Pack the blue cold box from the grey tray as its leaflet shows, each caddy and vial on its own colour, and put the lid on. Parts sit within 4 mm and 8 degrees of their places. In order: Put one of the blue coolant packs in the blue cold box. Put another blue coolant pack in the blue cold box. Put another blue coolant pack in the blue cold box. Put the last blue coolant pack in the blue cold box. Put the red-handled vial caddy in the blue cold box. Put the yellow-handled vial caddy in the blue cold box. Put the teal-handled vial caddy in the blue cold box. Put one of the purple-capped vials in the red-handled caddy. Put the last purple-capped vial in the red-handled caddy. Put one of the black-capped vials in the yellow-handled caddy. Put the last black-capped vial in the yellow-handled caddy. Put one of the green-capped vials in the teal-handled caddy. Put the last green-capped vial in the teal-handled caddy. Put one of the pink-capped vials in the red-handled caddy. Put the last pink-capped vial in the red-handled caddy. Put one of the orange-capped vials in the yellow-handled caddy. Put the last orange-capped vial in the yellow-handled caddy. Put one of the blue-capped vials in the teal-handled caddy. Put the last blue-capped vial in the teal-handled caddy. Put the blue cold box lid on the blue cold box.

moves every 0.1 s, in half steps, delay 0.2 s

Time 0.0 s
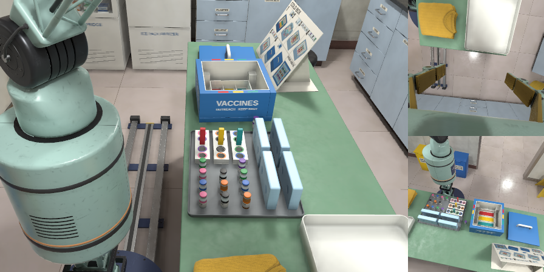C538 R592622300500600500600500500176e515466354

hold
B501500499
B505500497
B510500495
B516500493
B521501490
B526501487
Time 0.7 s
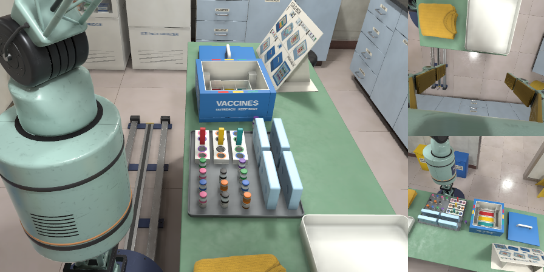C538 R592622301500600500600500499176e514466355

B531501484
B536502482
B540503480
B544504478
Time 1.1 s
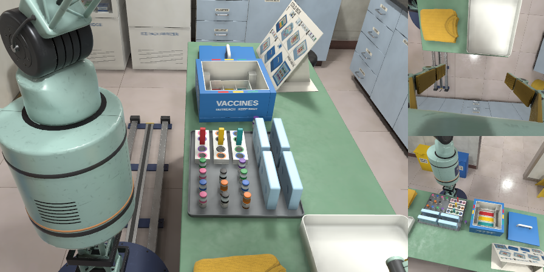C538 R587622305500600500600500495176e512466362

B549504476
B553505474
B556508472
B559510471
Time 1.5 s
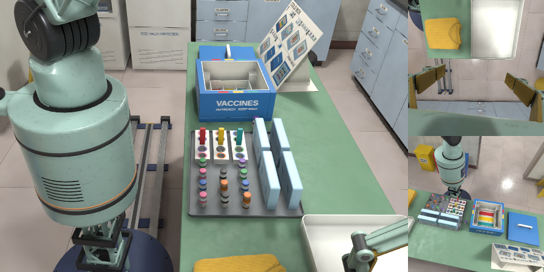C538 R578622314500600500599500489176e507466375

B563511469
B566512468
B567515467
B569517466
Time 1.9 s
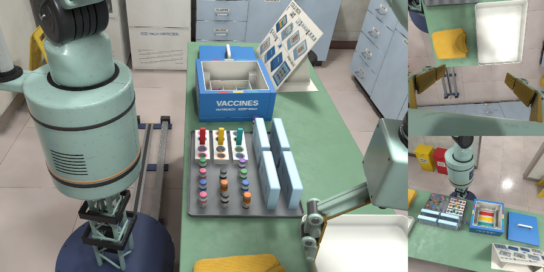C538 R566622326500600501598500480176e500466393

B570519465
B570522464
B570523464
B571525464
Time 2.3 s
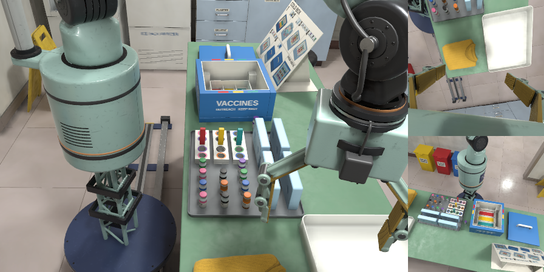C538 R550622342500600500595500470176e491466416

B570528464
B569530464
B567530465
B564531466
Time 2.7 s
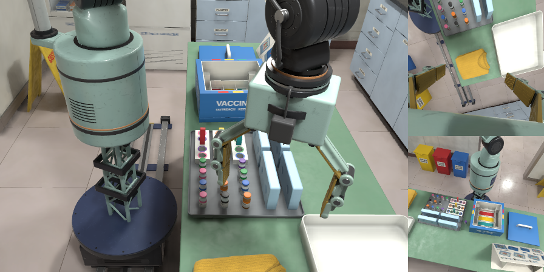C538 R531622361500600500592500460176e481466440

B562533466
B559533467
B556533468
B552533470
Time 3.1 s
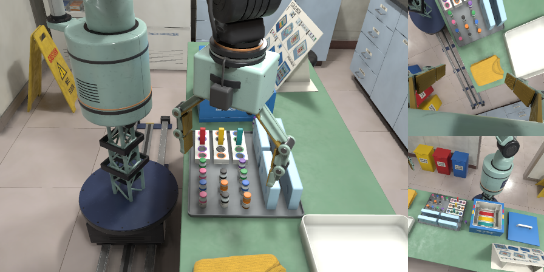C538 R512622381500600500587500451176e471466465

B548532472
B545530473
B541529474
B537528477
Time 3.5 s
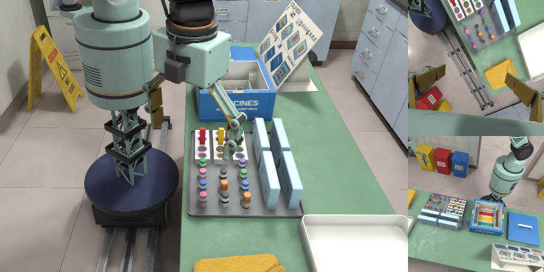C538 R495622400500600500582500443176e461466488

B533526479
B529524481
B525521484
B521518486
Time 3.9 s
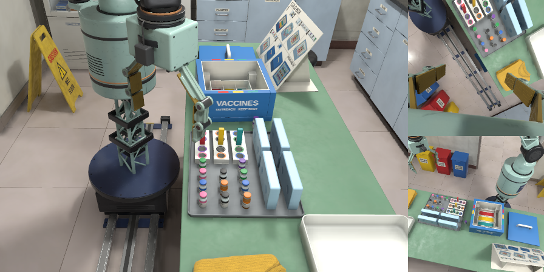C538 R481622415500600500578500437176e453466505

B517515488
B513512490
B510509493
B506505496
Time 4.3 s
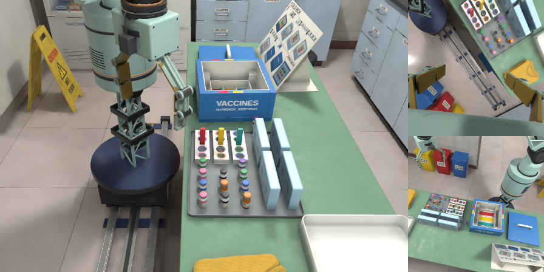C538 R472622425500600500575500434176e448466516

hold
hold
hold
hold
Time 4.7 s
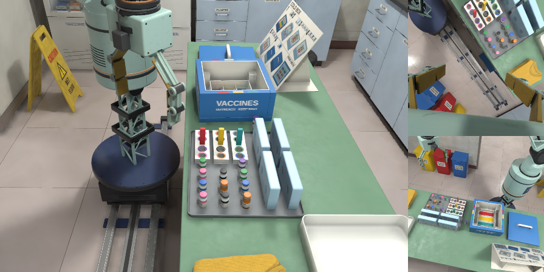C538 R469622428500600500574500433176e447466519

hold
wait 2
R500498500
Re499504504
hold
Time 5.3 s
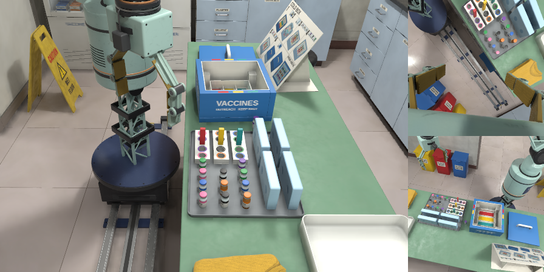C538 R469622428500600500574500433176e447466519

Re499510506
Re497512508
Re497516510
Re497514510
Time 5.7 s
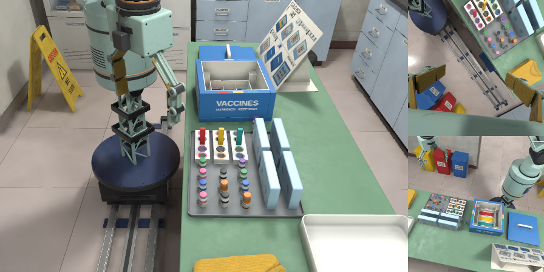C538 R469622427500600500574500433176e447467520

Re497518510
Re498520512
R500500500e498522512
Re496524515
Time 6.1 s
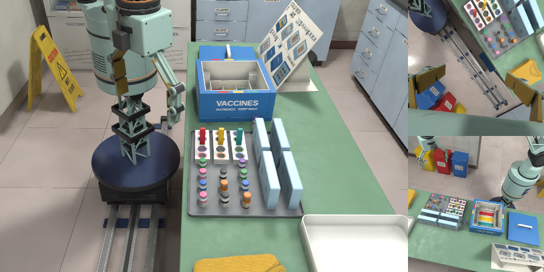C538 R469622428500600500574500433176e446470523

Re496526515
Re496528515
Re496528515
Re496530515
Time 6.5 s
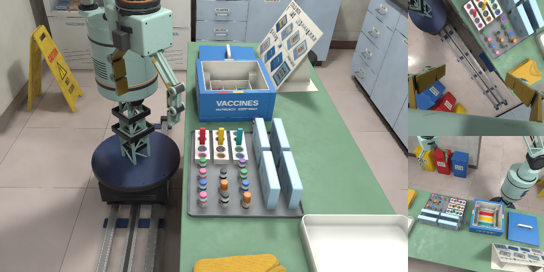C538 R469622428500600500574500433176e445475526

Re496530515
Re498530512
Re498530512
Re498532512
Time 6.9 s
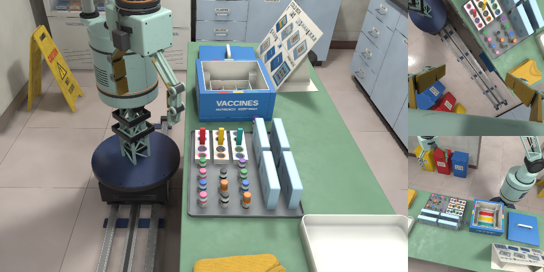C538 R469621428500600500574500433176e445481529

Re498532512
Re498532512
Re497532510
Re497532510
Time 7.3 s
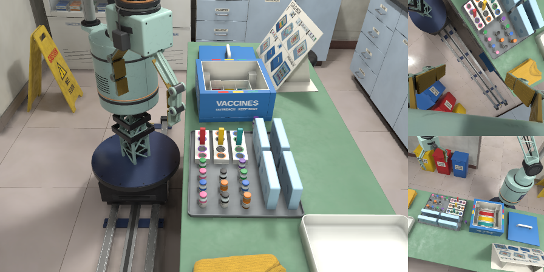C538 R469622428500600500574500433176e444488532

Re497532510
Re497534510
Re497534510
Re497534508
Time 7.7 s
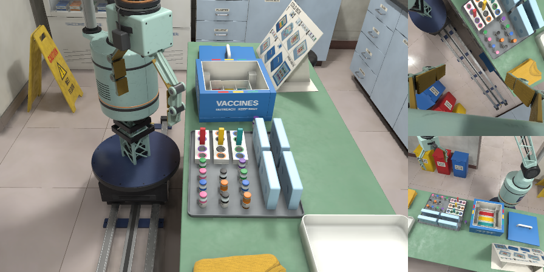C538 R469622428500600500574500433176e443494535

R500502500e499534508
Re499534506
Re499528504
Re499522504
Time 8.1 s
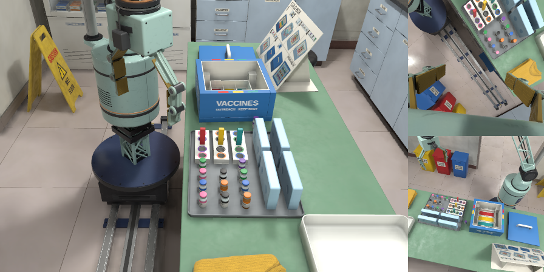C538 R469622428500600500574500433176e443501537

Re498518502
R500502500e500516502
Re500512502
hold
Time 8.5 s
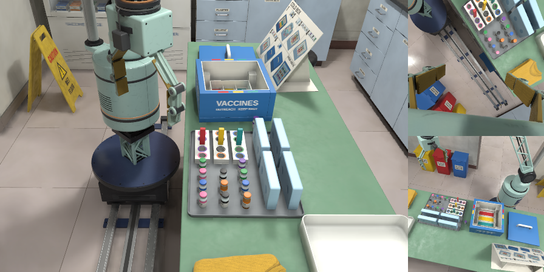C538 R469622428500600500574500433176e442506539

hold
hold
hold
R515502510500500500489
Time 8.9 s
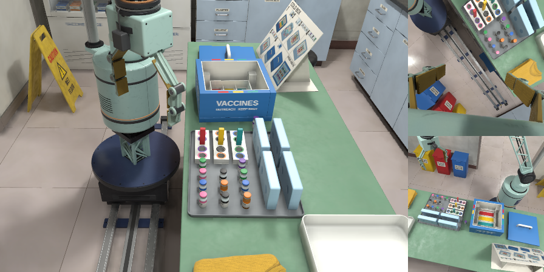C538 R469622428500600500574500433176e442508539

R535502521500502500500
R561500536500508500500
R577502548500514500500
R590504556500518500500
R595508558500522500500
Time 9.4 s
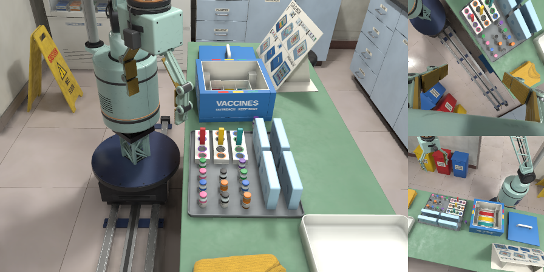C538 R476622432500600500572500431165e445506542

R595508558502526500500
R595510558502526498500
R595516558502526498500
R595520558502526498500
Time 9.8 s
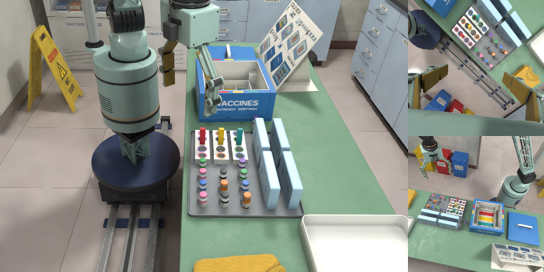C538 R496623444499600499559500420165e454503549

R592524556502526498500
R590526556502526498500
R590532556502526498500
R588540555501526496500
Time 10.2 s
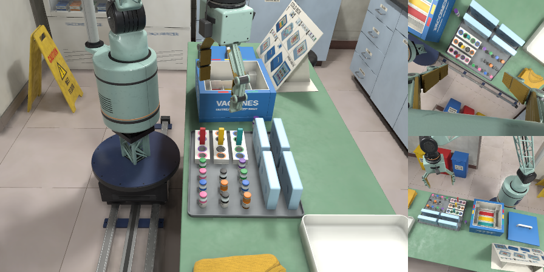C538 R516627457499600499542500409165e463503555

R586550551501526496500
R581558549502524498500
R573570545502524498500
R562580540501524496500
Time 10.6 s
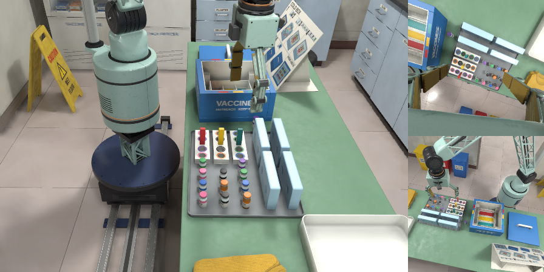C538 R535636469499600500522500403165e473505558

R546584528499520496500
R533580518499514496500
R517572510
R509556505499502496500
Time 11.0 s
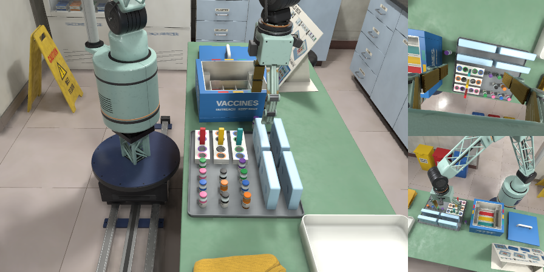C538 R549652478498600500505500400165e484510557

R502538502
R500522500
R498510498
hold
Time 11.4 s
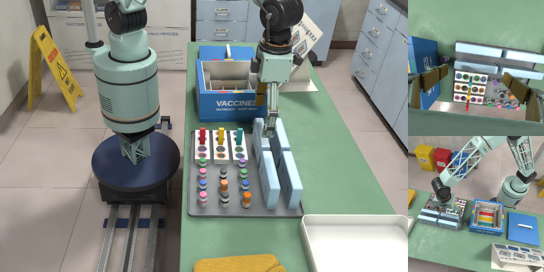C538 R552665479499600500501500400165e489514553

R500500500
hold
R500502500
R500510502
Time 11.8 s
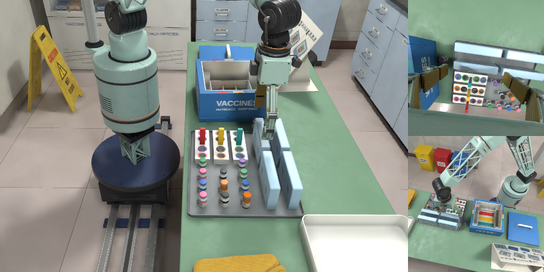C538 R552666479500600500501500400165e488515553

R500520502
R500528502
R500528500
R500526500
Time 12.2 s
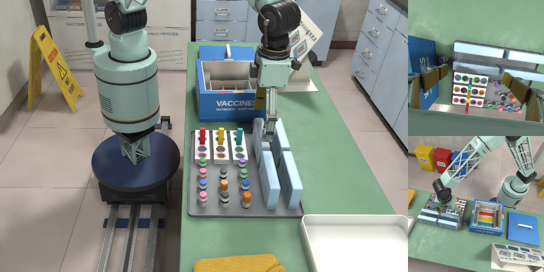C538 R552669479500600500501500400165e489515553

R500524500
R500522500
R500518500
R500510500
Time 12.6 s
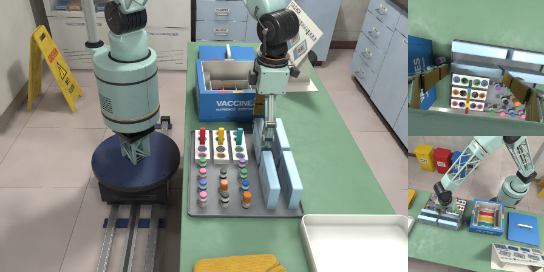C538 R552675479500600500501500400165e491518551

R500506500502500500485
R500504500
R500504500
R500502500
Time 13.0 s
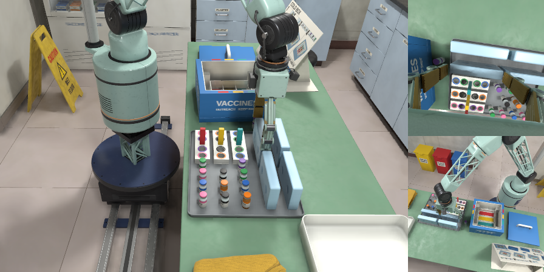C538 R552677479500600501501501400165e492519549

hold
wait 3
R500486500
R500464500
R501432504
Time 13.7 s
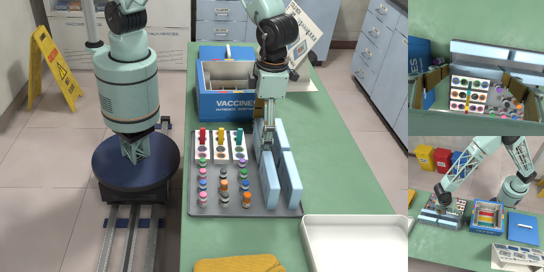C538 R552677479500600501501501400159e492519549

R501410510
R501396524
R504398542500498500500
R505410564
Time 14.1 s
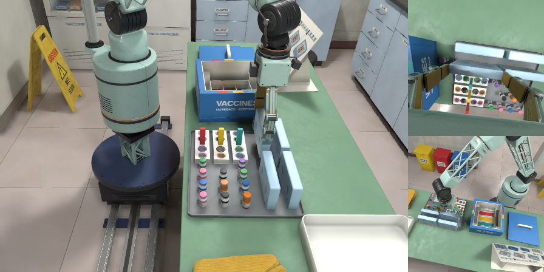C538 R552665480500600500501500400159e488514554

R505424582500498502500
R507444598
R509460608502498502500
R509478612504496499500
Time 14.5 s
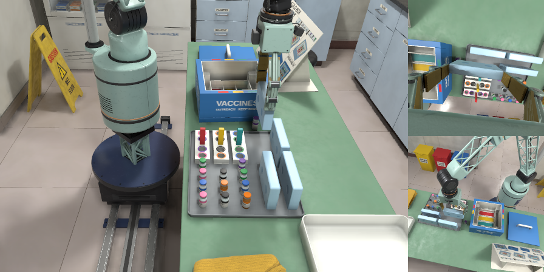C538 R553646493501600499502499400159e482503568

R508488614
R508496614504498501500
R510498614504496501500
R510500614
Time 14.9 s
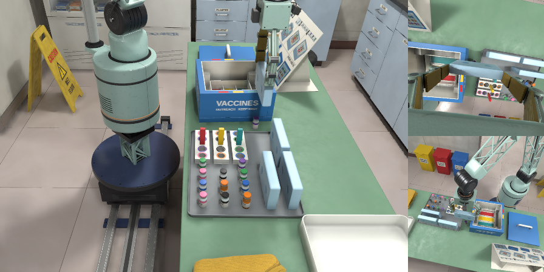C538 R554640517501600498504498400159e477495584

R508500614
R508502606504498499500
R507502594
R507504578
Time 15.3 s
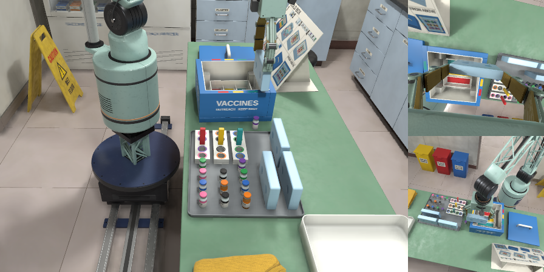C538 R556640541500600498506498400159e475490597

R504506560
R503508538
R501508522
hold
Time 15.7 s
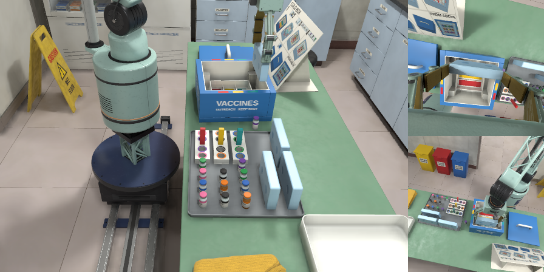C538 R557642558500600498507498400159e473488604

R500500502
hold
hold
R500514500
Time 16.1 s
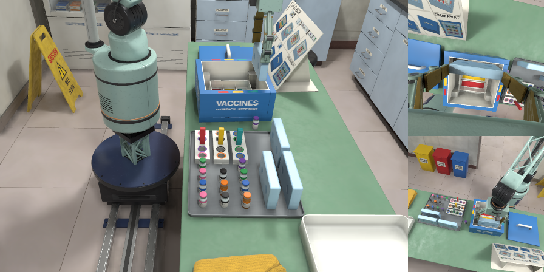C538 R557643561500600500507500400159e474488605

R500532500
R502546500
R502550500
R502552500
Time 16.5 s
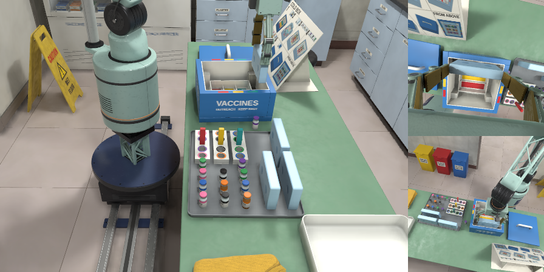C538 R558647561500600500507500400159e475489604

R502550500
R502546502
R502540500
R502534500500500500500
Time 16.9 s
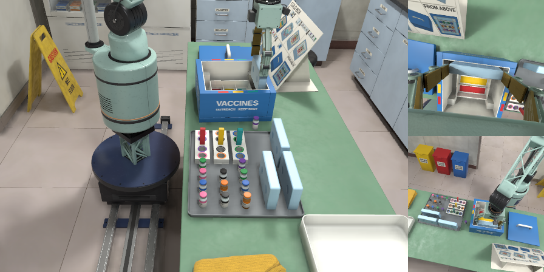C538 R558658561500600500507500400159e482492600

R500532500
R500530500
R500528500
R500522500
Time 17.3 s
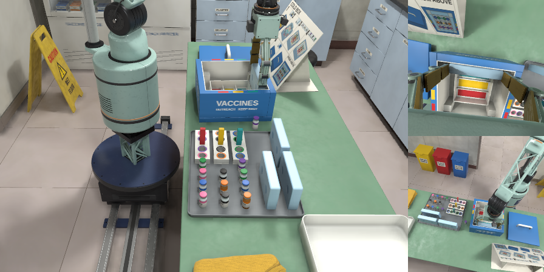C538 R558667561500600500507500400159e487495598

R500512500
hold
hold
R500498500
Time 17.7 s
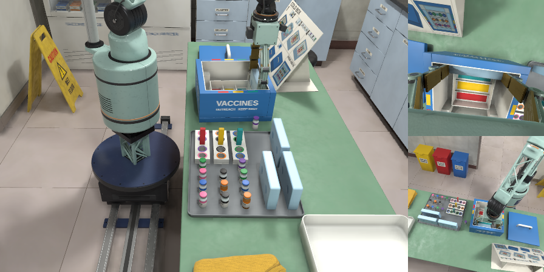C538 R558672561500600500507500400159e491497596

hold
R500500500500500500510
R500500500500500500505
hold
hold
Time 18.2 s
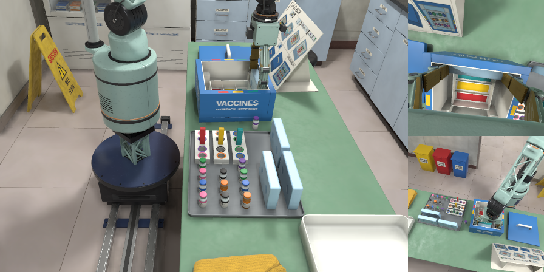C538 R558672561500600500507500400167e491497596

R500498500
R500484500
R502466498
R503448477
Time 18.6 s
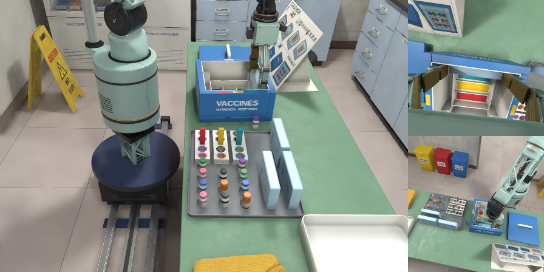C538 R558672561500600501507501400165e491497596

R506442453
R508452426500502500500
R512468408
R514482397500502502500
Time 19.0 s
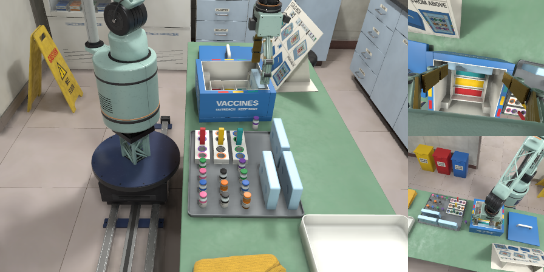C538 R559661554501600500507500400164e485494597

R516490395
R514498395498504500500
R514500395
R514502395496504501500
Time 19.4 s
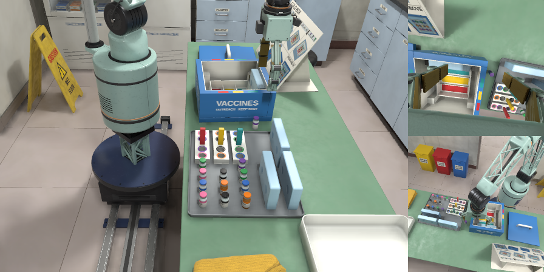C538 R562657533500600502506502400164e486498586

R514506395
R514510395496502499500
R514512395496502499500
R512516399496504499500
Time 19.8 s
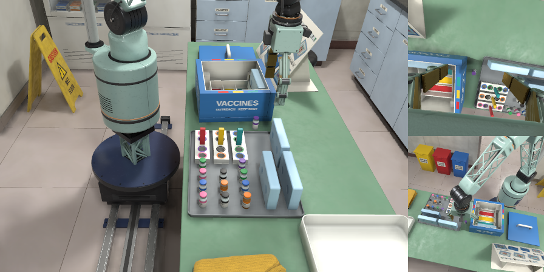C538 R565657510500600502503502400164e491505574

R513522401
R512530414
R510536428496502499500
R507540449
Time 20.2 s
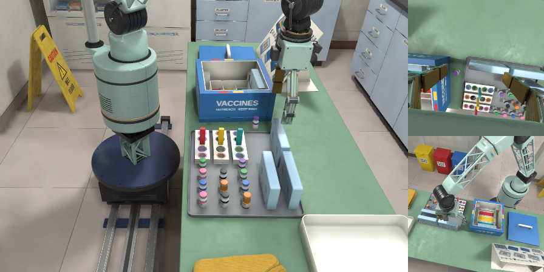C538 R568660489500600502501502400164e495514560

R504540467
R502530484
R501520494
R500510500
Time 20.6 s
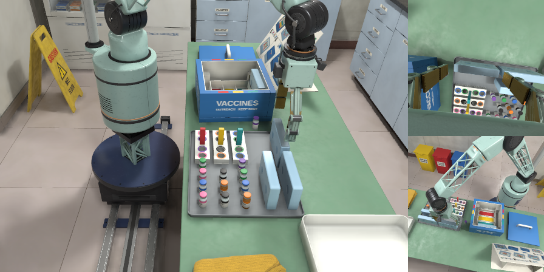C538 R569668479500600502501502400164e499522551

hold
R500500500498500500500
hold
R500502500
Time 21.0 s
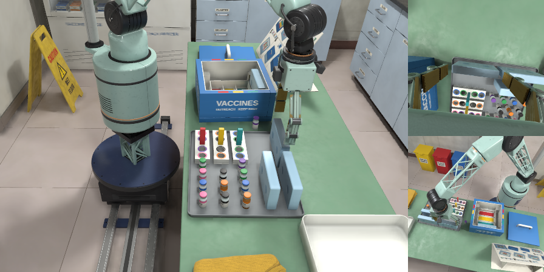C538 R570670479500600501501501400165e500523551

R498510502
R498518502
R500524502
R500522500
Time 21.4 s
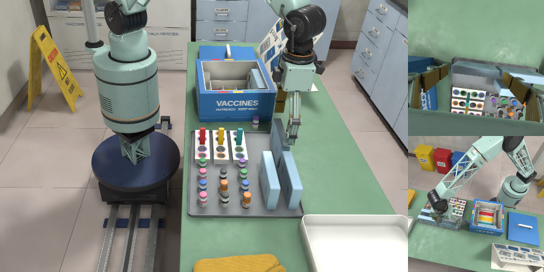C538 R569671479500600500501500400164e500523551

R500518500
R500512500
R500508500
R500506500500500500486
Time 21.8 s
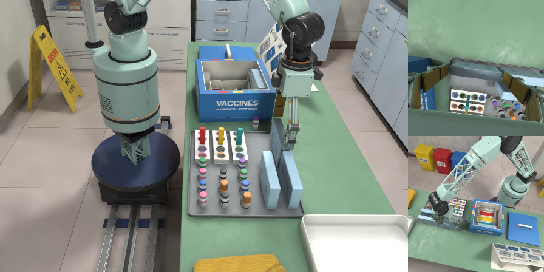C538 R569676479500600500501500400165e501525549

R500504500
R500504500
hold
R500502500
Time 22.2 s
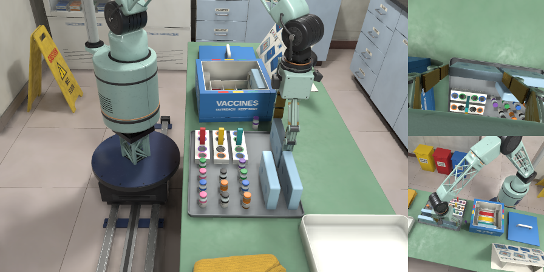C538 R569677479500600500501500400160e501526549

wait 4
R500488500
R500468500
R498440502
R495418507
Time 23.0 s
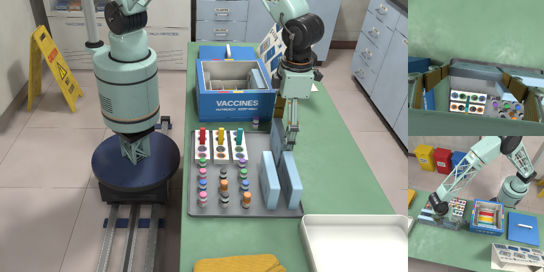C538 R569676479500600500501500400159e501525549

R486404518500498500500
R478404531
R464412547
R454426559502498502500
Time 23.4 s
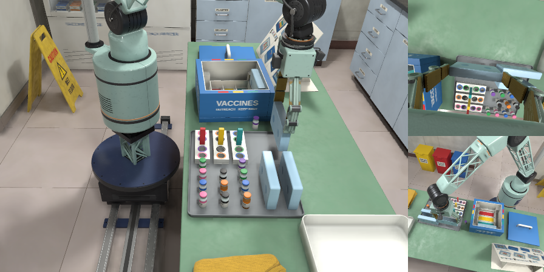C538 R567658482501600500501500400159e496518555

R445442572
R442456579503498504500
R439468583503498504500
R435478586
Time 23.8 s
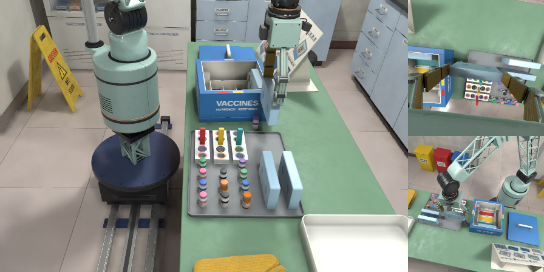C538 R557644495502600499502499400159e484504568

R435488586505498503500
R435492586
R435496586505498503500
R433498588
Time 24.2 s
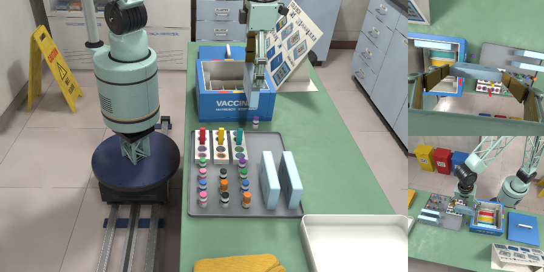C538 R543640514502600498504498400159e472493582

R435500588503498504500
R435498588
R435500586505498503500
R437500583
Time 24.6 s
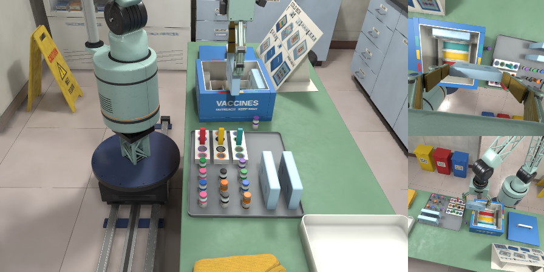C538 R529640532501600498505498400159e460486596

R442502577505498503500
R449504568
R459506554
R469506543
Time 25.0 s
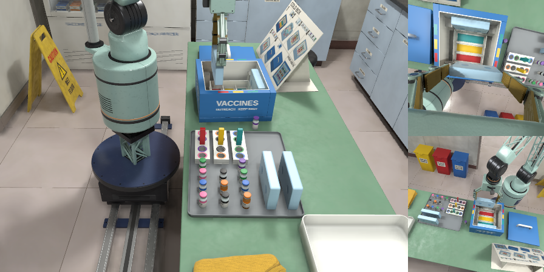C538 R516641549501600499506498400159e448480608

R479506527
R488506514
R497502505
hold
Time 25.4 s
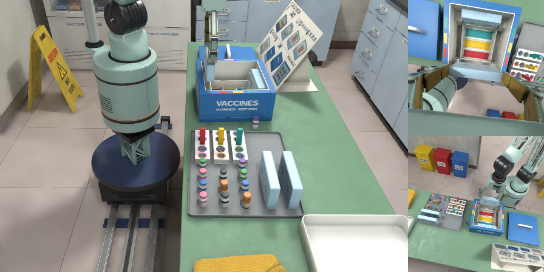C538 R510643557500600499507499400159e443479614

hold
R500514500
R502532500
R502546500
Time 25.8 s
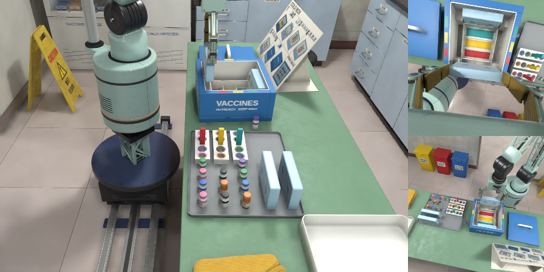C538 R510643558500600500507500400159e443479613

R498550500
R496552501
R496550501
R498546500
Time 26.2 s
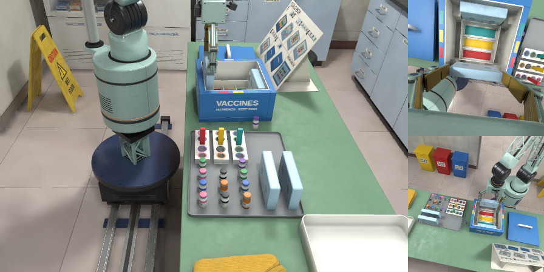C538 R510654558499600500507500400159e449481608

R498540500
R498534500
R500530500
R500530502
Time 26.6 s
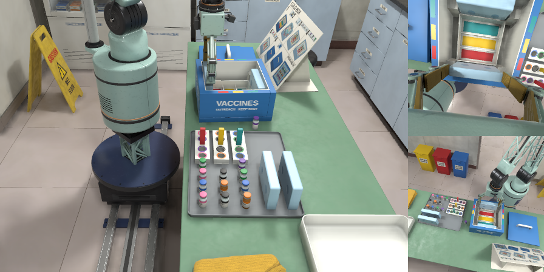C538 R510664558500600500507500400159e457483602

R500528502
R500520500
R500512500
hold
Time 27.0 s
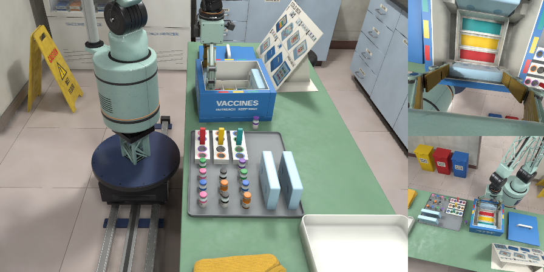C538 R510671558500600500507500400159e462486597

hold
hold
R500500500500500500510
R500500500500500498505
hold
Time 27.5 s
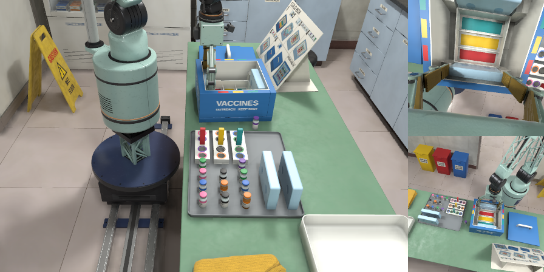C538 R510672558500600500507500400159e464486596

hold
hold
hold
R500498500
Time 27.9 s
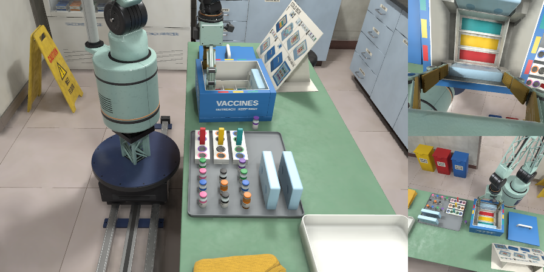C538 R510672558501600500506500400164e463486596

R500482498
R501464494
R510448468
R522448438500500502500
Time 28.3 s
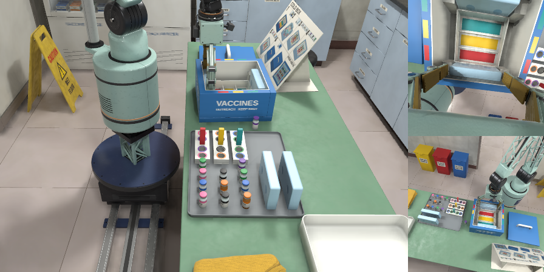C538 R510670557501600500507500400165e462486597

R531460415
R537472402
R538484394498502500500
R538490392
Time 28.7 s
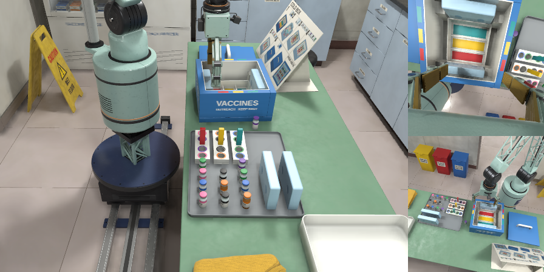C538 R515660544500600501507501400165e458485597

R538494394498502500500
R540496392496502501500
R538498392
R538500394496502499500
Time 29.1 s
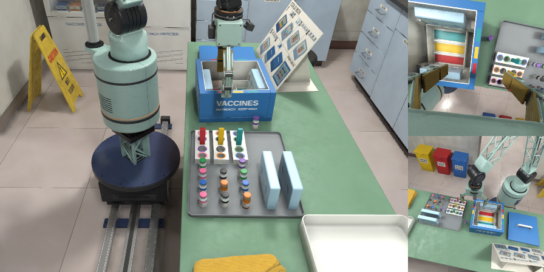C538 R523657521500600502505502400165e465490584

R538502394
R538504392496502499500
R538504392
R538506394496502499500
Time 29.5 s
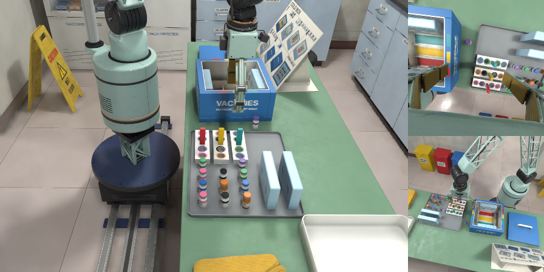C538 R531657498500600502504502400165e472498570

R540508394
R540510392494502499500
R538512392
R538512394495502497500
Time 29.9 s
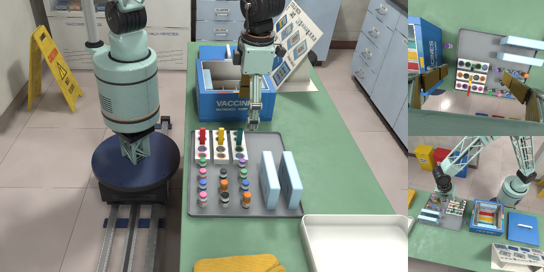C538 R539657476499600502503502400165e479508555

R538518396495502497500
R538522396
R535528404494502499500
R529532417
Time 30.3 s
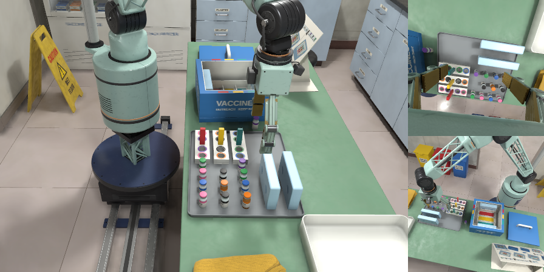C538 R547660453499600502502502400165e486522540

R524536438
R516538457
R509532477
R505524491
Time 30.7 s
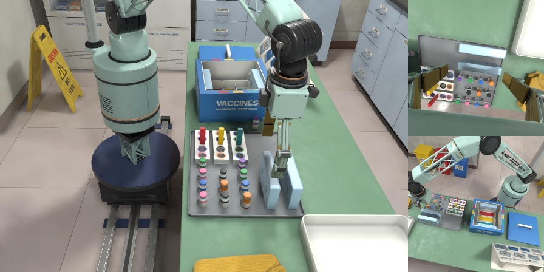C538 R553666437499600502501502400165e492537528

R502510498
hold
hold
hold
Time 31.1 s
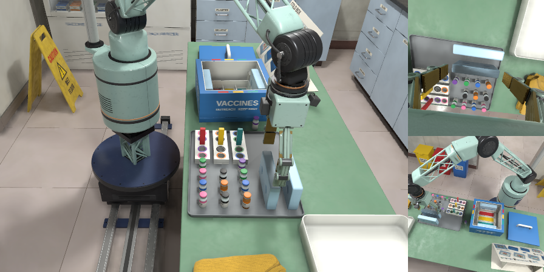C538 R554670435499600500501500400165e493541525

R500510500
R500520500
R500524500
R500522500
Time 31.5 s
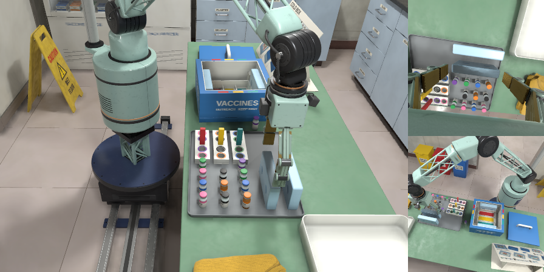C538 R554671435500600500501500400164e493541526

R500518500
R500516500
R500510500
R500506500500500500486
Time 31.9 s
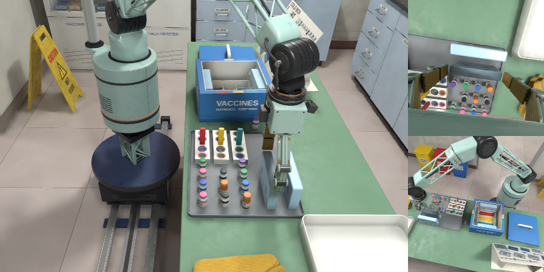C538 R554676435500600500501500400165e494542524

R500504500
R500502500
hold
hold
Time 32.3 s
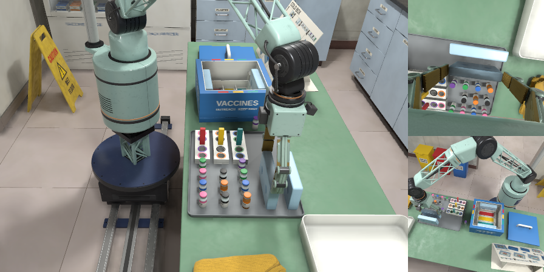C538 R554677435500600500501500400160e494543524

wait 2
R500486500
R500466500
R499438504
R498418512500502500500
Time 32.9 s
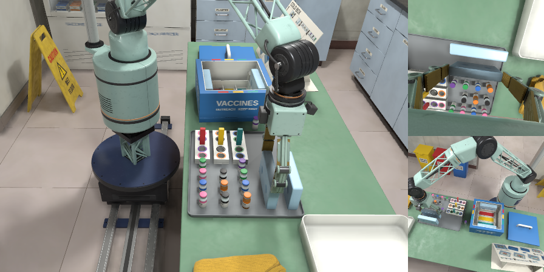C538 R554676435500600500501500400159e494543524

R496408533500508500500
R493408551502514500500
R490420572502522500500
R488434586502528502500
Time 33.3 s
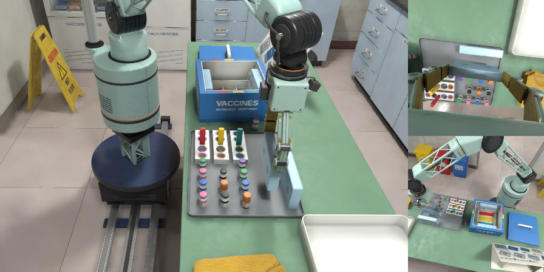C538 R553659440500600499497499400159e491534530

R487448597502532502500
R486460601502534502500
R486468603504534501500
R486474605506534501500
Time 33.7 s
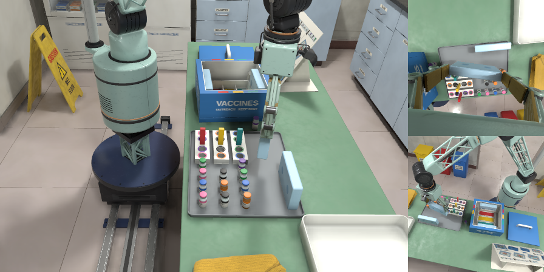C538 R550646459501600498475498403159e485518545

R484480607506534503500
R485484609504532501500
R485490609504532501500
R485490609504534501500
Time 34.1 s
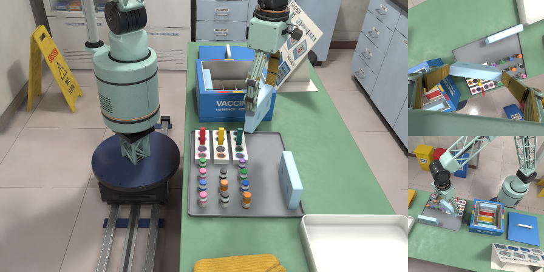C538 R547642481501600498451499413159e479505561

R484496607506534503500
R485496609506534503500
R486498607504534501500
R484498607504532501500
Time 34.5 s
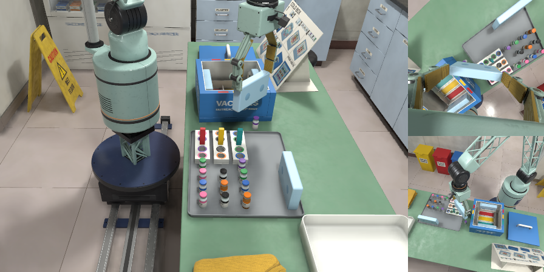C538 R544640505501600498430499429159e473496577

R485498609504532499500
R485498609504534501500
R484498607504534501500
R484498607506532501500
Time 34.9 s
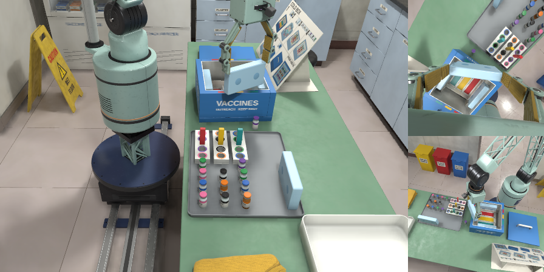C538 R540641528501600498414500449159e467489591

R484498607506532499500
R485500609504534501500
R484500607504530501500
R486502605506526501500
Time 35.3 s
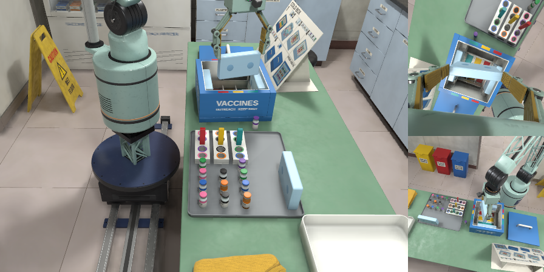C538 R537641551501600498404500473159e460484604

R485502597506520499500
R490504586506512499500
R491502570506506501500
R493504553
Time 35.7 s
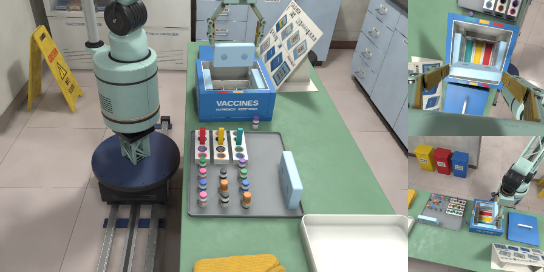C538 R533642573501600498400500491159e454481615

R495504535
R499506520
R501502508502500500500
hold
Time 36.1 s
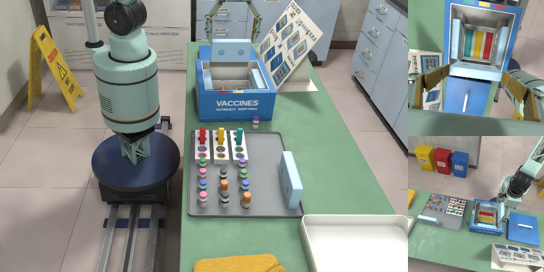C538 R532643583500600499400500493159e451480619

hold
hold
R499514496
R499532496
R502544498
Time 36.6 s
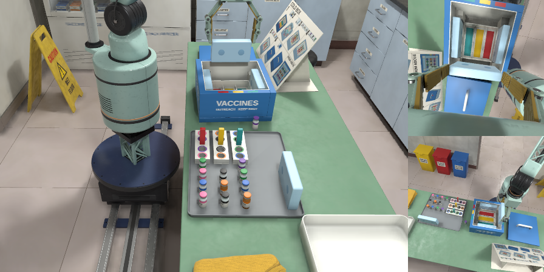C538 R532643584500600500400500493159e451480619

R498546502
R500550502
R500550502
R500546502
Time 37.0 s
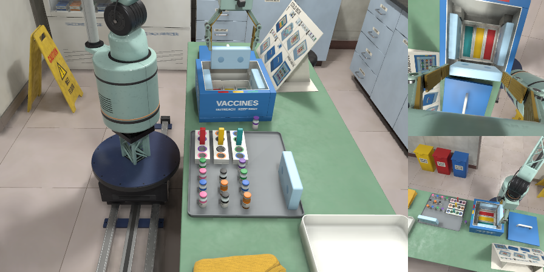C538 R532652584500600500400500493159e458482616

R500538502
R498534500
R498532500
R500528500
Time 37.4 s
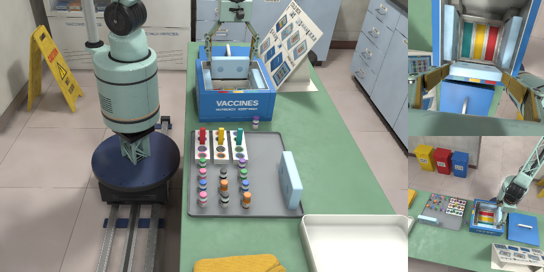C538 R532663584500600500400500493159e467484612

R500526500
R500520500
R500512500
R500504500
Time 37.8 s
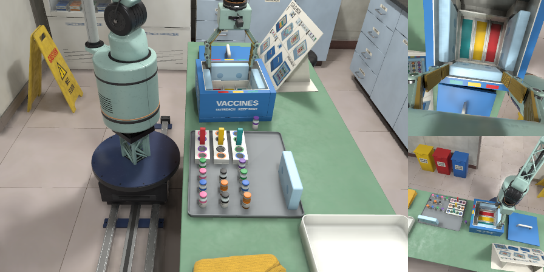C538 R532670584500600500400500493159e473487610

hold
hold
R498502500500500500510
R500502500500500500505
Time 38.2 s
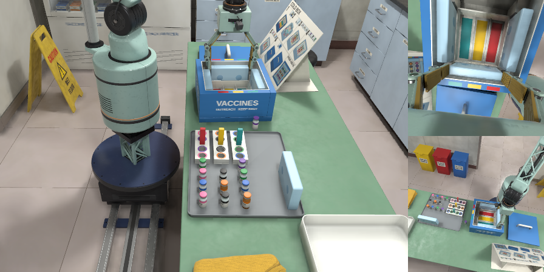C538 R532672584500600500400500493159e474487609

hold
hold
R500490500
R500472500
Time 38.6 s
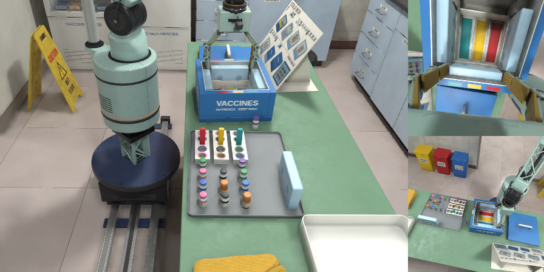C538 R532672584500600500400500493169e475487609

R504458481500498500500
R511452450500496500500
R519456421500492500500
R523468404500484500500
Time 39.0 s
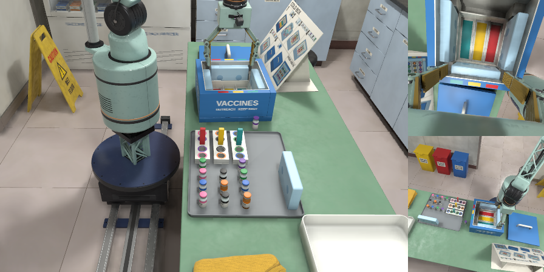C538 R532667583500600499400500492165e470486610

R526480395500476502500
R526488392498470502500
R526492392496466501500
R526494392496464499500
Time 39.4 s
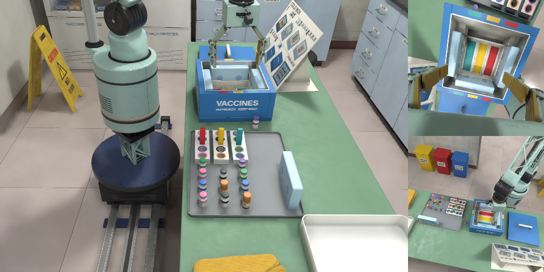C538 R537659563500600501402501481165e469487603

R526496392496464501500
R526498392494464501500
R527500391494464499500
R525500390496464499500
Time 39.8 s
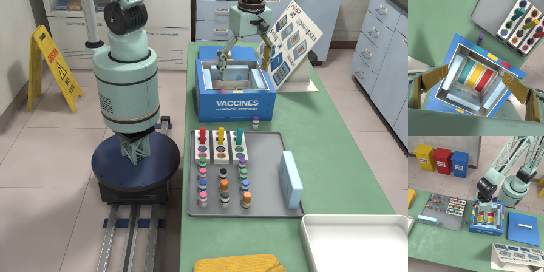C538 R543657540500600502410501455165e475491591

R525502390496464499500
R525502390496464499500
R526502392496464499500
R527504389494466499500
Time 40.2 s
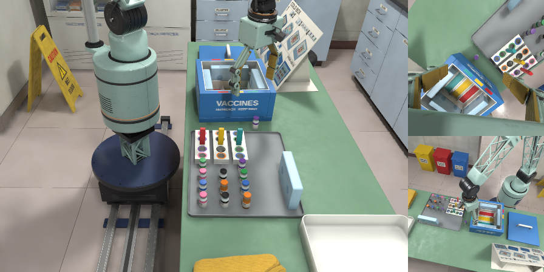C538 R548657517500600502426501433165e480498577

R528506391494466499500
R526506392496464499500
R527508389496464499500
R527508391496464499500
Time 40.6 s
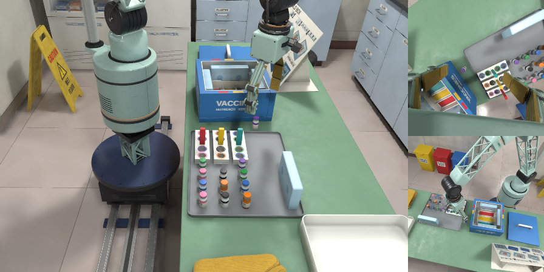C538 R554657494500600502447501416165e486507564

R526510392496464499500
R526514392496464499500
R526518392495466497500
R528520393495468497500
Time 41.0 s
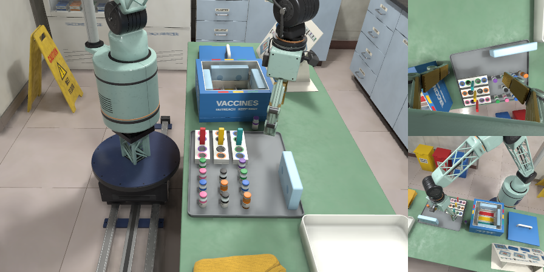C538 R560658471499600502472502404165e492520549

R524524398494474499500
R524528408494482499500
R518534427495490497500
R513536446495496497500
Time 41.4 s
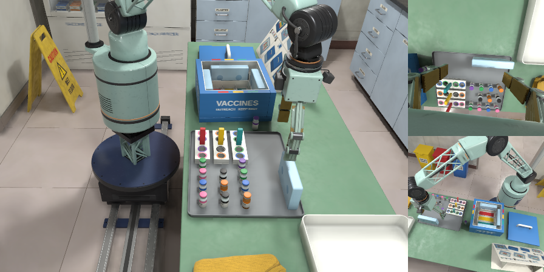C538 R565661448499600502496502400165e497536534

R510532466
R506526483
R503516494496500499500
hold
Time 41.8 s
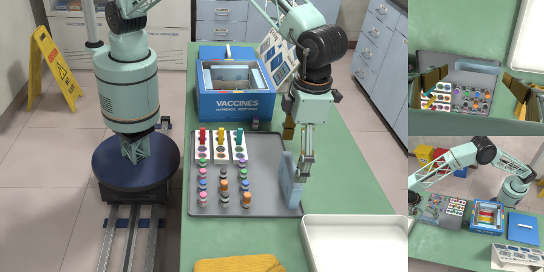C538 R568668436500600502500502400165e501548525

hold
hold
hold
R500510502
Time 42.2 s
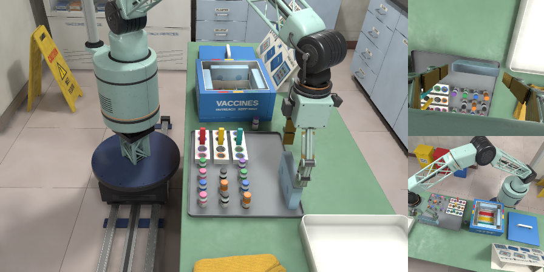C538 R568670435500600500501500400165e501548525

R498520502
R500524502
R500522500
R500518500
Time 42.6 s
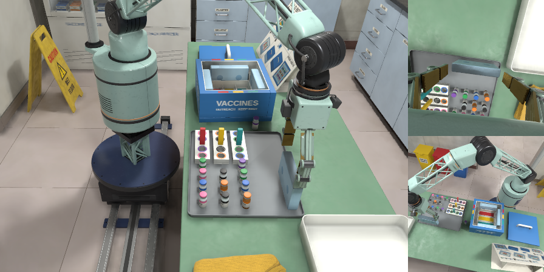C538 R568672436500600500500500400165e501549524

R500516500
R500510500
R500506500500498500485
R500504500
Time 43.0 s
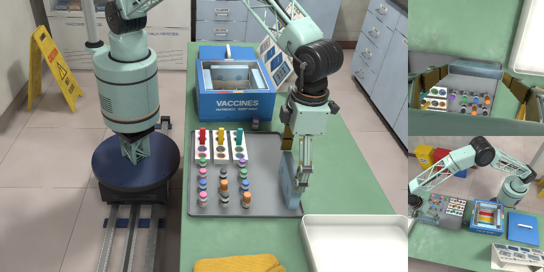C538 R568676435500600500500500400165e502550524

R500504500500500500500
hold
hold
hold
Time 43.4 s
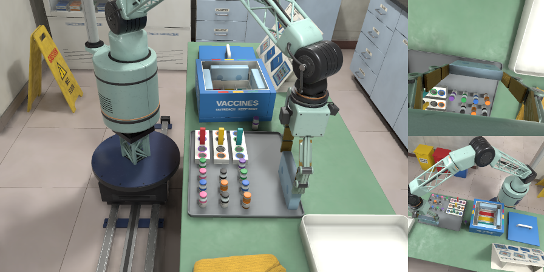C538 R568677435500600500501500400159e502550524

hold
R500488500
R500468502
R499436504500502500500
R497414508500506500500
R493402523500514500500
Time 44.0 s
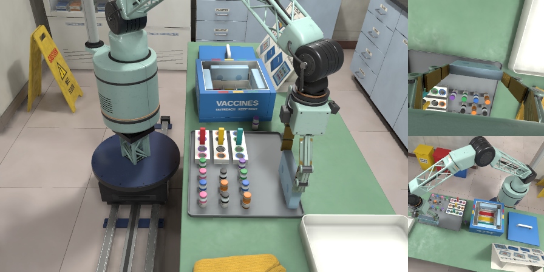C538 R568674436500600500501500400159e501549524

R487406538500524500500
R483418553500532500500
R480434561502536502500
R477450568504538501500
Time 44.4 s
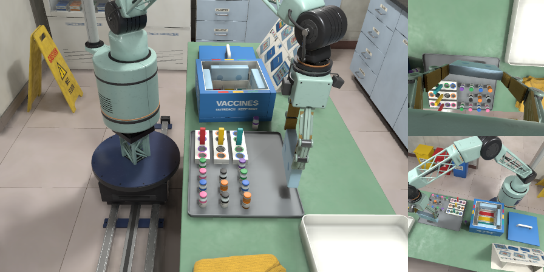C538 R567656440501600499490499400159e497538531

R476458574504538501500
R474468578502536502500
R475474582502536502500
R473482582504536501500
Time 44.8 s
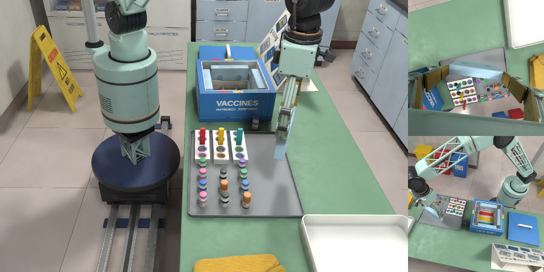C538 R562644455501600499462500407159e491523543

R473486582504536501500
R473490582504538501500
R473492584505538503500
R473496584505536503500
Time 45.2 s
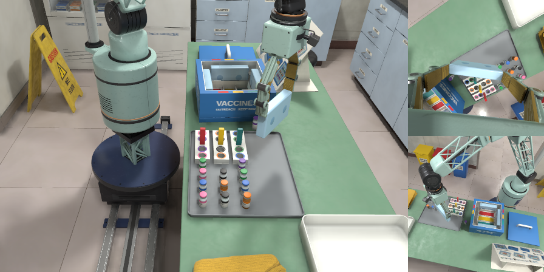C538 R556641472501600498438500422159e484510557

R473498582504536501500
R473498582504536501500
R473496584504536501500
R473498584504536501500
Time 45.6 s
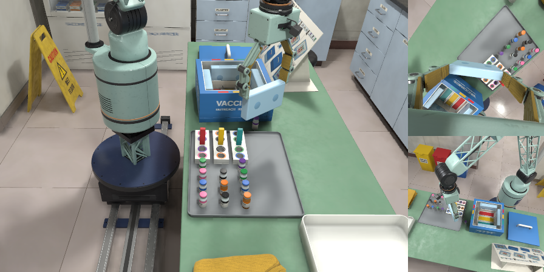C538 R550640490501600499418500443159e479501569

R473498584502536502500
R473500584502536502500
R471498585504536501500
R473500582504530501500
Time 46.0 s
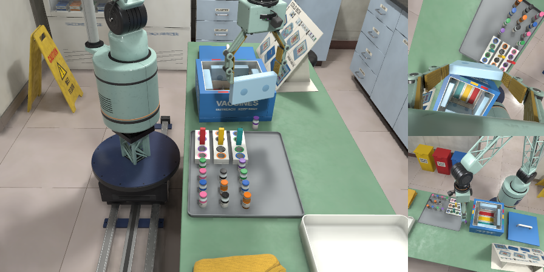C538 R544641509501600499405500468159e472494581

R475502580504522501500
R479504569504512501500
R481504553
R488506532
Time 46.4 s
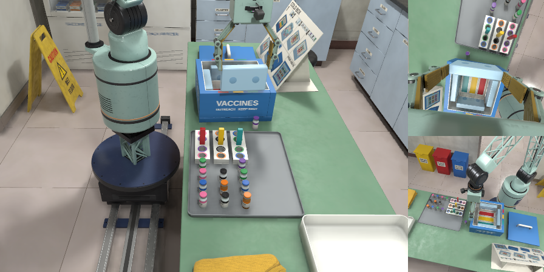C538 R539641526501600499400501491159e466488592

R495506519
hold
R500498502
hold
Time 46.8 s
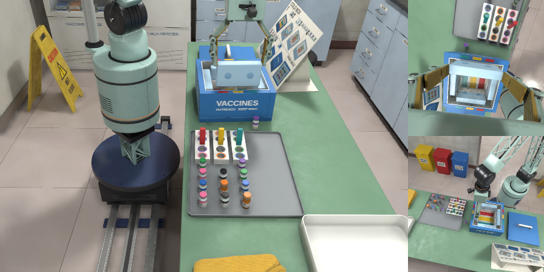C538 R536643535500600500400500493159e464487596

hold
R500514500
R498532502498500500500
R500546502
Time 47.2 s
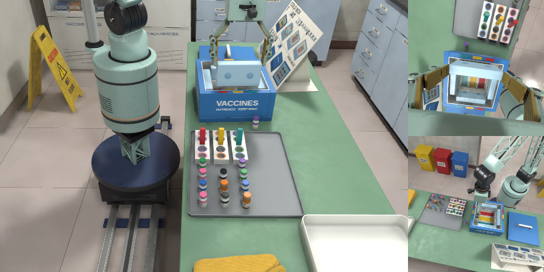C538 R536643535500600501400500493159e464487595

R500548500
R500552498
R499552496
R500546498
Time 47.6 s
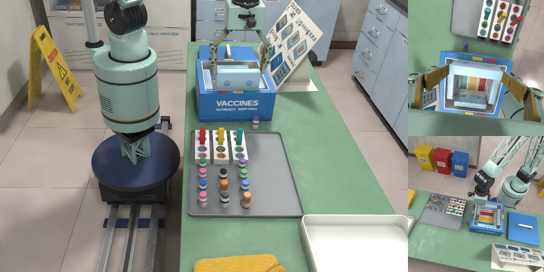C538 R536652535500600500400500493159e469489592

R500540500
R500534500
R498532500
R498530502
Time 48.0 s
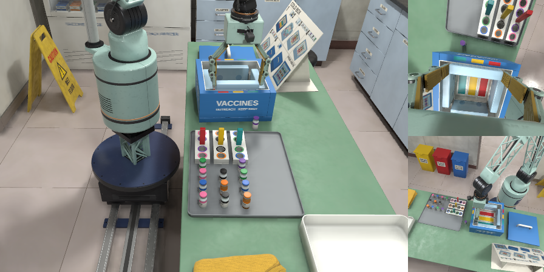C538 R536663535500600500400500493159e474492587

R500528502
R500520502
R500512500
hold
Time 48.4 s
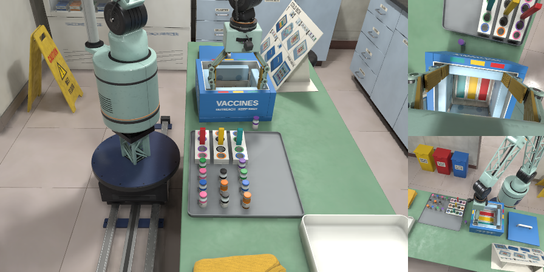C538 R536671535500600500400500493159e478495584

R500500500
hold
hold
R500502500500500500510
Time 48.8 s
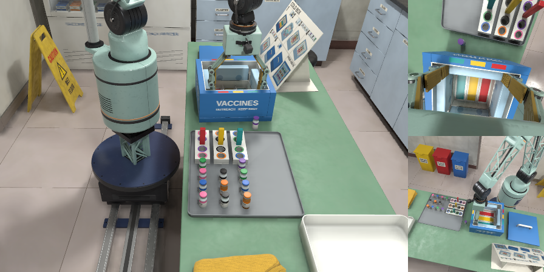C538 R536672535500600500400500493159e479496583

R500502500500500500505
hold
hold
R500490500
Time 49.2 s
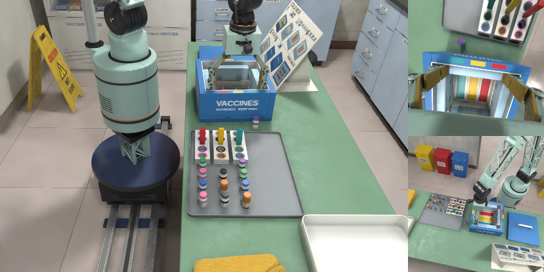C538 R536673535500600500400500493167e479496583

R500472500
R498448500
R498424498
R490420483500496500500
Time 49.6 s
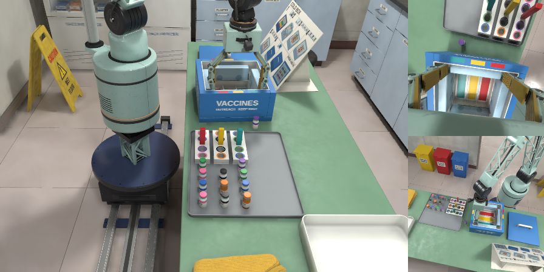C538 R536669535500600500400500493164e478495584

R476440459500486502500
R468466444502476502500
R469482448502470502500
R473492453500466502500
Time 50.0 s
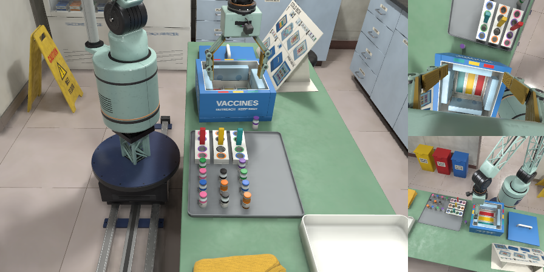C538 R532654530501600499401500486164e468490589

R476498457498464502500
R474498457498462502500
R474498459498462500500
R474500457498464500460
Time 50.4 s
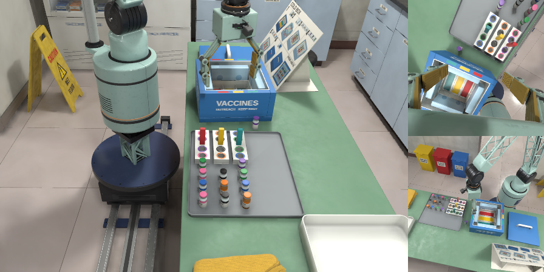C538 R526652520501600501408501460164e465490585

R474500457498464500460
R476500459498464502460
R476502459498466502460
R474504457498466502460
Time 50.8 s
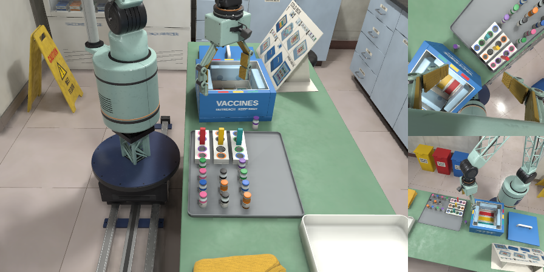C538 R521652510501600501423501436157e463491580

R474504459498464500460
R476506459498464500460
R474506459496464501460
R474510459496464501460
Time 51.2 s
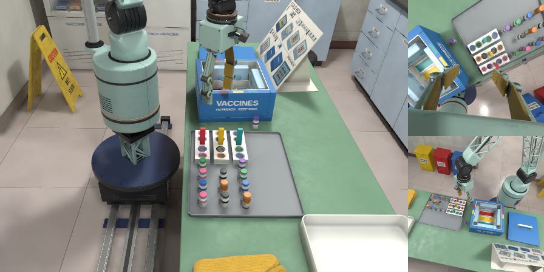C538 R516653501501600501444501417100e462493575

R476512461498464502460
R476516459498464502472
R476520461498464500500
R477526463498464500500
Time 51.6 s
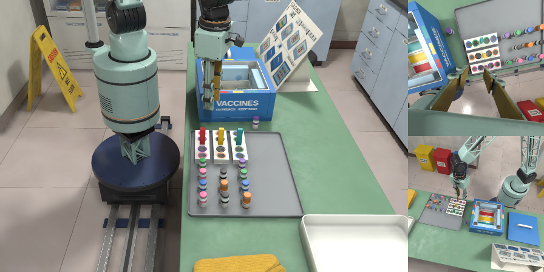C538 R510655492500600501469501405042e461495569

R479536465498464500500
R482542472498472500500
R487546480498484500500
R494540489498492500500
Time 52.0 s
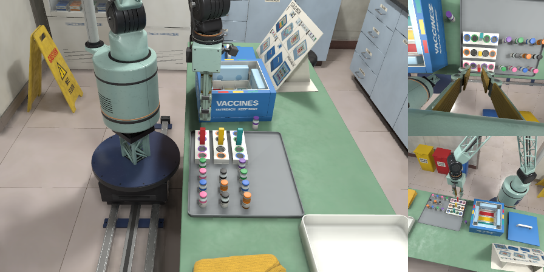C538 R505661485501600501496501400036e461498562

R497526494
R498514498
hold
hold
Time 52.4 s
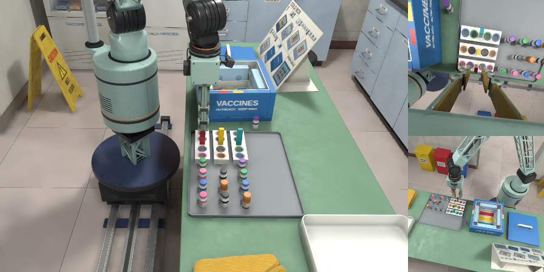C538 R504669482501600501501501400036e463502556

R502498500
hold
hold
R500512500
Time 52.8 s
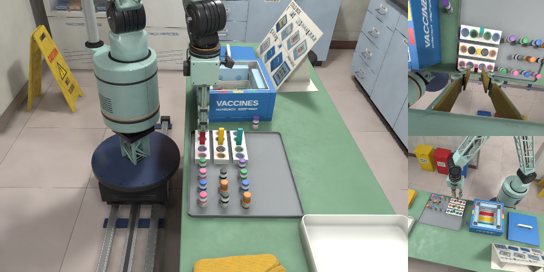C538 R504669482501600500501500400036e463502556

R500522500
R500528500
R500524502
R500520502
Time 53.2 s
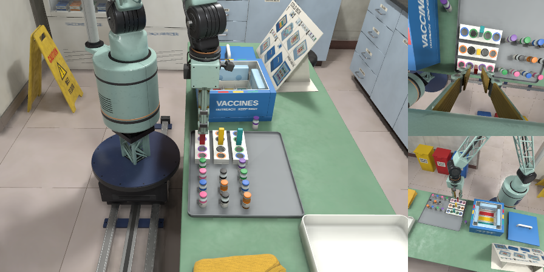C538 R504672482500600500501500400036e463503554

R500514500
R500510500
R500506500500500500464
R498504500
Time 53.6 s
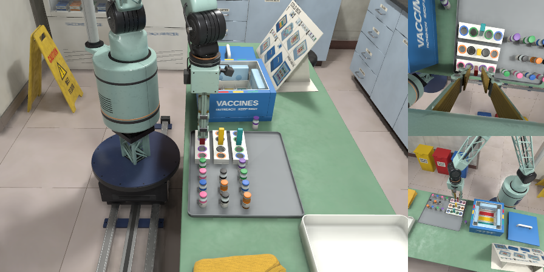C538 R504676482500600500501500400036e465505552

hold
R500502500
hold
hold
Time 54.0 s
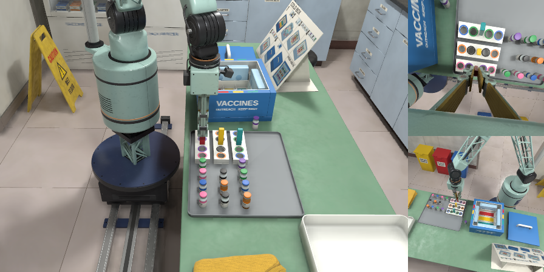C538 R504677482500600501501501400011e465505551

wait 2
R500484500
R500464500
R500436502
R501420504
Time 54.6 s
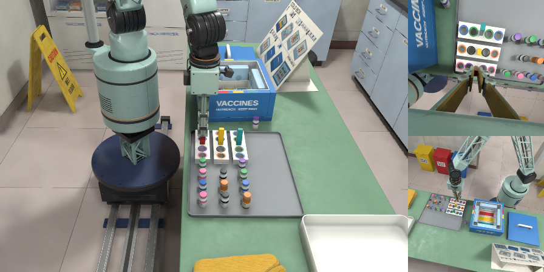C538 R504676482500600500501500400011e465505552

R502404516500500502500
R508400531
R514410557
R517426576502498502500
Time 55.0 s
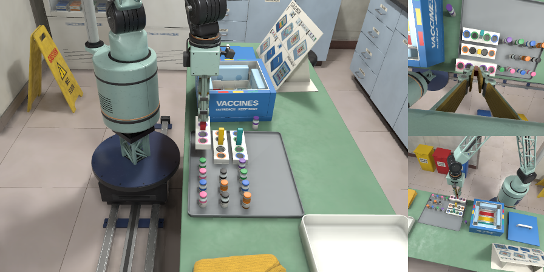C538 R504660484501600500501500400011e460498562

R521448592502496502500
R522462602504496499500
R525480608504496499500
R523490610
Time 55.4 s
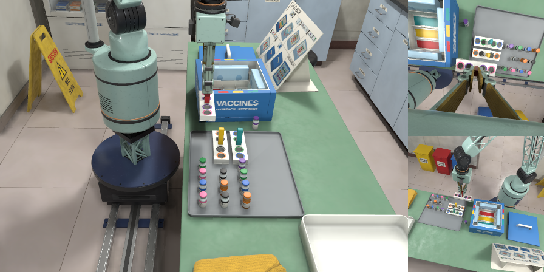C538 R508643499500600498502498400011e455489580

R525498610506498499500
R523502610506498499500
R523504612506496499500
R523504610
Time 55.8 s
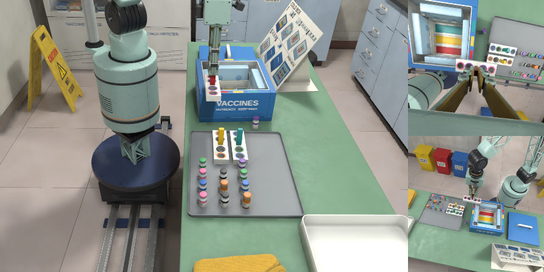C538 R513640522500600497504497400011e452484595

R522504602506498499500
R520506590
R516508573
R512510557
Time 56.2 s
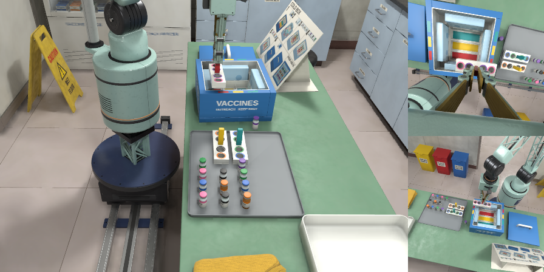C538 R517641545499600497506497400011e450481607

R507510535
R505508520
R503506508
hold
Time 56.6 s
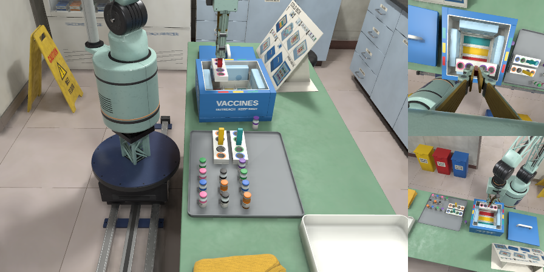C538 R520642557500600499506499400011e449480611

hold
hold
R500512502
R500528502500498500500
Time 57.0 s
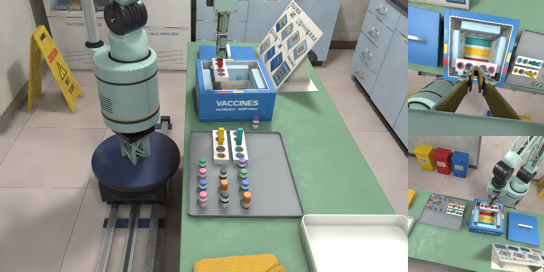C538 R520643558500600500506500400011e450480611

R502548500
R502558500
R502562500
R500560502
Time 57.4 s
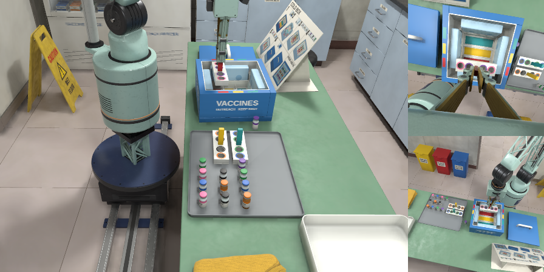C538 R520649559499600500507500400011e453481608

R502552500
R500542500
R494534501
R490530499
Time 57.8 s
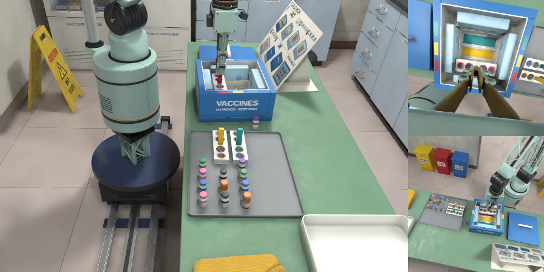C538 R521662559499600500507501400011e462485601

R494526499
R498526500
R504522501
R506514501
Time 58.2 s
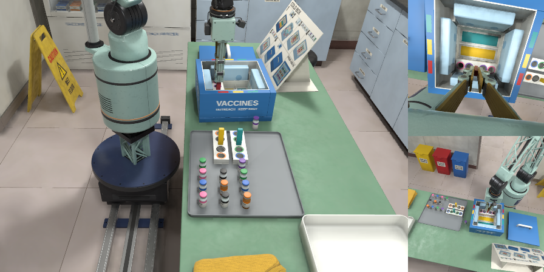C538 R520669558501600500507500400011e466487598

R504506499
hold
R500500500500500498500
hold
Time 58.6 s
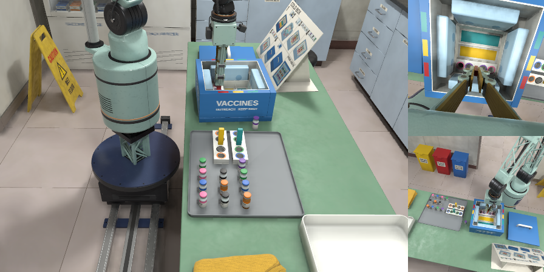C538 R520673559499600500507500400011e470488596

R500500500500500500515
hold
hold
hold
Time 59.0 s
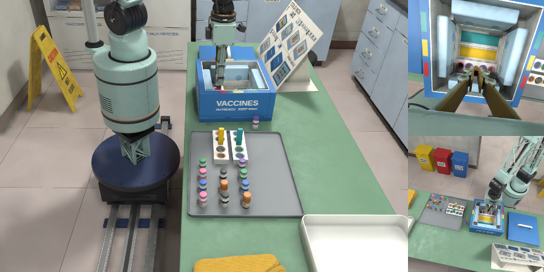C538 R520673559500600500507500400011e470488596

R500498500
R500482500
R499464496
R500446474
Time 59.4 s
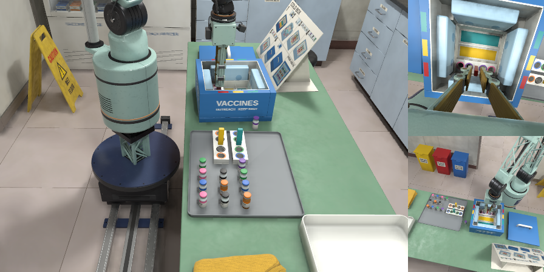C538 R520672559500600500507500400026e470488596

R501442447
R499452421500502500500
R497468404500504502510
R498484393
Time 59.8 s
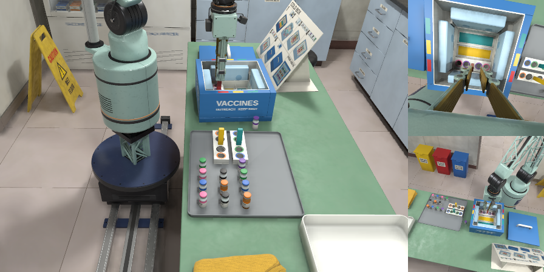C538 R521662553501600500507500400026e462485599

R499492391498502502500
R497498389
R497502389496504501500
R499504389
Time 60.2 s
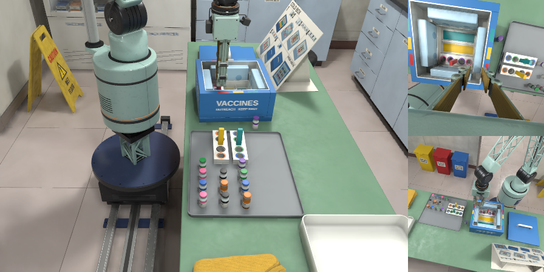C538 R520657532501600502505502400036e462488589

R499508389496504501500
R499514391
R498520395494502501500
R497526406494502501500
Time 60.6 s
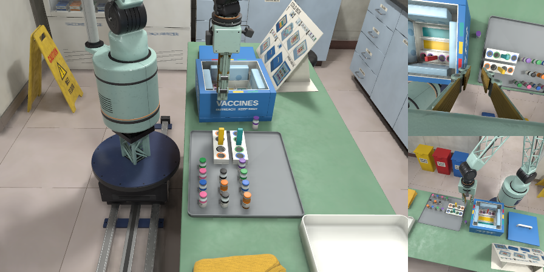C538 R520657508501600502503502400036e465494575

R497532418
R500538439
R501538462
R499530480
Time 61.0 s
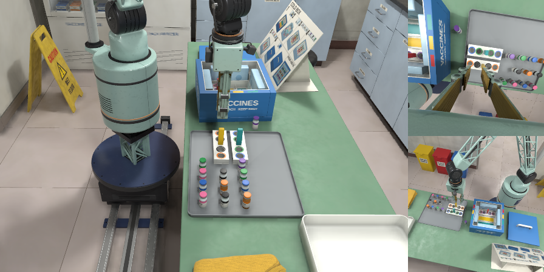C538 R520662488500600502501502400036e469501561

R499522492
hold
R500504500
hold
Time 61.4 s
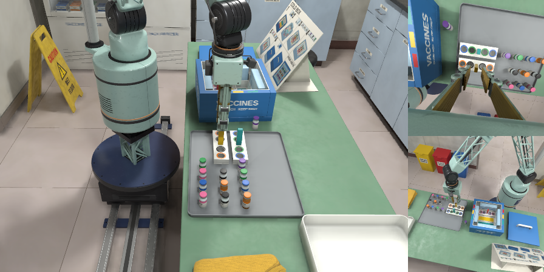C538 R520669482500600501502501400036e471505555

hold
R500512500500502500500
R500522500
R500528500
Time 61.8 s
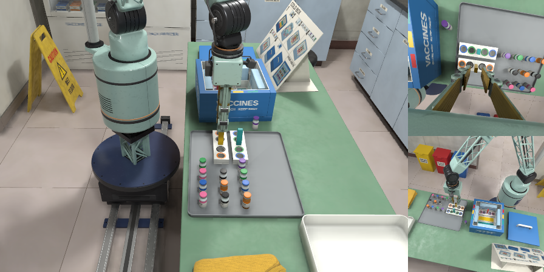C538 R520669482500600500502500400036e471505555

R500524502
R500520500
R500516500
R500510500
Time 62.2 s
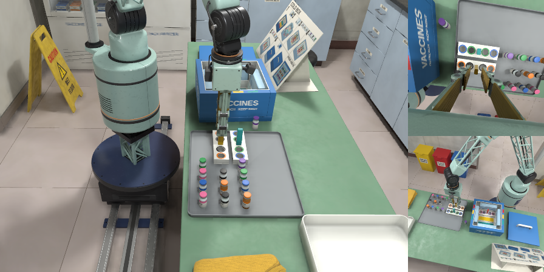C538 R520674483500600500501500400036e473507553

R500506500500500500464
hold
R500502500
R500502500
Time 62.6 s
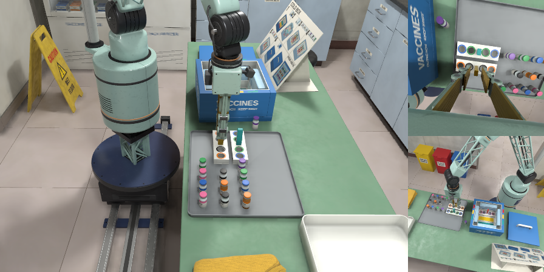C538 R520677483500600500501500400036e474508552

hold
hold
hold
hold
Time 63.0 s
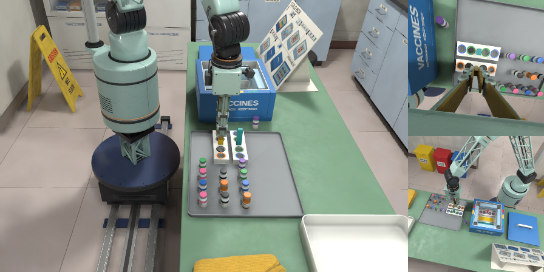C538 R520677482500600500501500400011e474509551

R500486500
R500466500
R500436502
R503416504
R502404516
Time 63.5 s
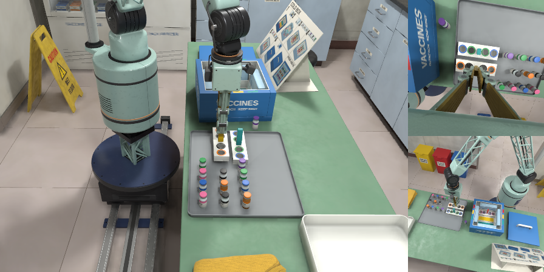C538 R520672483500600500501500400011e473507553

R506402531500498500500
R510410555
R515424577502498502500
R519448594
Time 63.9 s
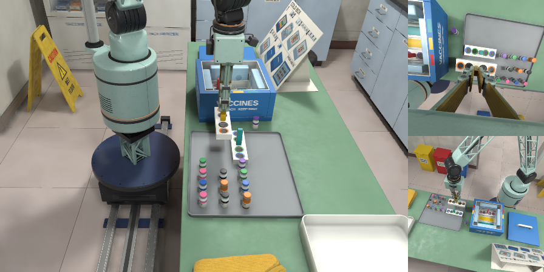C538 R521651487501600499501499400011e466499565

R520466602504496501500
R521480608
R521490610
R521498610504498499500
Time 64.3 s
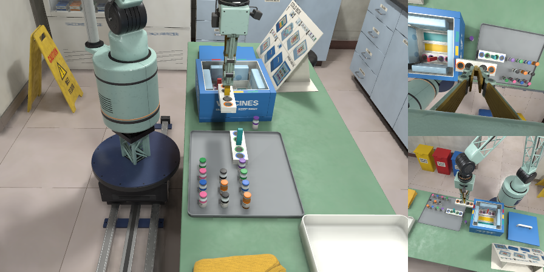C538 R524641508500600498503498400011e462490582

R519502612504496499500
R519502612506496499500
R521502608
R520504600506498499500
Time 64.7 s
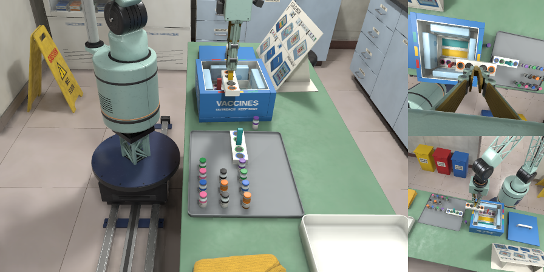C538 R529640532500600497505497400011e459485596

R516508591
R514510575
R512510559
R507508537
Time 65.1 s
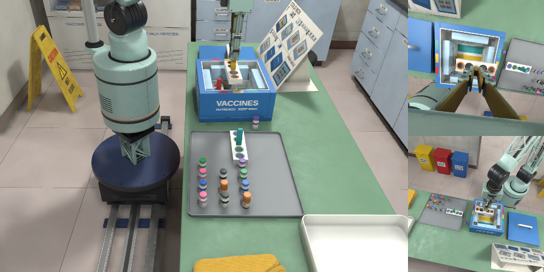C538 R532641552500600498506498400011e457483606

R503510520
hold
R500504502
hold
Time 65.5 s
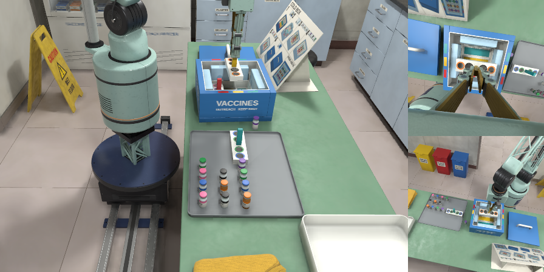C538 R534643559500600500507500400011e457482609

hold
R498510498499500496500
R494526499501500490500
R492546499502500486500
R490560501500500484500
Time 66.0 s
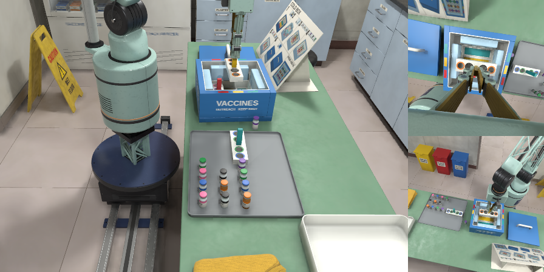C538 R534644559501600500506500400011e458482608

R490566499500500484500
R490564501500500486500
R492560499501500490500
R494554501499500494500
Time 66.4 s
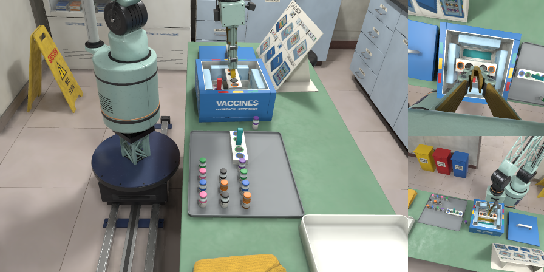C538 R532656559512599501507500400011e459483604

R496542501
R498528500
R496514501500500502500
R496508501501500506500
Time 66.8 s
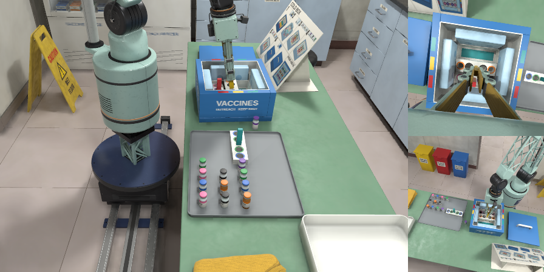C538 R531668559517598501507500400011e465486598

R506508501500500516500
R518508502500500526500
R520510501497500525500
R514510500496500513500
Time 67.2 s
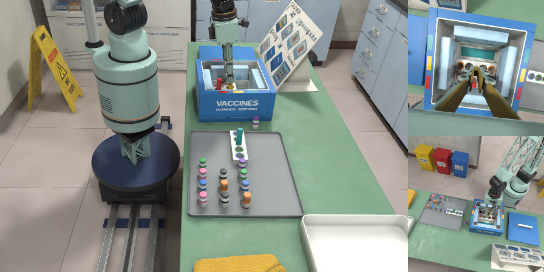C538 R531670559512599502507501400011e469488597

R506508499
R502504500500500500500
hold
hold
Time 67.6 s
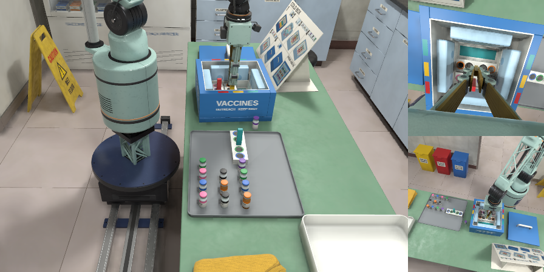C538 R534672559499600500507500400011e477491596

R500502500500500498515
hold
hold
hold
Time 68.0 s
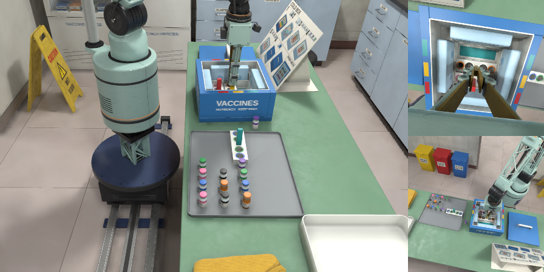C538 R534672559499600500507500400011e477491596

R500496500
R500480500
R499462494
R500444472
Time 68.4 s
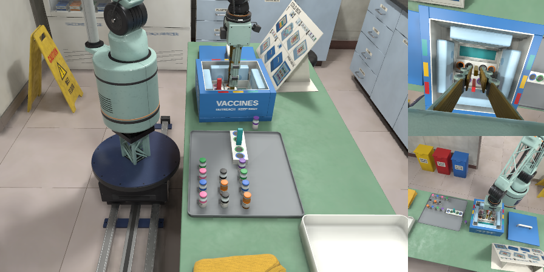C538 R534672559500600500507500400026e477491596

R502440443
R501452417
R503470401500502502510
R503486393500504502500
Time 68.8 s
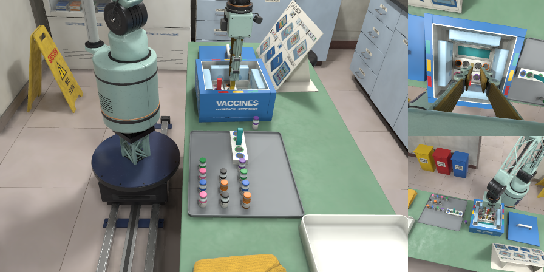C538 R534662553501600500507500400026e470488598

R501494391498504500500
R501498387
R501500389496502501500
R503506389496504501500
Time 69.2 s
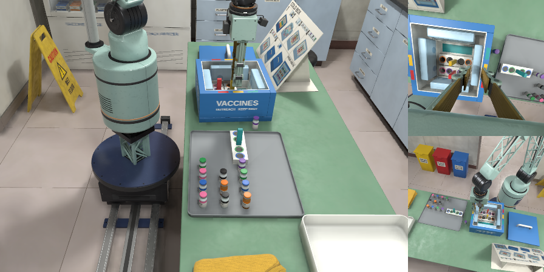C538 R534657531500600502505502400036e470491587

R501510389
R501514391494502501500
R502518395494502501500
R501526405
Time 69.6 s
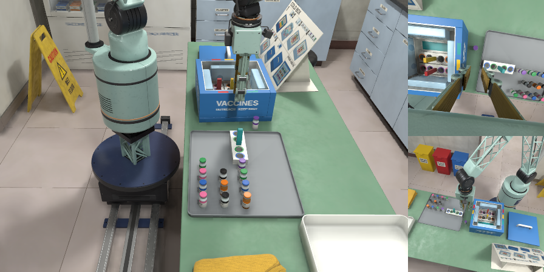C538 R535658508500600502503502400036e474497573

R501532421496502501500
R500538443
R501538464
R500530482
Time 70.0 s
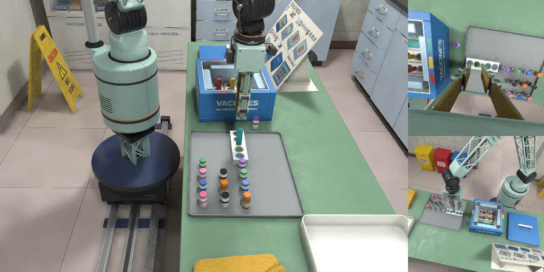C538 R535662488500600502501502400036e478506559

R499520492
hold
R500504500
hold
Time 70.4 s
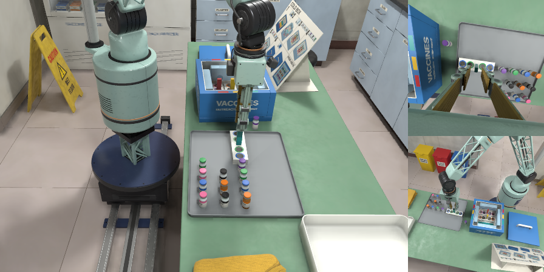C538 R535669483500600501501501400036e480509554

hold
R502512500
R500522500
R500528500
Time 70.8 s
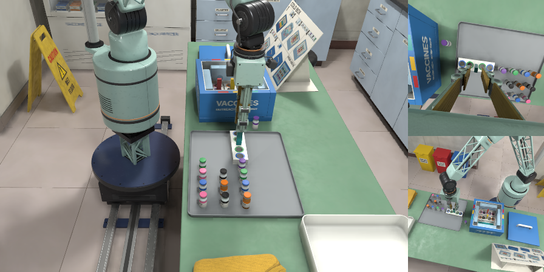C538 R535669483500600500501500400036e480509555

R500524500
R502520500
R500516500
R498510500
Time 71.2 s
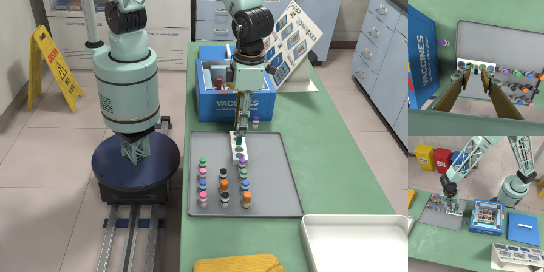C538 R535674483500600500501500400036e482511552

R500506500500500500464
R500504502
hold
R500502500
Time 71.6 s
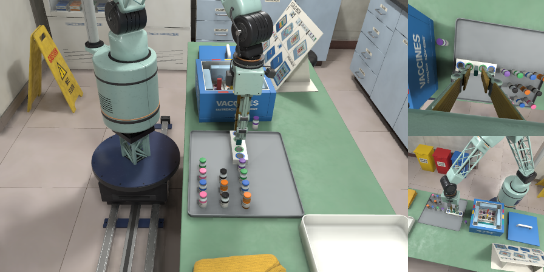C538 R535677483500600500501500400036e482512551

hold
hold
hold
hold
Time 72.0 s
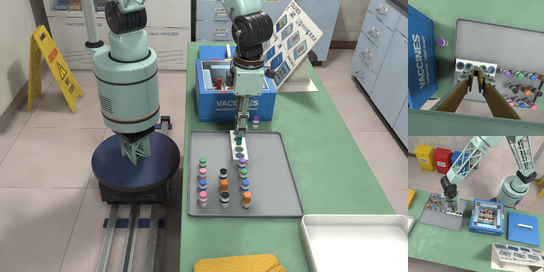C538 R535677483500600500501500400011e483513551

R500484500
R500464500
R499438504
R501420508
R503404522500500500500
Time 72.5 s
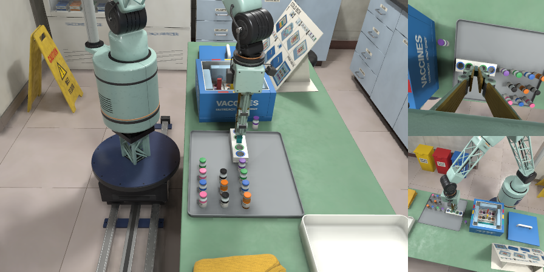C538 R535674483500600500501500400011e481511553

R507402537500498500500
R510410559
R515424577502498502500
R516446591
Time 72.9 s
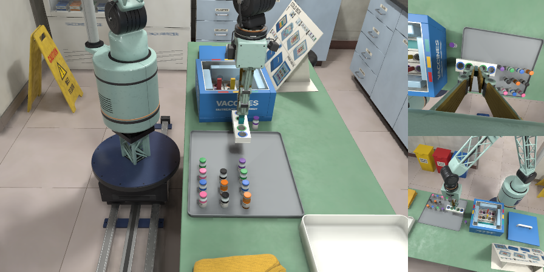C538 R536654487501600499501499400011e475502564

R516464603504496501500
R517480609
R517488611504496501500
R519498610
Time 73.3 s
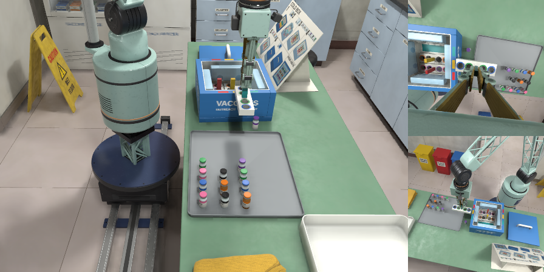C538 R539642506500600498503498400011e470493580

R517502611
R517502611504498499500
R517502611504496499500
R518504602
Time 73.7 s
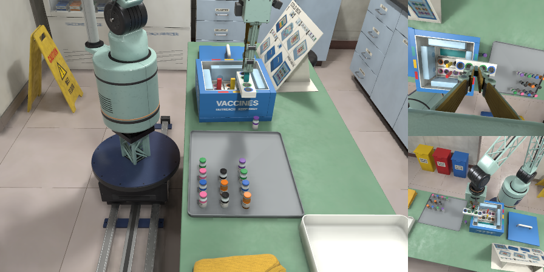C538 R543640530499600498505498400011e468488593

R516508591506498499500
R512508575
R508508557
R505510538
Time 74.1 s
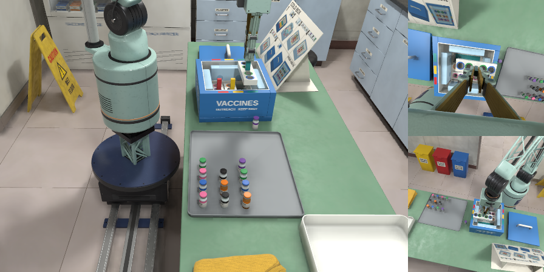C538 R546641551499600498507498400011e467486604

R505512520
hold
R500502502
hold
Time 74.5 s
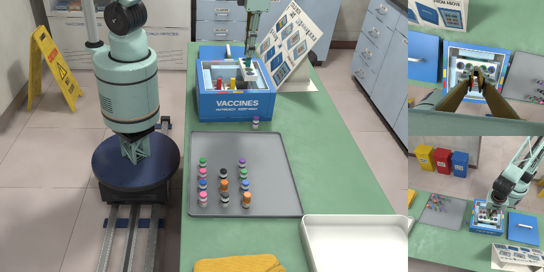C538 R547643560500600499507499400011e467485606

hold
R498514500
R498528500
R498546498500500498500
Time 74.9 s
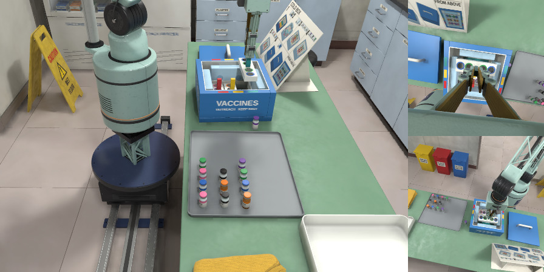C538 R547643560500600500507500400011e467485606

R498558500
R500564500
R498560500
R498548500
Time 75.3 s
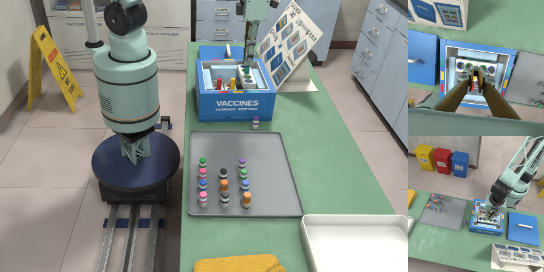C538 R547653560501600500507500400011e472487603

R500540500
R504536501
R508532501
R506528499
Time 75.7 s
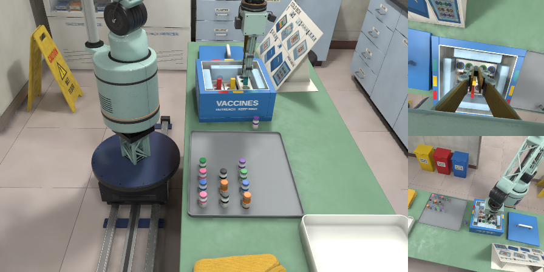C538 R547664560501600500507500400011e479491599

R500524500
R498520500
R496514499
R496508499
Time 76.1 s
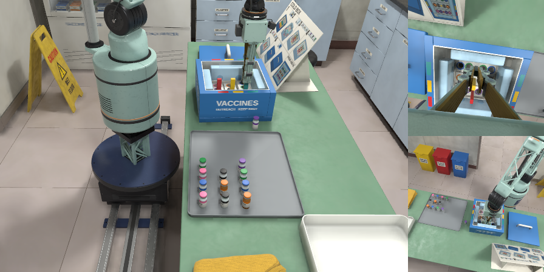C538 R548671560501600500507500400011e483493597

R498502500
hold
hold
R500502500500500502515
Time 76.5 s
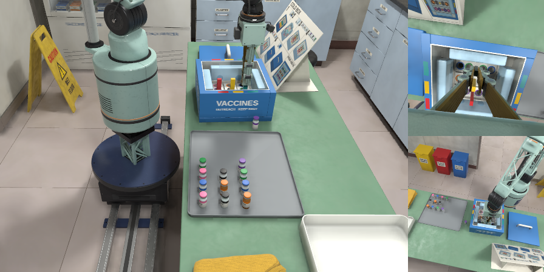C538 R547673560501600500507500400011e484494596

hold
hold
hold
R500496500
R500480500
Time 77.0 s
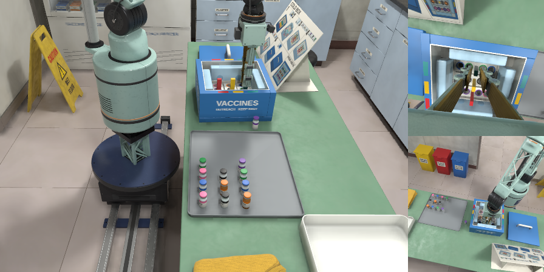C538 R547673560500600500507500400026e485494596

R500460498
R501438490500508500500
R503426477500516500500
R506436467500526500500
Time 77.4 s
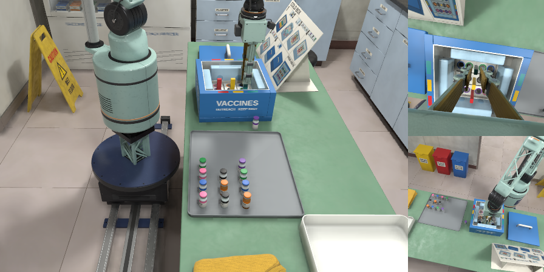C538 R547668560500600500507500400026e482492597

R506456459500536500500
R507474451500540502500
R507480449500540502500
R509490446500538502500
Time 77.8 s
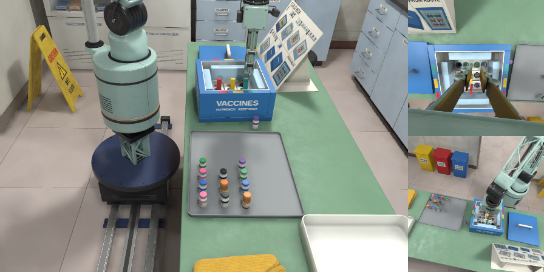C538 R548655554501600500488500401026e474489599

R507494447500538500512
R509498444498540500500
R507500445498540500500
R507500447498538500500
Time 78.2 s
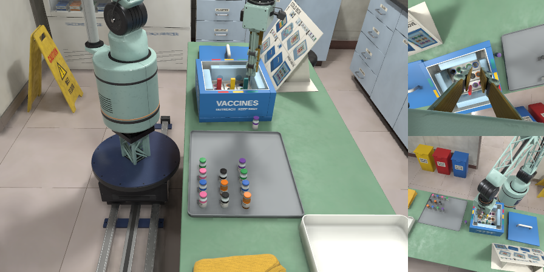C538 R550652543500600501460501408027e476491594

R507500447498538500500
R507502449498538500500
R507502445498538500500
R507504447498538500500
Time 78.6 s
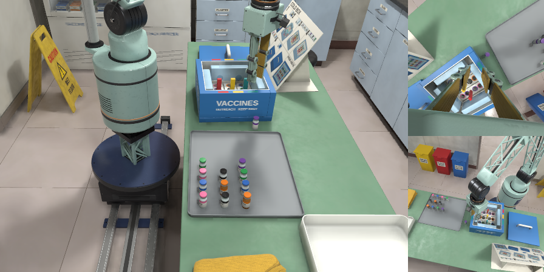C538 R551652531500600501435501424038e478494587

R509512450498538500500
R505528463496538501500
R501542478496538499500
R502552488498538498500
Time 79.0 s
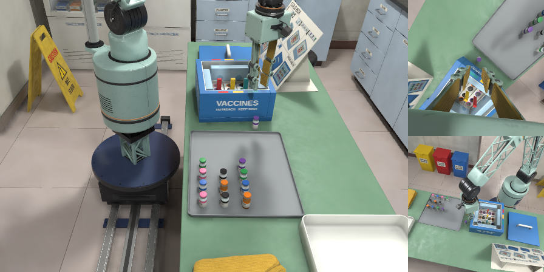C538 R553653519500600501415500447038e481498580

R501554492498538498500
R501560494498538500500
R499562496498536500500
R502560498498524498500
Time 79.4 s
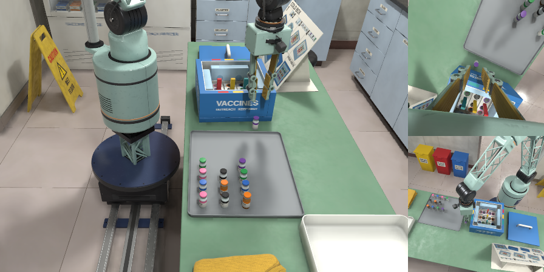C538 R553664516500600501404500473038e486502574

R500552500498512498500
R500538500500506498500
R500524500
R500508500
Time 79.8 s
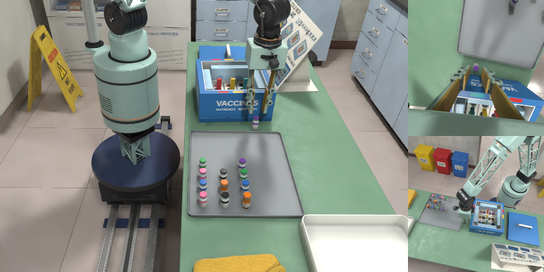C538 R553676515500600500400500492038e492507569

R500502500
hold
hold
R500508500
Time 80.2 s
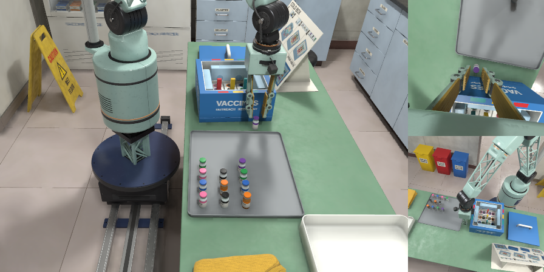C538 R554679515500600500400500493038e493509568

R500514498
R500516498
R500512500
R500508500
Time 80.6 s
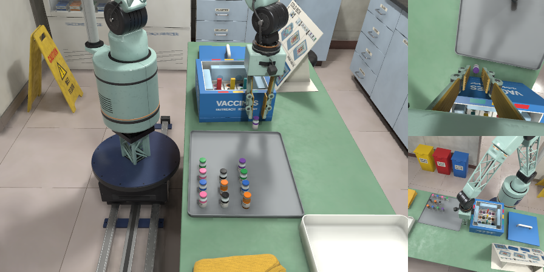C538 R554681515500600500400500493038e494509567

R500504500498500500462
R500502500
R500502500500500500500
R500502500
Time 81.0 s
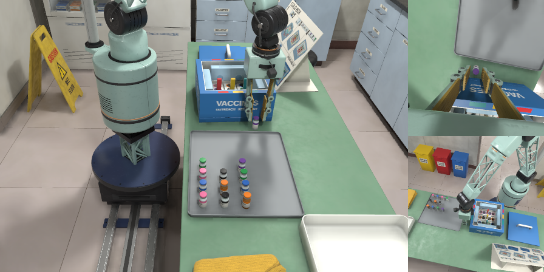C538 R553683515500600500400500493037e494510567

hold
hold
hold
hold
R500486500
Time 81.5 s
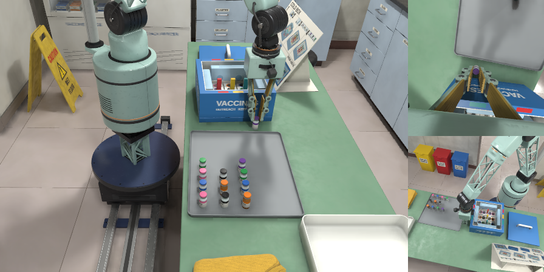C538 R554683515500600500400500493020e495510567

R500468500
R500444500
R500430500
R500410500
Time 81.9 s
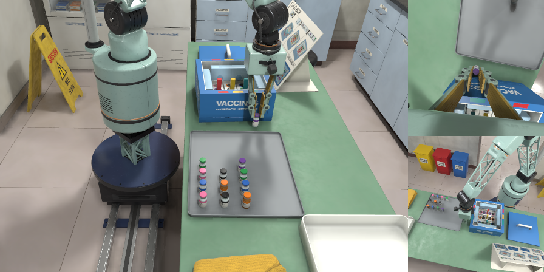C538 R553678515501600500400501493020e493509568

R500402500
R495398507
R490404515
R473430542501500504500
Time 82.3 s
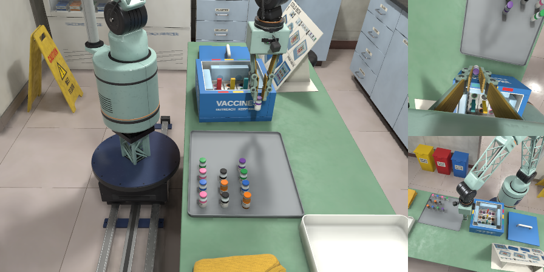C538 R553659515501600499400501493020e485501575

R457460568
R447482584501500506500
R443492588
R443500588505500505500
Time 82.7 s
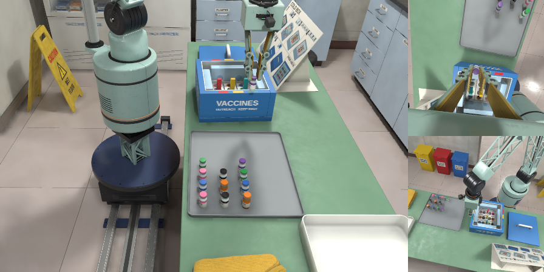C538 R546646526500600498400500493020e475493586

R443502588505500507500
R443502588
R445504586503500506500
R450504577503500506500
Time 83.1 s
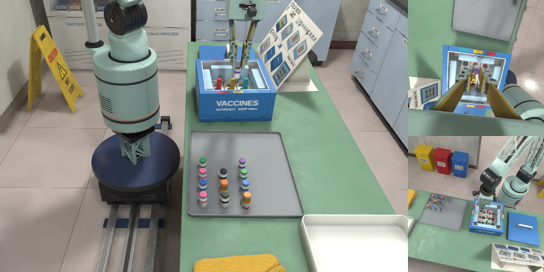C538 R534645544498600498400497494020e465486599

R457506566
R465508553
R473508542
R483510526
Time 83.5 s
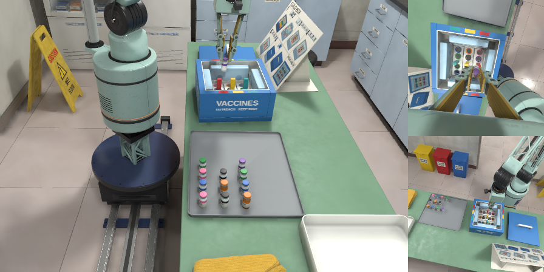C538 R524646560496600498400495494020e456482609

R490508515
R497506506
hold
hold
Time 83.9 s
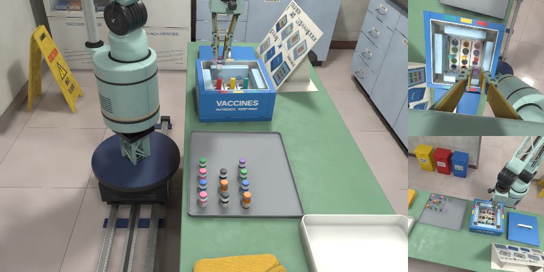C538 R521648565495600499400495494020e453481611

hold
R502516500
R502536500
R504558499
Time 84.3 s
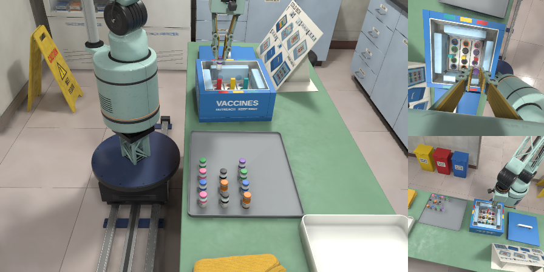C538 R521648565495600499400495494020e454481611

R500570500500498498500
R502572500
R498564500
R500548500
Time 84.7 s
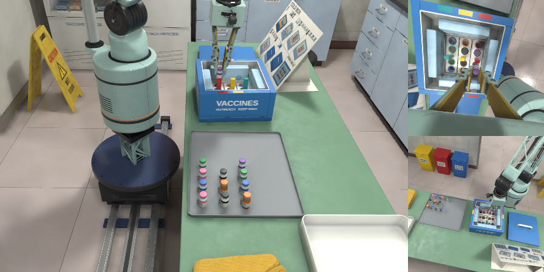C538 R521662565494600500400494493020e463484606

R500532500
R500522500
R500518500
R500518500
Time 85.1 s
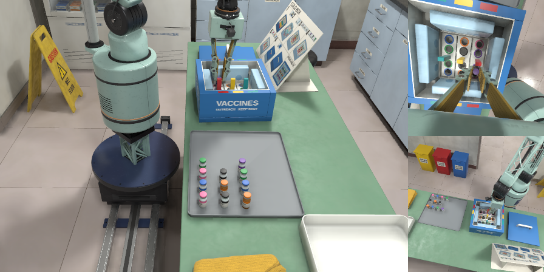C538 R521672565495600500400495493020e471488600

R498518500
R500516500
R500510500
R500504500
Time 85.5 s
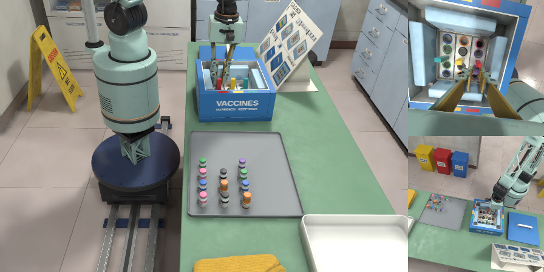C538 R521675565495600499400495493020e474489598

hold
hold
R500500500500500500510
R500500500500500500505
hold
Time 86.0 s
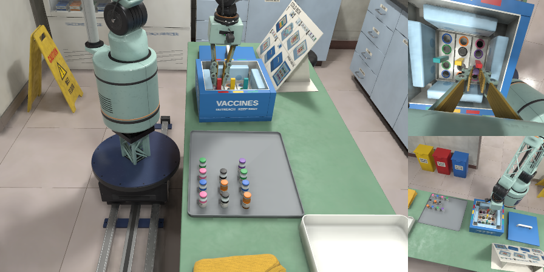C538 R521676565495600499400495493020e475490598

hold
R498490500
R498472500
R498444500
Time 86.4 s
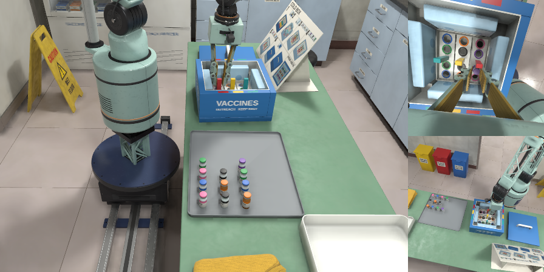C538 R521676565495600499400495493025e475490598

R500420500
R504412483
R508422453
R511446420
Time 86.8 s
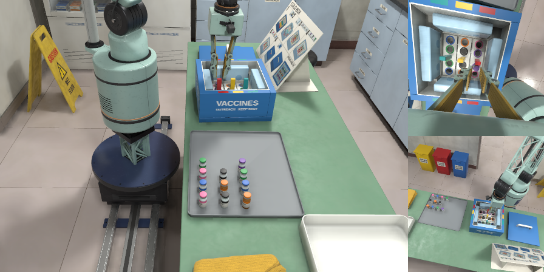C538 R521665565496600499400496493025e466485604

R512470397
R515488387500500500513
R517496385
R515500385
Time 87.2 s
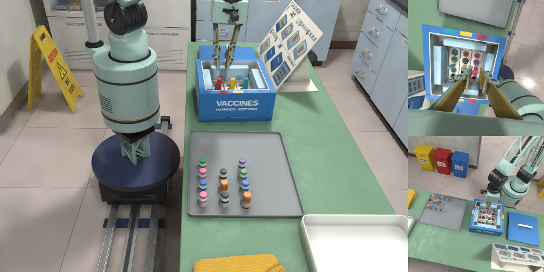C538 R523652551496600500400496493025e460484602

R515502385
R515502385496500499500
R515502385
R514504383
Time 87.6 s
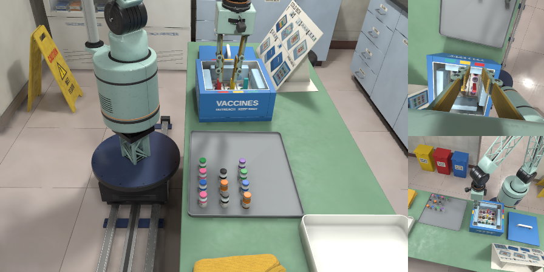C538 R526652526496600502400496493038e466489587

R515506385494500499500
R515510385495500497500
R515514385
R515522385
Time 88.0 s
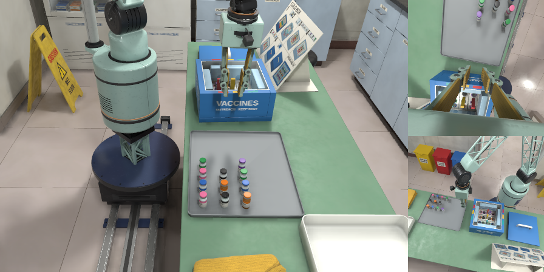C538 R529652502497600502400497493038e471496573

R515528389
R513536391494500497500
R514546395
R512558408495500497500
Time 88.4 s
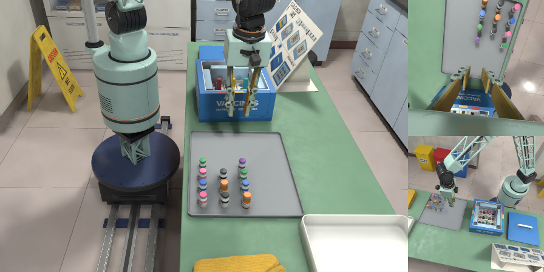C538 R532656478498600502400498493038e476507556

R510568426
R507568449
R506562469
R502548486
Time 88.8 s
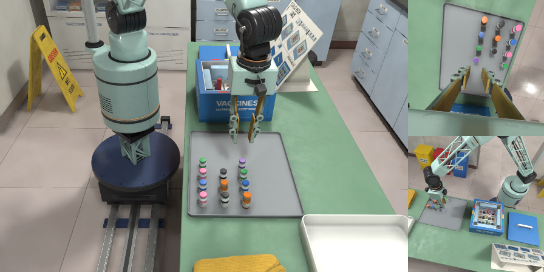C538 R535667459499600503400499493038e481520540

R501532494
R502518498
hold
hold
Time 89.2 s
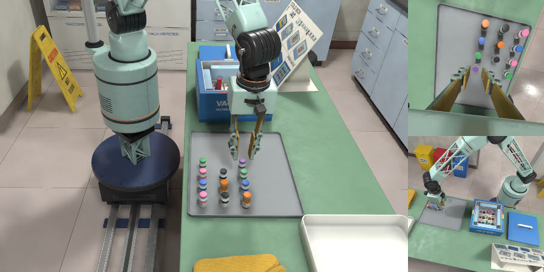C538 R535677454499600501400500493038e483525535

hold
hold
R500508502
R500514502
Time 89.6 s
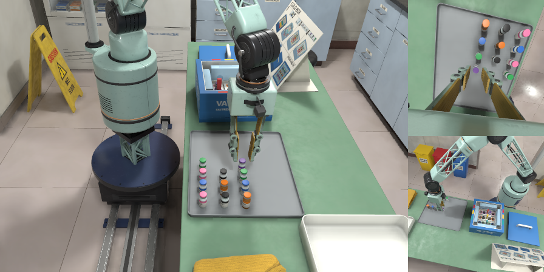C538 R535678454500600500400500493038e483525535

R500516502
R500512500
R500508500
R500506500500500500462
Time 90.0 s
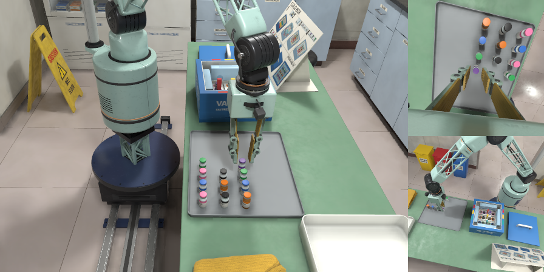C538 R535681455500600500400500493038e484526534

hold
R500502500
hold
hold
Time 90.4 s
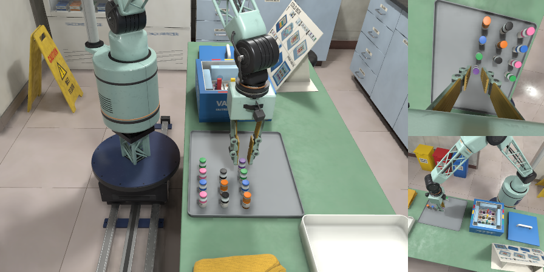C538 R535682455500600500400500493028e484527534

hold
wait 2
R500486500
R500468500
R501442504
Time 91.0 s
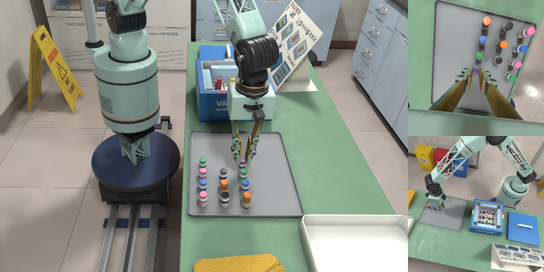C538 R535682455500600500400500493020e484527534

R499424508
R497410523
R495408537
R492416558
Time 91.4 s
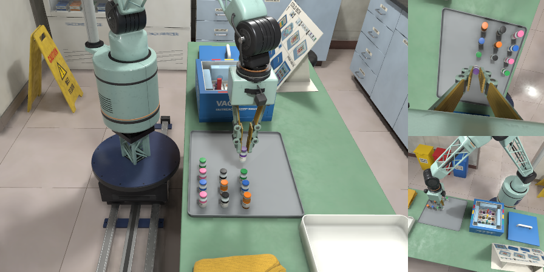C538 R535668456500600499400500493020e481521538

R490428574503500504500
R488446588
R487458597503500506500
R486472603
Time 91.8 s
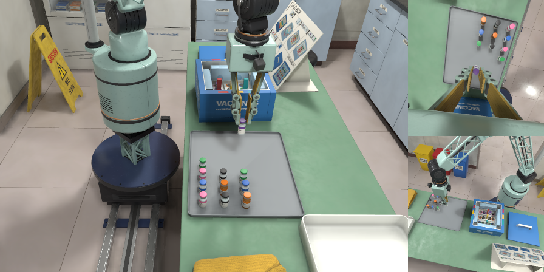C538 R533651469500600498400500493020e475509552

R486482605
R486492607505500503500
R484496607
R484498607505500503500
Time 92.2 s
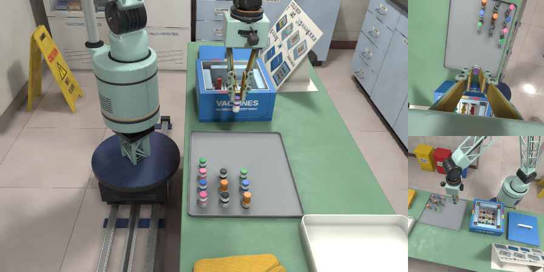C538 R530646491499600498400498493020e470498569

R484500607
R486502607505500505500
R486502607
R486502607
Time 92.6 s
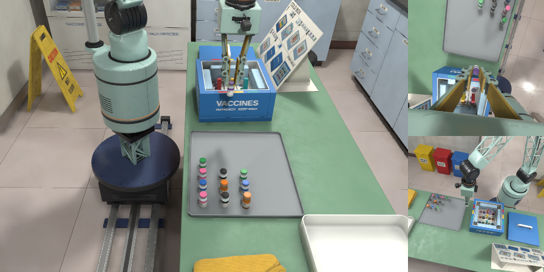C538 R527645515497600497400497493020e465490583

R484504605
R487506597506500503500
R489506584
R491508568
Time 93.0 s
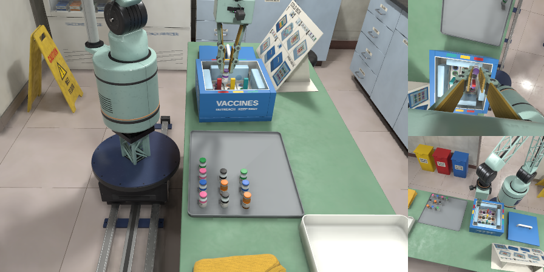C538 R524646537496600497400495493020e460485597

R491508552
R494510533
R496510519
R499506508
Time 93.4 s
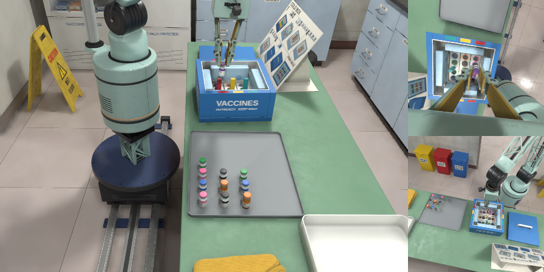C538 R522647550494600499400494493020e458483604

hold
hold
hold
R500516500
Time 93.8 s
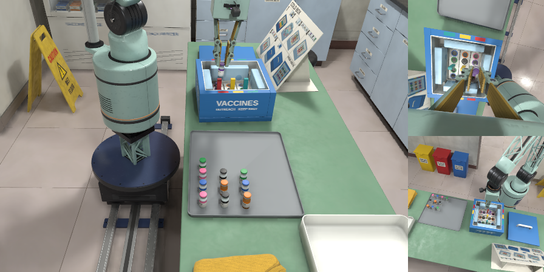C538 R522648552494600500400494493020e458483604

R500534500
R502558500
R500570500
R500574500
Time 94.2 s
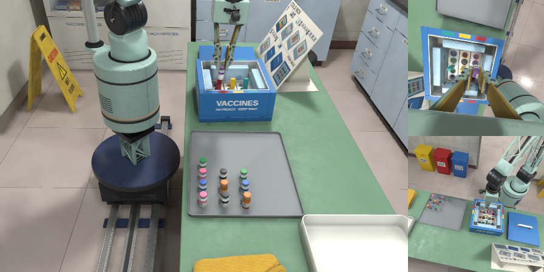C538 R522653552494600500400494493020e460484602

R500564500
R500548502
R498532500
R498522500
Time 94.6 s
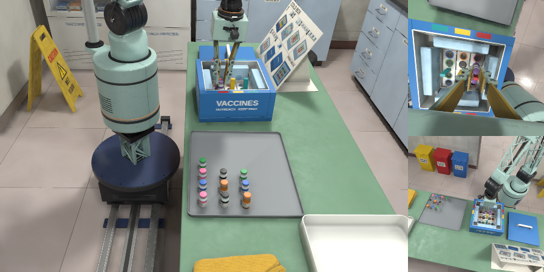C538 R522668552494600500400494493020e470489595

R500518500
R500518500
R500518500
R500516500
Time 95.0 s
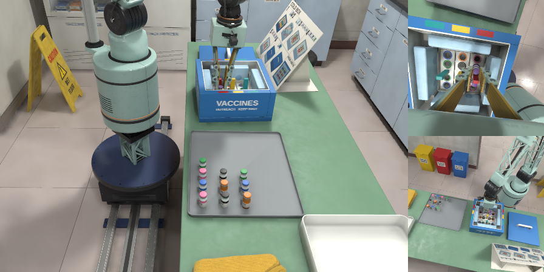C538 R522673552494600500400494493020e474491592

R500510500
R500506500
hold
hold
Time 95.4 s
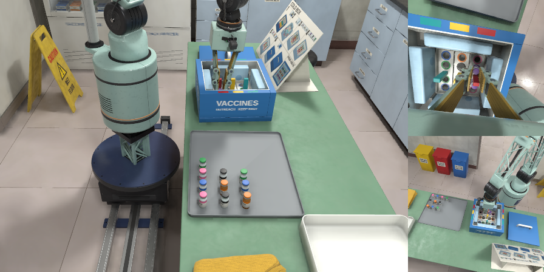C538 R522676552494600500400494493020e476492590

R502500500500502500510
R500500500500502500505
R500500500500500500500
hold
R498492500
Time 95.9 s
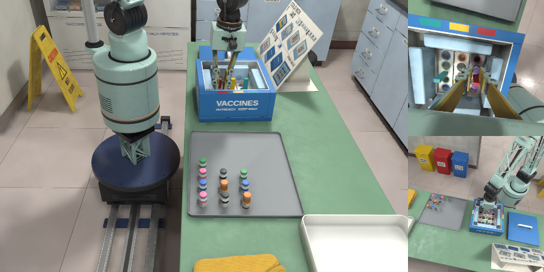C538 R522676552494600500400494494025e477492590

R500472500
R499444494
R500420484
R498422458
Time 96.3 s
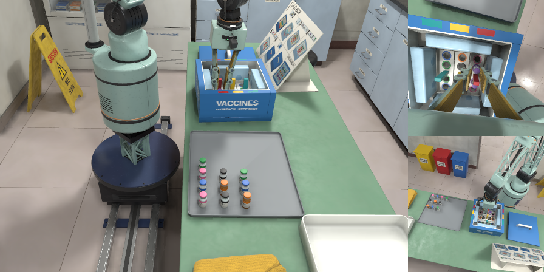C538 R522674552494600500400494493025e475491592

R498442424
R498468397502500500513
R499488387
R498500383498500500500
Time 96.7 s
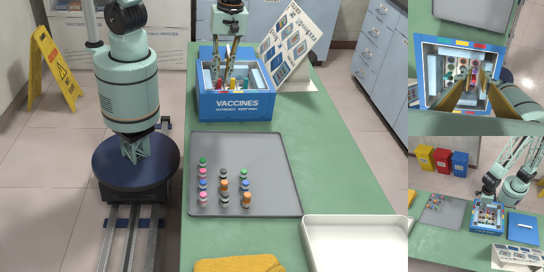C538 R522658543495600500400495493025e465487595

R498504383
R496502383496500499500
R496502383
R496502383496500499500
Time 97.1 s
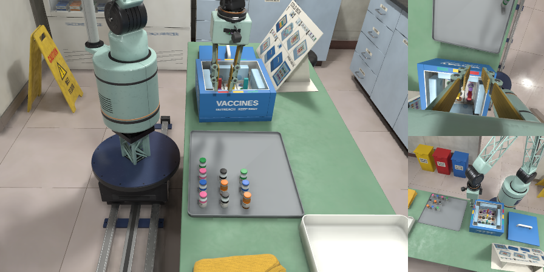C538 R521657519496600502400496493038e467492581

R498504383
R496508383496500499500
R496510383
R496514381494502497500
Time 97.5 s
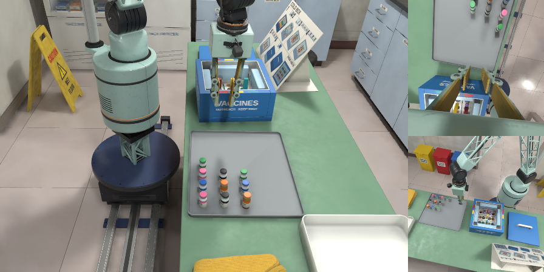C538 R521657494497600502400497493038e469498566

R498518385
R497526387495500497500
R499536387
R496546400
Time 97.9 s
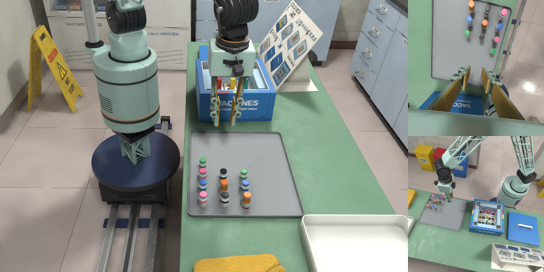C538 R521659470498600502400499493038e471508551

R498554415
R497558436
R499558460
R499548480
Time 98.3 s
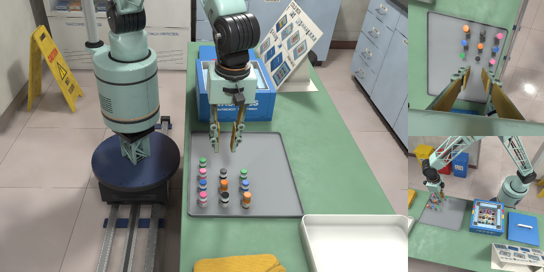C538 R520668448499600503400499493038e473521534

R501532492
R500518498496500499500
hold
hold
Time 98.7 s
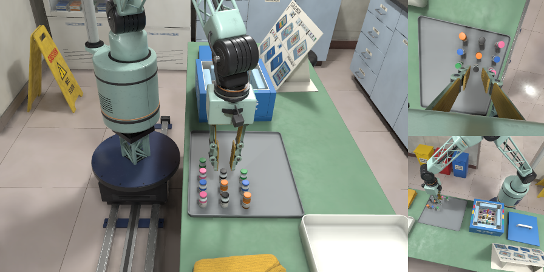C538 R520678442499600501400499493038e475527528

hold
R502508500
R502514500
R500516500
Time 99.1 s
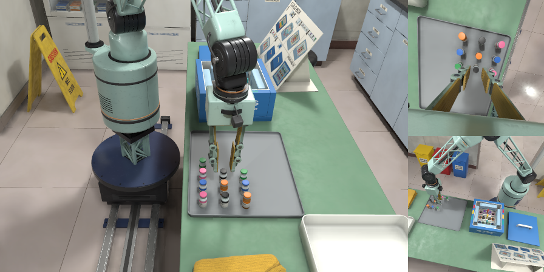C538 R520678443500600500400500493038e475527528

R500510500
R500506498
R500506500500500500462
R500504500
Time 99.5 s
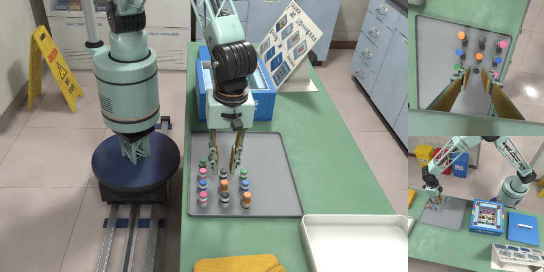C538 R520681443500600500400500493038e476528527

hold
hold
hold
hold
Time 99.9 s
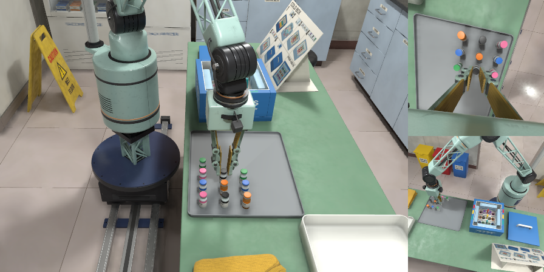C538 R520682442500600500400500493020e476528527

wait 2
R500486500
R500466500
R501440504
R501424510
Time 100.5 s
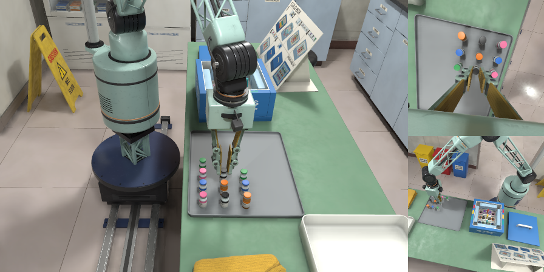C538 R520680442500600500400500493020e475528527

R502414528
R504412546
R507420566
R509432582
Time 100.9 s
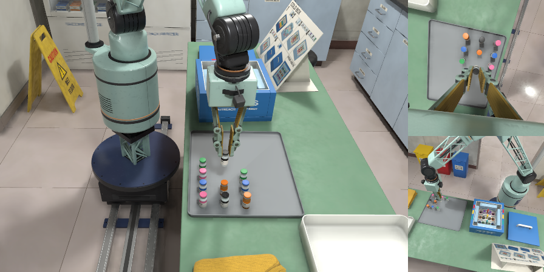C538 R521663447500600499400500493020e472520535

R511450593
R512460601
R512472603
R510478606
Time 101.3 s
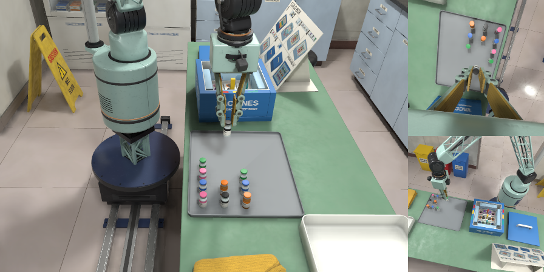C538 R523650464500600498400500493020e469507551

R511488608
R511492608
R513496607
R513498609
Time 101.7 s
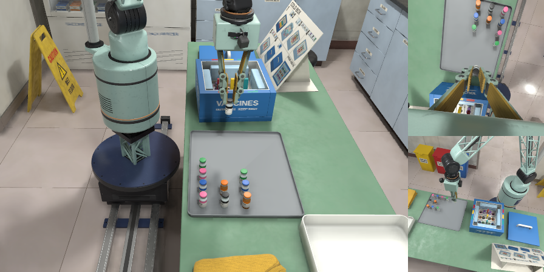C538 R525646487500600498400500493020e467498567

R511500610
R511502608
R511502608
R513502609
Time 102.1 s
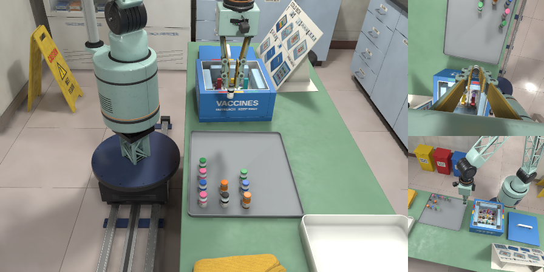C538 R527645510500600498400500493020e465491581

R513502609
R513504609
R511504610
R511504608
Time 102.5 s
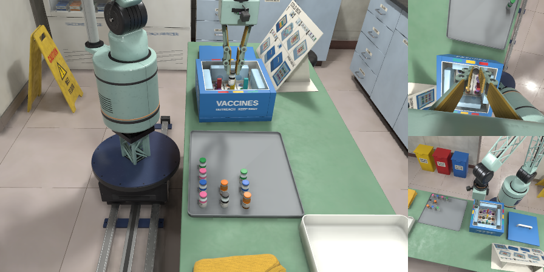C538 R530645534499600498400499493020e462486594

R512506599
R510506585
R508508570
R505508554
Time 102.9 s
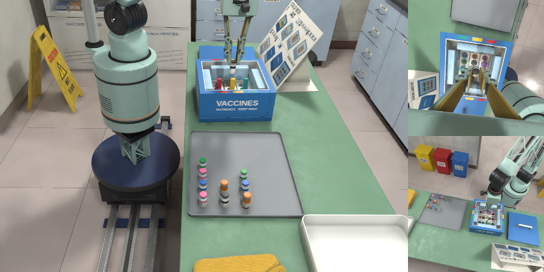C538 R532646555499600498400499493020e460483605

R505508536
R503508520
R501506508
hold
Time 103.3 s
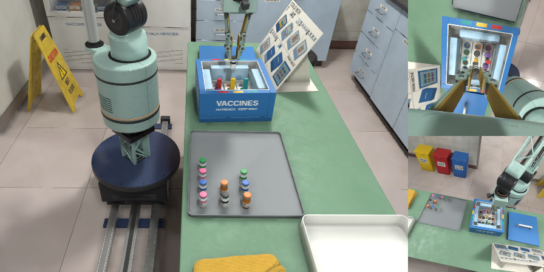C538 R533648566500600499400500493020e459482610

hold
hold
R500516500500500498500
R502536500
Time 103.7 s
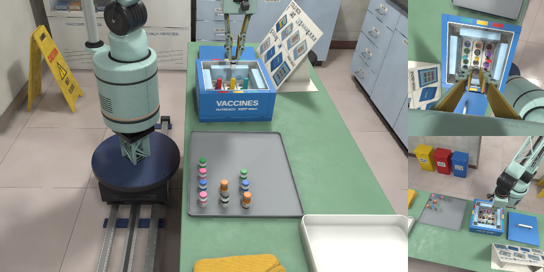C538 R533648566500600500400500493020e460483609

R502558500
R500570500
R500574500
R500566500
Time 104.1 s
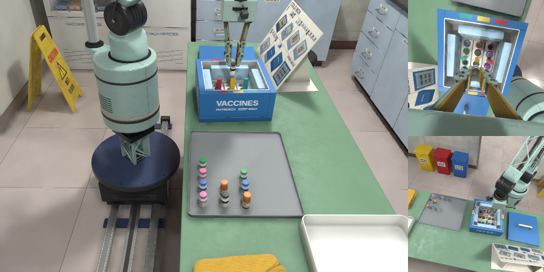C538 R534657566500600501400500493020e464484607

R500548500
R498532500
R498522502
R500520500
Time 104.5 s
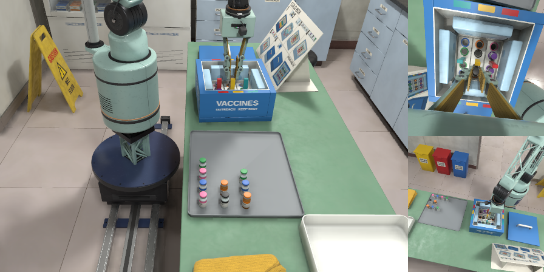C538 R534670566500600501400500493020e474489601

R500518500
R500516500
R500514500
R500512500
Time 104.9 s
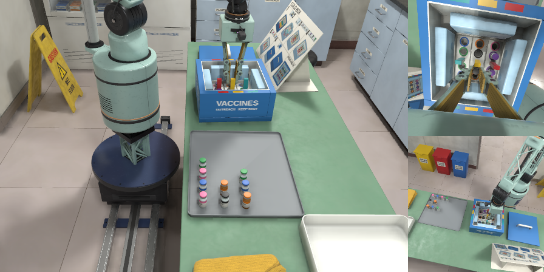C538 R534674566501600500400501493020e478491599

hold
R500502500
hold
hold
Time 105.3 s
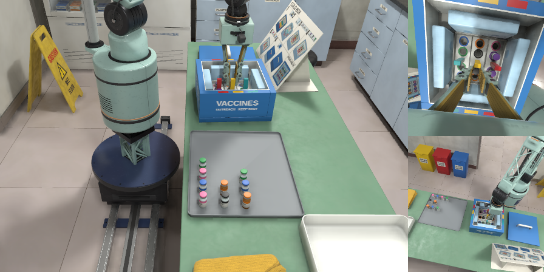C538 R534676566500600500400500493020e480492598

R500500500500500500510
R500500500500500500508
hold
hold
hold
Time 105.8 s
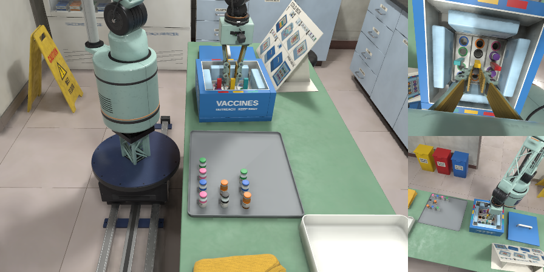C538 R534677566501600500400501493020e480492598

hold
R500490500
R500472500
R500446500
R500420500
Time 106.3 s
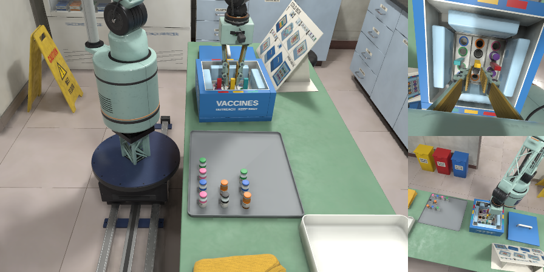C538 R534676566501600500400501493028e479491598

R498414482
R495428448
R493454416
R490472398
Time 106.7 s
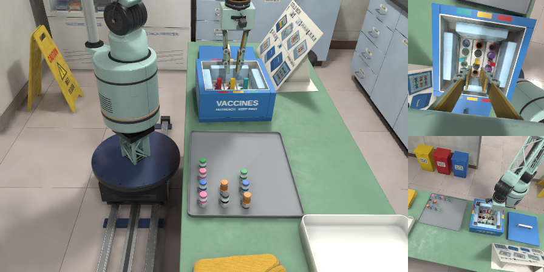C538 R533660565501600500400501493028e467486604

R491488390500500502510
R490494386
R488496387
R488498387
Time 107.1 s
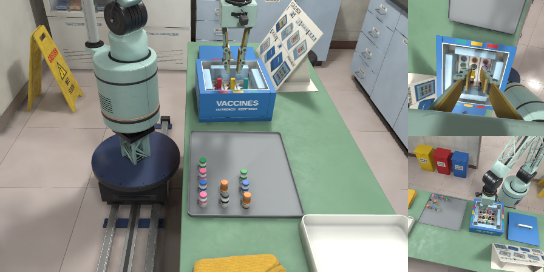C538 R532653545501600502400501493028e465486597

R489498387
R490500386
R489500387
R488502385
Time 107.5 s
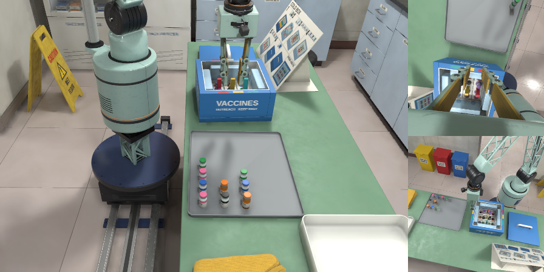C538 R530652521501600503400501493038e467491584

R489504387
R490504386494500501500
R490506386
R488508387
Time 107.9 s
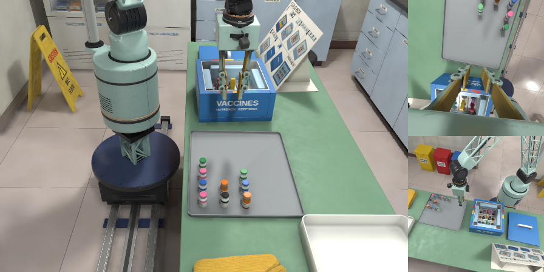C538 R527652497501600503400501493038e469497570

R489510387
R488512387
R491516388
R489520388
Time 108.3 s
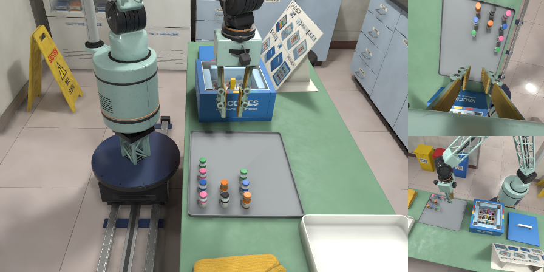C538 R525652473500600502400501493038e470505555

R489524388
R489528388
R491536392
R490544396
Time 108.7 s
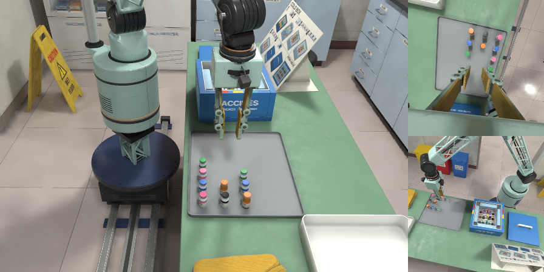C538 R523656449500600502400500493038e472517539

R491556406
R491564422
R494564444
R497560466
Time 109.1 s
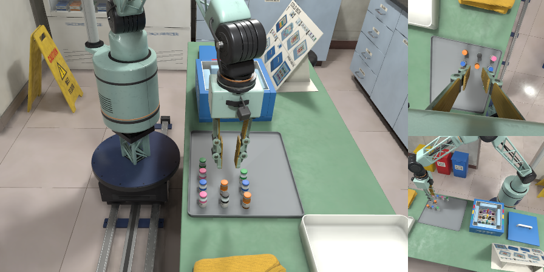C538 R521664427500600502400500493038e474532522

R498548482
R499532492
R500518498496500501500
hold
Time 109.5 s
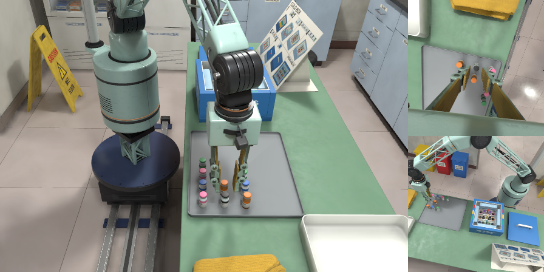C538 R520676419500600502400500493038e475542514

hold
hold
R500508500
R500514500
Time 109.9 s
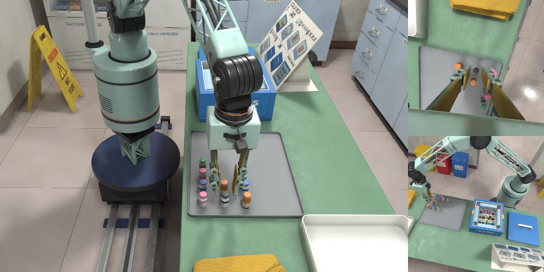C538 R520678418500600500400500493038e475542514

R500516500
R500512500
R500508500
R500504500500500500462
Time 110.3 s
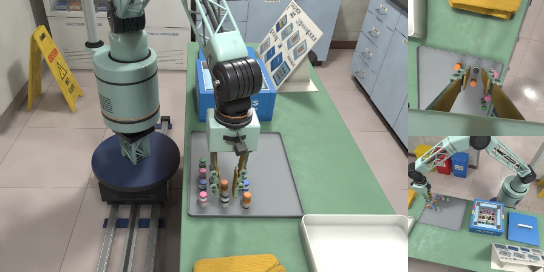C538 R520681418500600500400500493038e476543514

R500502500
R500502500
hold
hold
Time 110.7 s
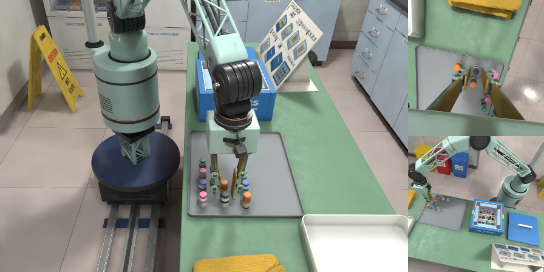C538 R520682418500600500400500493028e476543514

hold
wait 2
R500486500
R500468502
R501442504
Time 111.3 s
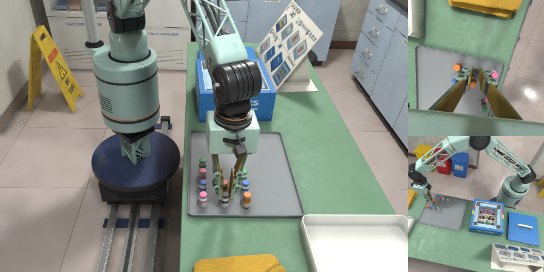C538 R520682419500600500400500493020e476543514

R501426510
R502412528
R505410548
R509420567
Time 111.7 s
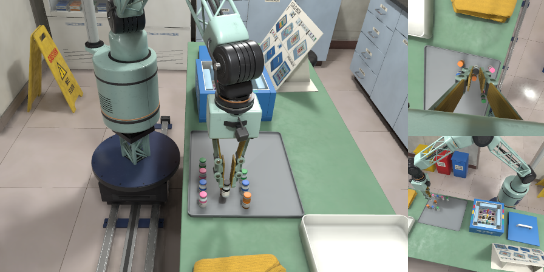C538 R520669420500600499400500493020e474538517

R511434581
R510450591
R511460597
R512470603
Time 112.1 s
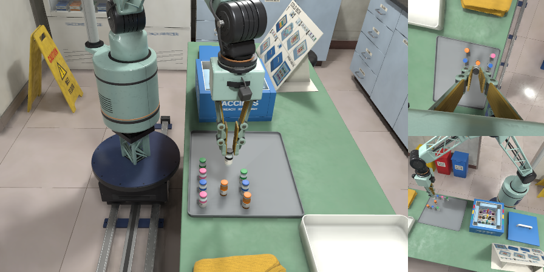C538 R522652435500600498400500493020e472523531

R512478605
R512484605
R512490605
R513494607
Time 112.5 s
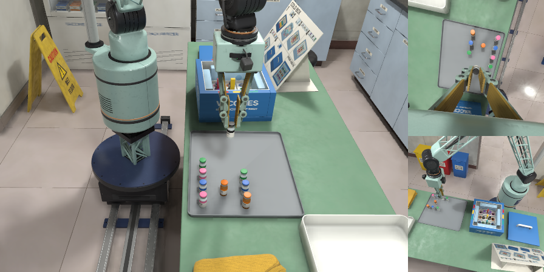C538 R524647458500600498400500493020e470510548

R512496605
R511498608
R513500607
R513502607
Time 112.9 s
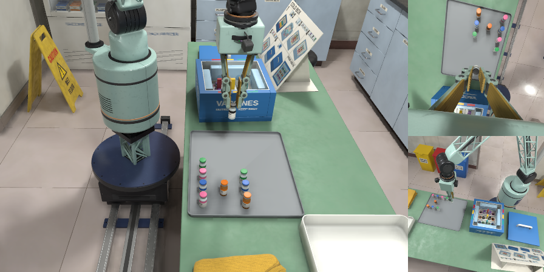C538 R527645480500600498400500493020e469500563

R513500607
R511500608
R512502605
R512504605
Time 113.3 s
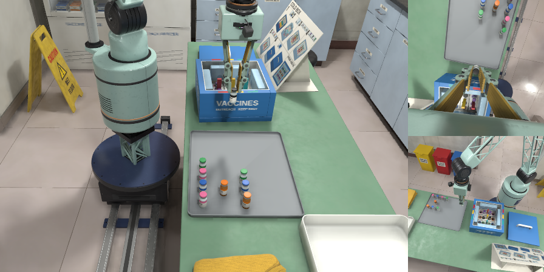C538 R529645503500600498400500493020e467493577

R513502607
R513502607
R512504605
R513506595
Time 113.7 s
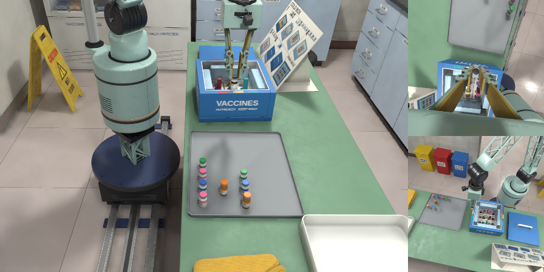C538 R532646527500600498400500493020e465488590

R510506585
R509506567
R507506552
R505508534
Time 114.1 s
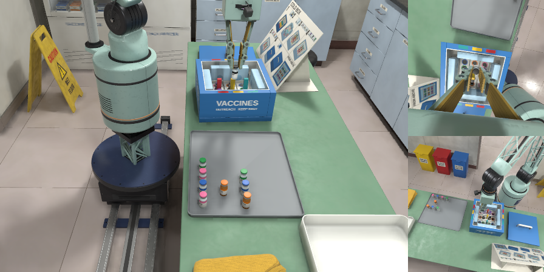C538 R534647546500600498400499493020e463485600

R503508520
R501506508
hold
hold
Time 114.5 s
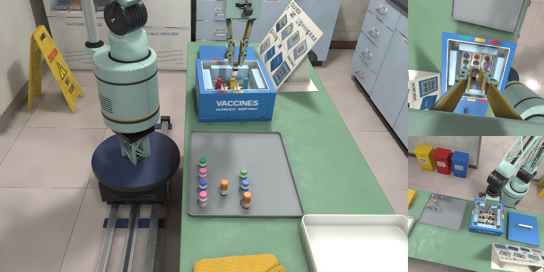C538 R535648553500600499400500493020e463485603

hold
R500516500
R500534500500500498500
R500558500
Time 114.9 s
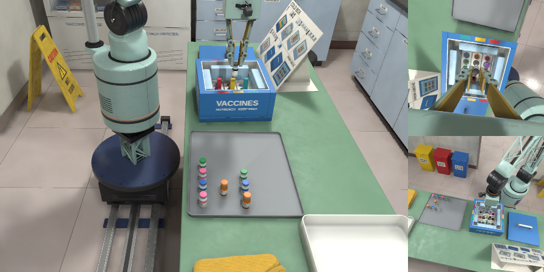C538 R535648553500600500400500493020e463485603

R500570500
R502572500
R500564500
R498548500
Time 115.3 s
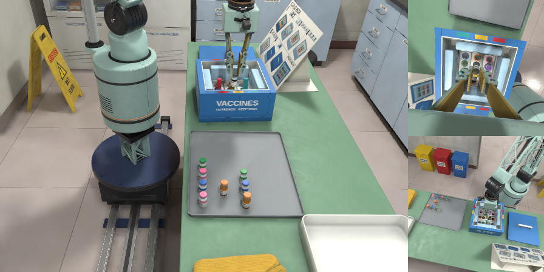C538 R535662553500600501400500493020e469488598

R498534500
R500522500
R500518500
R500518500
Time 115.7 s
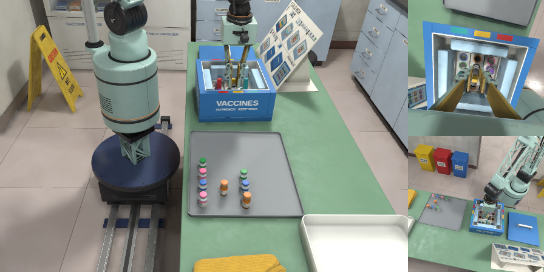C538 R535672553501600500400501493020e476491593

R500518500
R500516500
R500510500
R500506500
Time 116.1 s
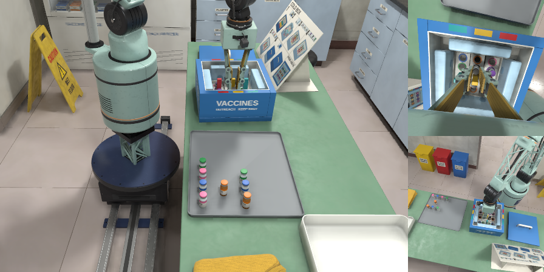C538 R535675553501600500400501493020e479493591

hold
hold
R500500500500500500510
R500500500500500500508
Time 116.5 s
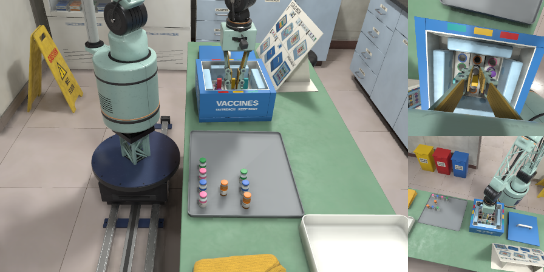C538 R535676553501600500400501493020e480494590

hold
hold
hold
hold
R500490500
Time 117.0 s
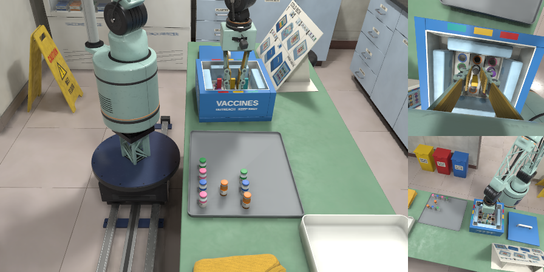C538 R534676553501600500400501493028e480494590

R500474500
R497450494
R496430482
R486426459
R478444430
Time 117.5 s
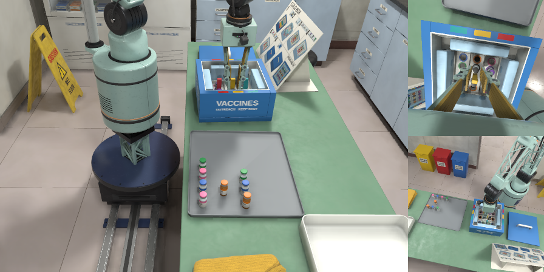C538 R534671552501600500400501493028e476491593

R471466407500500502510
R468482397
R467492395
R467498393
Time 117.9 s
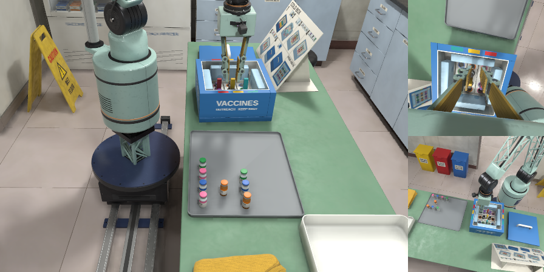C538 R530658539502600500400502493028e467488592

R468502395
R465502394
R467504393
R467504393
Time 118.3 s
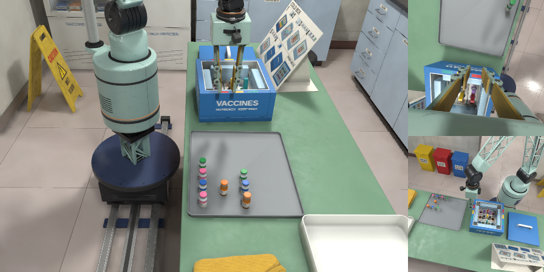C538 R524657517502600501400502493038e465492580

R468508395
R468510395
R468514395496500503500
R468520395
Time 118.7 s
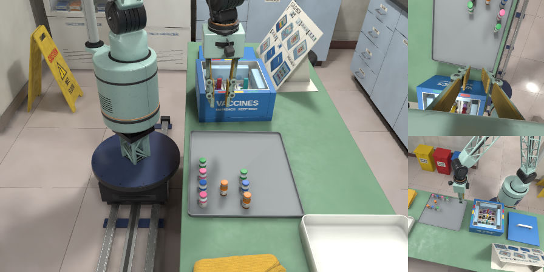C538 R517657494501600502400501493038e465497567

R468528397
R468538399
R472548411
R476556427
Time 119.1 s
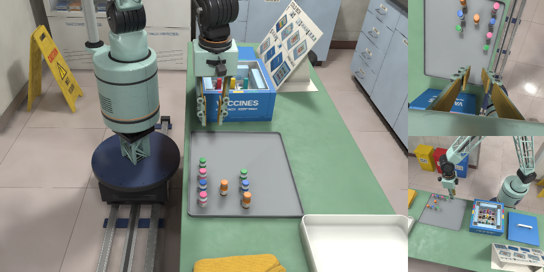C538 R510661472501600502400501493038e464504552

R483556448
R490554469
R496544486
R497530494
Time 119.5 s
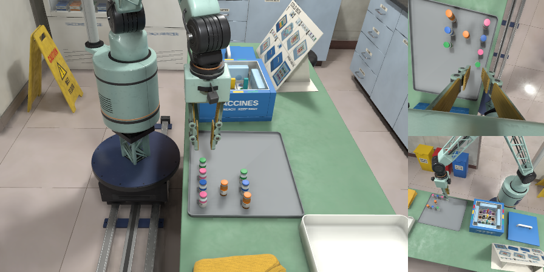C538 R505671456500600502400501493038e465514538

R500516498
R500506500
R500502500
hold
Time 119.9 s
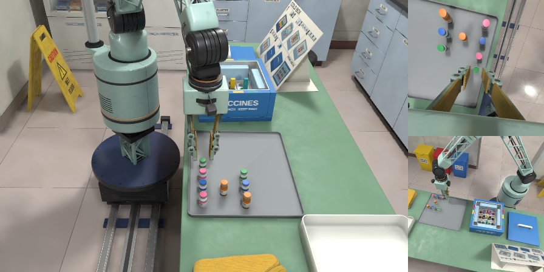C538 R504678454500600501400500493038e466517535

hold
R500508500
R500514500
R500516500
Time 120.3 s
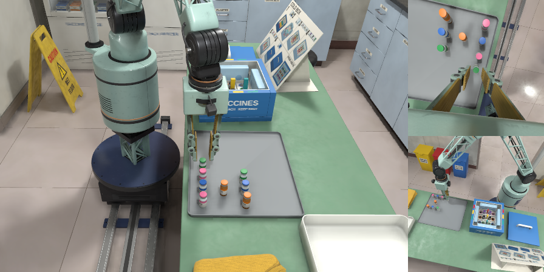C538 R504678454500600500400500493038e466517535

R500510500
R500508500
R500506500500500500462
R500504500
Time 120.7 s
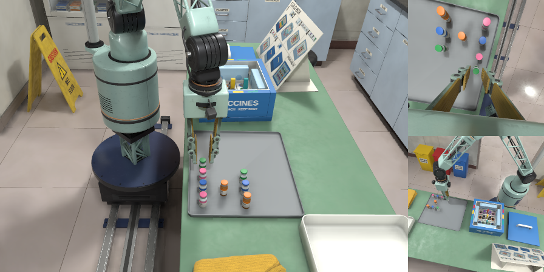C538 R504681454500600500400500493038e467518534

hold
R500502500
hold
hold
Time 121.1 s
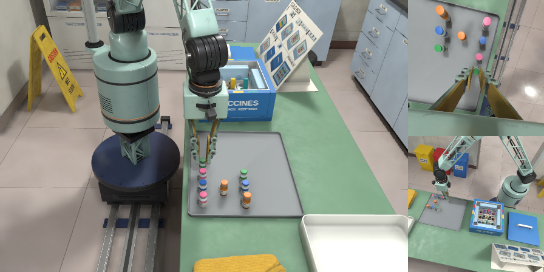C538 R504682454500600500400500493020e467519534

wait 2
R500484502
R500464502
R501436506
R506418511
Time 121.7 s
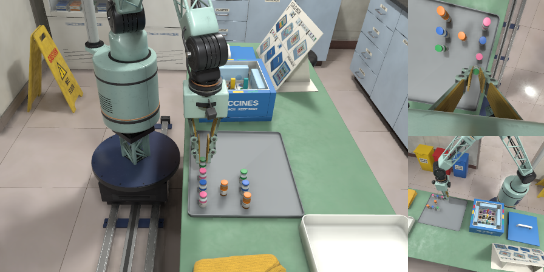C538 R505680454500600500400500493020e466518534

R512408529
R519408548
R526418569502500500500
R531434582
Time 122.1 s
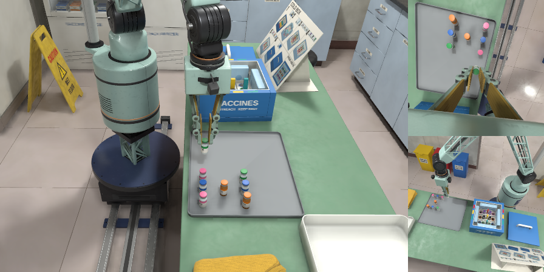C538 R506662459501600499400501493020e463510543

R537452594504500499500
R538462600504500499500
R538474604504500497500
R541482605
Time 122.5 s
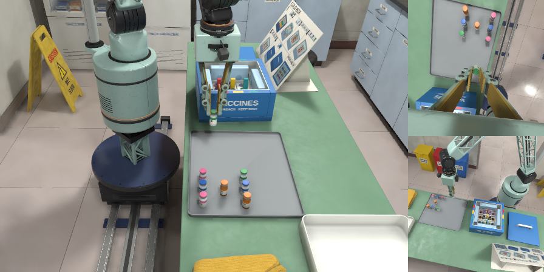C538 R513649477501600498400501493020e462499560

R541490607
R541494607506500497500
R541498605
R541500607
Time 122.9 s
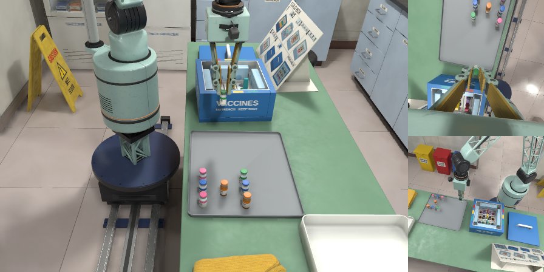C538 R521645500502600498400502493020e462492576

R541502607
R539502608506500497500
R539502608505498495500
R539502608
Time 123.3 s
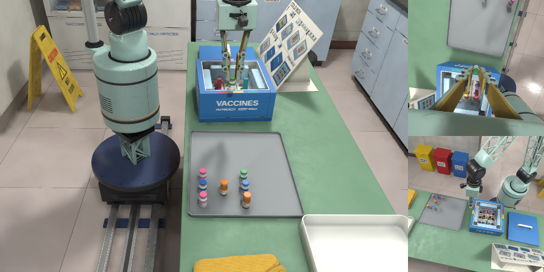C538 R530645522503600498400502493020e462488589

R541504607
R541504607506500497500
R538506600
R532506588
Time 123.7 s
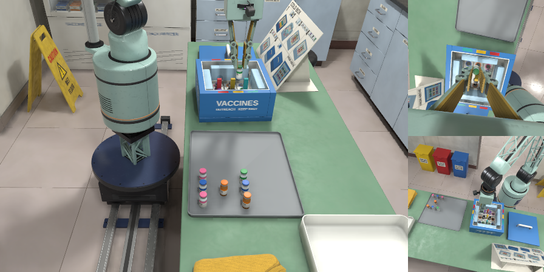C538 R538646546504600498400504493020e462485600

R526508571
R520508556
R513510537
R509508521504500497500
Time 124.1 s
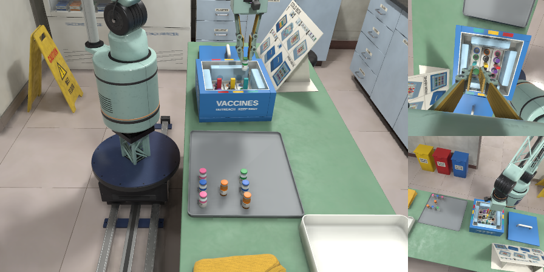C538 R545647563504600499400504493020e464484607

hold
hold
R500500500
hold
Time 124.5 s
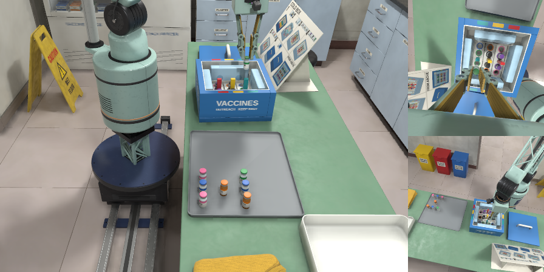C538 R546648567506600500400506493020e465484608

R500504500
R498516500500500498500
R498534500
R498554500
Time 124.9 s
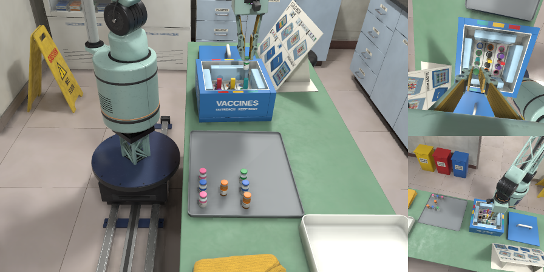C538 R546649567506600501400506493020e465484608

R500570500500500498500
R500574500
R498566500
R500548500
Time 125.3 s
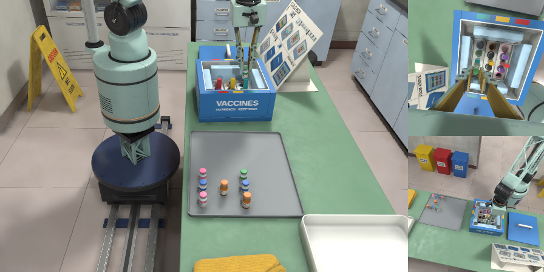C538 R546661567507600501400507493020e471487604

R500532500
R498522500
R500520500
R500518500
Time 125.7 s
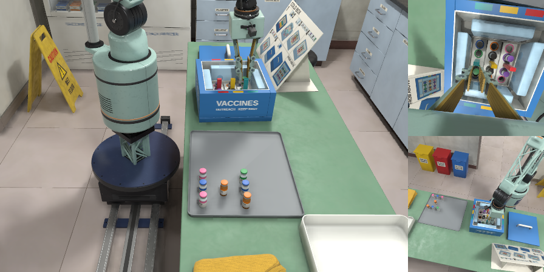C538 R546671567507600501400507493020e479491600

R500518500
R500516500
R500512500
hold
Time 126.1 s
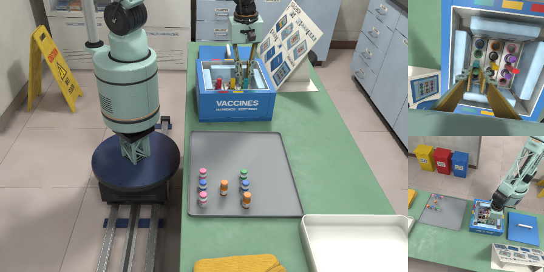C538 R546675567507600500401507493020e482492598

hold
hold
R500502500500500500510
R500502500500500500505
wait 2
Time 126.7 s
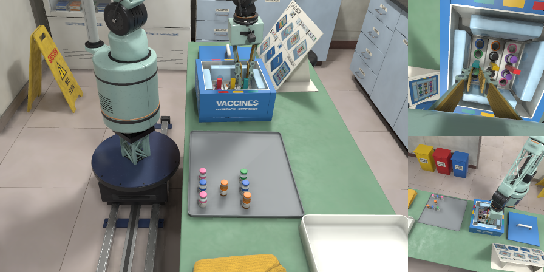C538 R546676567507600500401507493020e483493598

R500490500
R502472500
R502442500
R500416500
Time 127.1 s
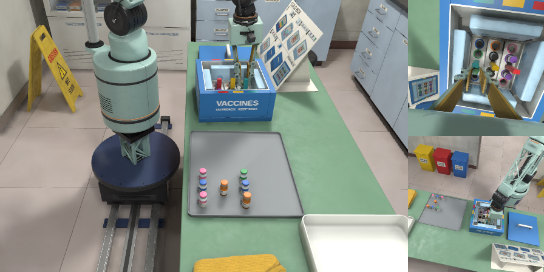C538 R546676567507600500401507493025e483493598

R498408484
R496418454500500502500
R495444422
R492472400
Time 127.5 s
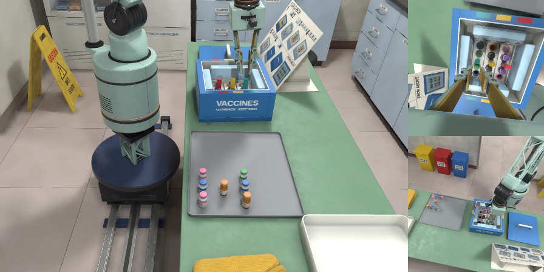C538 R546660566508600500401508493025e471487604

R491492388501500504513
R488498385
R490502384
R488502385496500503500
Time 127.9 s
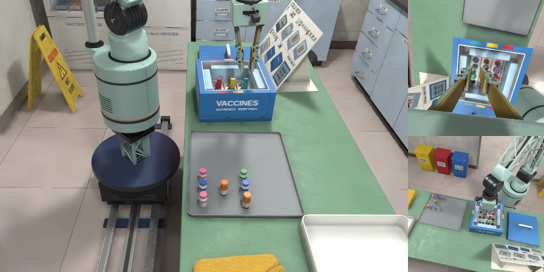C538 R544652546507600502401507493025e468488597

R490502384495500505500
R488502385
R490504384
R490504382494500503500
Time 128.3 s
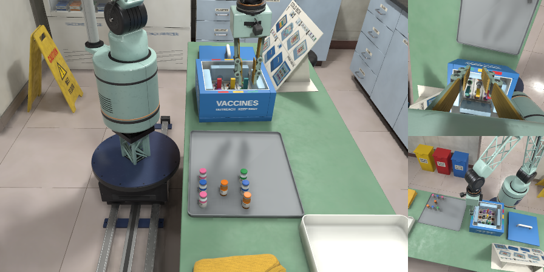C538 R542652522505600502400505493038e472493583

R490506384
R490508384496502503500
R489512387496502503500
R490516384494500503500
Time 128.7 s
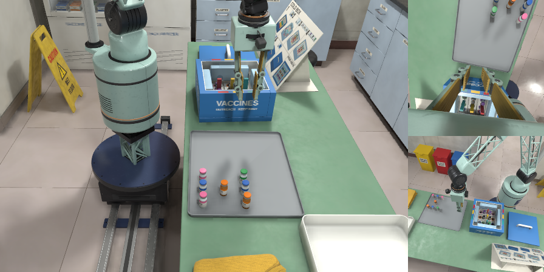C538 R540652497504600502400504493038e474499569

R490520386
R490526386494500503500
R491536388
R491546392
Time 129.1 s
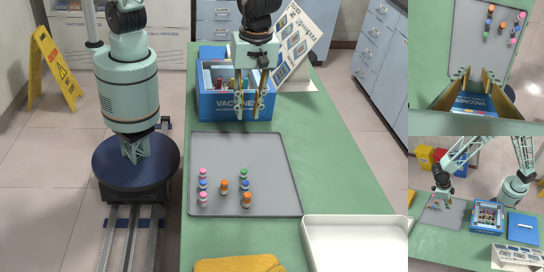C538 R538655473502600502400502493038e477509553

R491556406496500501500
R493566422
R494568444494500501500
R495560466
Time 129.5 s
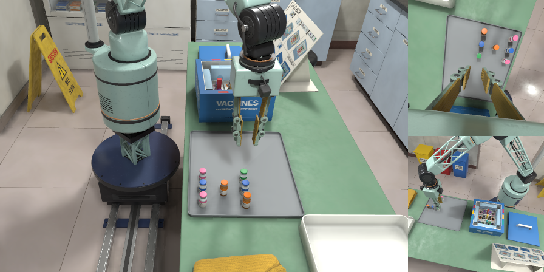C538 R536663451500600502400501493038e481522537

R500548486
R499534496
R500518498
R500506500
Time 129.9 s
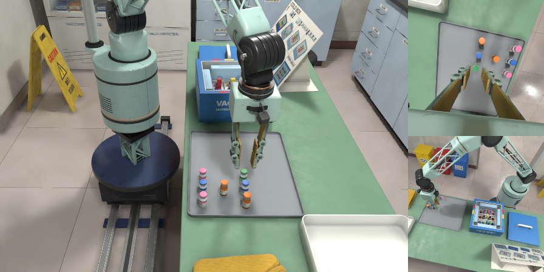C538 R535676443500600501400500493038e483531528

hold
hold
hold
R500508500
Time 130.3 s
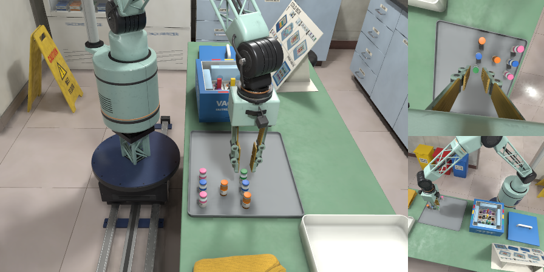C538 R535678443500600500400500493038e483531528

R502514500
R502516500
R500512502
R498508502
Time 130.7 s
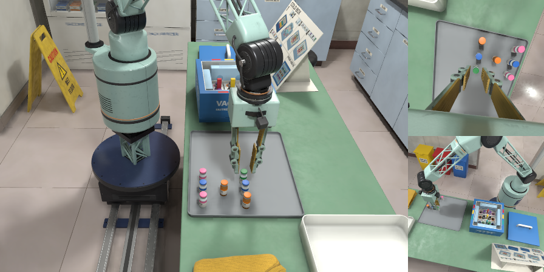C538 R536680442500600500400500493038e484532528

R500506500500500500462
hold
R500502500
hold
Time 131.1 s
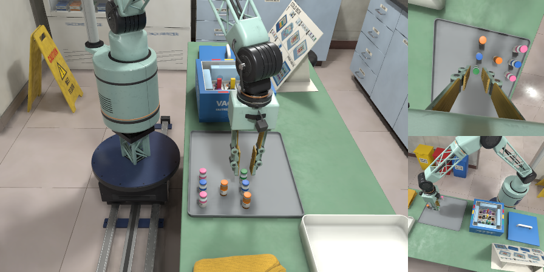C538 R536682443500600500400500493038e484533527

hold
hold
hold
hold
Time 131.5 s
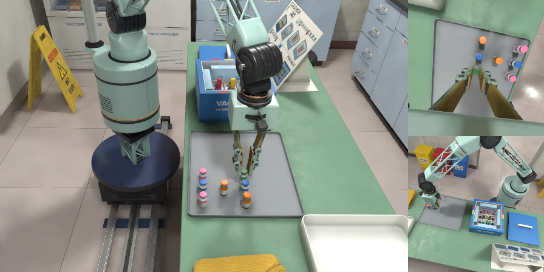C538 R536682443500600500400500493020e484533527

R500486500
R500468500
R501440504
R501424510
R502410526
R504410542502500500500
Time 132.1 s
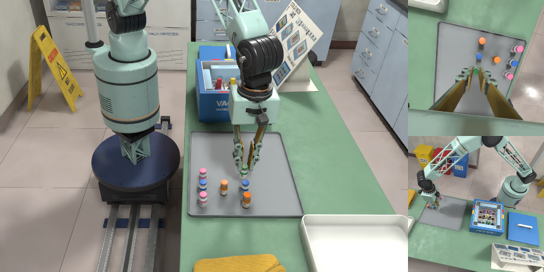C538 R536675443500600499400500493020e483530530

R506418562
R509432578
R510446591504500499500
R512458599504500499500
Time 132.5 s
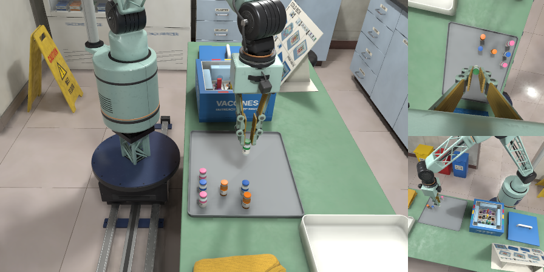C538 R536656452501600499400501493020e479518541

R510472602
R510482606504500499500
R511488608
R513492607
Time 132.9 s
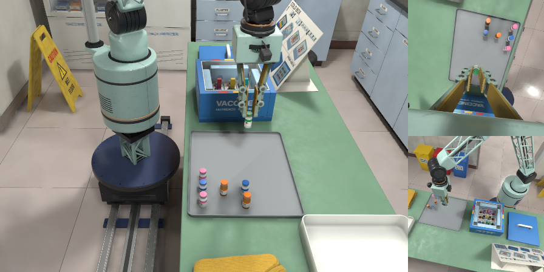C538 R539647472502600498400502493020e475506557

R513498607506500499500
R511502610
R511502610
R513500607504500497500
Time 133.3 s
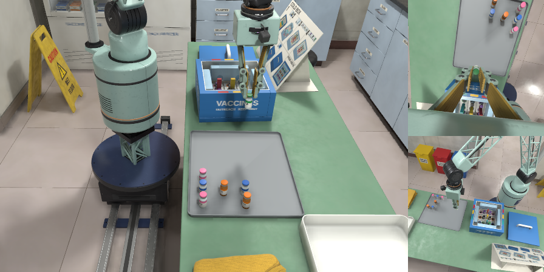C538 R541645495503600498400503493020e473497572

R511502608
R511502608
R511504608
R510504606506498499500
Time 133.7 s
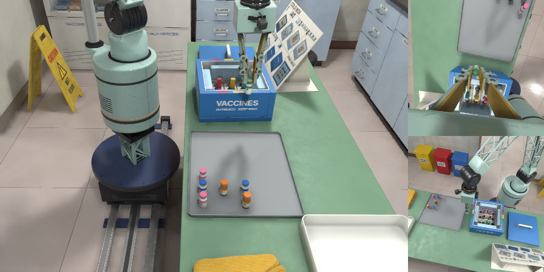C538 R543645519504600498400504493020e470491585

R509506598506498497500
R510506585
R508506570
R507508553
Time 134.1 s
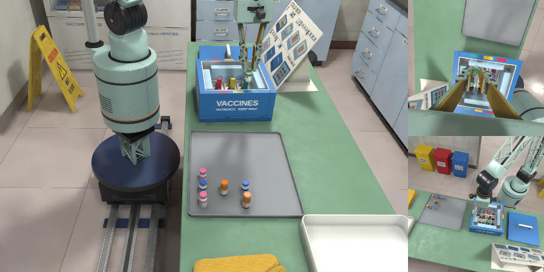C538 R545646541505600498400505493020e468487597

R505510534
R503510520
hold
hold
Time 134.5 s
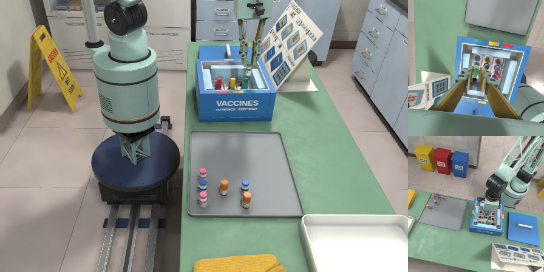C538 R547648553505600499400505493020e467486602

hold
R500500500
R500502500
R500516500500500498500
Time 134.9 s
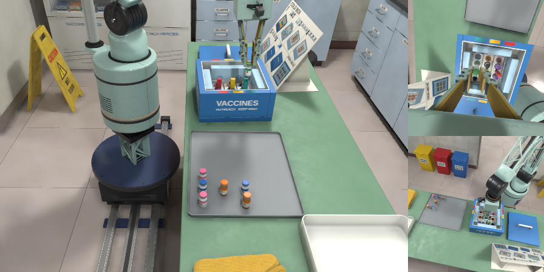C538 R547648554506600501400506493020e468486602

R500534500499502496500
R500556500
R498570500
R500574500
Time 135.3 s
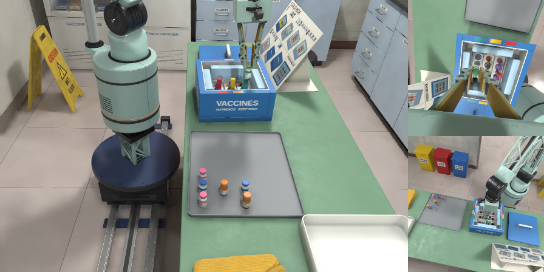C538 R547652554507600501400507493020e469487600

R498566500
R500548500
R500532500
R498522502
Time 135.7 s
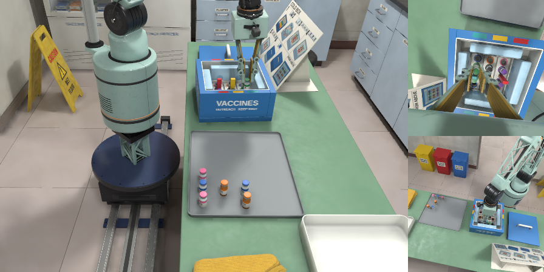C538 R547667554507600501400507494020e478492594

R500520500
R500518500
R502518500
R502516500
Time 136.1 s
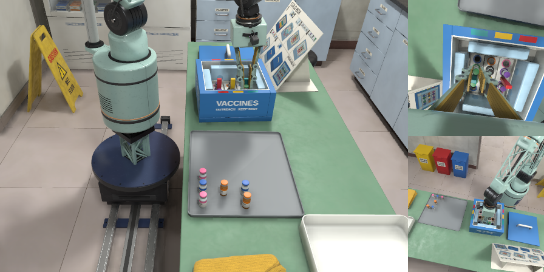C538 R547673554507600500400507494020e482494592

R500510500
R498506500
hold
hold
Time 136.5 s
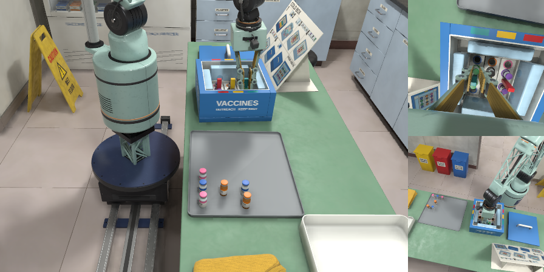C538 R547676553507600500400507494020e484495590

R500502500500500502510
R500502500500498502505
hold
hold
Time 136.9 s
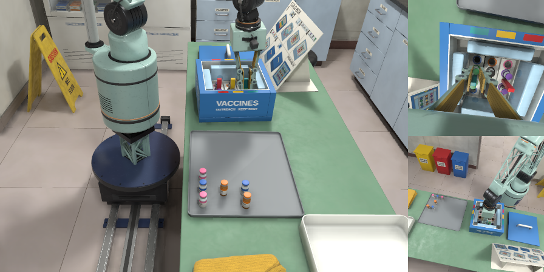C538 R547676553507600500400507494020e484495590

R502490500
R500472500
R499446496
R496422486
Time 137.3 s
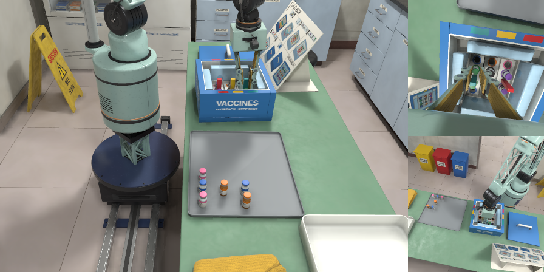C538 R547676553507600501400507493024e484495591

R487420461
R472440431
R465468406500500502513
R460486397
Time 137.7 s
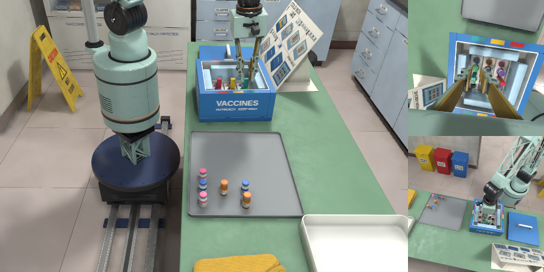C538 R545661550507600500401507493025e474490595

R461498394499502504500
R459502393
R459502393497500505500
R457502393497500505500
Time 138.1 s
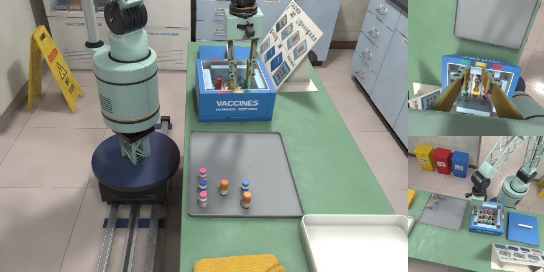C538 R538657529507600501400507493038e469491586

R459502395
R459502393497500505500
R459502393495500505500
R459506393495500505500
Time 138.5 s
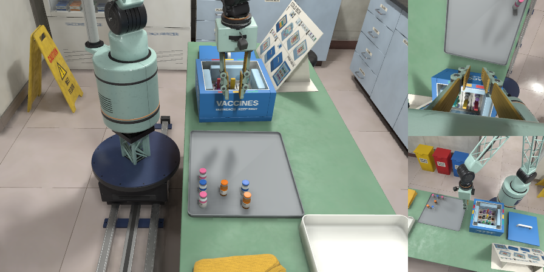C538 R529657507505600502400506493038e468495574

R457508393
R459512393
R459516395497500505500
R459520395
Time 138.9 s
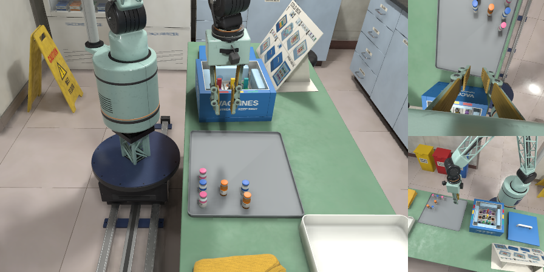C538 R520657484504600502400504493038e467501561

R460526397495500505500
R460534399
R465544408
R469552421
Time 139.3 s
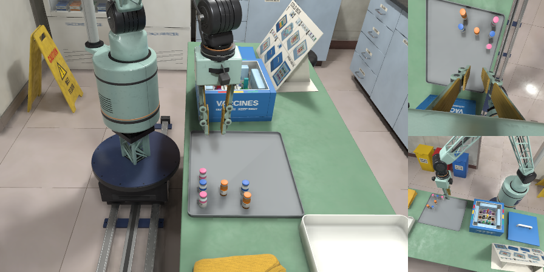C538 R512661461501600502400502493038e466509546

R478554442
R485556464
R491546481
R497530492
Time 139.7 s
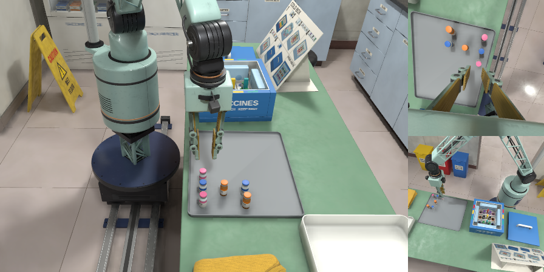C538 R506671445501600502400501493038e465519532

R499516496496500503500
hold
hold
hold
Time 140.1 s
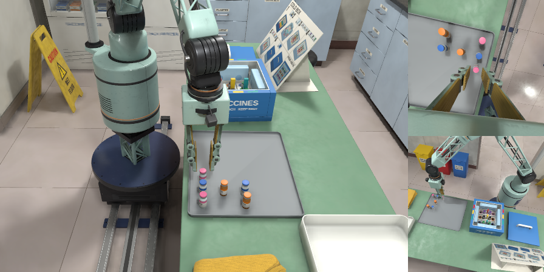C538 R504678442500600501400500493038e466523528

hold
R500508502
R500514502
R500516500
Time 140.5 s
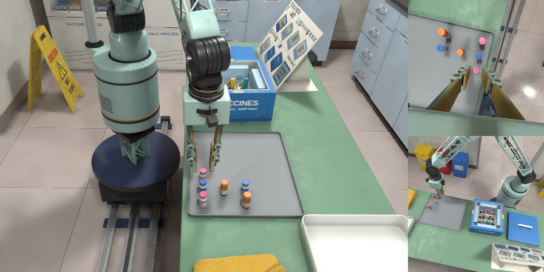C538 R505678442500600500400500493038e466523528

R500512500
R500508500
R500504500500500500462
R500502500
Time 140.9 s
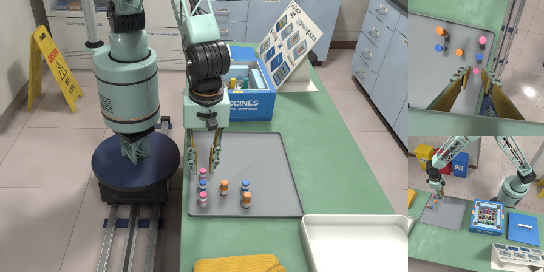C538 R505681442500600500400500493038e467524527

R500502500
hold
hold
hold
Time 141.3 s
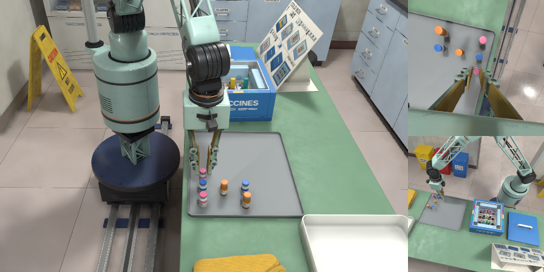C538 R505682442500600500400500493020e467524527

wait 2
R500484500
R500464502
R501438506
R502420514
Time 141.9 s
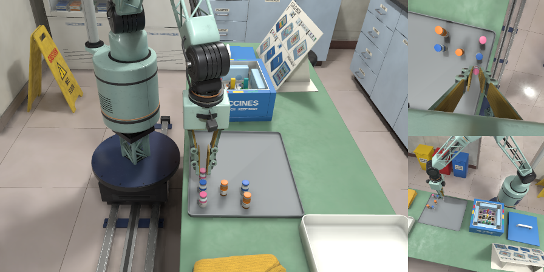C538 R505681442500600500400500493020e467524528

R505410534
R507410553
R508422574
R510434587
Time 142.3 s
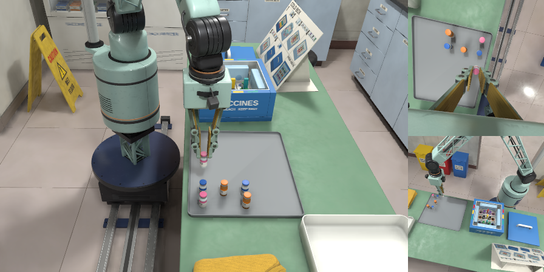C538 R505665446500600499400500493020e464515536

R514452599505500503500
R514464605
R515474609505500503500
R513480609
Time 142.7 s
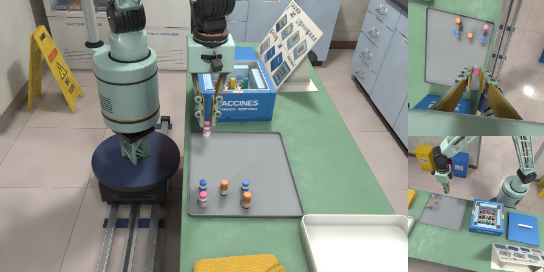C538 R507650464500600498400500493020e461502554

R513488611
R513494613505500503500
R515496613
R515498611
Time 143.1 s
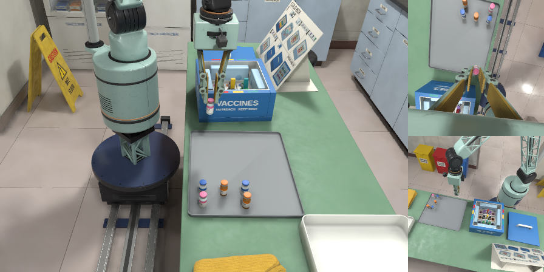C538 R510646488498600498400498493020e459493571

R513500611
R513502613506500501500
R514502615
R516502615
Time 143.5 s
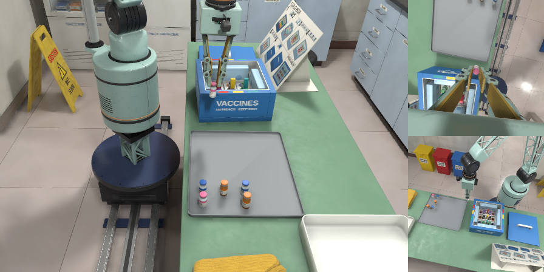C538 R513645512497600497400497493020e458487586

R515502613506500501500
R513504613
R513504613506500501500
R513504611
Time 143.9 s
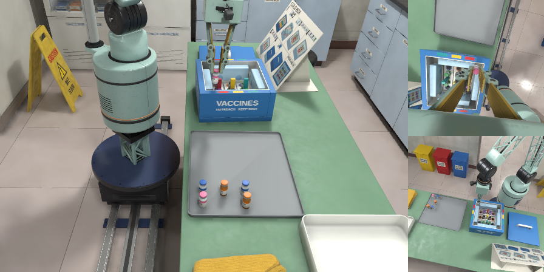C538 R516645536496600497400495493020e455483600

R514506601
R512506591
R510506575506502501500
R506508560
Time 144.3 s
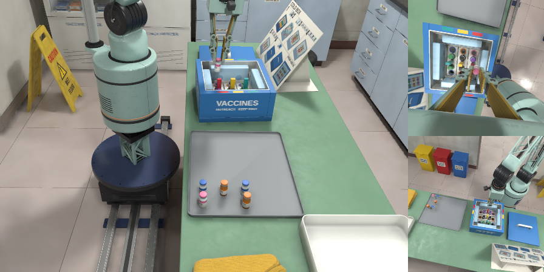C538 R519646559495600497400494493020e452481611

R505510538506500499500
R503508522
hold
hold
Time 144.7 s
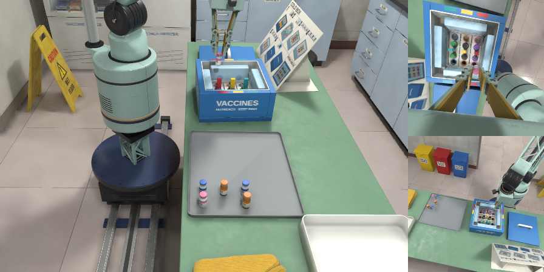C538 R520648573494600498400494493020e452480615

hold
hold
R500518500
R500536502
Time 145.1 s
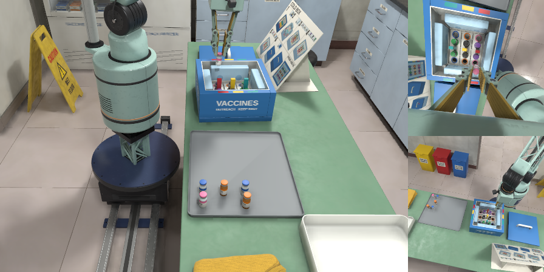C538 R520648574495600500400495493020e452480615

R502558500
R500570500
R500572500
R498564500
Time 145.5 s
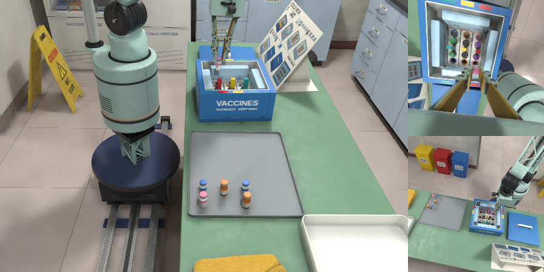C538 R521655574494600500400494493020e458482611

R500548500
R500534500
R500522500
R500518500
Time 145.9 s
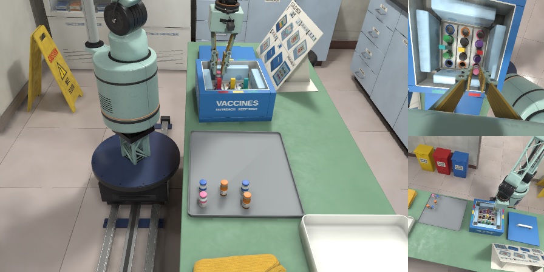C538 R521670574494600500400494493020e469486605

R500518500
R500518500
R500514500
R500510502500500498500
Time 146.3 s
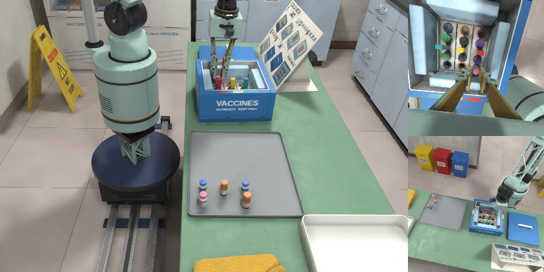C538 R521674574494600500400494493020e473488603

R500506502
hold
hold
R502502500500500500510
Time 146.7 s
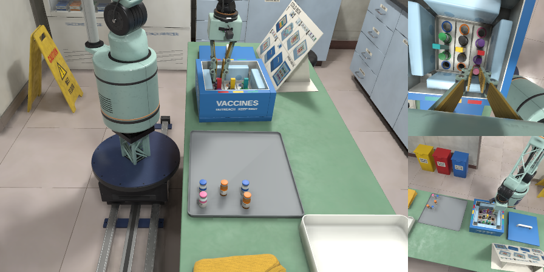C538 R520676574495600499400495493020e475489602

R500502500500500500505
hold
hold
R500498500
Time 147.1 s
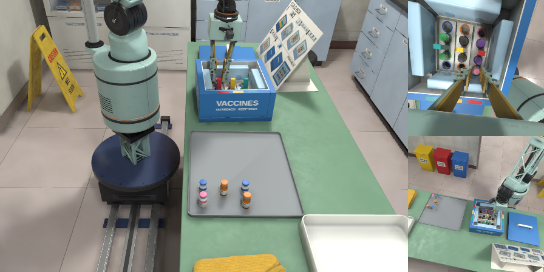C538 R521676574495600499400495493029e475489602

R500482500
R497462496
R496438484
R497426464
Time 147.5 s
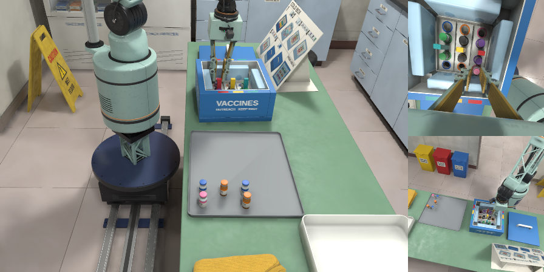C538 R521675574495600499400495493025e474488603

R495438434
R491458408500500500513
R489476392
R487484391
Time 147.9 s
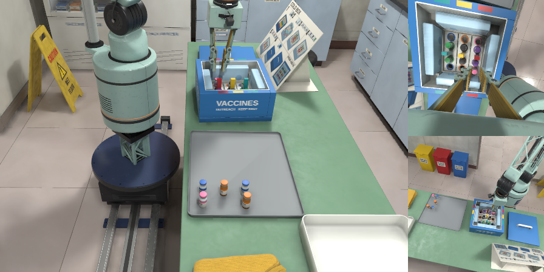C538 R520661566496600500400496493025e462484606

R490492386
R489496388
R488498387496500501500
R489500387
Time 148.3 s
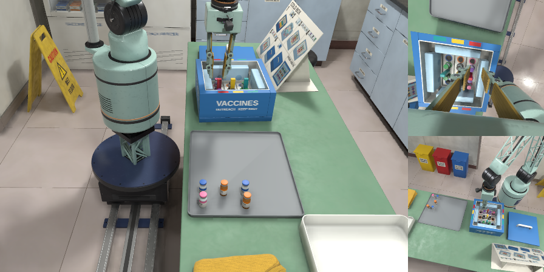C538 R517657543497600501400497493038e461486596

R487502387
R489504388494500501500
R488502387
R489502387
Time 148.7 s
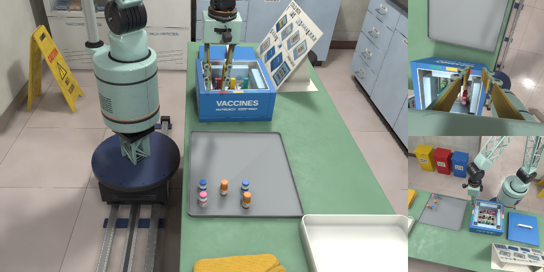C538 R515657519497600502400497493038e463490582

R488502387496500499500
R489504388
R487506389
R489506388
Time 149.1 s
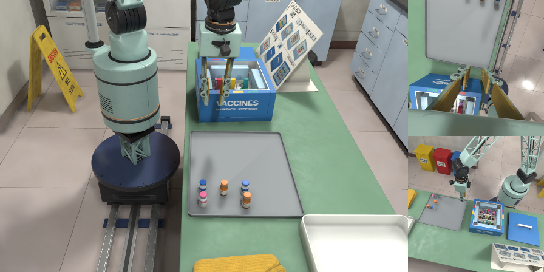C538 R513657495498600502400498493038e464496568

R489508387494500499500
R489510387
R489512388
R489516388
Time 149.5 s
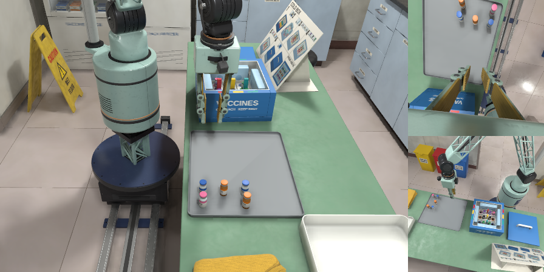C538 R510658472498600502400499493038e465504553

R489520390496500499500
R489524388
R489530390
R490538396
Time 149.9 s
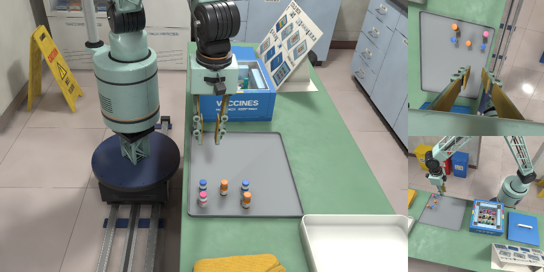C538 R508660448499600502400499493038e465515538

R491544408
R494550424494500497500
R495552448
R498548468
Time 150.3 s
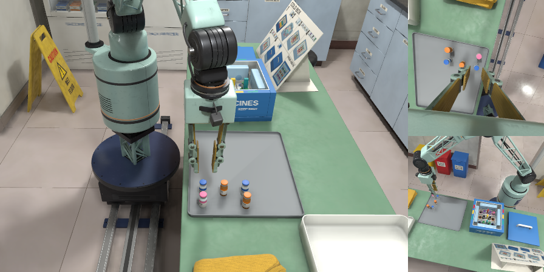C538 R506667426499600502400499493038e466529522

R500536484
R499524494
hold
hold
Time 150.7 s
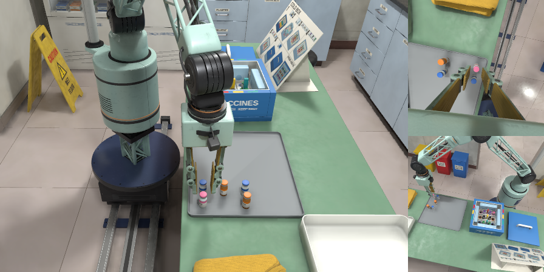C538 R505677418500600501400500493038e466537515

hold
hold
R500508500
R500514500
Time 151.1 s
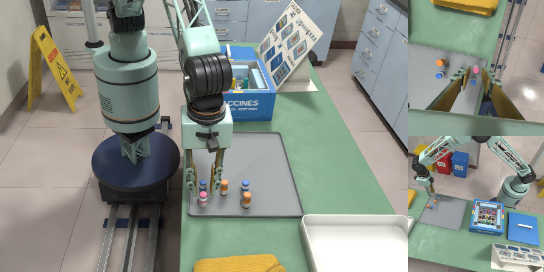C538 R505678418500600500400500493038e466537515

R500516500
R500512500
R500508500
R500506500500500500462
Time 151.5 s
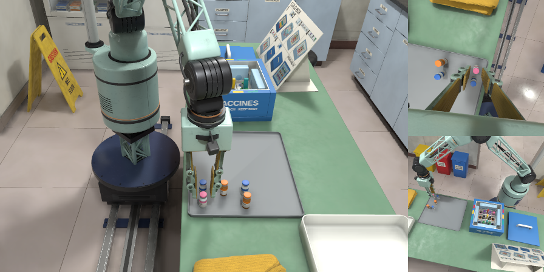C538 R505680418500600500400500493038e467538514

R500504500
R500504500
hold
hold
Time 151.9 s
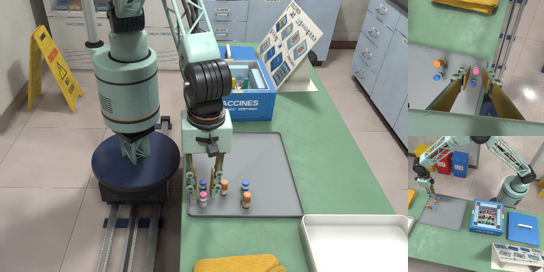C538 R505682418500600500400500493037e467538514

hold
hold
hold
R500484500
R500464500
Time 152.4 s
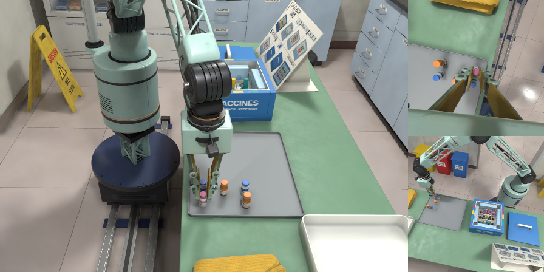C538 R505682418500600500400500493020e467538514

R501438504
R502424512
R504410530502500502500
R509410547
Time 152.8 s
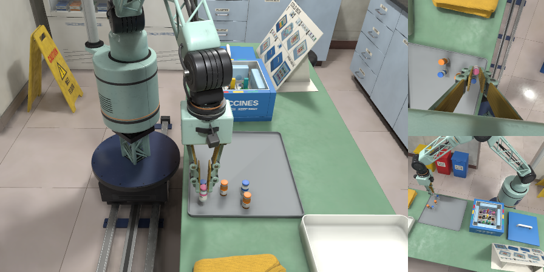C538 R505673419500600499400500493020e466535516

R511420569
R514434585503500504500
R513450595
R514462601
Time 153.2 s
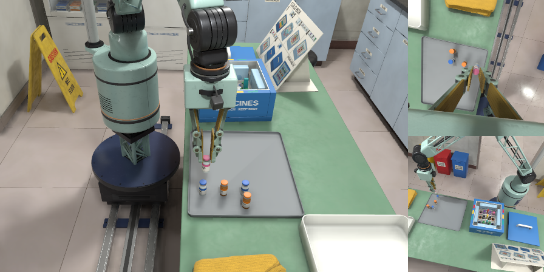C538 R507655431500600498400500493020e464522528

R516472605
R517480609505500503500
R517486609
R515490609
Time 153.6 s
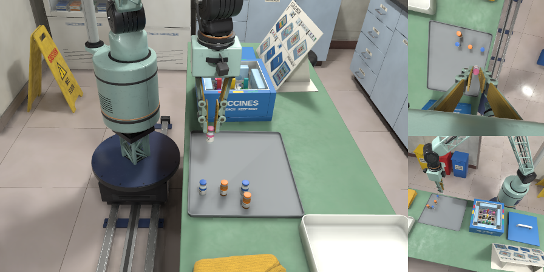C538 R510647452499600498400499493020e463509545

R515496607
R517500609506500501500
R517500609505500503500
R517500611
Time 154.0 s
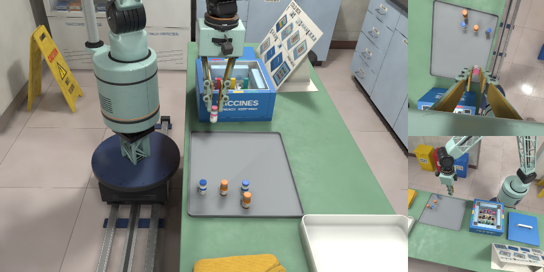C538 R513646476498600498400498493020e463499561

R517500609
R515502609506500501500
R515502609506500501500
R517502609
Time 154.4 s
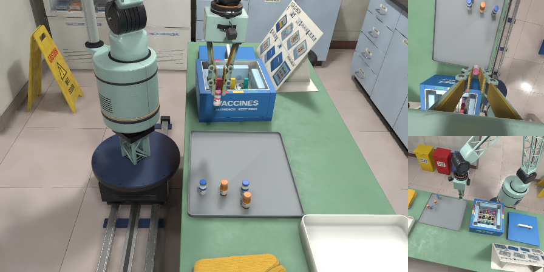C538 R516646499496600497400496493020e462492576

R517502609504500501500
R517504607
R516506599
R514506587
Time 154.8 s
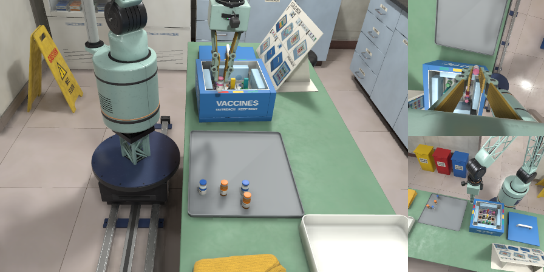C538 R520646523495600497400495493020e461487589

R512508571
R508508555
R505508536
R503508520504500501500
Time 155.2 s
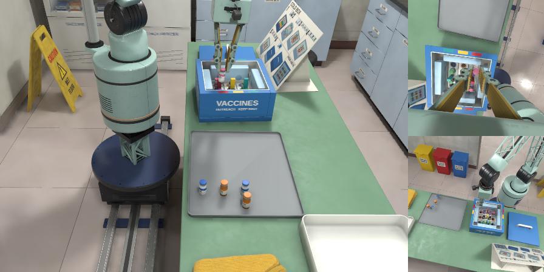C538 R522647540495600498400495493020e459485599

hold
R502502502
hold
hold
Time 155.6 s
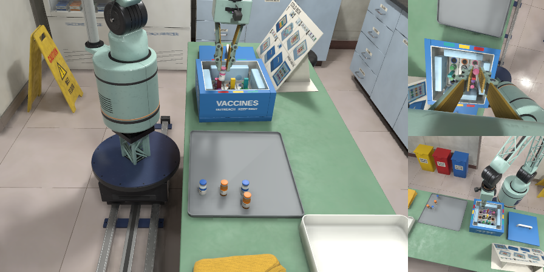C538 R523649544494600500400494493020e460485600

R498516500500500498500
R498536500
R500558498
R500570498
R500572500498500498500
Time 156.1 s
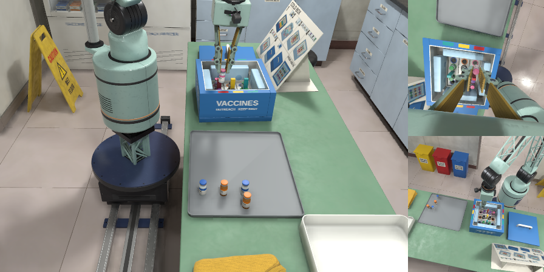C538 R522652544495600500400495493020e462485598

R500564500
R500548502
R500534500
R498522502
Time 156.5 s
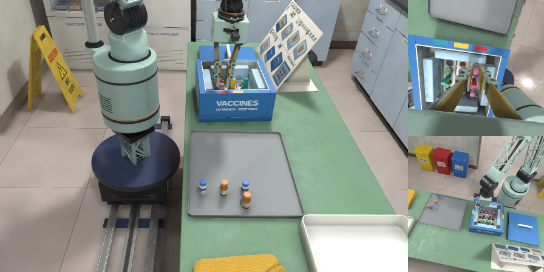C538 R522667544495600500400495493020e471490591

R500520500
R500516500
R500516500
R500514500
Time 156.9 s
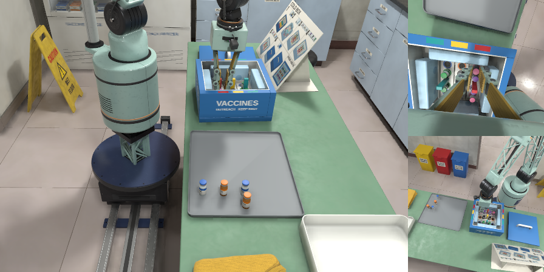C538 R522673544495600499400495493020e474492588

R500512500
R500506500
hold
hold
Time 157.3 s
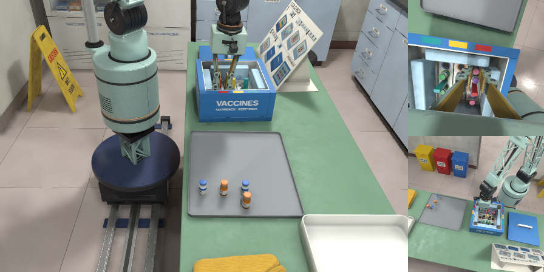C538 R522677544495600499400495493020e476493586

R502502500500500500510
R502502500500500500505
hold
hold
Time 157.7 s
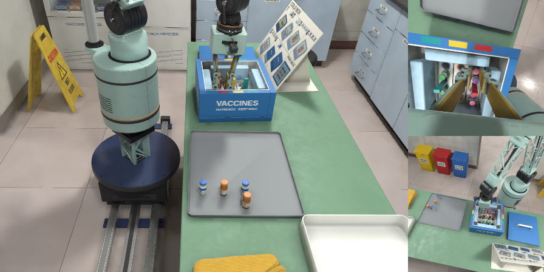C538 R523677544495600499400495493026e477494586

hold
hold
R498490500
R498472500
R498444500
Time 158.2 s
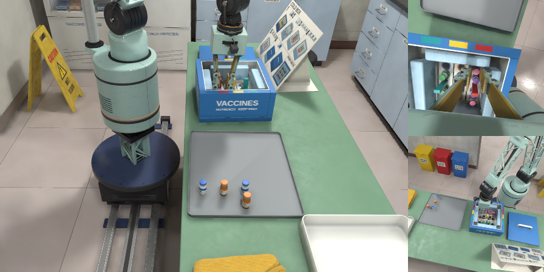C538 R523677544495600499400495493025e477494586

R500416498
R499410480
R499426448
R499452415
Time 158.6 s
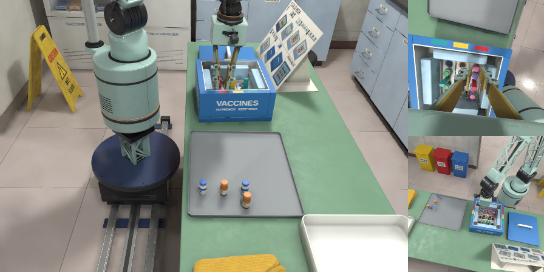C538 R522665544496600499400496493025e469489592

R498472397502500502500
R499488387500500500513
R498494383
R496496383498500500500
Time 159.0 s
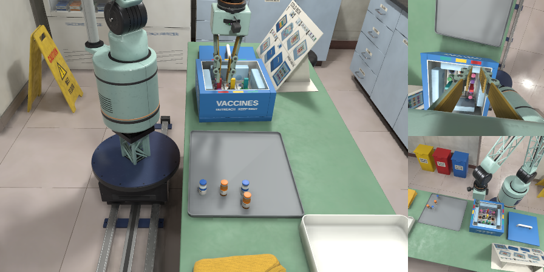C538 R522653528496600500400496493025e464488589

R498500385
R496502385496500499500
R498502383
R496504383496500499500
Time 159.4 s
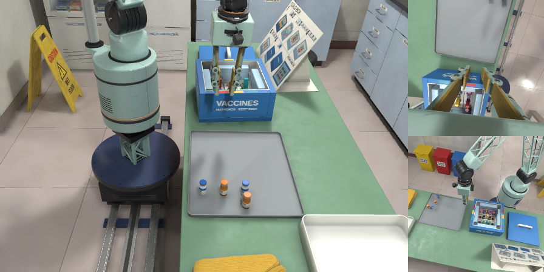C538 R522652504496600502400497493038e467494575

R498508385496500499500
R496510383
R496514383
R498520385496500499500
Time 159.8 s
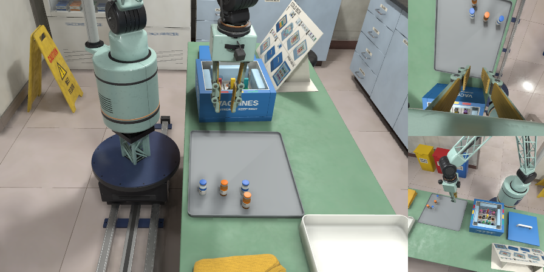C538 R521652479498600502400498493038e469502559

R498526385495500497500
R497536389
R498548393
R499560407
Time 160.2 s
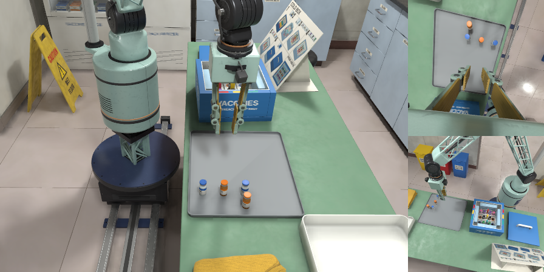C538 R521655455499600502400499493038e471513543

R500568423
R499568448494500497500
R500564468
R500550484
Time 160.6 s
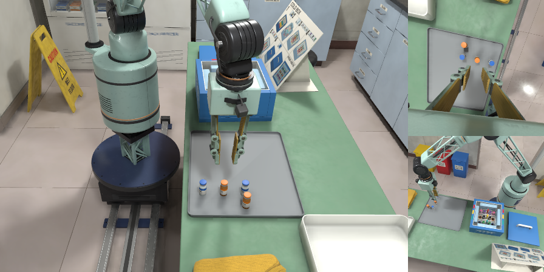C538 R520667435499600502400499493038e474528526

R501534494
R498516500
R500508500
R500502500
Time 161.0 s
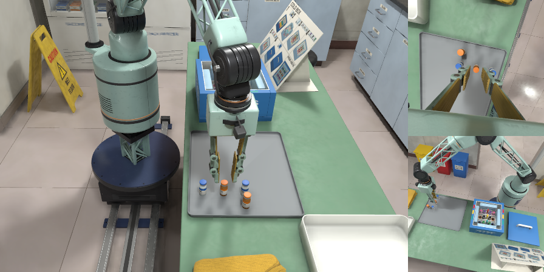C538 R520677430500600501400500493038e475534521

hold
hold
R500506500
R500514502
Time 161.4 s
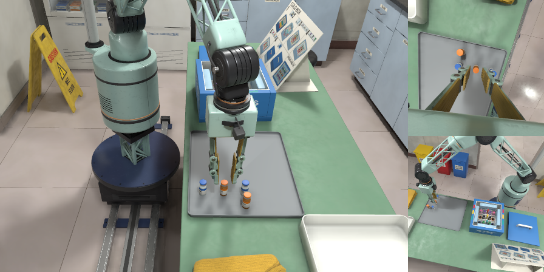C538 R520678430500600500400500493038e475534522

R500516502
R502512500
R500508498
R500506500500500500462
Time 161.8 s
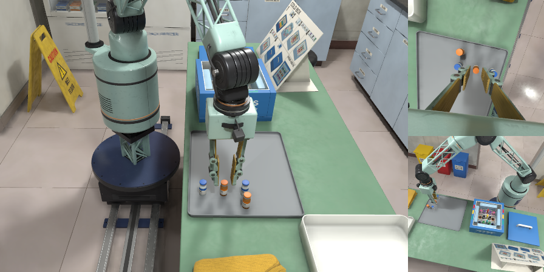C538 R520681431500600500400500493038e475534521

hold
R500502500
hold
hold
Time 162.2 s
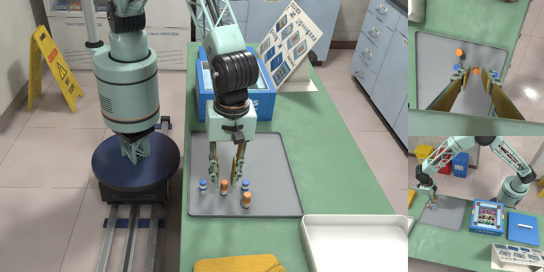C538 R520682431500600500400500493037e476535521

hold
hold
hold
R500484500
R500464502
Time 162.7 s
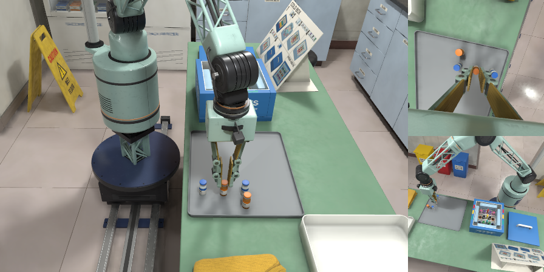C538 R520682430500600500400500493020e476535520

R501436506
R502420514
R503410536
R506412556
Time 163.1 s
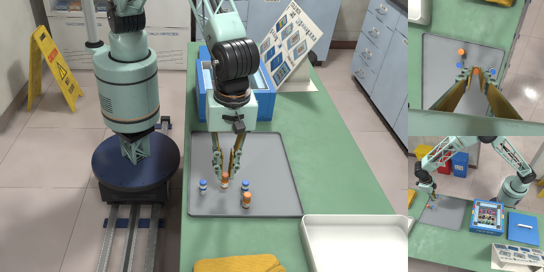C538 R520673431500600499400500493020e474531523

R506424576
R508438590
R512452601504500501500
R510462606
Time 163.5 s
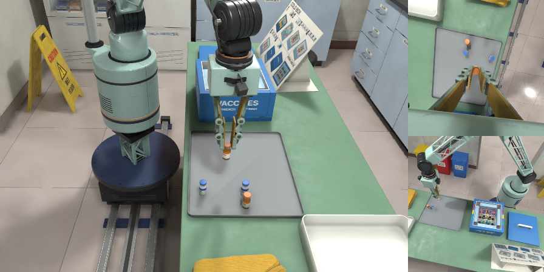C538 R521655445501600498400501493020e471518536

R511474610
R511480612
R511486612
R509490612
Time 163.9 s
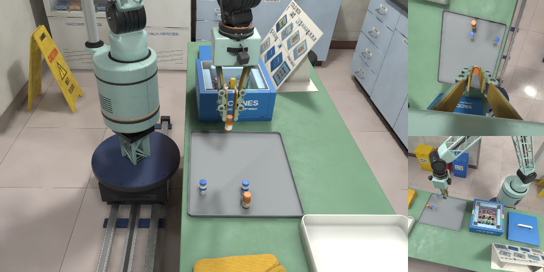C538 R524647467501600498400500493020e469505554

R509496612
R511498613
R512500613
R511500612
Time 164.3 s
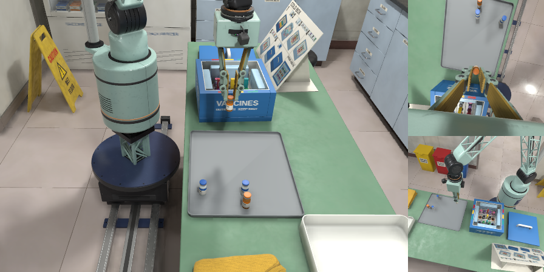C538 R526645492500600498400500493020e466496570

R509500612
R511500613
R512502613
R511502613
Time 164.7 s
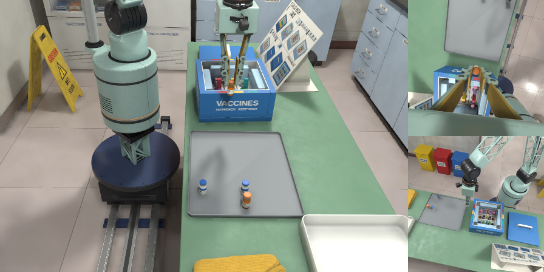C538 R528645516500600498400500493020e464490584

R511502612
R511504613
R512504613
R509504612
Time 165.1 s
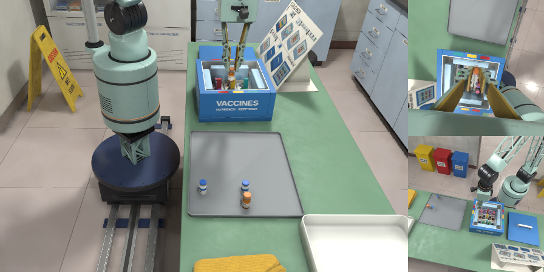C538 R530646540500600497400500493020e461485598

R508504604
R509508592
R508508574
R506508558
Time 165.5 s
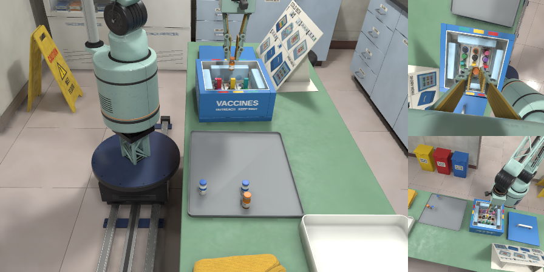C538 R532646563500600497400500493020e458482609

R505508538
R503508522
R501506510
hold
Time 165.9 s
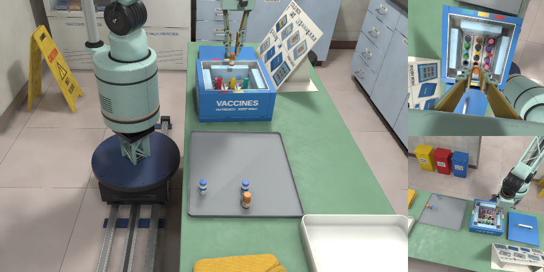C538 R533648574500600499400500493020e457482614

hold
hold
R500516500
R500534500
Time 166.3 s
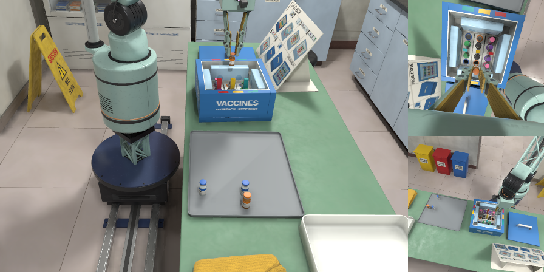C538 R533649575500600500400500493020e458482613

R502558500
R500570500
R500574500
R500564500
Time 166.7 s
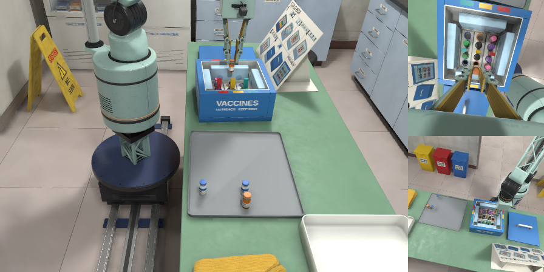C538 R533658575500600500400500493020e463483611

R500548500
R500532500
R500522500
R498520500
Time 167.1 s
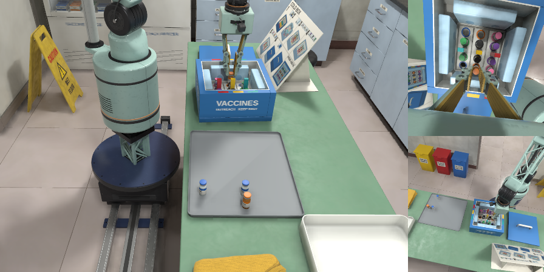C538 R533670574500600500400500493020e474488605

R500518500
R500516500
R500514500
R500512500
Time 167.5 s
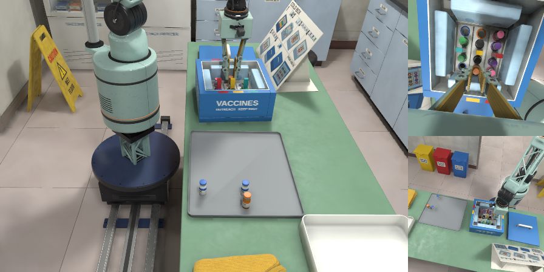C538 R533675574500600500400500493020e478489603

hold
hold
hold
hold
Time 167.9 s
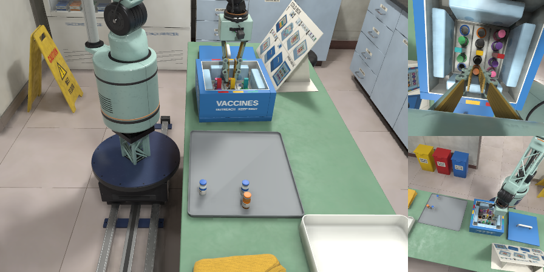C538 R533677574500600500400500493020e479490602

R500500500500500500510
R500500500500500500508
hold
R500500500
R500490500
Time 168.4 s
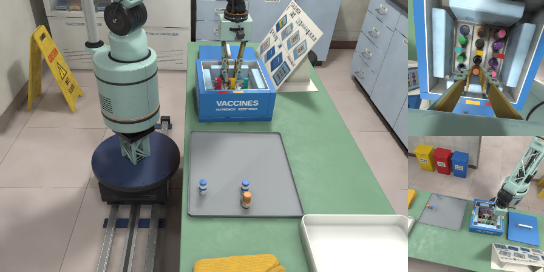C538 R533677574500600500400500493030e480490602

R500474500
R499450492
R501430476
R499430450
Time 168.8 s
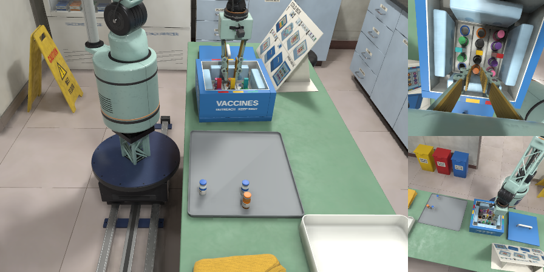C538 R533674575500600500400500493028e477489603

R503446421
R502468399500500502510
R501482391
R501490389
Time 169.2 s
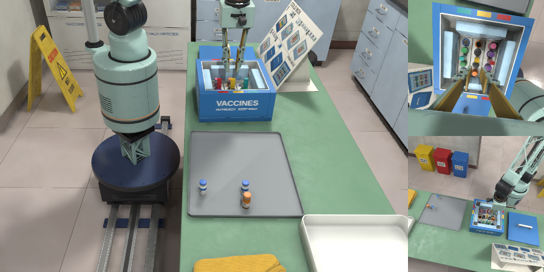C538 R533660564501600500400501493028e467486604

R501494387
R501498387
R501500387
R503502389
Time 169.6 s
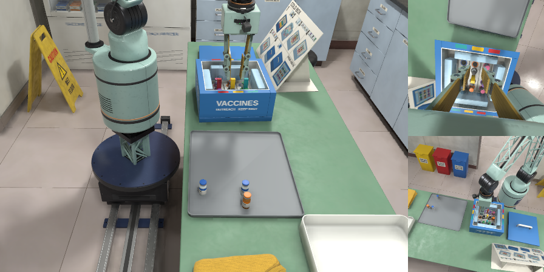C538 R534657541501600502400501493038e469489592

R503502387
R501502387
R501502387
R501504387
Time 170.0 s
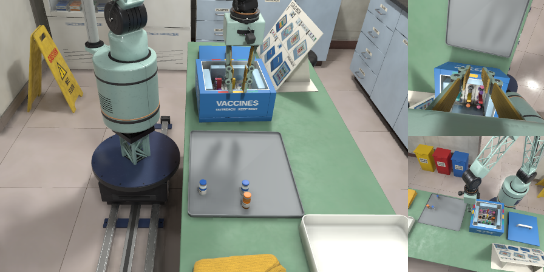C538 R534657517500600502400500493038e472494579

R501504387
R501506387
R501506387
R503508387
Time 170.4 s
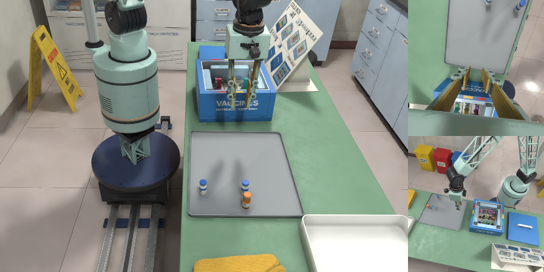C538 R535657493500600502400500493038e475502565

R501510387
R501514387
R501516389
R503518389
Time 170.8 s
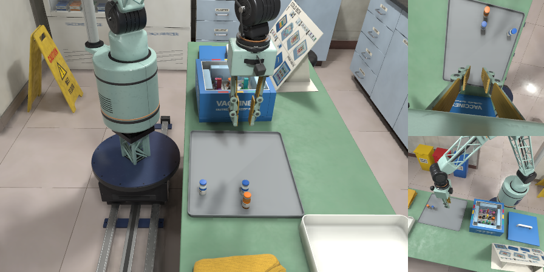C538 R535658469500600502400500493038e478511550

R503522389
R501528391
R499534393
R501542401
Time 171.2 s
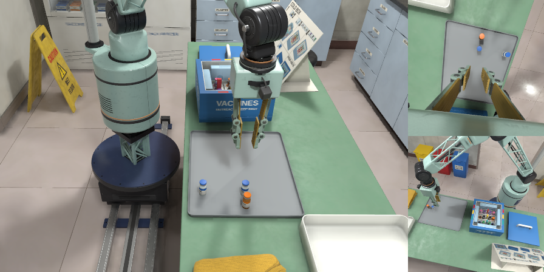C538 R536661445500600502400500493038e480524534

R502550413
R503552435
R501550460
R499542478
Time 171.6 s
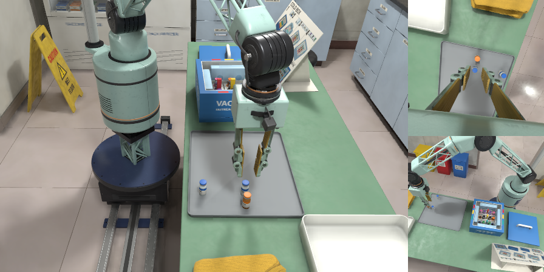C538 R536669424499600502400500493038e483541519

R501532490
R502518498
R500506500
hold
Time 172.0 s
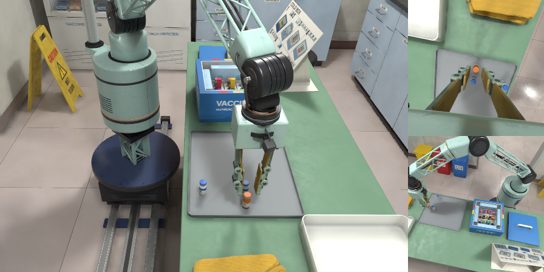C538 R536678418500600501400500493038e484548514

hold
R500506500
R500514500
R500516500
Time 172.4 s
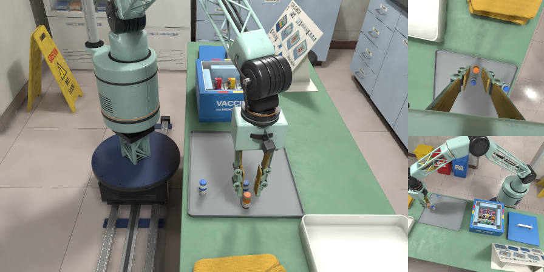C538 R536678418500600500400500493038e484548514

R500512500
R500508500
R500506500500500500462
hold
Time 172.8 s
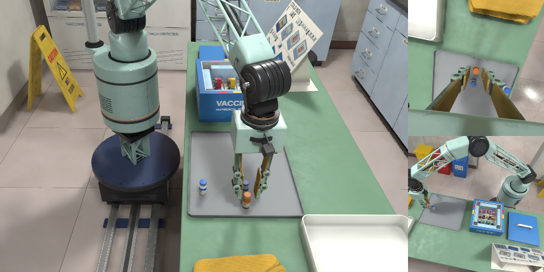C538 R536681418500600500400500493038e484549514

R500502500
hold
hold
hold
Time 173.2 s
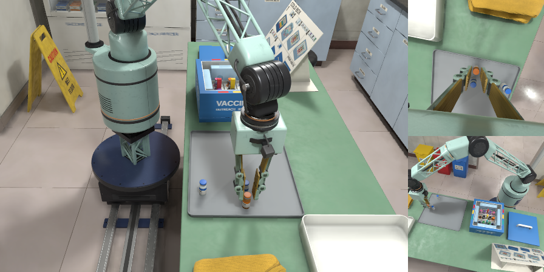C538 R536682418500600500400500493022e485549513

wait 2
R500486500
R500466502
R499440506
R500422512
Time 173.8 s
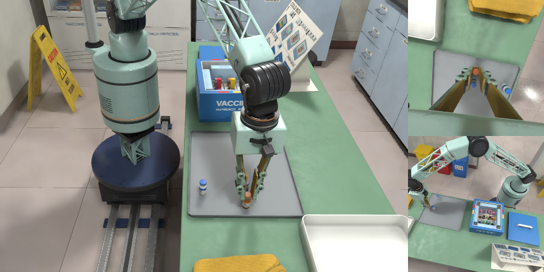C538 R536681418500600500400500493020e484549514

R500412528
R500410546
R499420567
R501432583
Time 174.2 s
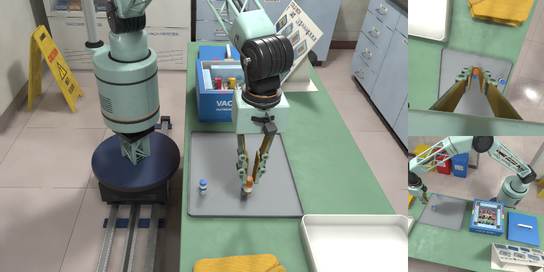C538 R536666421501600499400501493020e482540519

R501448597
R500458603
R500470605
R502478607
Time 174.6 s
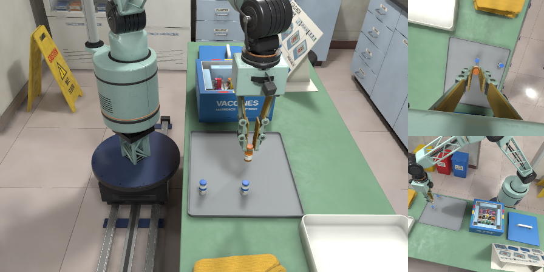C538 R536651439501600498400501493020e479523535

R501486607
R501492609
R501496609
R501498611
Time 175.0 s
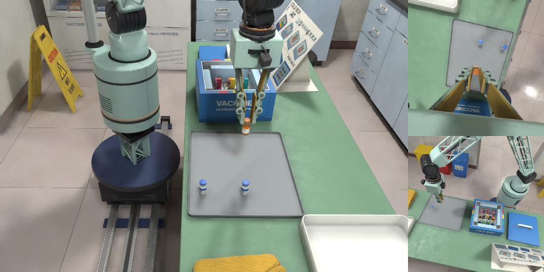C538 R536646461501600498400500493020e475509551

R499500611
R499500611
R501500609
R501500609
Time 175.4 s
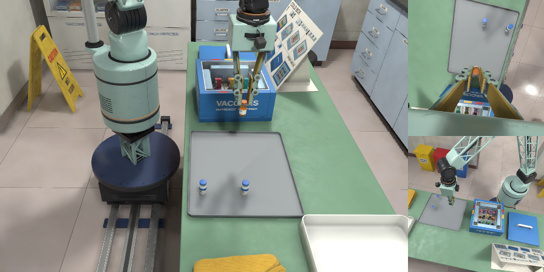C538 R535645485500600498400500493020e472500566

R501502609
R501502609
R501504609
R501504607
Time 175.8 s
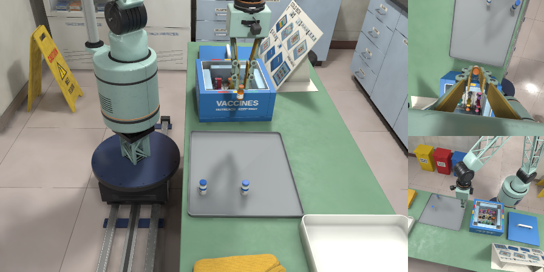C538 R535645509500600498400500493020e469493581

R499506599
R500504587
R502506570
R501508554
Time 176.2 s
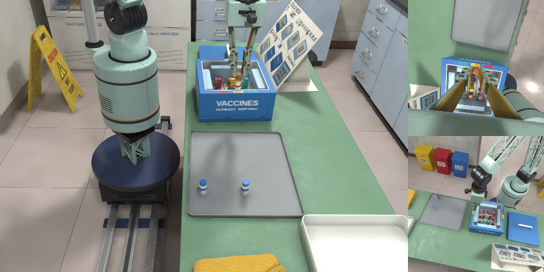C538 R535646531500600498400500493020e466488593

R503510536
R501508520
R501504508
hold
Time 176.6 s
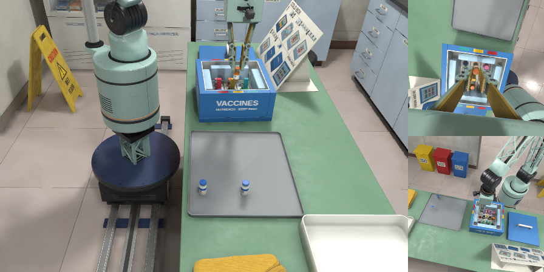C538 R535648544500600499400500493020e464486599

hold
R500516498504500499500
R500534498
R502558498504500499500
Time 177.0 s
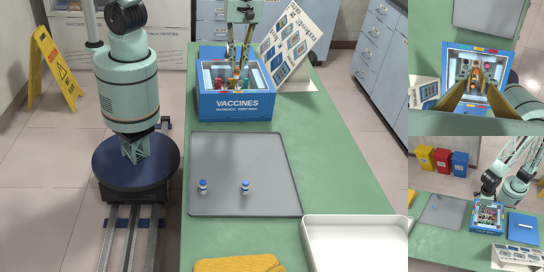C538 R535648545500600500400500493020e465486599

R500570500
R500574498
R500566500
R500548500
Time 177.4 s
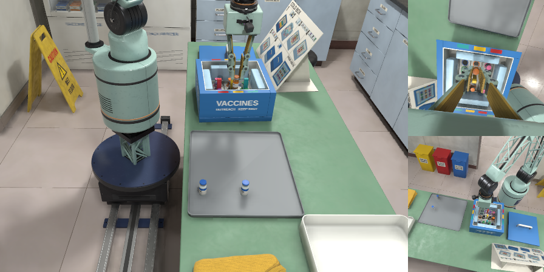C538 R535659544500600503400500493020e471490592

R500532500
R498522500
R500520500
R500518500
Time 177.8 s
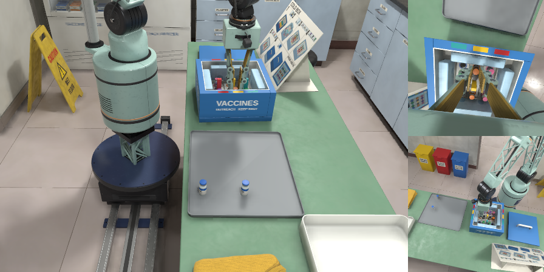C538 R535671544500600503400500493020e478494587

R500518500
R498514500
R500510500
R500506500
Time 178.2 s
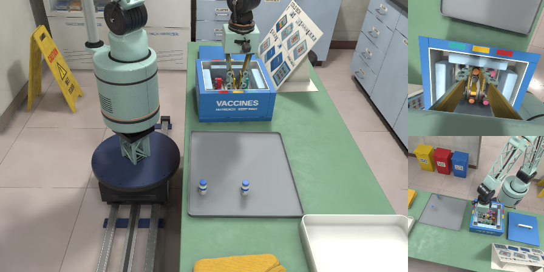C538 R535675544500600503400500493020e480495585

hold
hold
R500500500500500500510
R500500500500500500508
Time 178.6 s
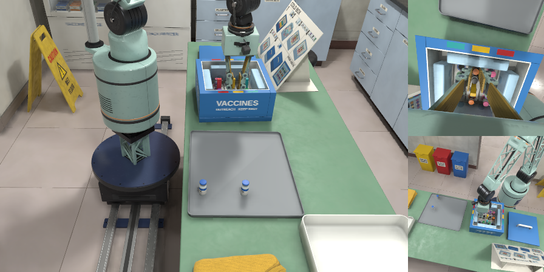C538 R535676544500600502400500493020e481496585

hold
hold
hold
hold
R500490500
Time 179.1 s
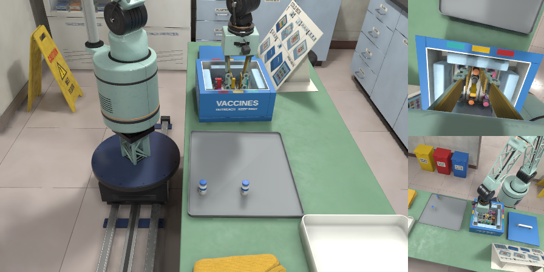C538 R535676544500600502400500493028e481496585

R500472500
R500444500
R500418500
R500412482
R501426445
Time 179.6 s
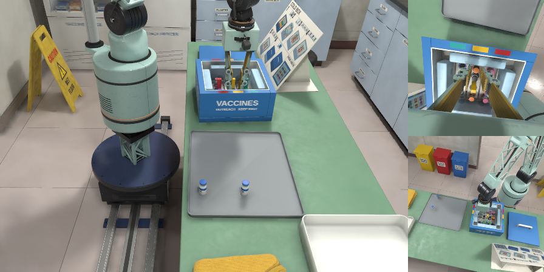C538 R535670544501600502400501493028e477493588

R500452413
R500472395
R501488387500500502510
R500496385
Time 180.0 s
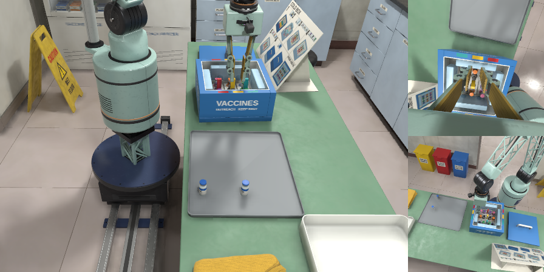C538 R535654534501600502400501493028e469490589

R500498383496500501500
R500500385
R500502383
R500502383494502501500
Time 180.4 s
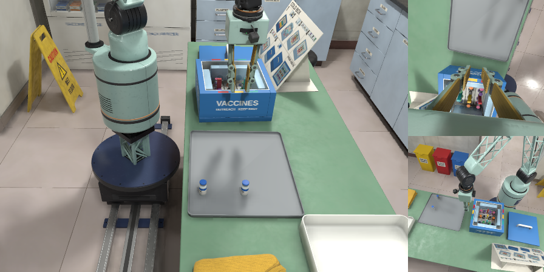C538 R535652510500600504400501493038e472495576

R500504383
R501508387
R500512383
R500514383
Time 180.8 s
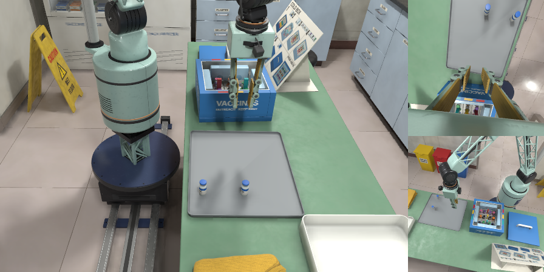C538 R535652485500600503400500493038e475503561

R498520385494500499500
R499528387
R501536389
R501548393
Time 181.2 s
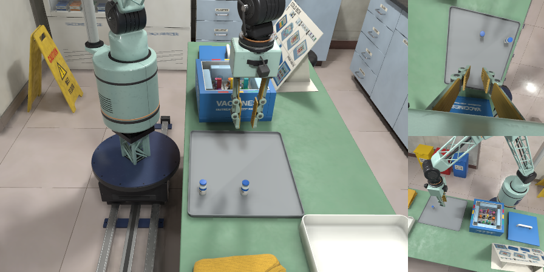C538 R536654461500600503400500493038e478514545

R499560405
R500568425494500499500
R501568447
R500564468
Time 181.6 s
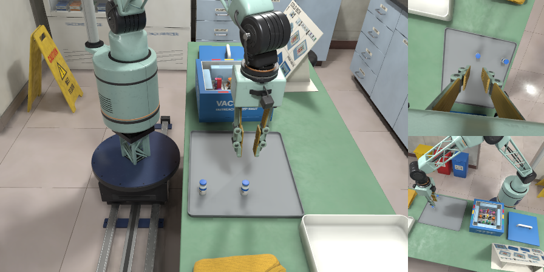C538 R536663439500600503400500493038e481530529

R500550484
R501532494
R500518500
R500508500
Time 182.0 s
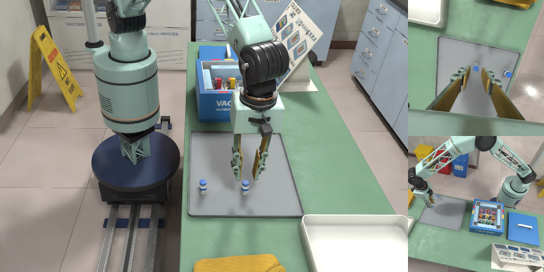C538 R536676431500600502400500493038e483539521

hold
hold
hold
R500506500
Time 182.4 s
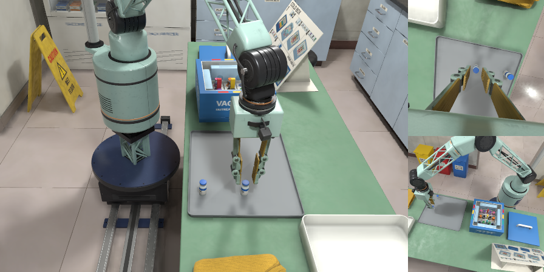C538 R536678430500600500400500493038e484539521

R500514502
R500516502
R500512500
R500508500
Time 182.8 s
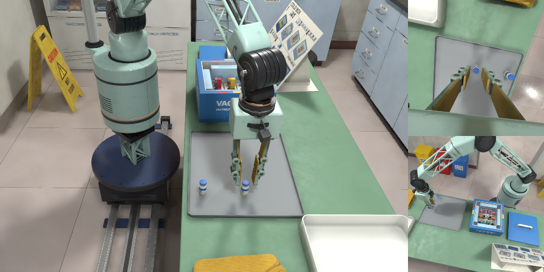C538 R536680431500600500400500493038e484539521

R500506500500500500462
hold
R500502500
hold
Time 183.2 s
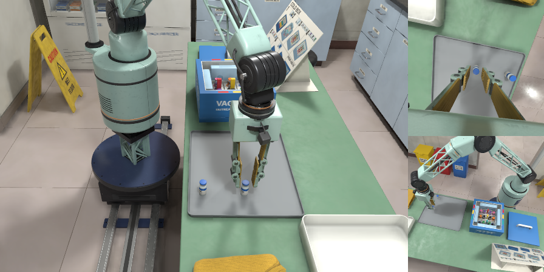C538 R536682431500600500400500493038e484540520

hold
hold
hold
hold
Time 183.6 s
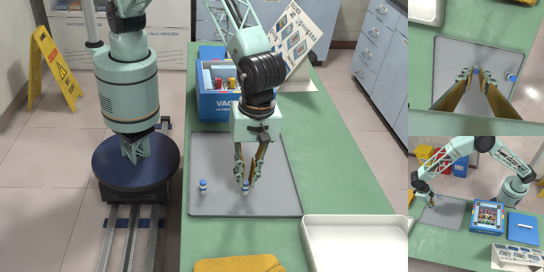C538 R536682431500600500400500493020e484540520

hold
R500484500
R500464502
R501436506
R502420514
R501410536
R504412556
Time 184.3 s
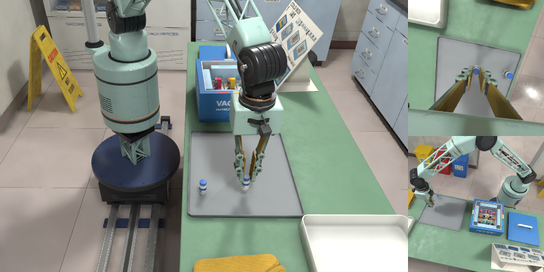C538 R536675431501600499400501493020e483537523

R504422576
R506436590
R508452602504500499500
R508464606
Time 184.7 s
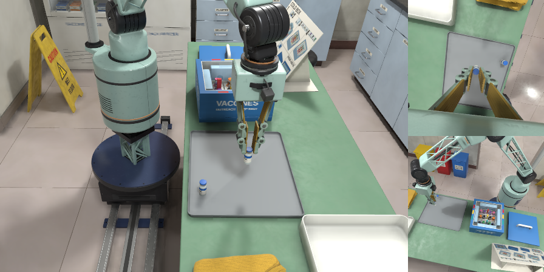C538 R536656442501600498400501493020e479523535

R509474610
R509480612
R507486612
R507490612506500499500
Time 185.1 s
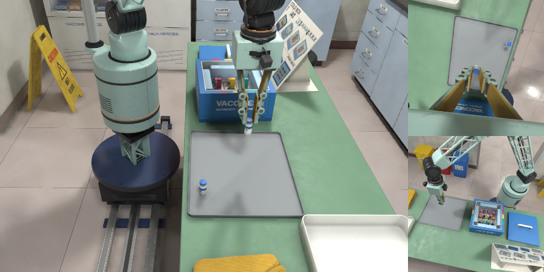C538 R538648465502600498400502494020e476509552

R508494614
R510496614
R508500614504500499500
R508502614
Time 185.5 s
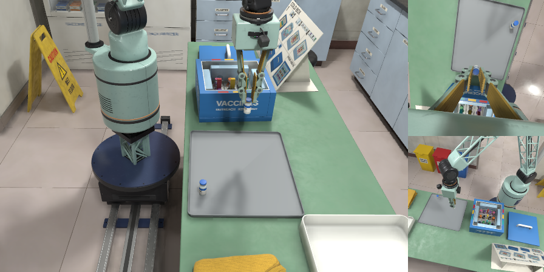C538 R540645489503600498400503493020e473499568

R509500612504498497500
R510500614
R508502614506500499500
R508504614
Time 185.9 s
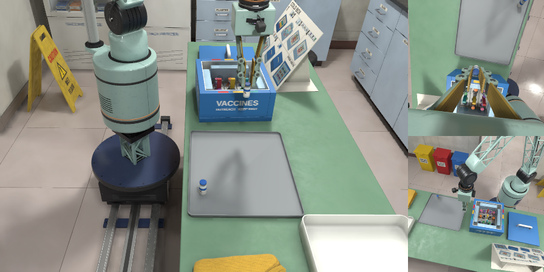C538 R541645513504600498400503493020e470492583

R507502612506500499500
R509502612
R509504612506500497500
R507504612
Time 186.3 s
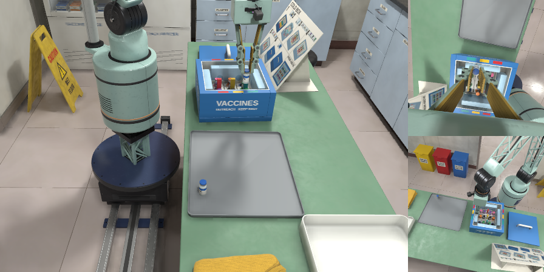C538 R543646538504600498400504493020e467487596

R506504604
R507506594
R506508576
R506508558
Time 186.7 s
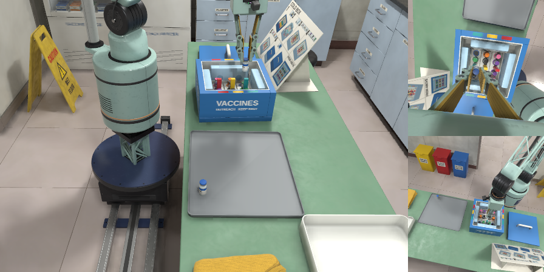C538 R544646561505600498400505494020e463484608

R503510536
R501508522
hold
R502502502
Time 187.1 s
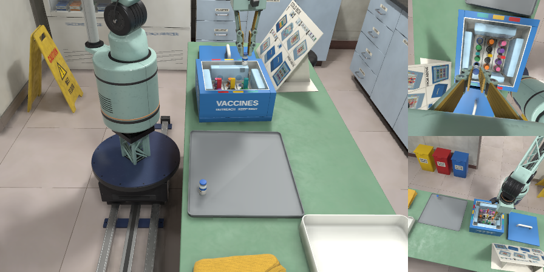C538 R545648574505600499400505494020e463483612

hold
hold
R498516500500500498500
R498534500
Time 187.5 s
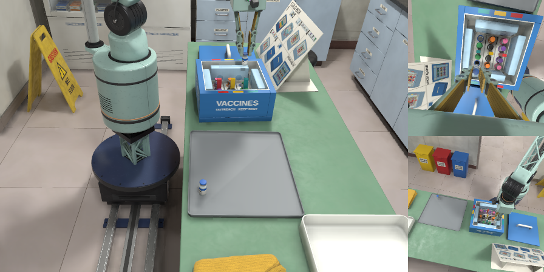C538 R545648575505600501400505494020e463483612

R500558500
R500570500500500498500
R502572500
R500564500
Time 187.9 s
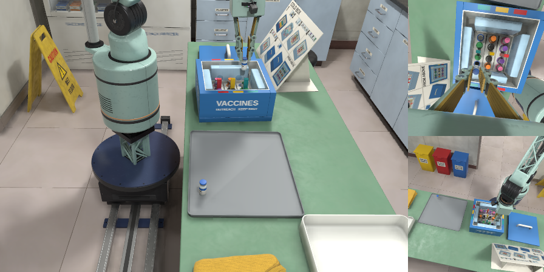C538 R545655575506600501400506494020e468485610

R500548500
R498534500
R498522500
R500518500
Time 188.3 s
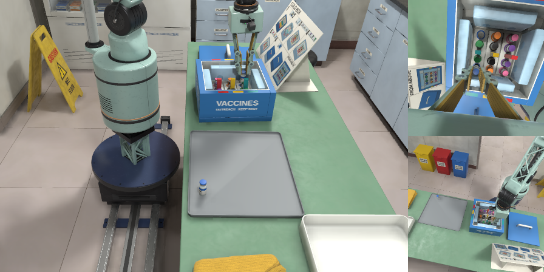C538 R545669575506600501400506494020e478489605

R500518500
R500518500
R500516500
R500510500
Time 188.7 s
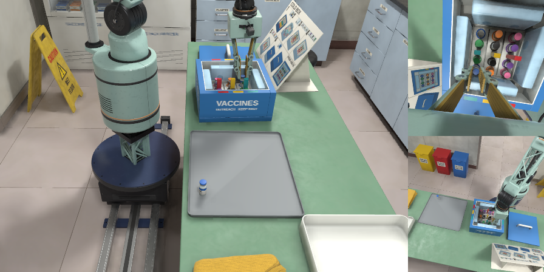C538 R545674575507600501400507494020e481491603

R500506500
hold
hold
R500502500500500500510
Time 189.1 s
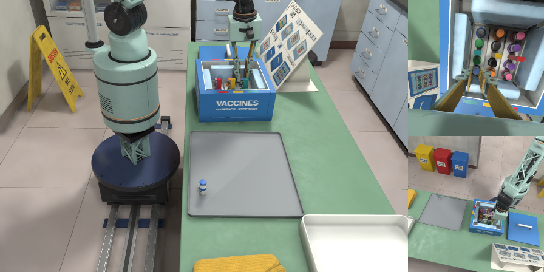C538 R545676575507600501400507494020e483492602

R500502500500500500505
hold
hold
R502498502
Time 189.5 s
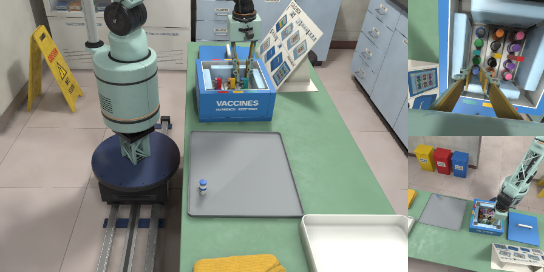C538 R545676575507600501400507494027e483492602

R502482500
R500462498
R496438486
R492428471
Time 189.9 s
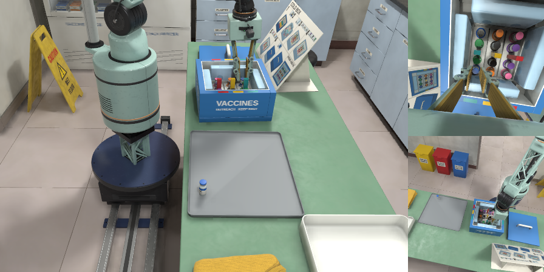C538 R545674575507600501400507494025e482491603

R484438442
R476458414500500502513
R472474399
R470484397499500504500
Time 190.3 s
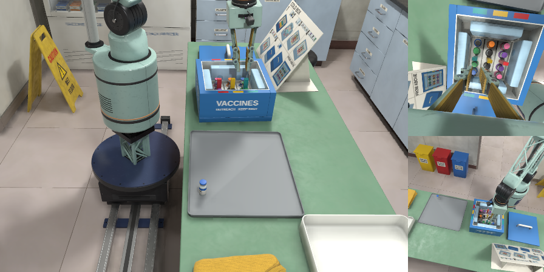C538 R543661567508600501400508494025e471487605

R469492395
R471496393
R470498395
R469500393497500505500
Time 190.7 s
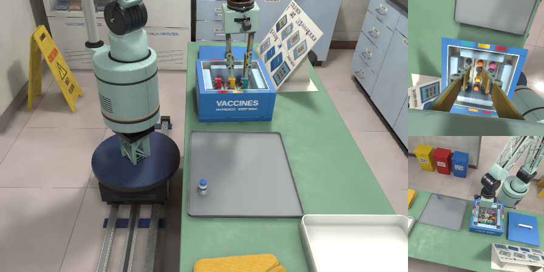C538 R537657544507600502400507493038e467488596

R469502393
R471502393495500505500
R470502395
R469504395
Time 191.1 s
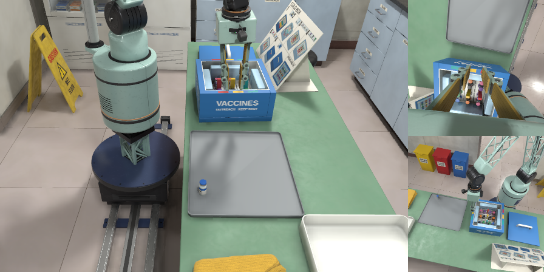C538 R530657522505600503400506493038e467491584

R467504393
R469504393494502503500
R469504393495502505500
R471506393
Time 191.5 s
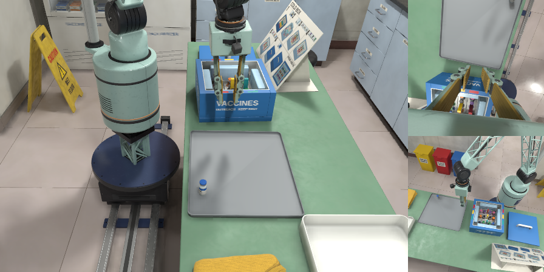C538 R524657499505600502400505493038e467495572

R469508393496500503500
R470510395496500503500
R469514393
R469518395496500503500
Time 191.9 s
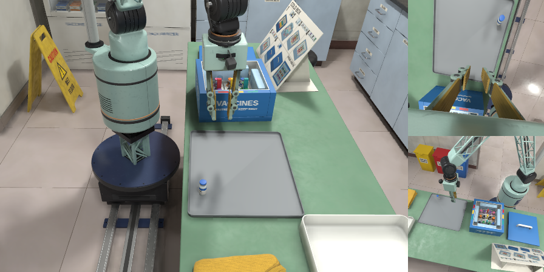C538 R518658477503600502400503493038e466502558

R470520395494500503500
R472524397494500503500
R472530399
R471538403496500503500
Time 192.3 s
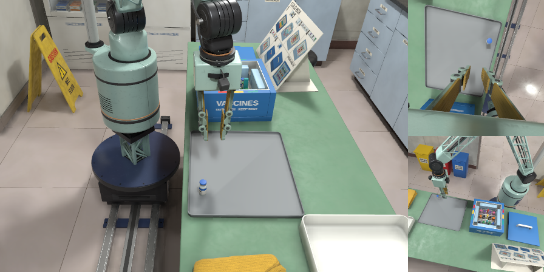C538 R512661455501600502400502493038e466511543

R474544417
R481550432
R488550453
R492546471
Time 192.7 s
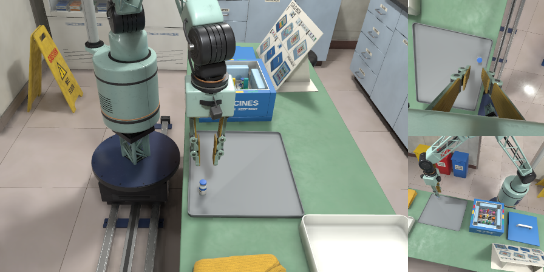C538 R506669436500600502400500493038e466523528

R496534486
R497522494
R500510500
hold
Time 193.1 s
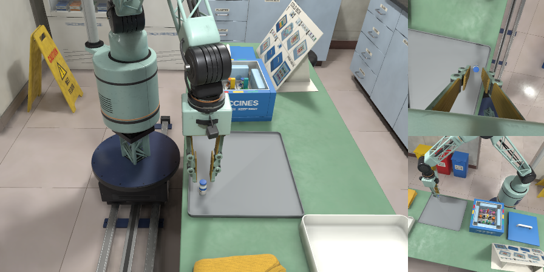C538 R505677430500600501400500493038e466529521

hold
hold
R500508500
R500516500
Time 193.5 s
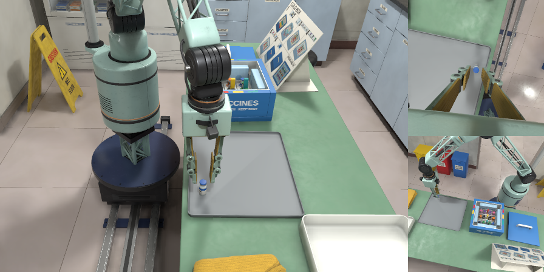C538 R505678430500600500400500493038e466529522

R500518500
R500512500
R500506500
R500504500500500500462
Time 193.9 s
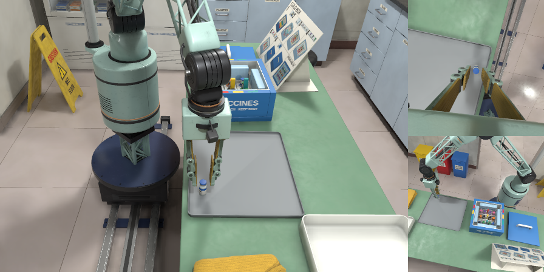C538 R505681430500600500400500493038e467531521

R500504500
hold
R500502500
hold
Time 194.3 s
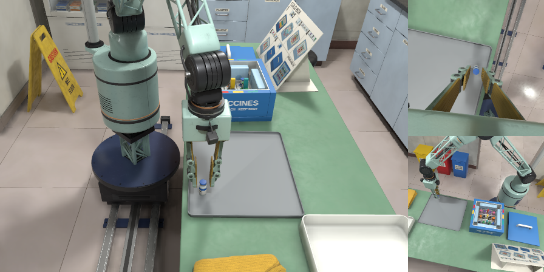C538 R505682430500600500400500493033e467531520

hold
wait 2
R500484500
R500466502
R501442504
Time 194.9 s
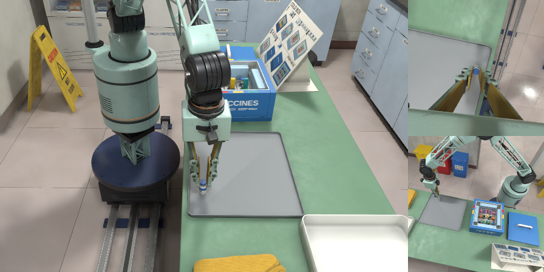C538 R505682430500600500400500493020e467531520

R503428510
R509414525
R516410542
R522418560
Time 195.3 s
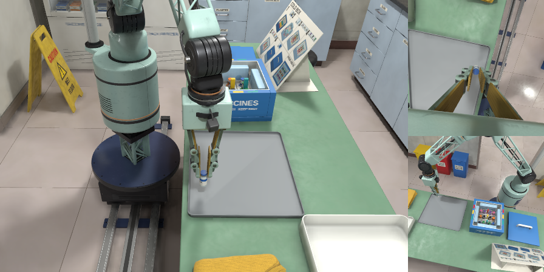C538 R505671431500600500400500493020e465526525

R528432575502500500500
R534450586
R535460592504500499500
R537470596504500497500
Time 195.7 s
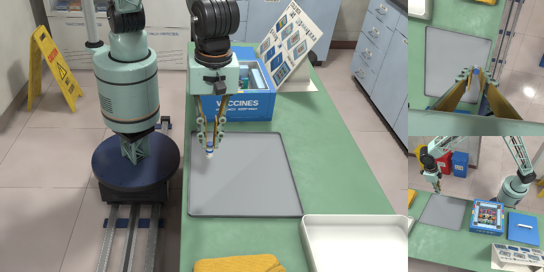C538 R509654443501600499400501493020e464513539

R538478598
R538486600
R538492602
R538496602506500497500
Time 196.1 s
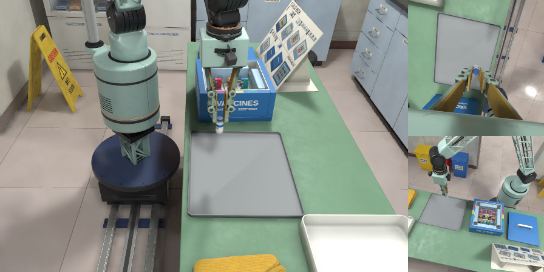C538 R517647464502600498400502493020e465503554

R538500602
R538500600
R538500602
R538500602504500497500
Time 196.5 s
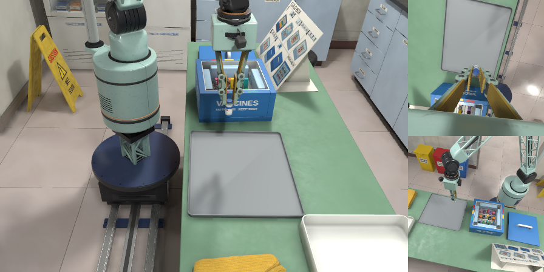C538 R525645486503600498400503494020e466497568

R540502601
R538502600
R538504600506498497500
R538504600
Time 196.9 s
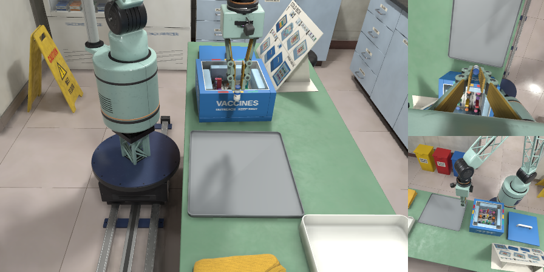C538 R533645507503600498400503494020e467492580

R538506598503500495500
R535504590
R529506579
R525508563
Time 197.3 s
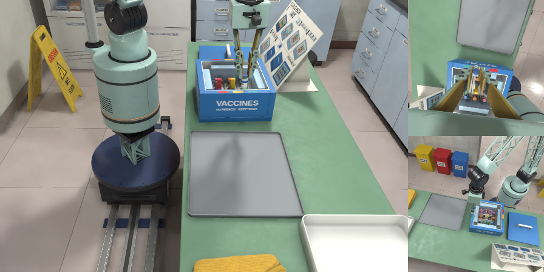C538 R541646529504600499400504493020e467489591

R519508550
R513508533
R506508517
hold
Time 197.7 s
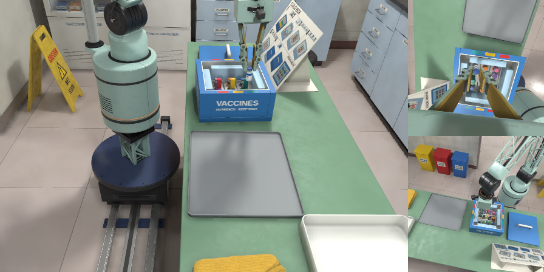C538 R546647543505600499400505493020e469487598

R502502502
hold
hold
R500514500
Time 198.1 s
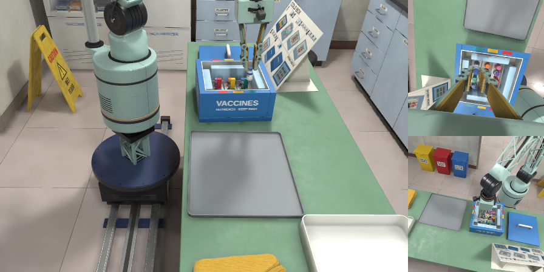C538 R547648545506600500400506493020e469488598

R500534500502498500500
R502558500
R500570500500500498500
R500572500
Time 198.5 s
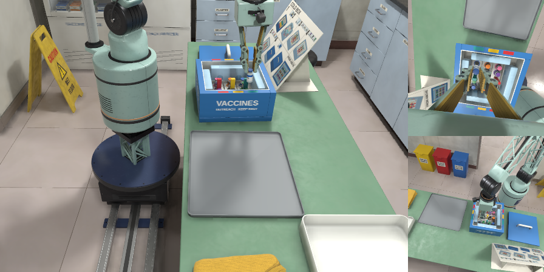C538 R547652546505600501400506493020e471489596

R498564500
R500550500
R500534500
R500522500
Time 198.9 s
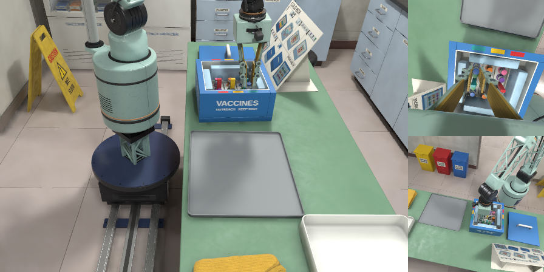C538 R548667545506600501400506493020e479494590

R500520500
R500520500
R500518500
R500514500
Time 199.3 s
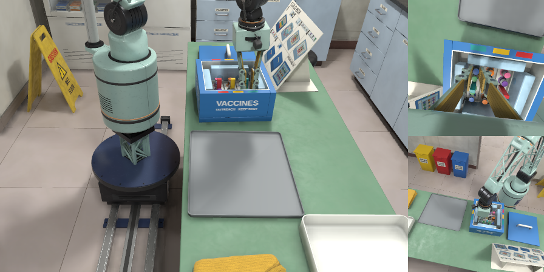C538 R548673545506600501400506493020e483496587

R500510500
hold
hold
hold
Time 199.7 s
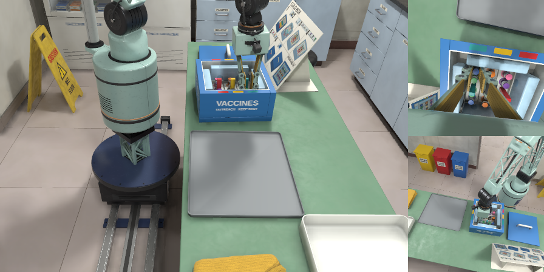C538 R548676545506600501400506493020e485497586

R500502500500500500510
R500502500500500500505
hold
hold
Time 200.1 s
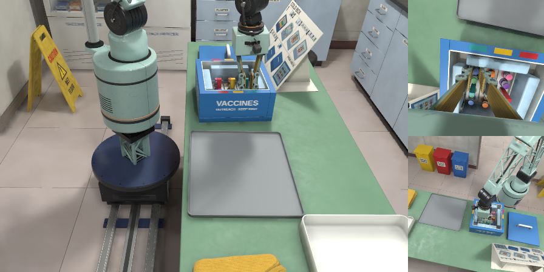C538 R548677545506600501400506493022e485497586

hold
hold
hold
hold
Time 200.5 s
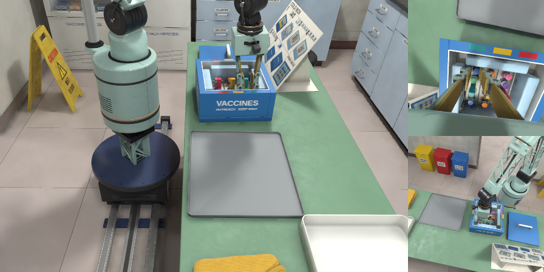C538 R547677545507600501400507493028e485497586

R502496500
R502482500
R503460504
R498436518
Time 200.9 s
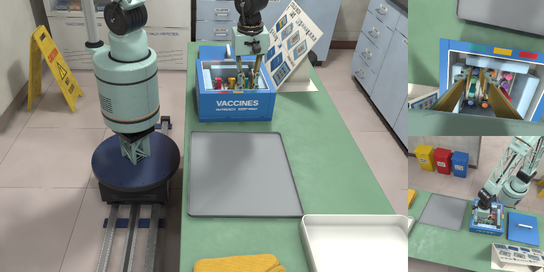C538 R547676545506600501400506493024e485497586

R495424537
R491438568500500502500
R489460594501502504525
R489476609
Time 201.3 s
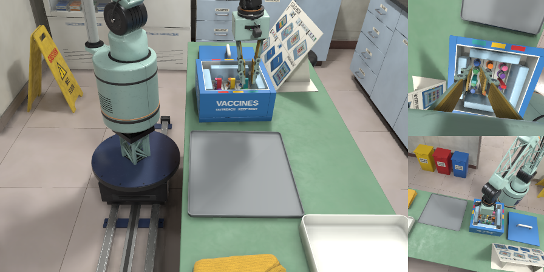C538 R547663551507600500400507493025e477492593

R485482611
R487490613505502503500
R487496613
R487500613505502503500
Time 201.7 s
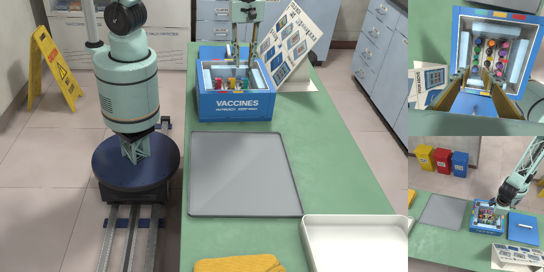C538 R544657574505600498400505494048e469486608

R485498613505502503500
R485500613
R485504613506502503500
R485504615
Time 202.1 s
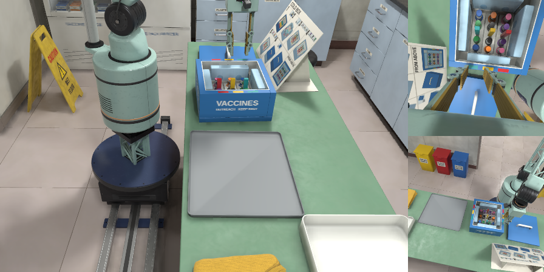C538 R541657598503600497400503496050e465483619

R485508615506502503500
R485508613506502503500
R487512611506502503500
R486516603
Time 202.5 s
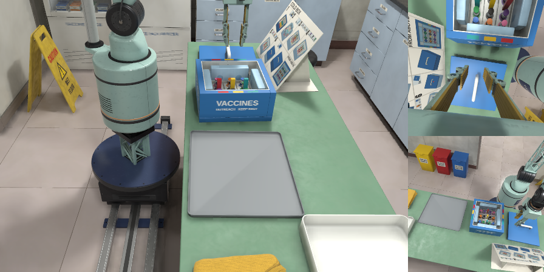C538 R538658622502600497400502498050e462482629

R488520590508500503500
R490522572
R493524551
R496522531
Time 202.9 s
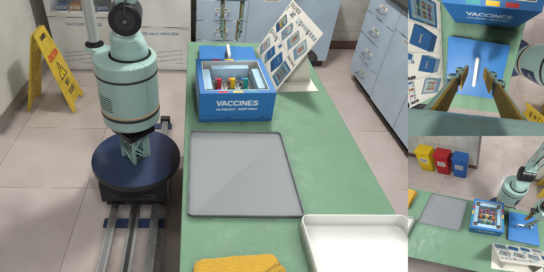C538 R535661643501600497400501498050e464482637

R498518514
R499510504
hold
hold
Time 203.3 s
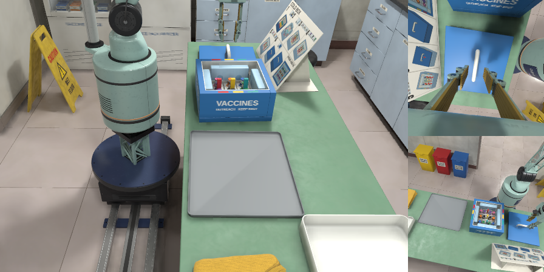C538 R534665648500600499400500498050e468483640

R502516498
R505534495
R505544495
R502542498
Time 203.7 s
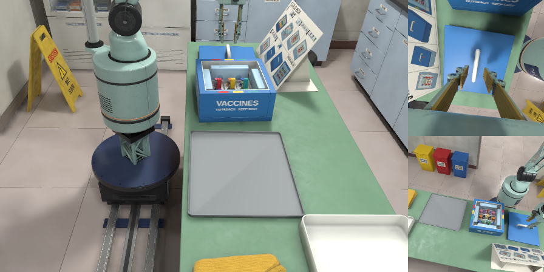C538 R535668648500600500400500498050e469484640

R500540500
R500534500
R500526500
R500520500
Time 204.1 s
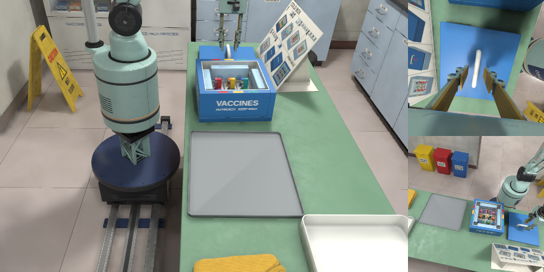C538 R535677648500600500400500498050e480488641

R500516500
R500510500500502500460
R500504500500502500460
R500502500500500500460
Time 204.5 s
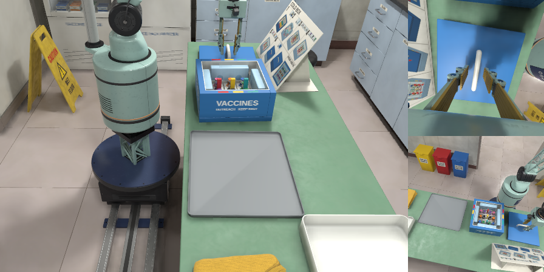C538 R535681648500600500400500499050e485490641

R500500500500500498460
R500500500500500498472
hold
hold
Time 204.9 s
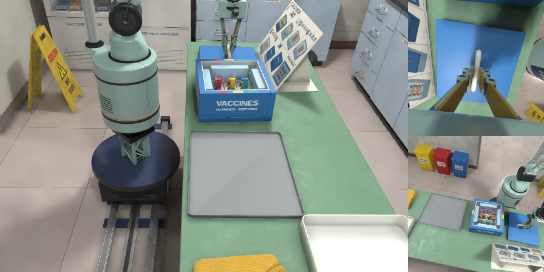C538 R535681648500600500400500499015e485490641

hold
hold
R500484500
R500464500
R500436498
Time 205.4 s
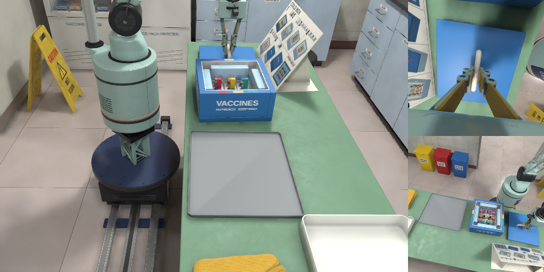C538 R535681648500600500400500499014e485490641

R501416496
R498400484500498500500
R500398470
R499406450
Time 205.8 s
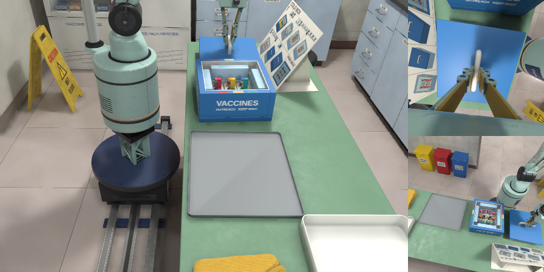C538 R535667647500600500400500499014e473485640

R500420429500498500500
R500444409
R500466397
R499486391494500499500
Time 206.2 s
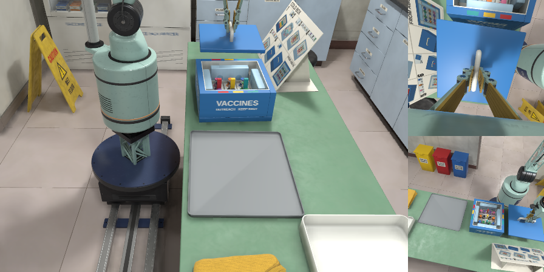C538 R535648635500600502400500497014e453479634

R497494387
R496498385492498501500
R498500385
R499500387494498501500
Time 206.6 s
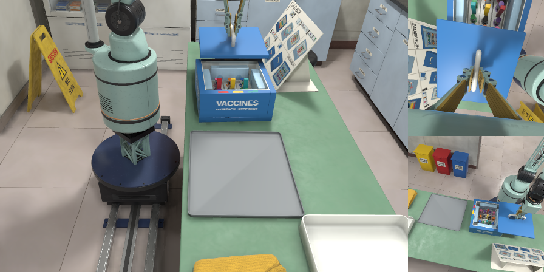C538 R535645612501600503400501496014e450479627

R499500387
R497502387494498501500
R497504389492498501500
R498504397
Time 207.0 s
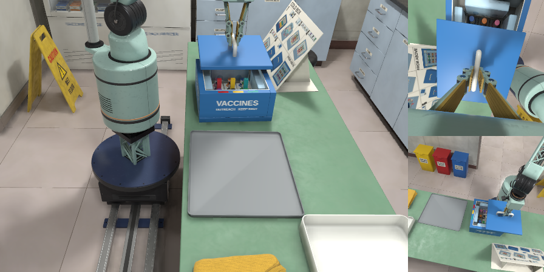C538 R534645588501600503400501494014e453480620

R497504407
R500506425
R498508444
R499508462
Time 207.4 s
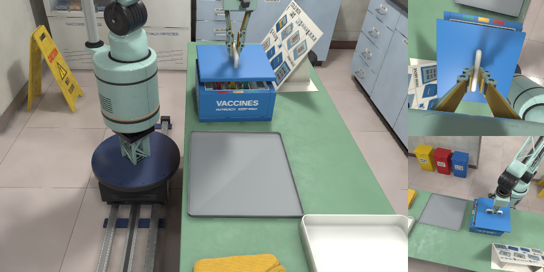C538 R534646567500600502400501493014e458482611

R499506478496498501500
R501504490
hold
hold
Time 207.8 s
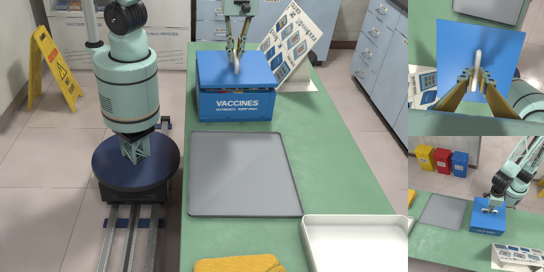C538 R534648560500600500400500493014e460483607

R500506502
R500514502
R500516500
R500514500
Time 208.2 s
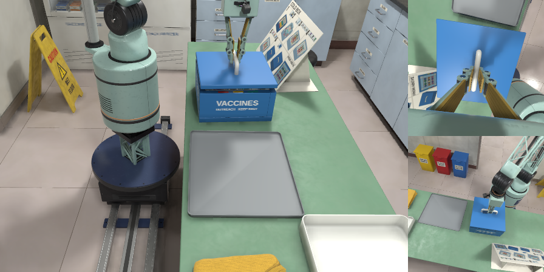C538 R534649560500600500400500493014e461484606

R500512500
R500508500
R500502500
hold
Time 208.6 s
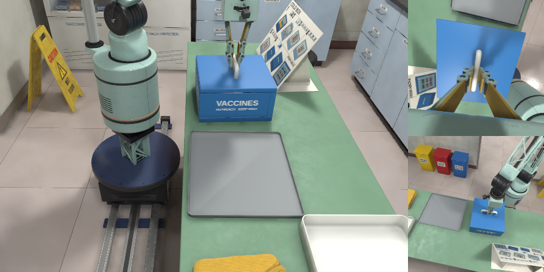C538 R534652560500600500400500493014e464484605

hold
R500504500500500500525
hold
hold
hold
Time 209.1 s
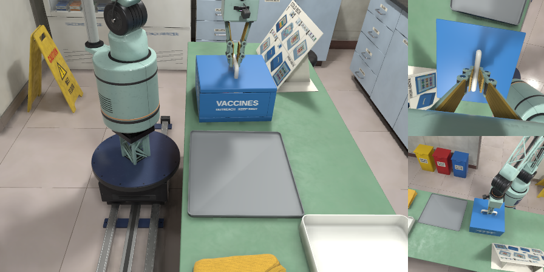C538 R534653560500600500400500493019e464485605

hold
hold
R500492500
R500478500
R500456500
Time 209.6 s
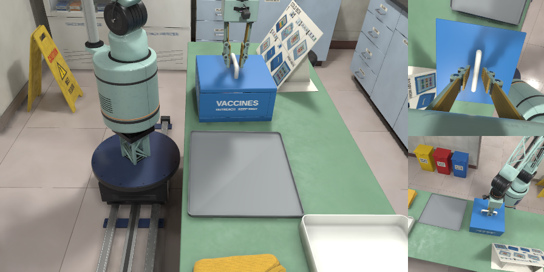C538 R534653560500600500400500493040e464485605

R500434500
R498418500
R500414500
R500422500
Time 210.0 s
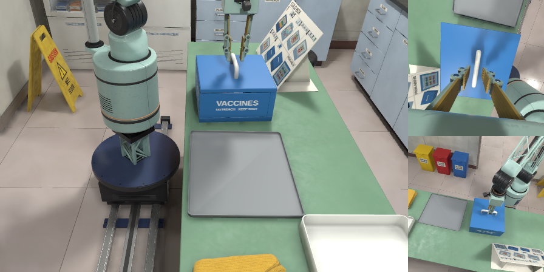C538 R534644560500600500400500493040e458483608

R502436500
R500456500
R500472500
R500486500
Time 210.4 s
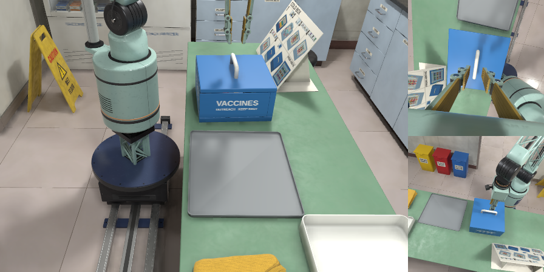C538 R534627560501600499400501493040e449480614

R502494500
hold
hold
hold
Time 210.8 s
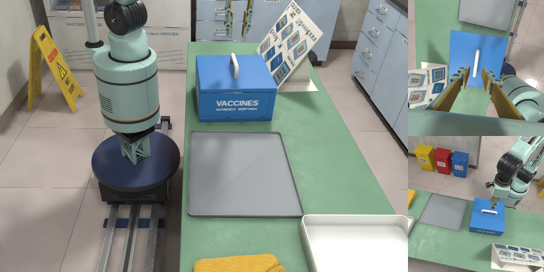C538 R534623560500600500400500493040e448479615

hold
hold
hold
hold
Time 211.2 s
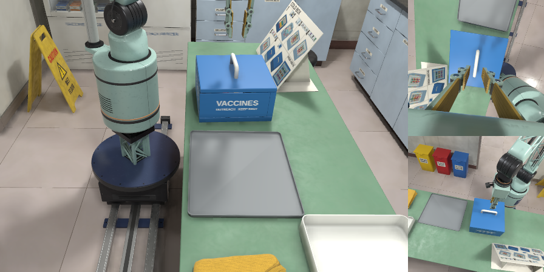C538 R534623560500600500400500493040e448479615

hold
hold
hold
hold
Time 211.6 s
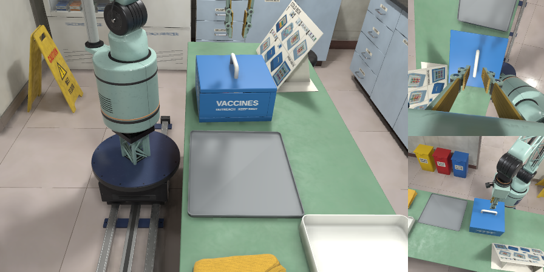C538 R534623560500600500400500493040e448479615

done
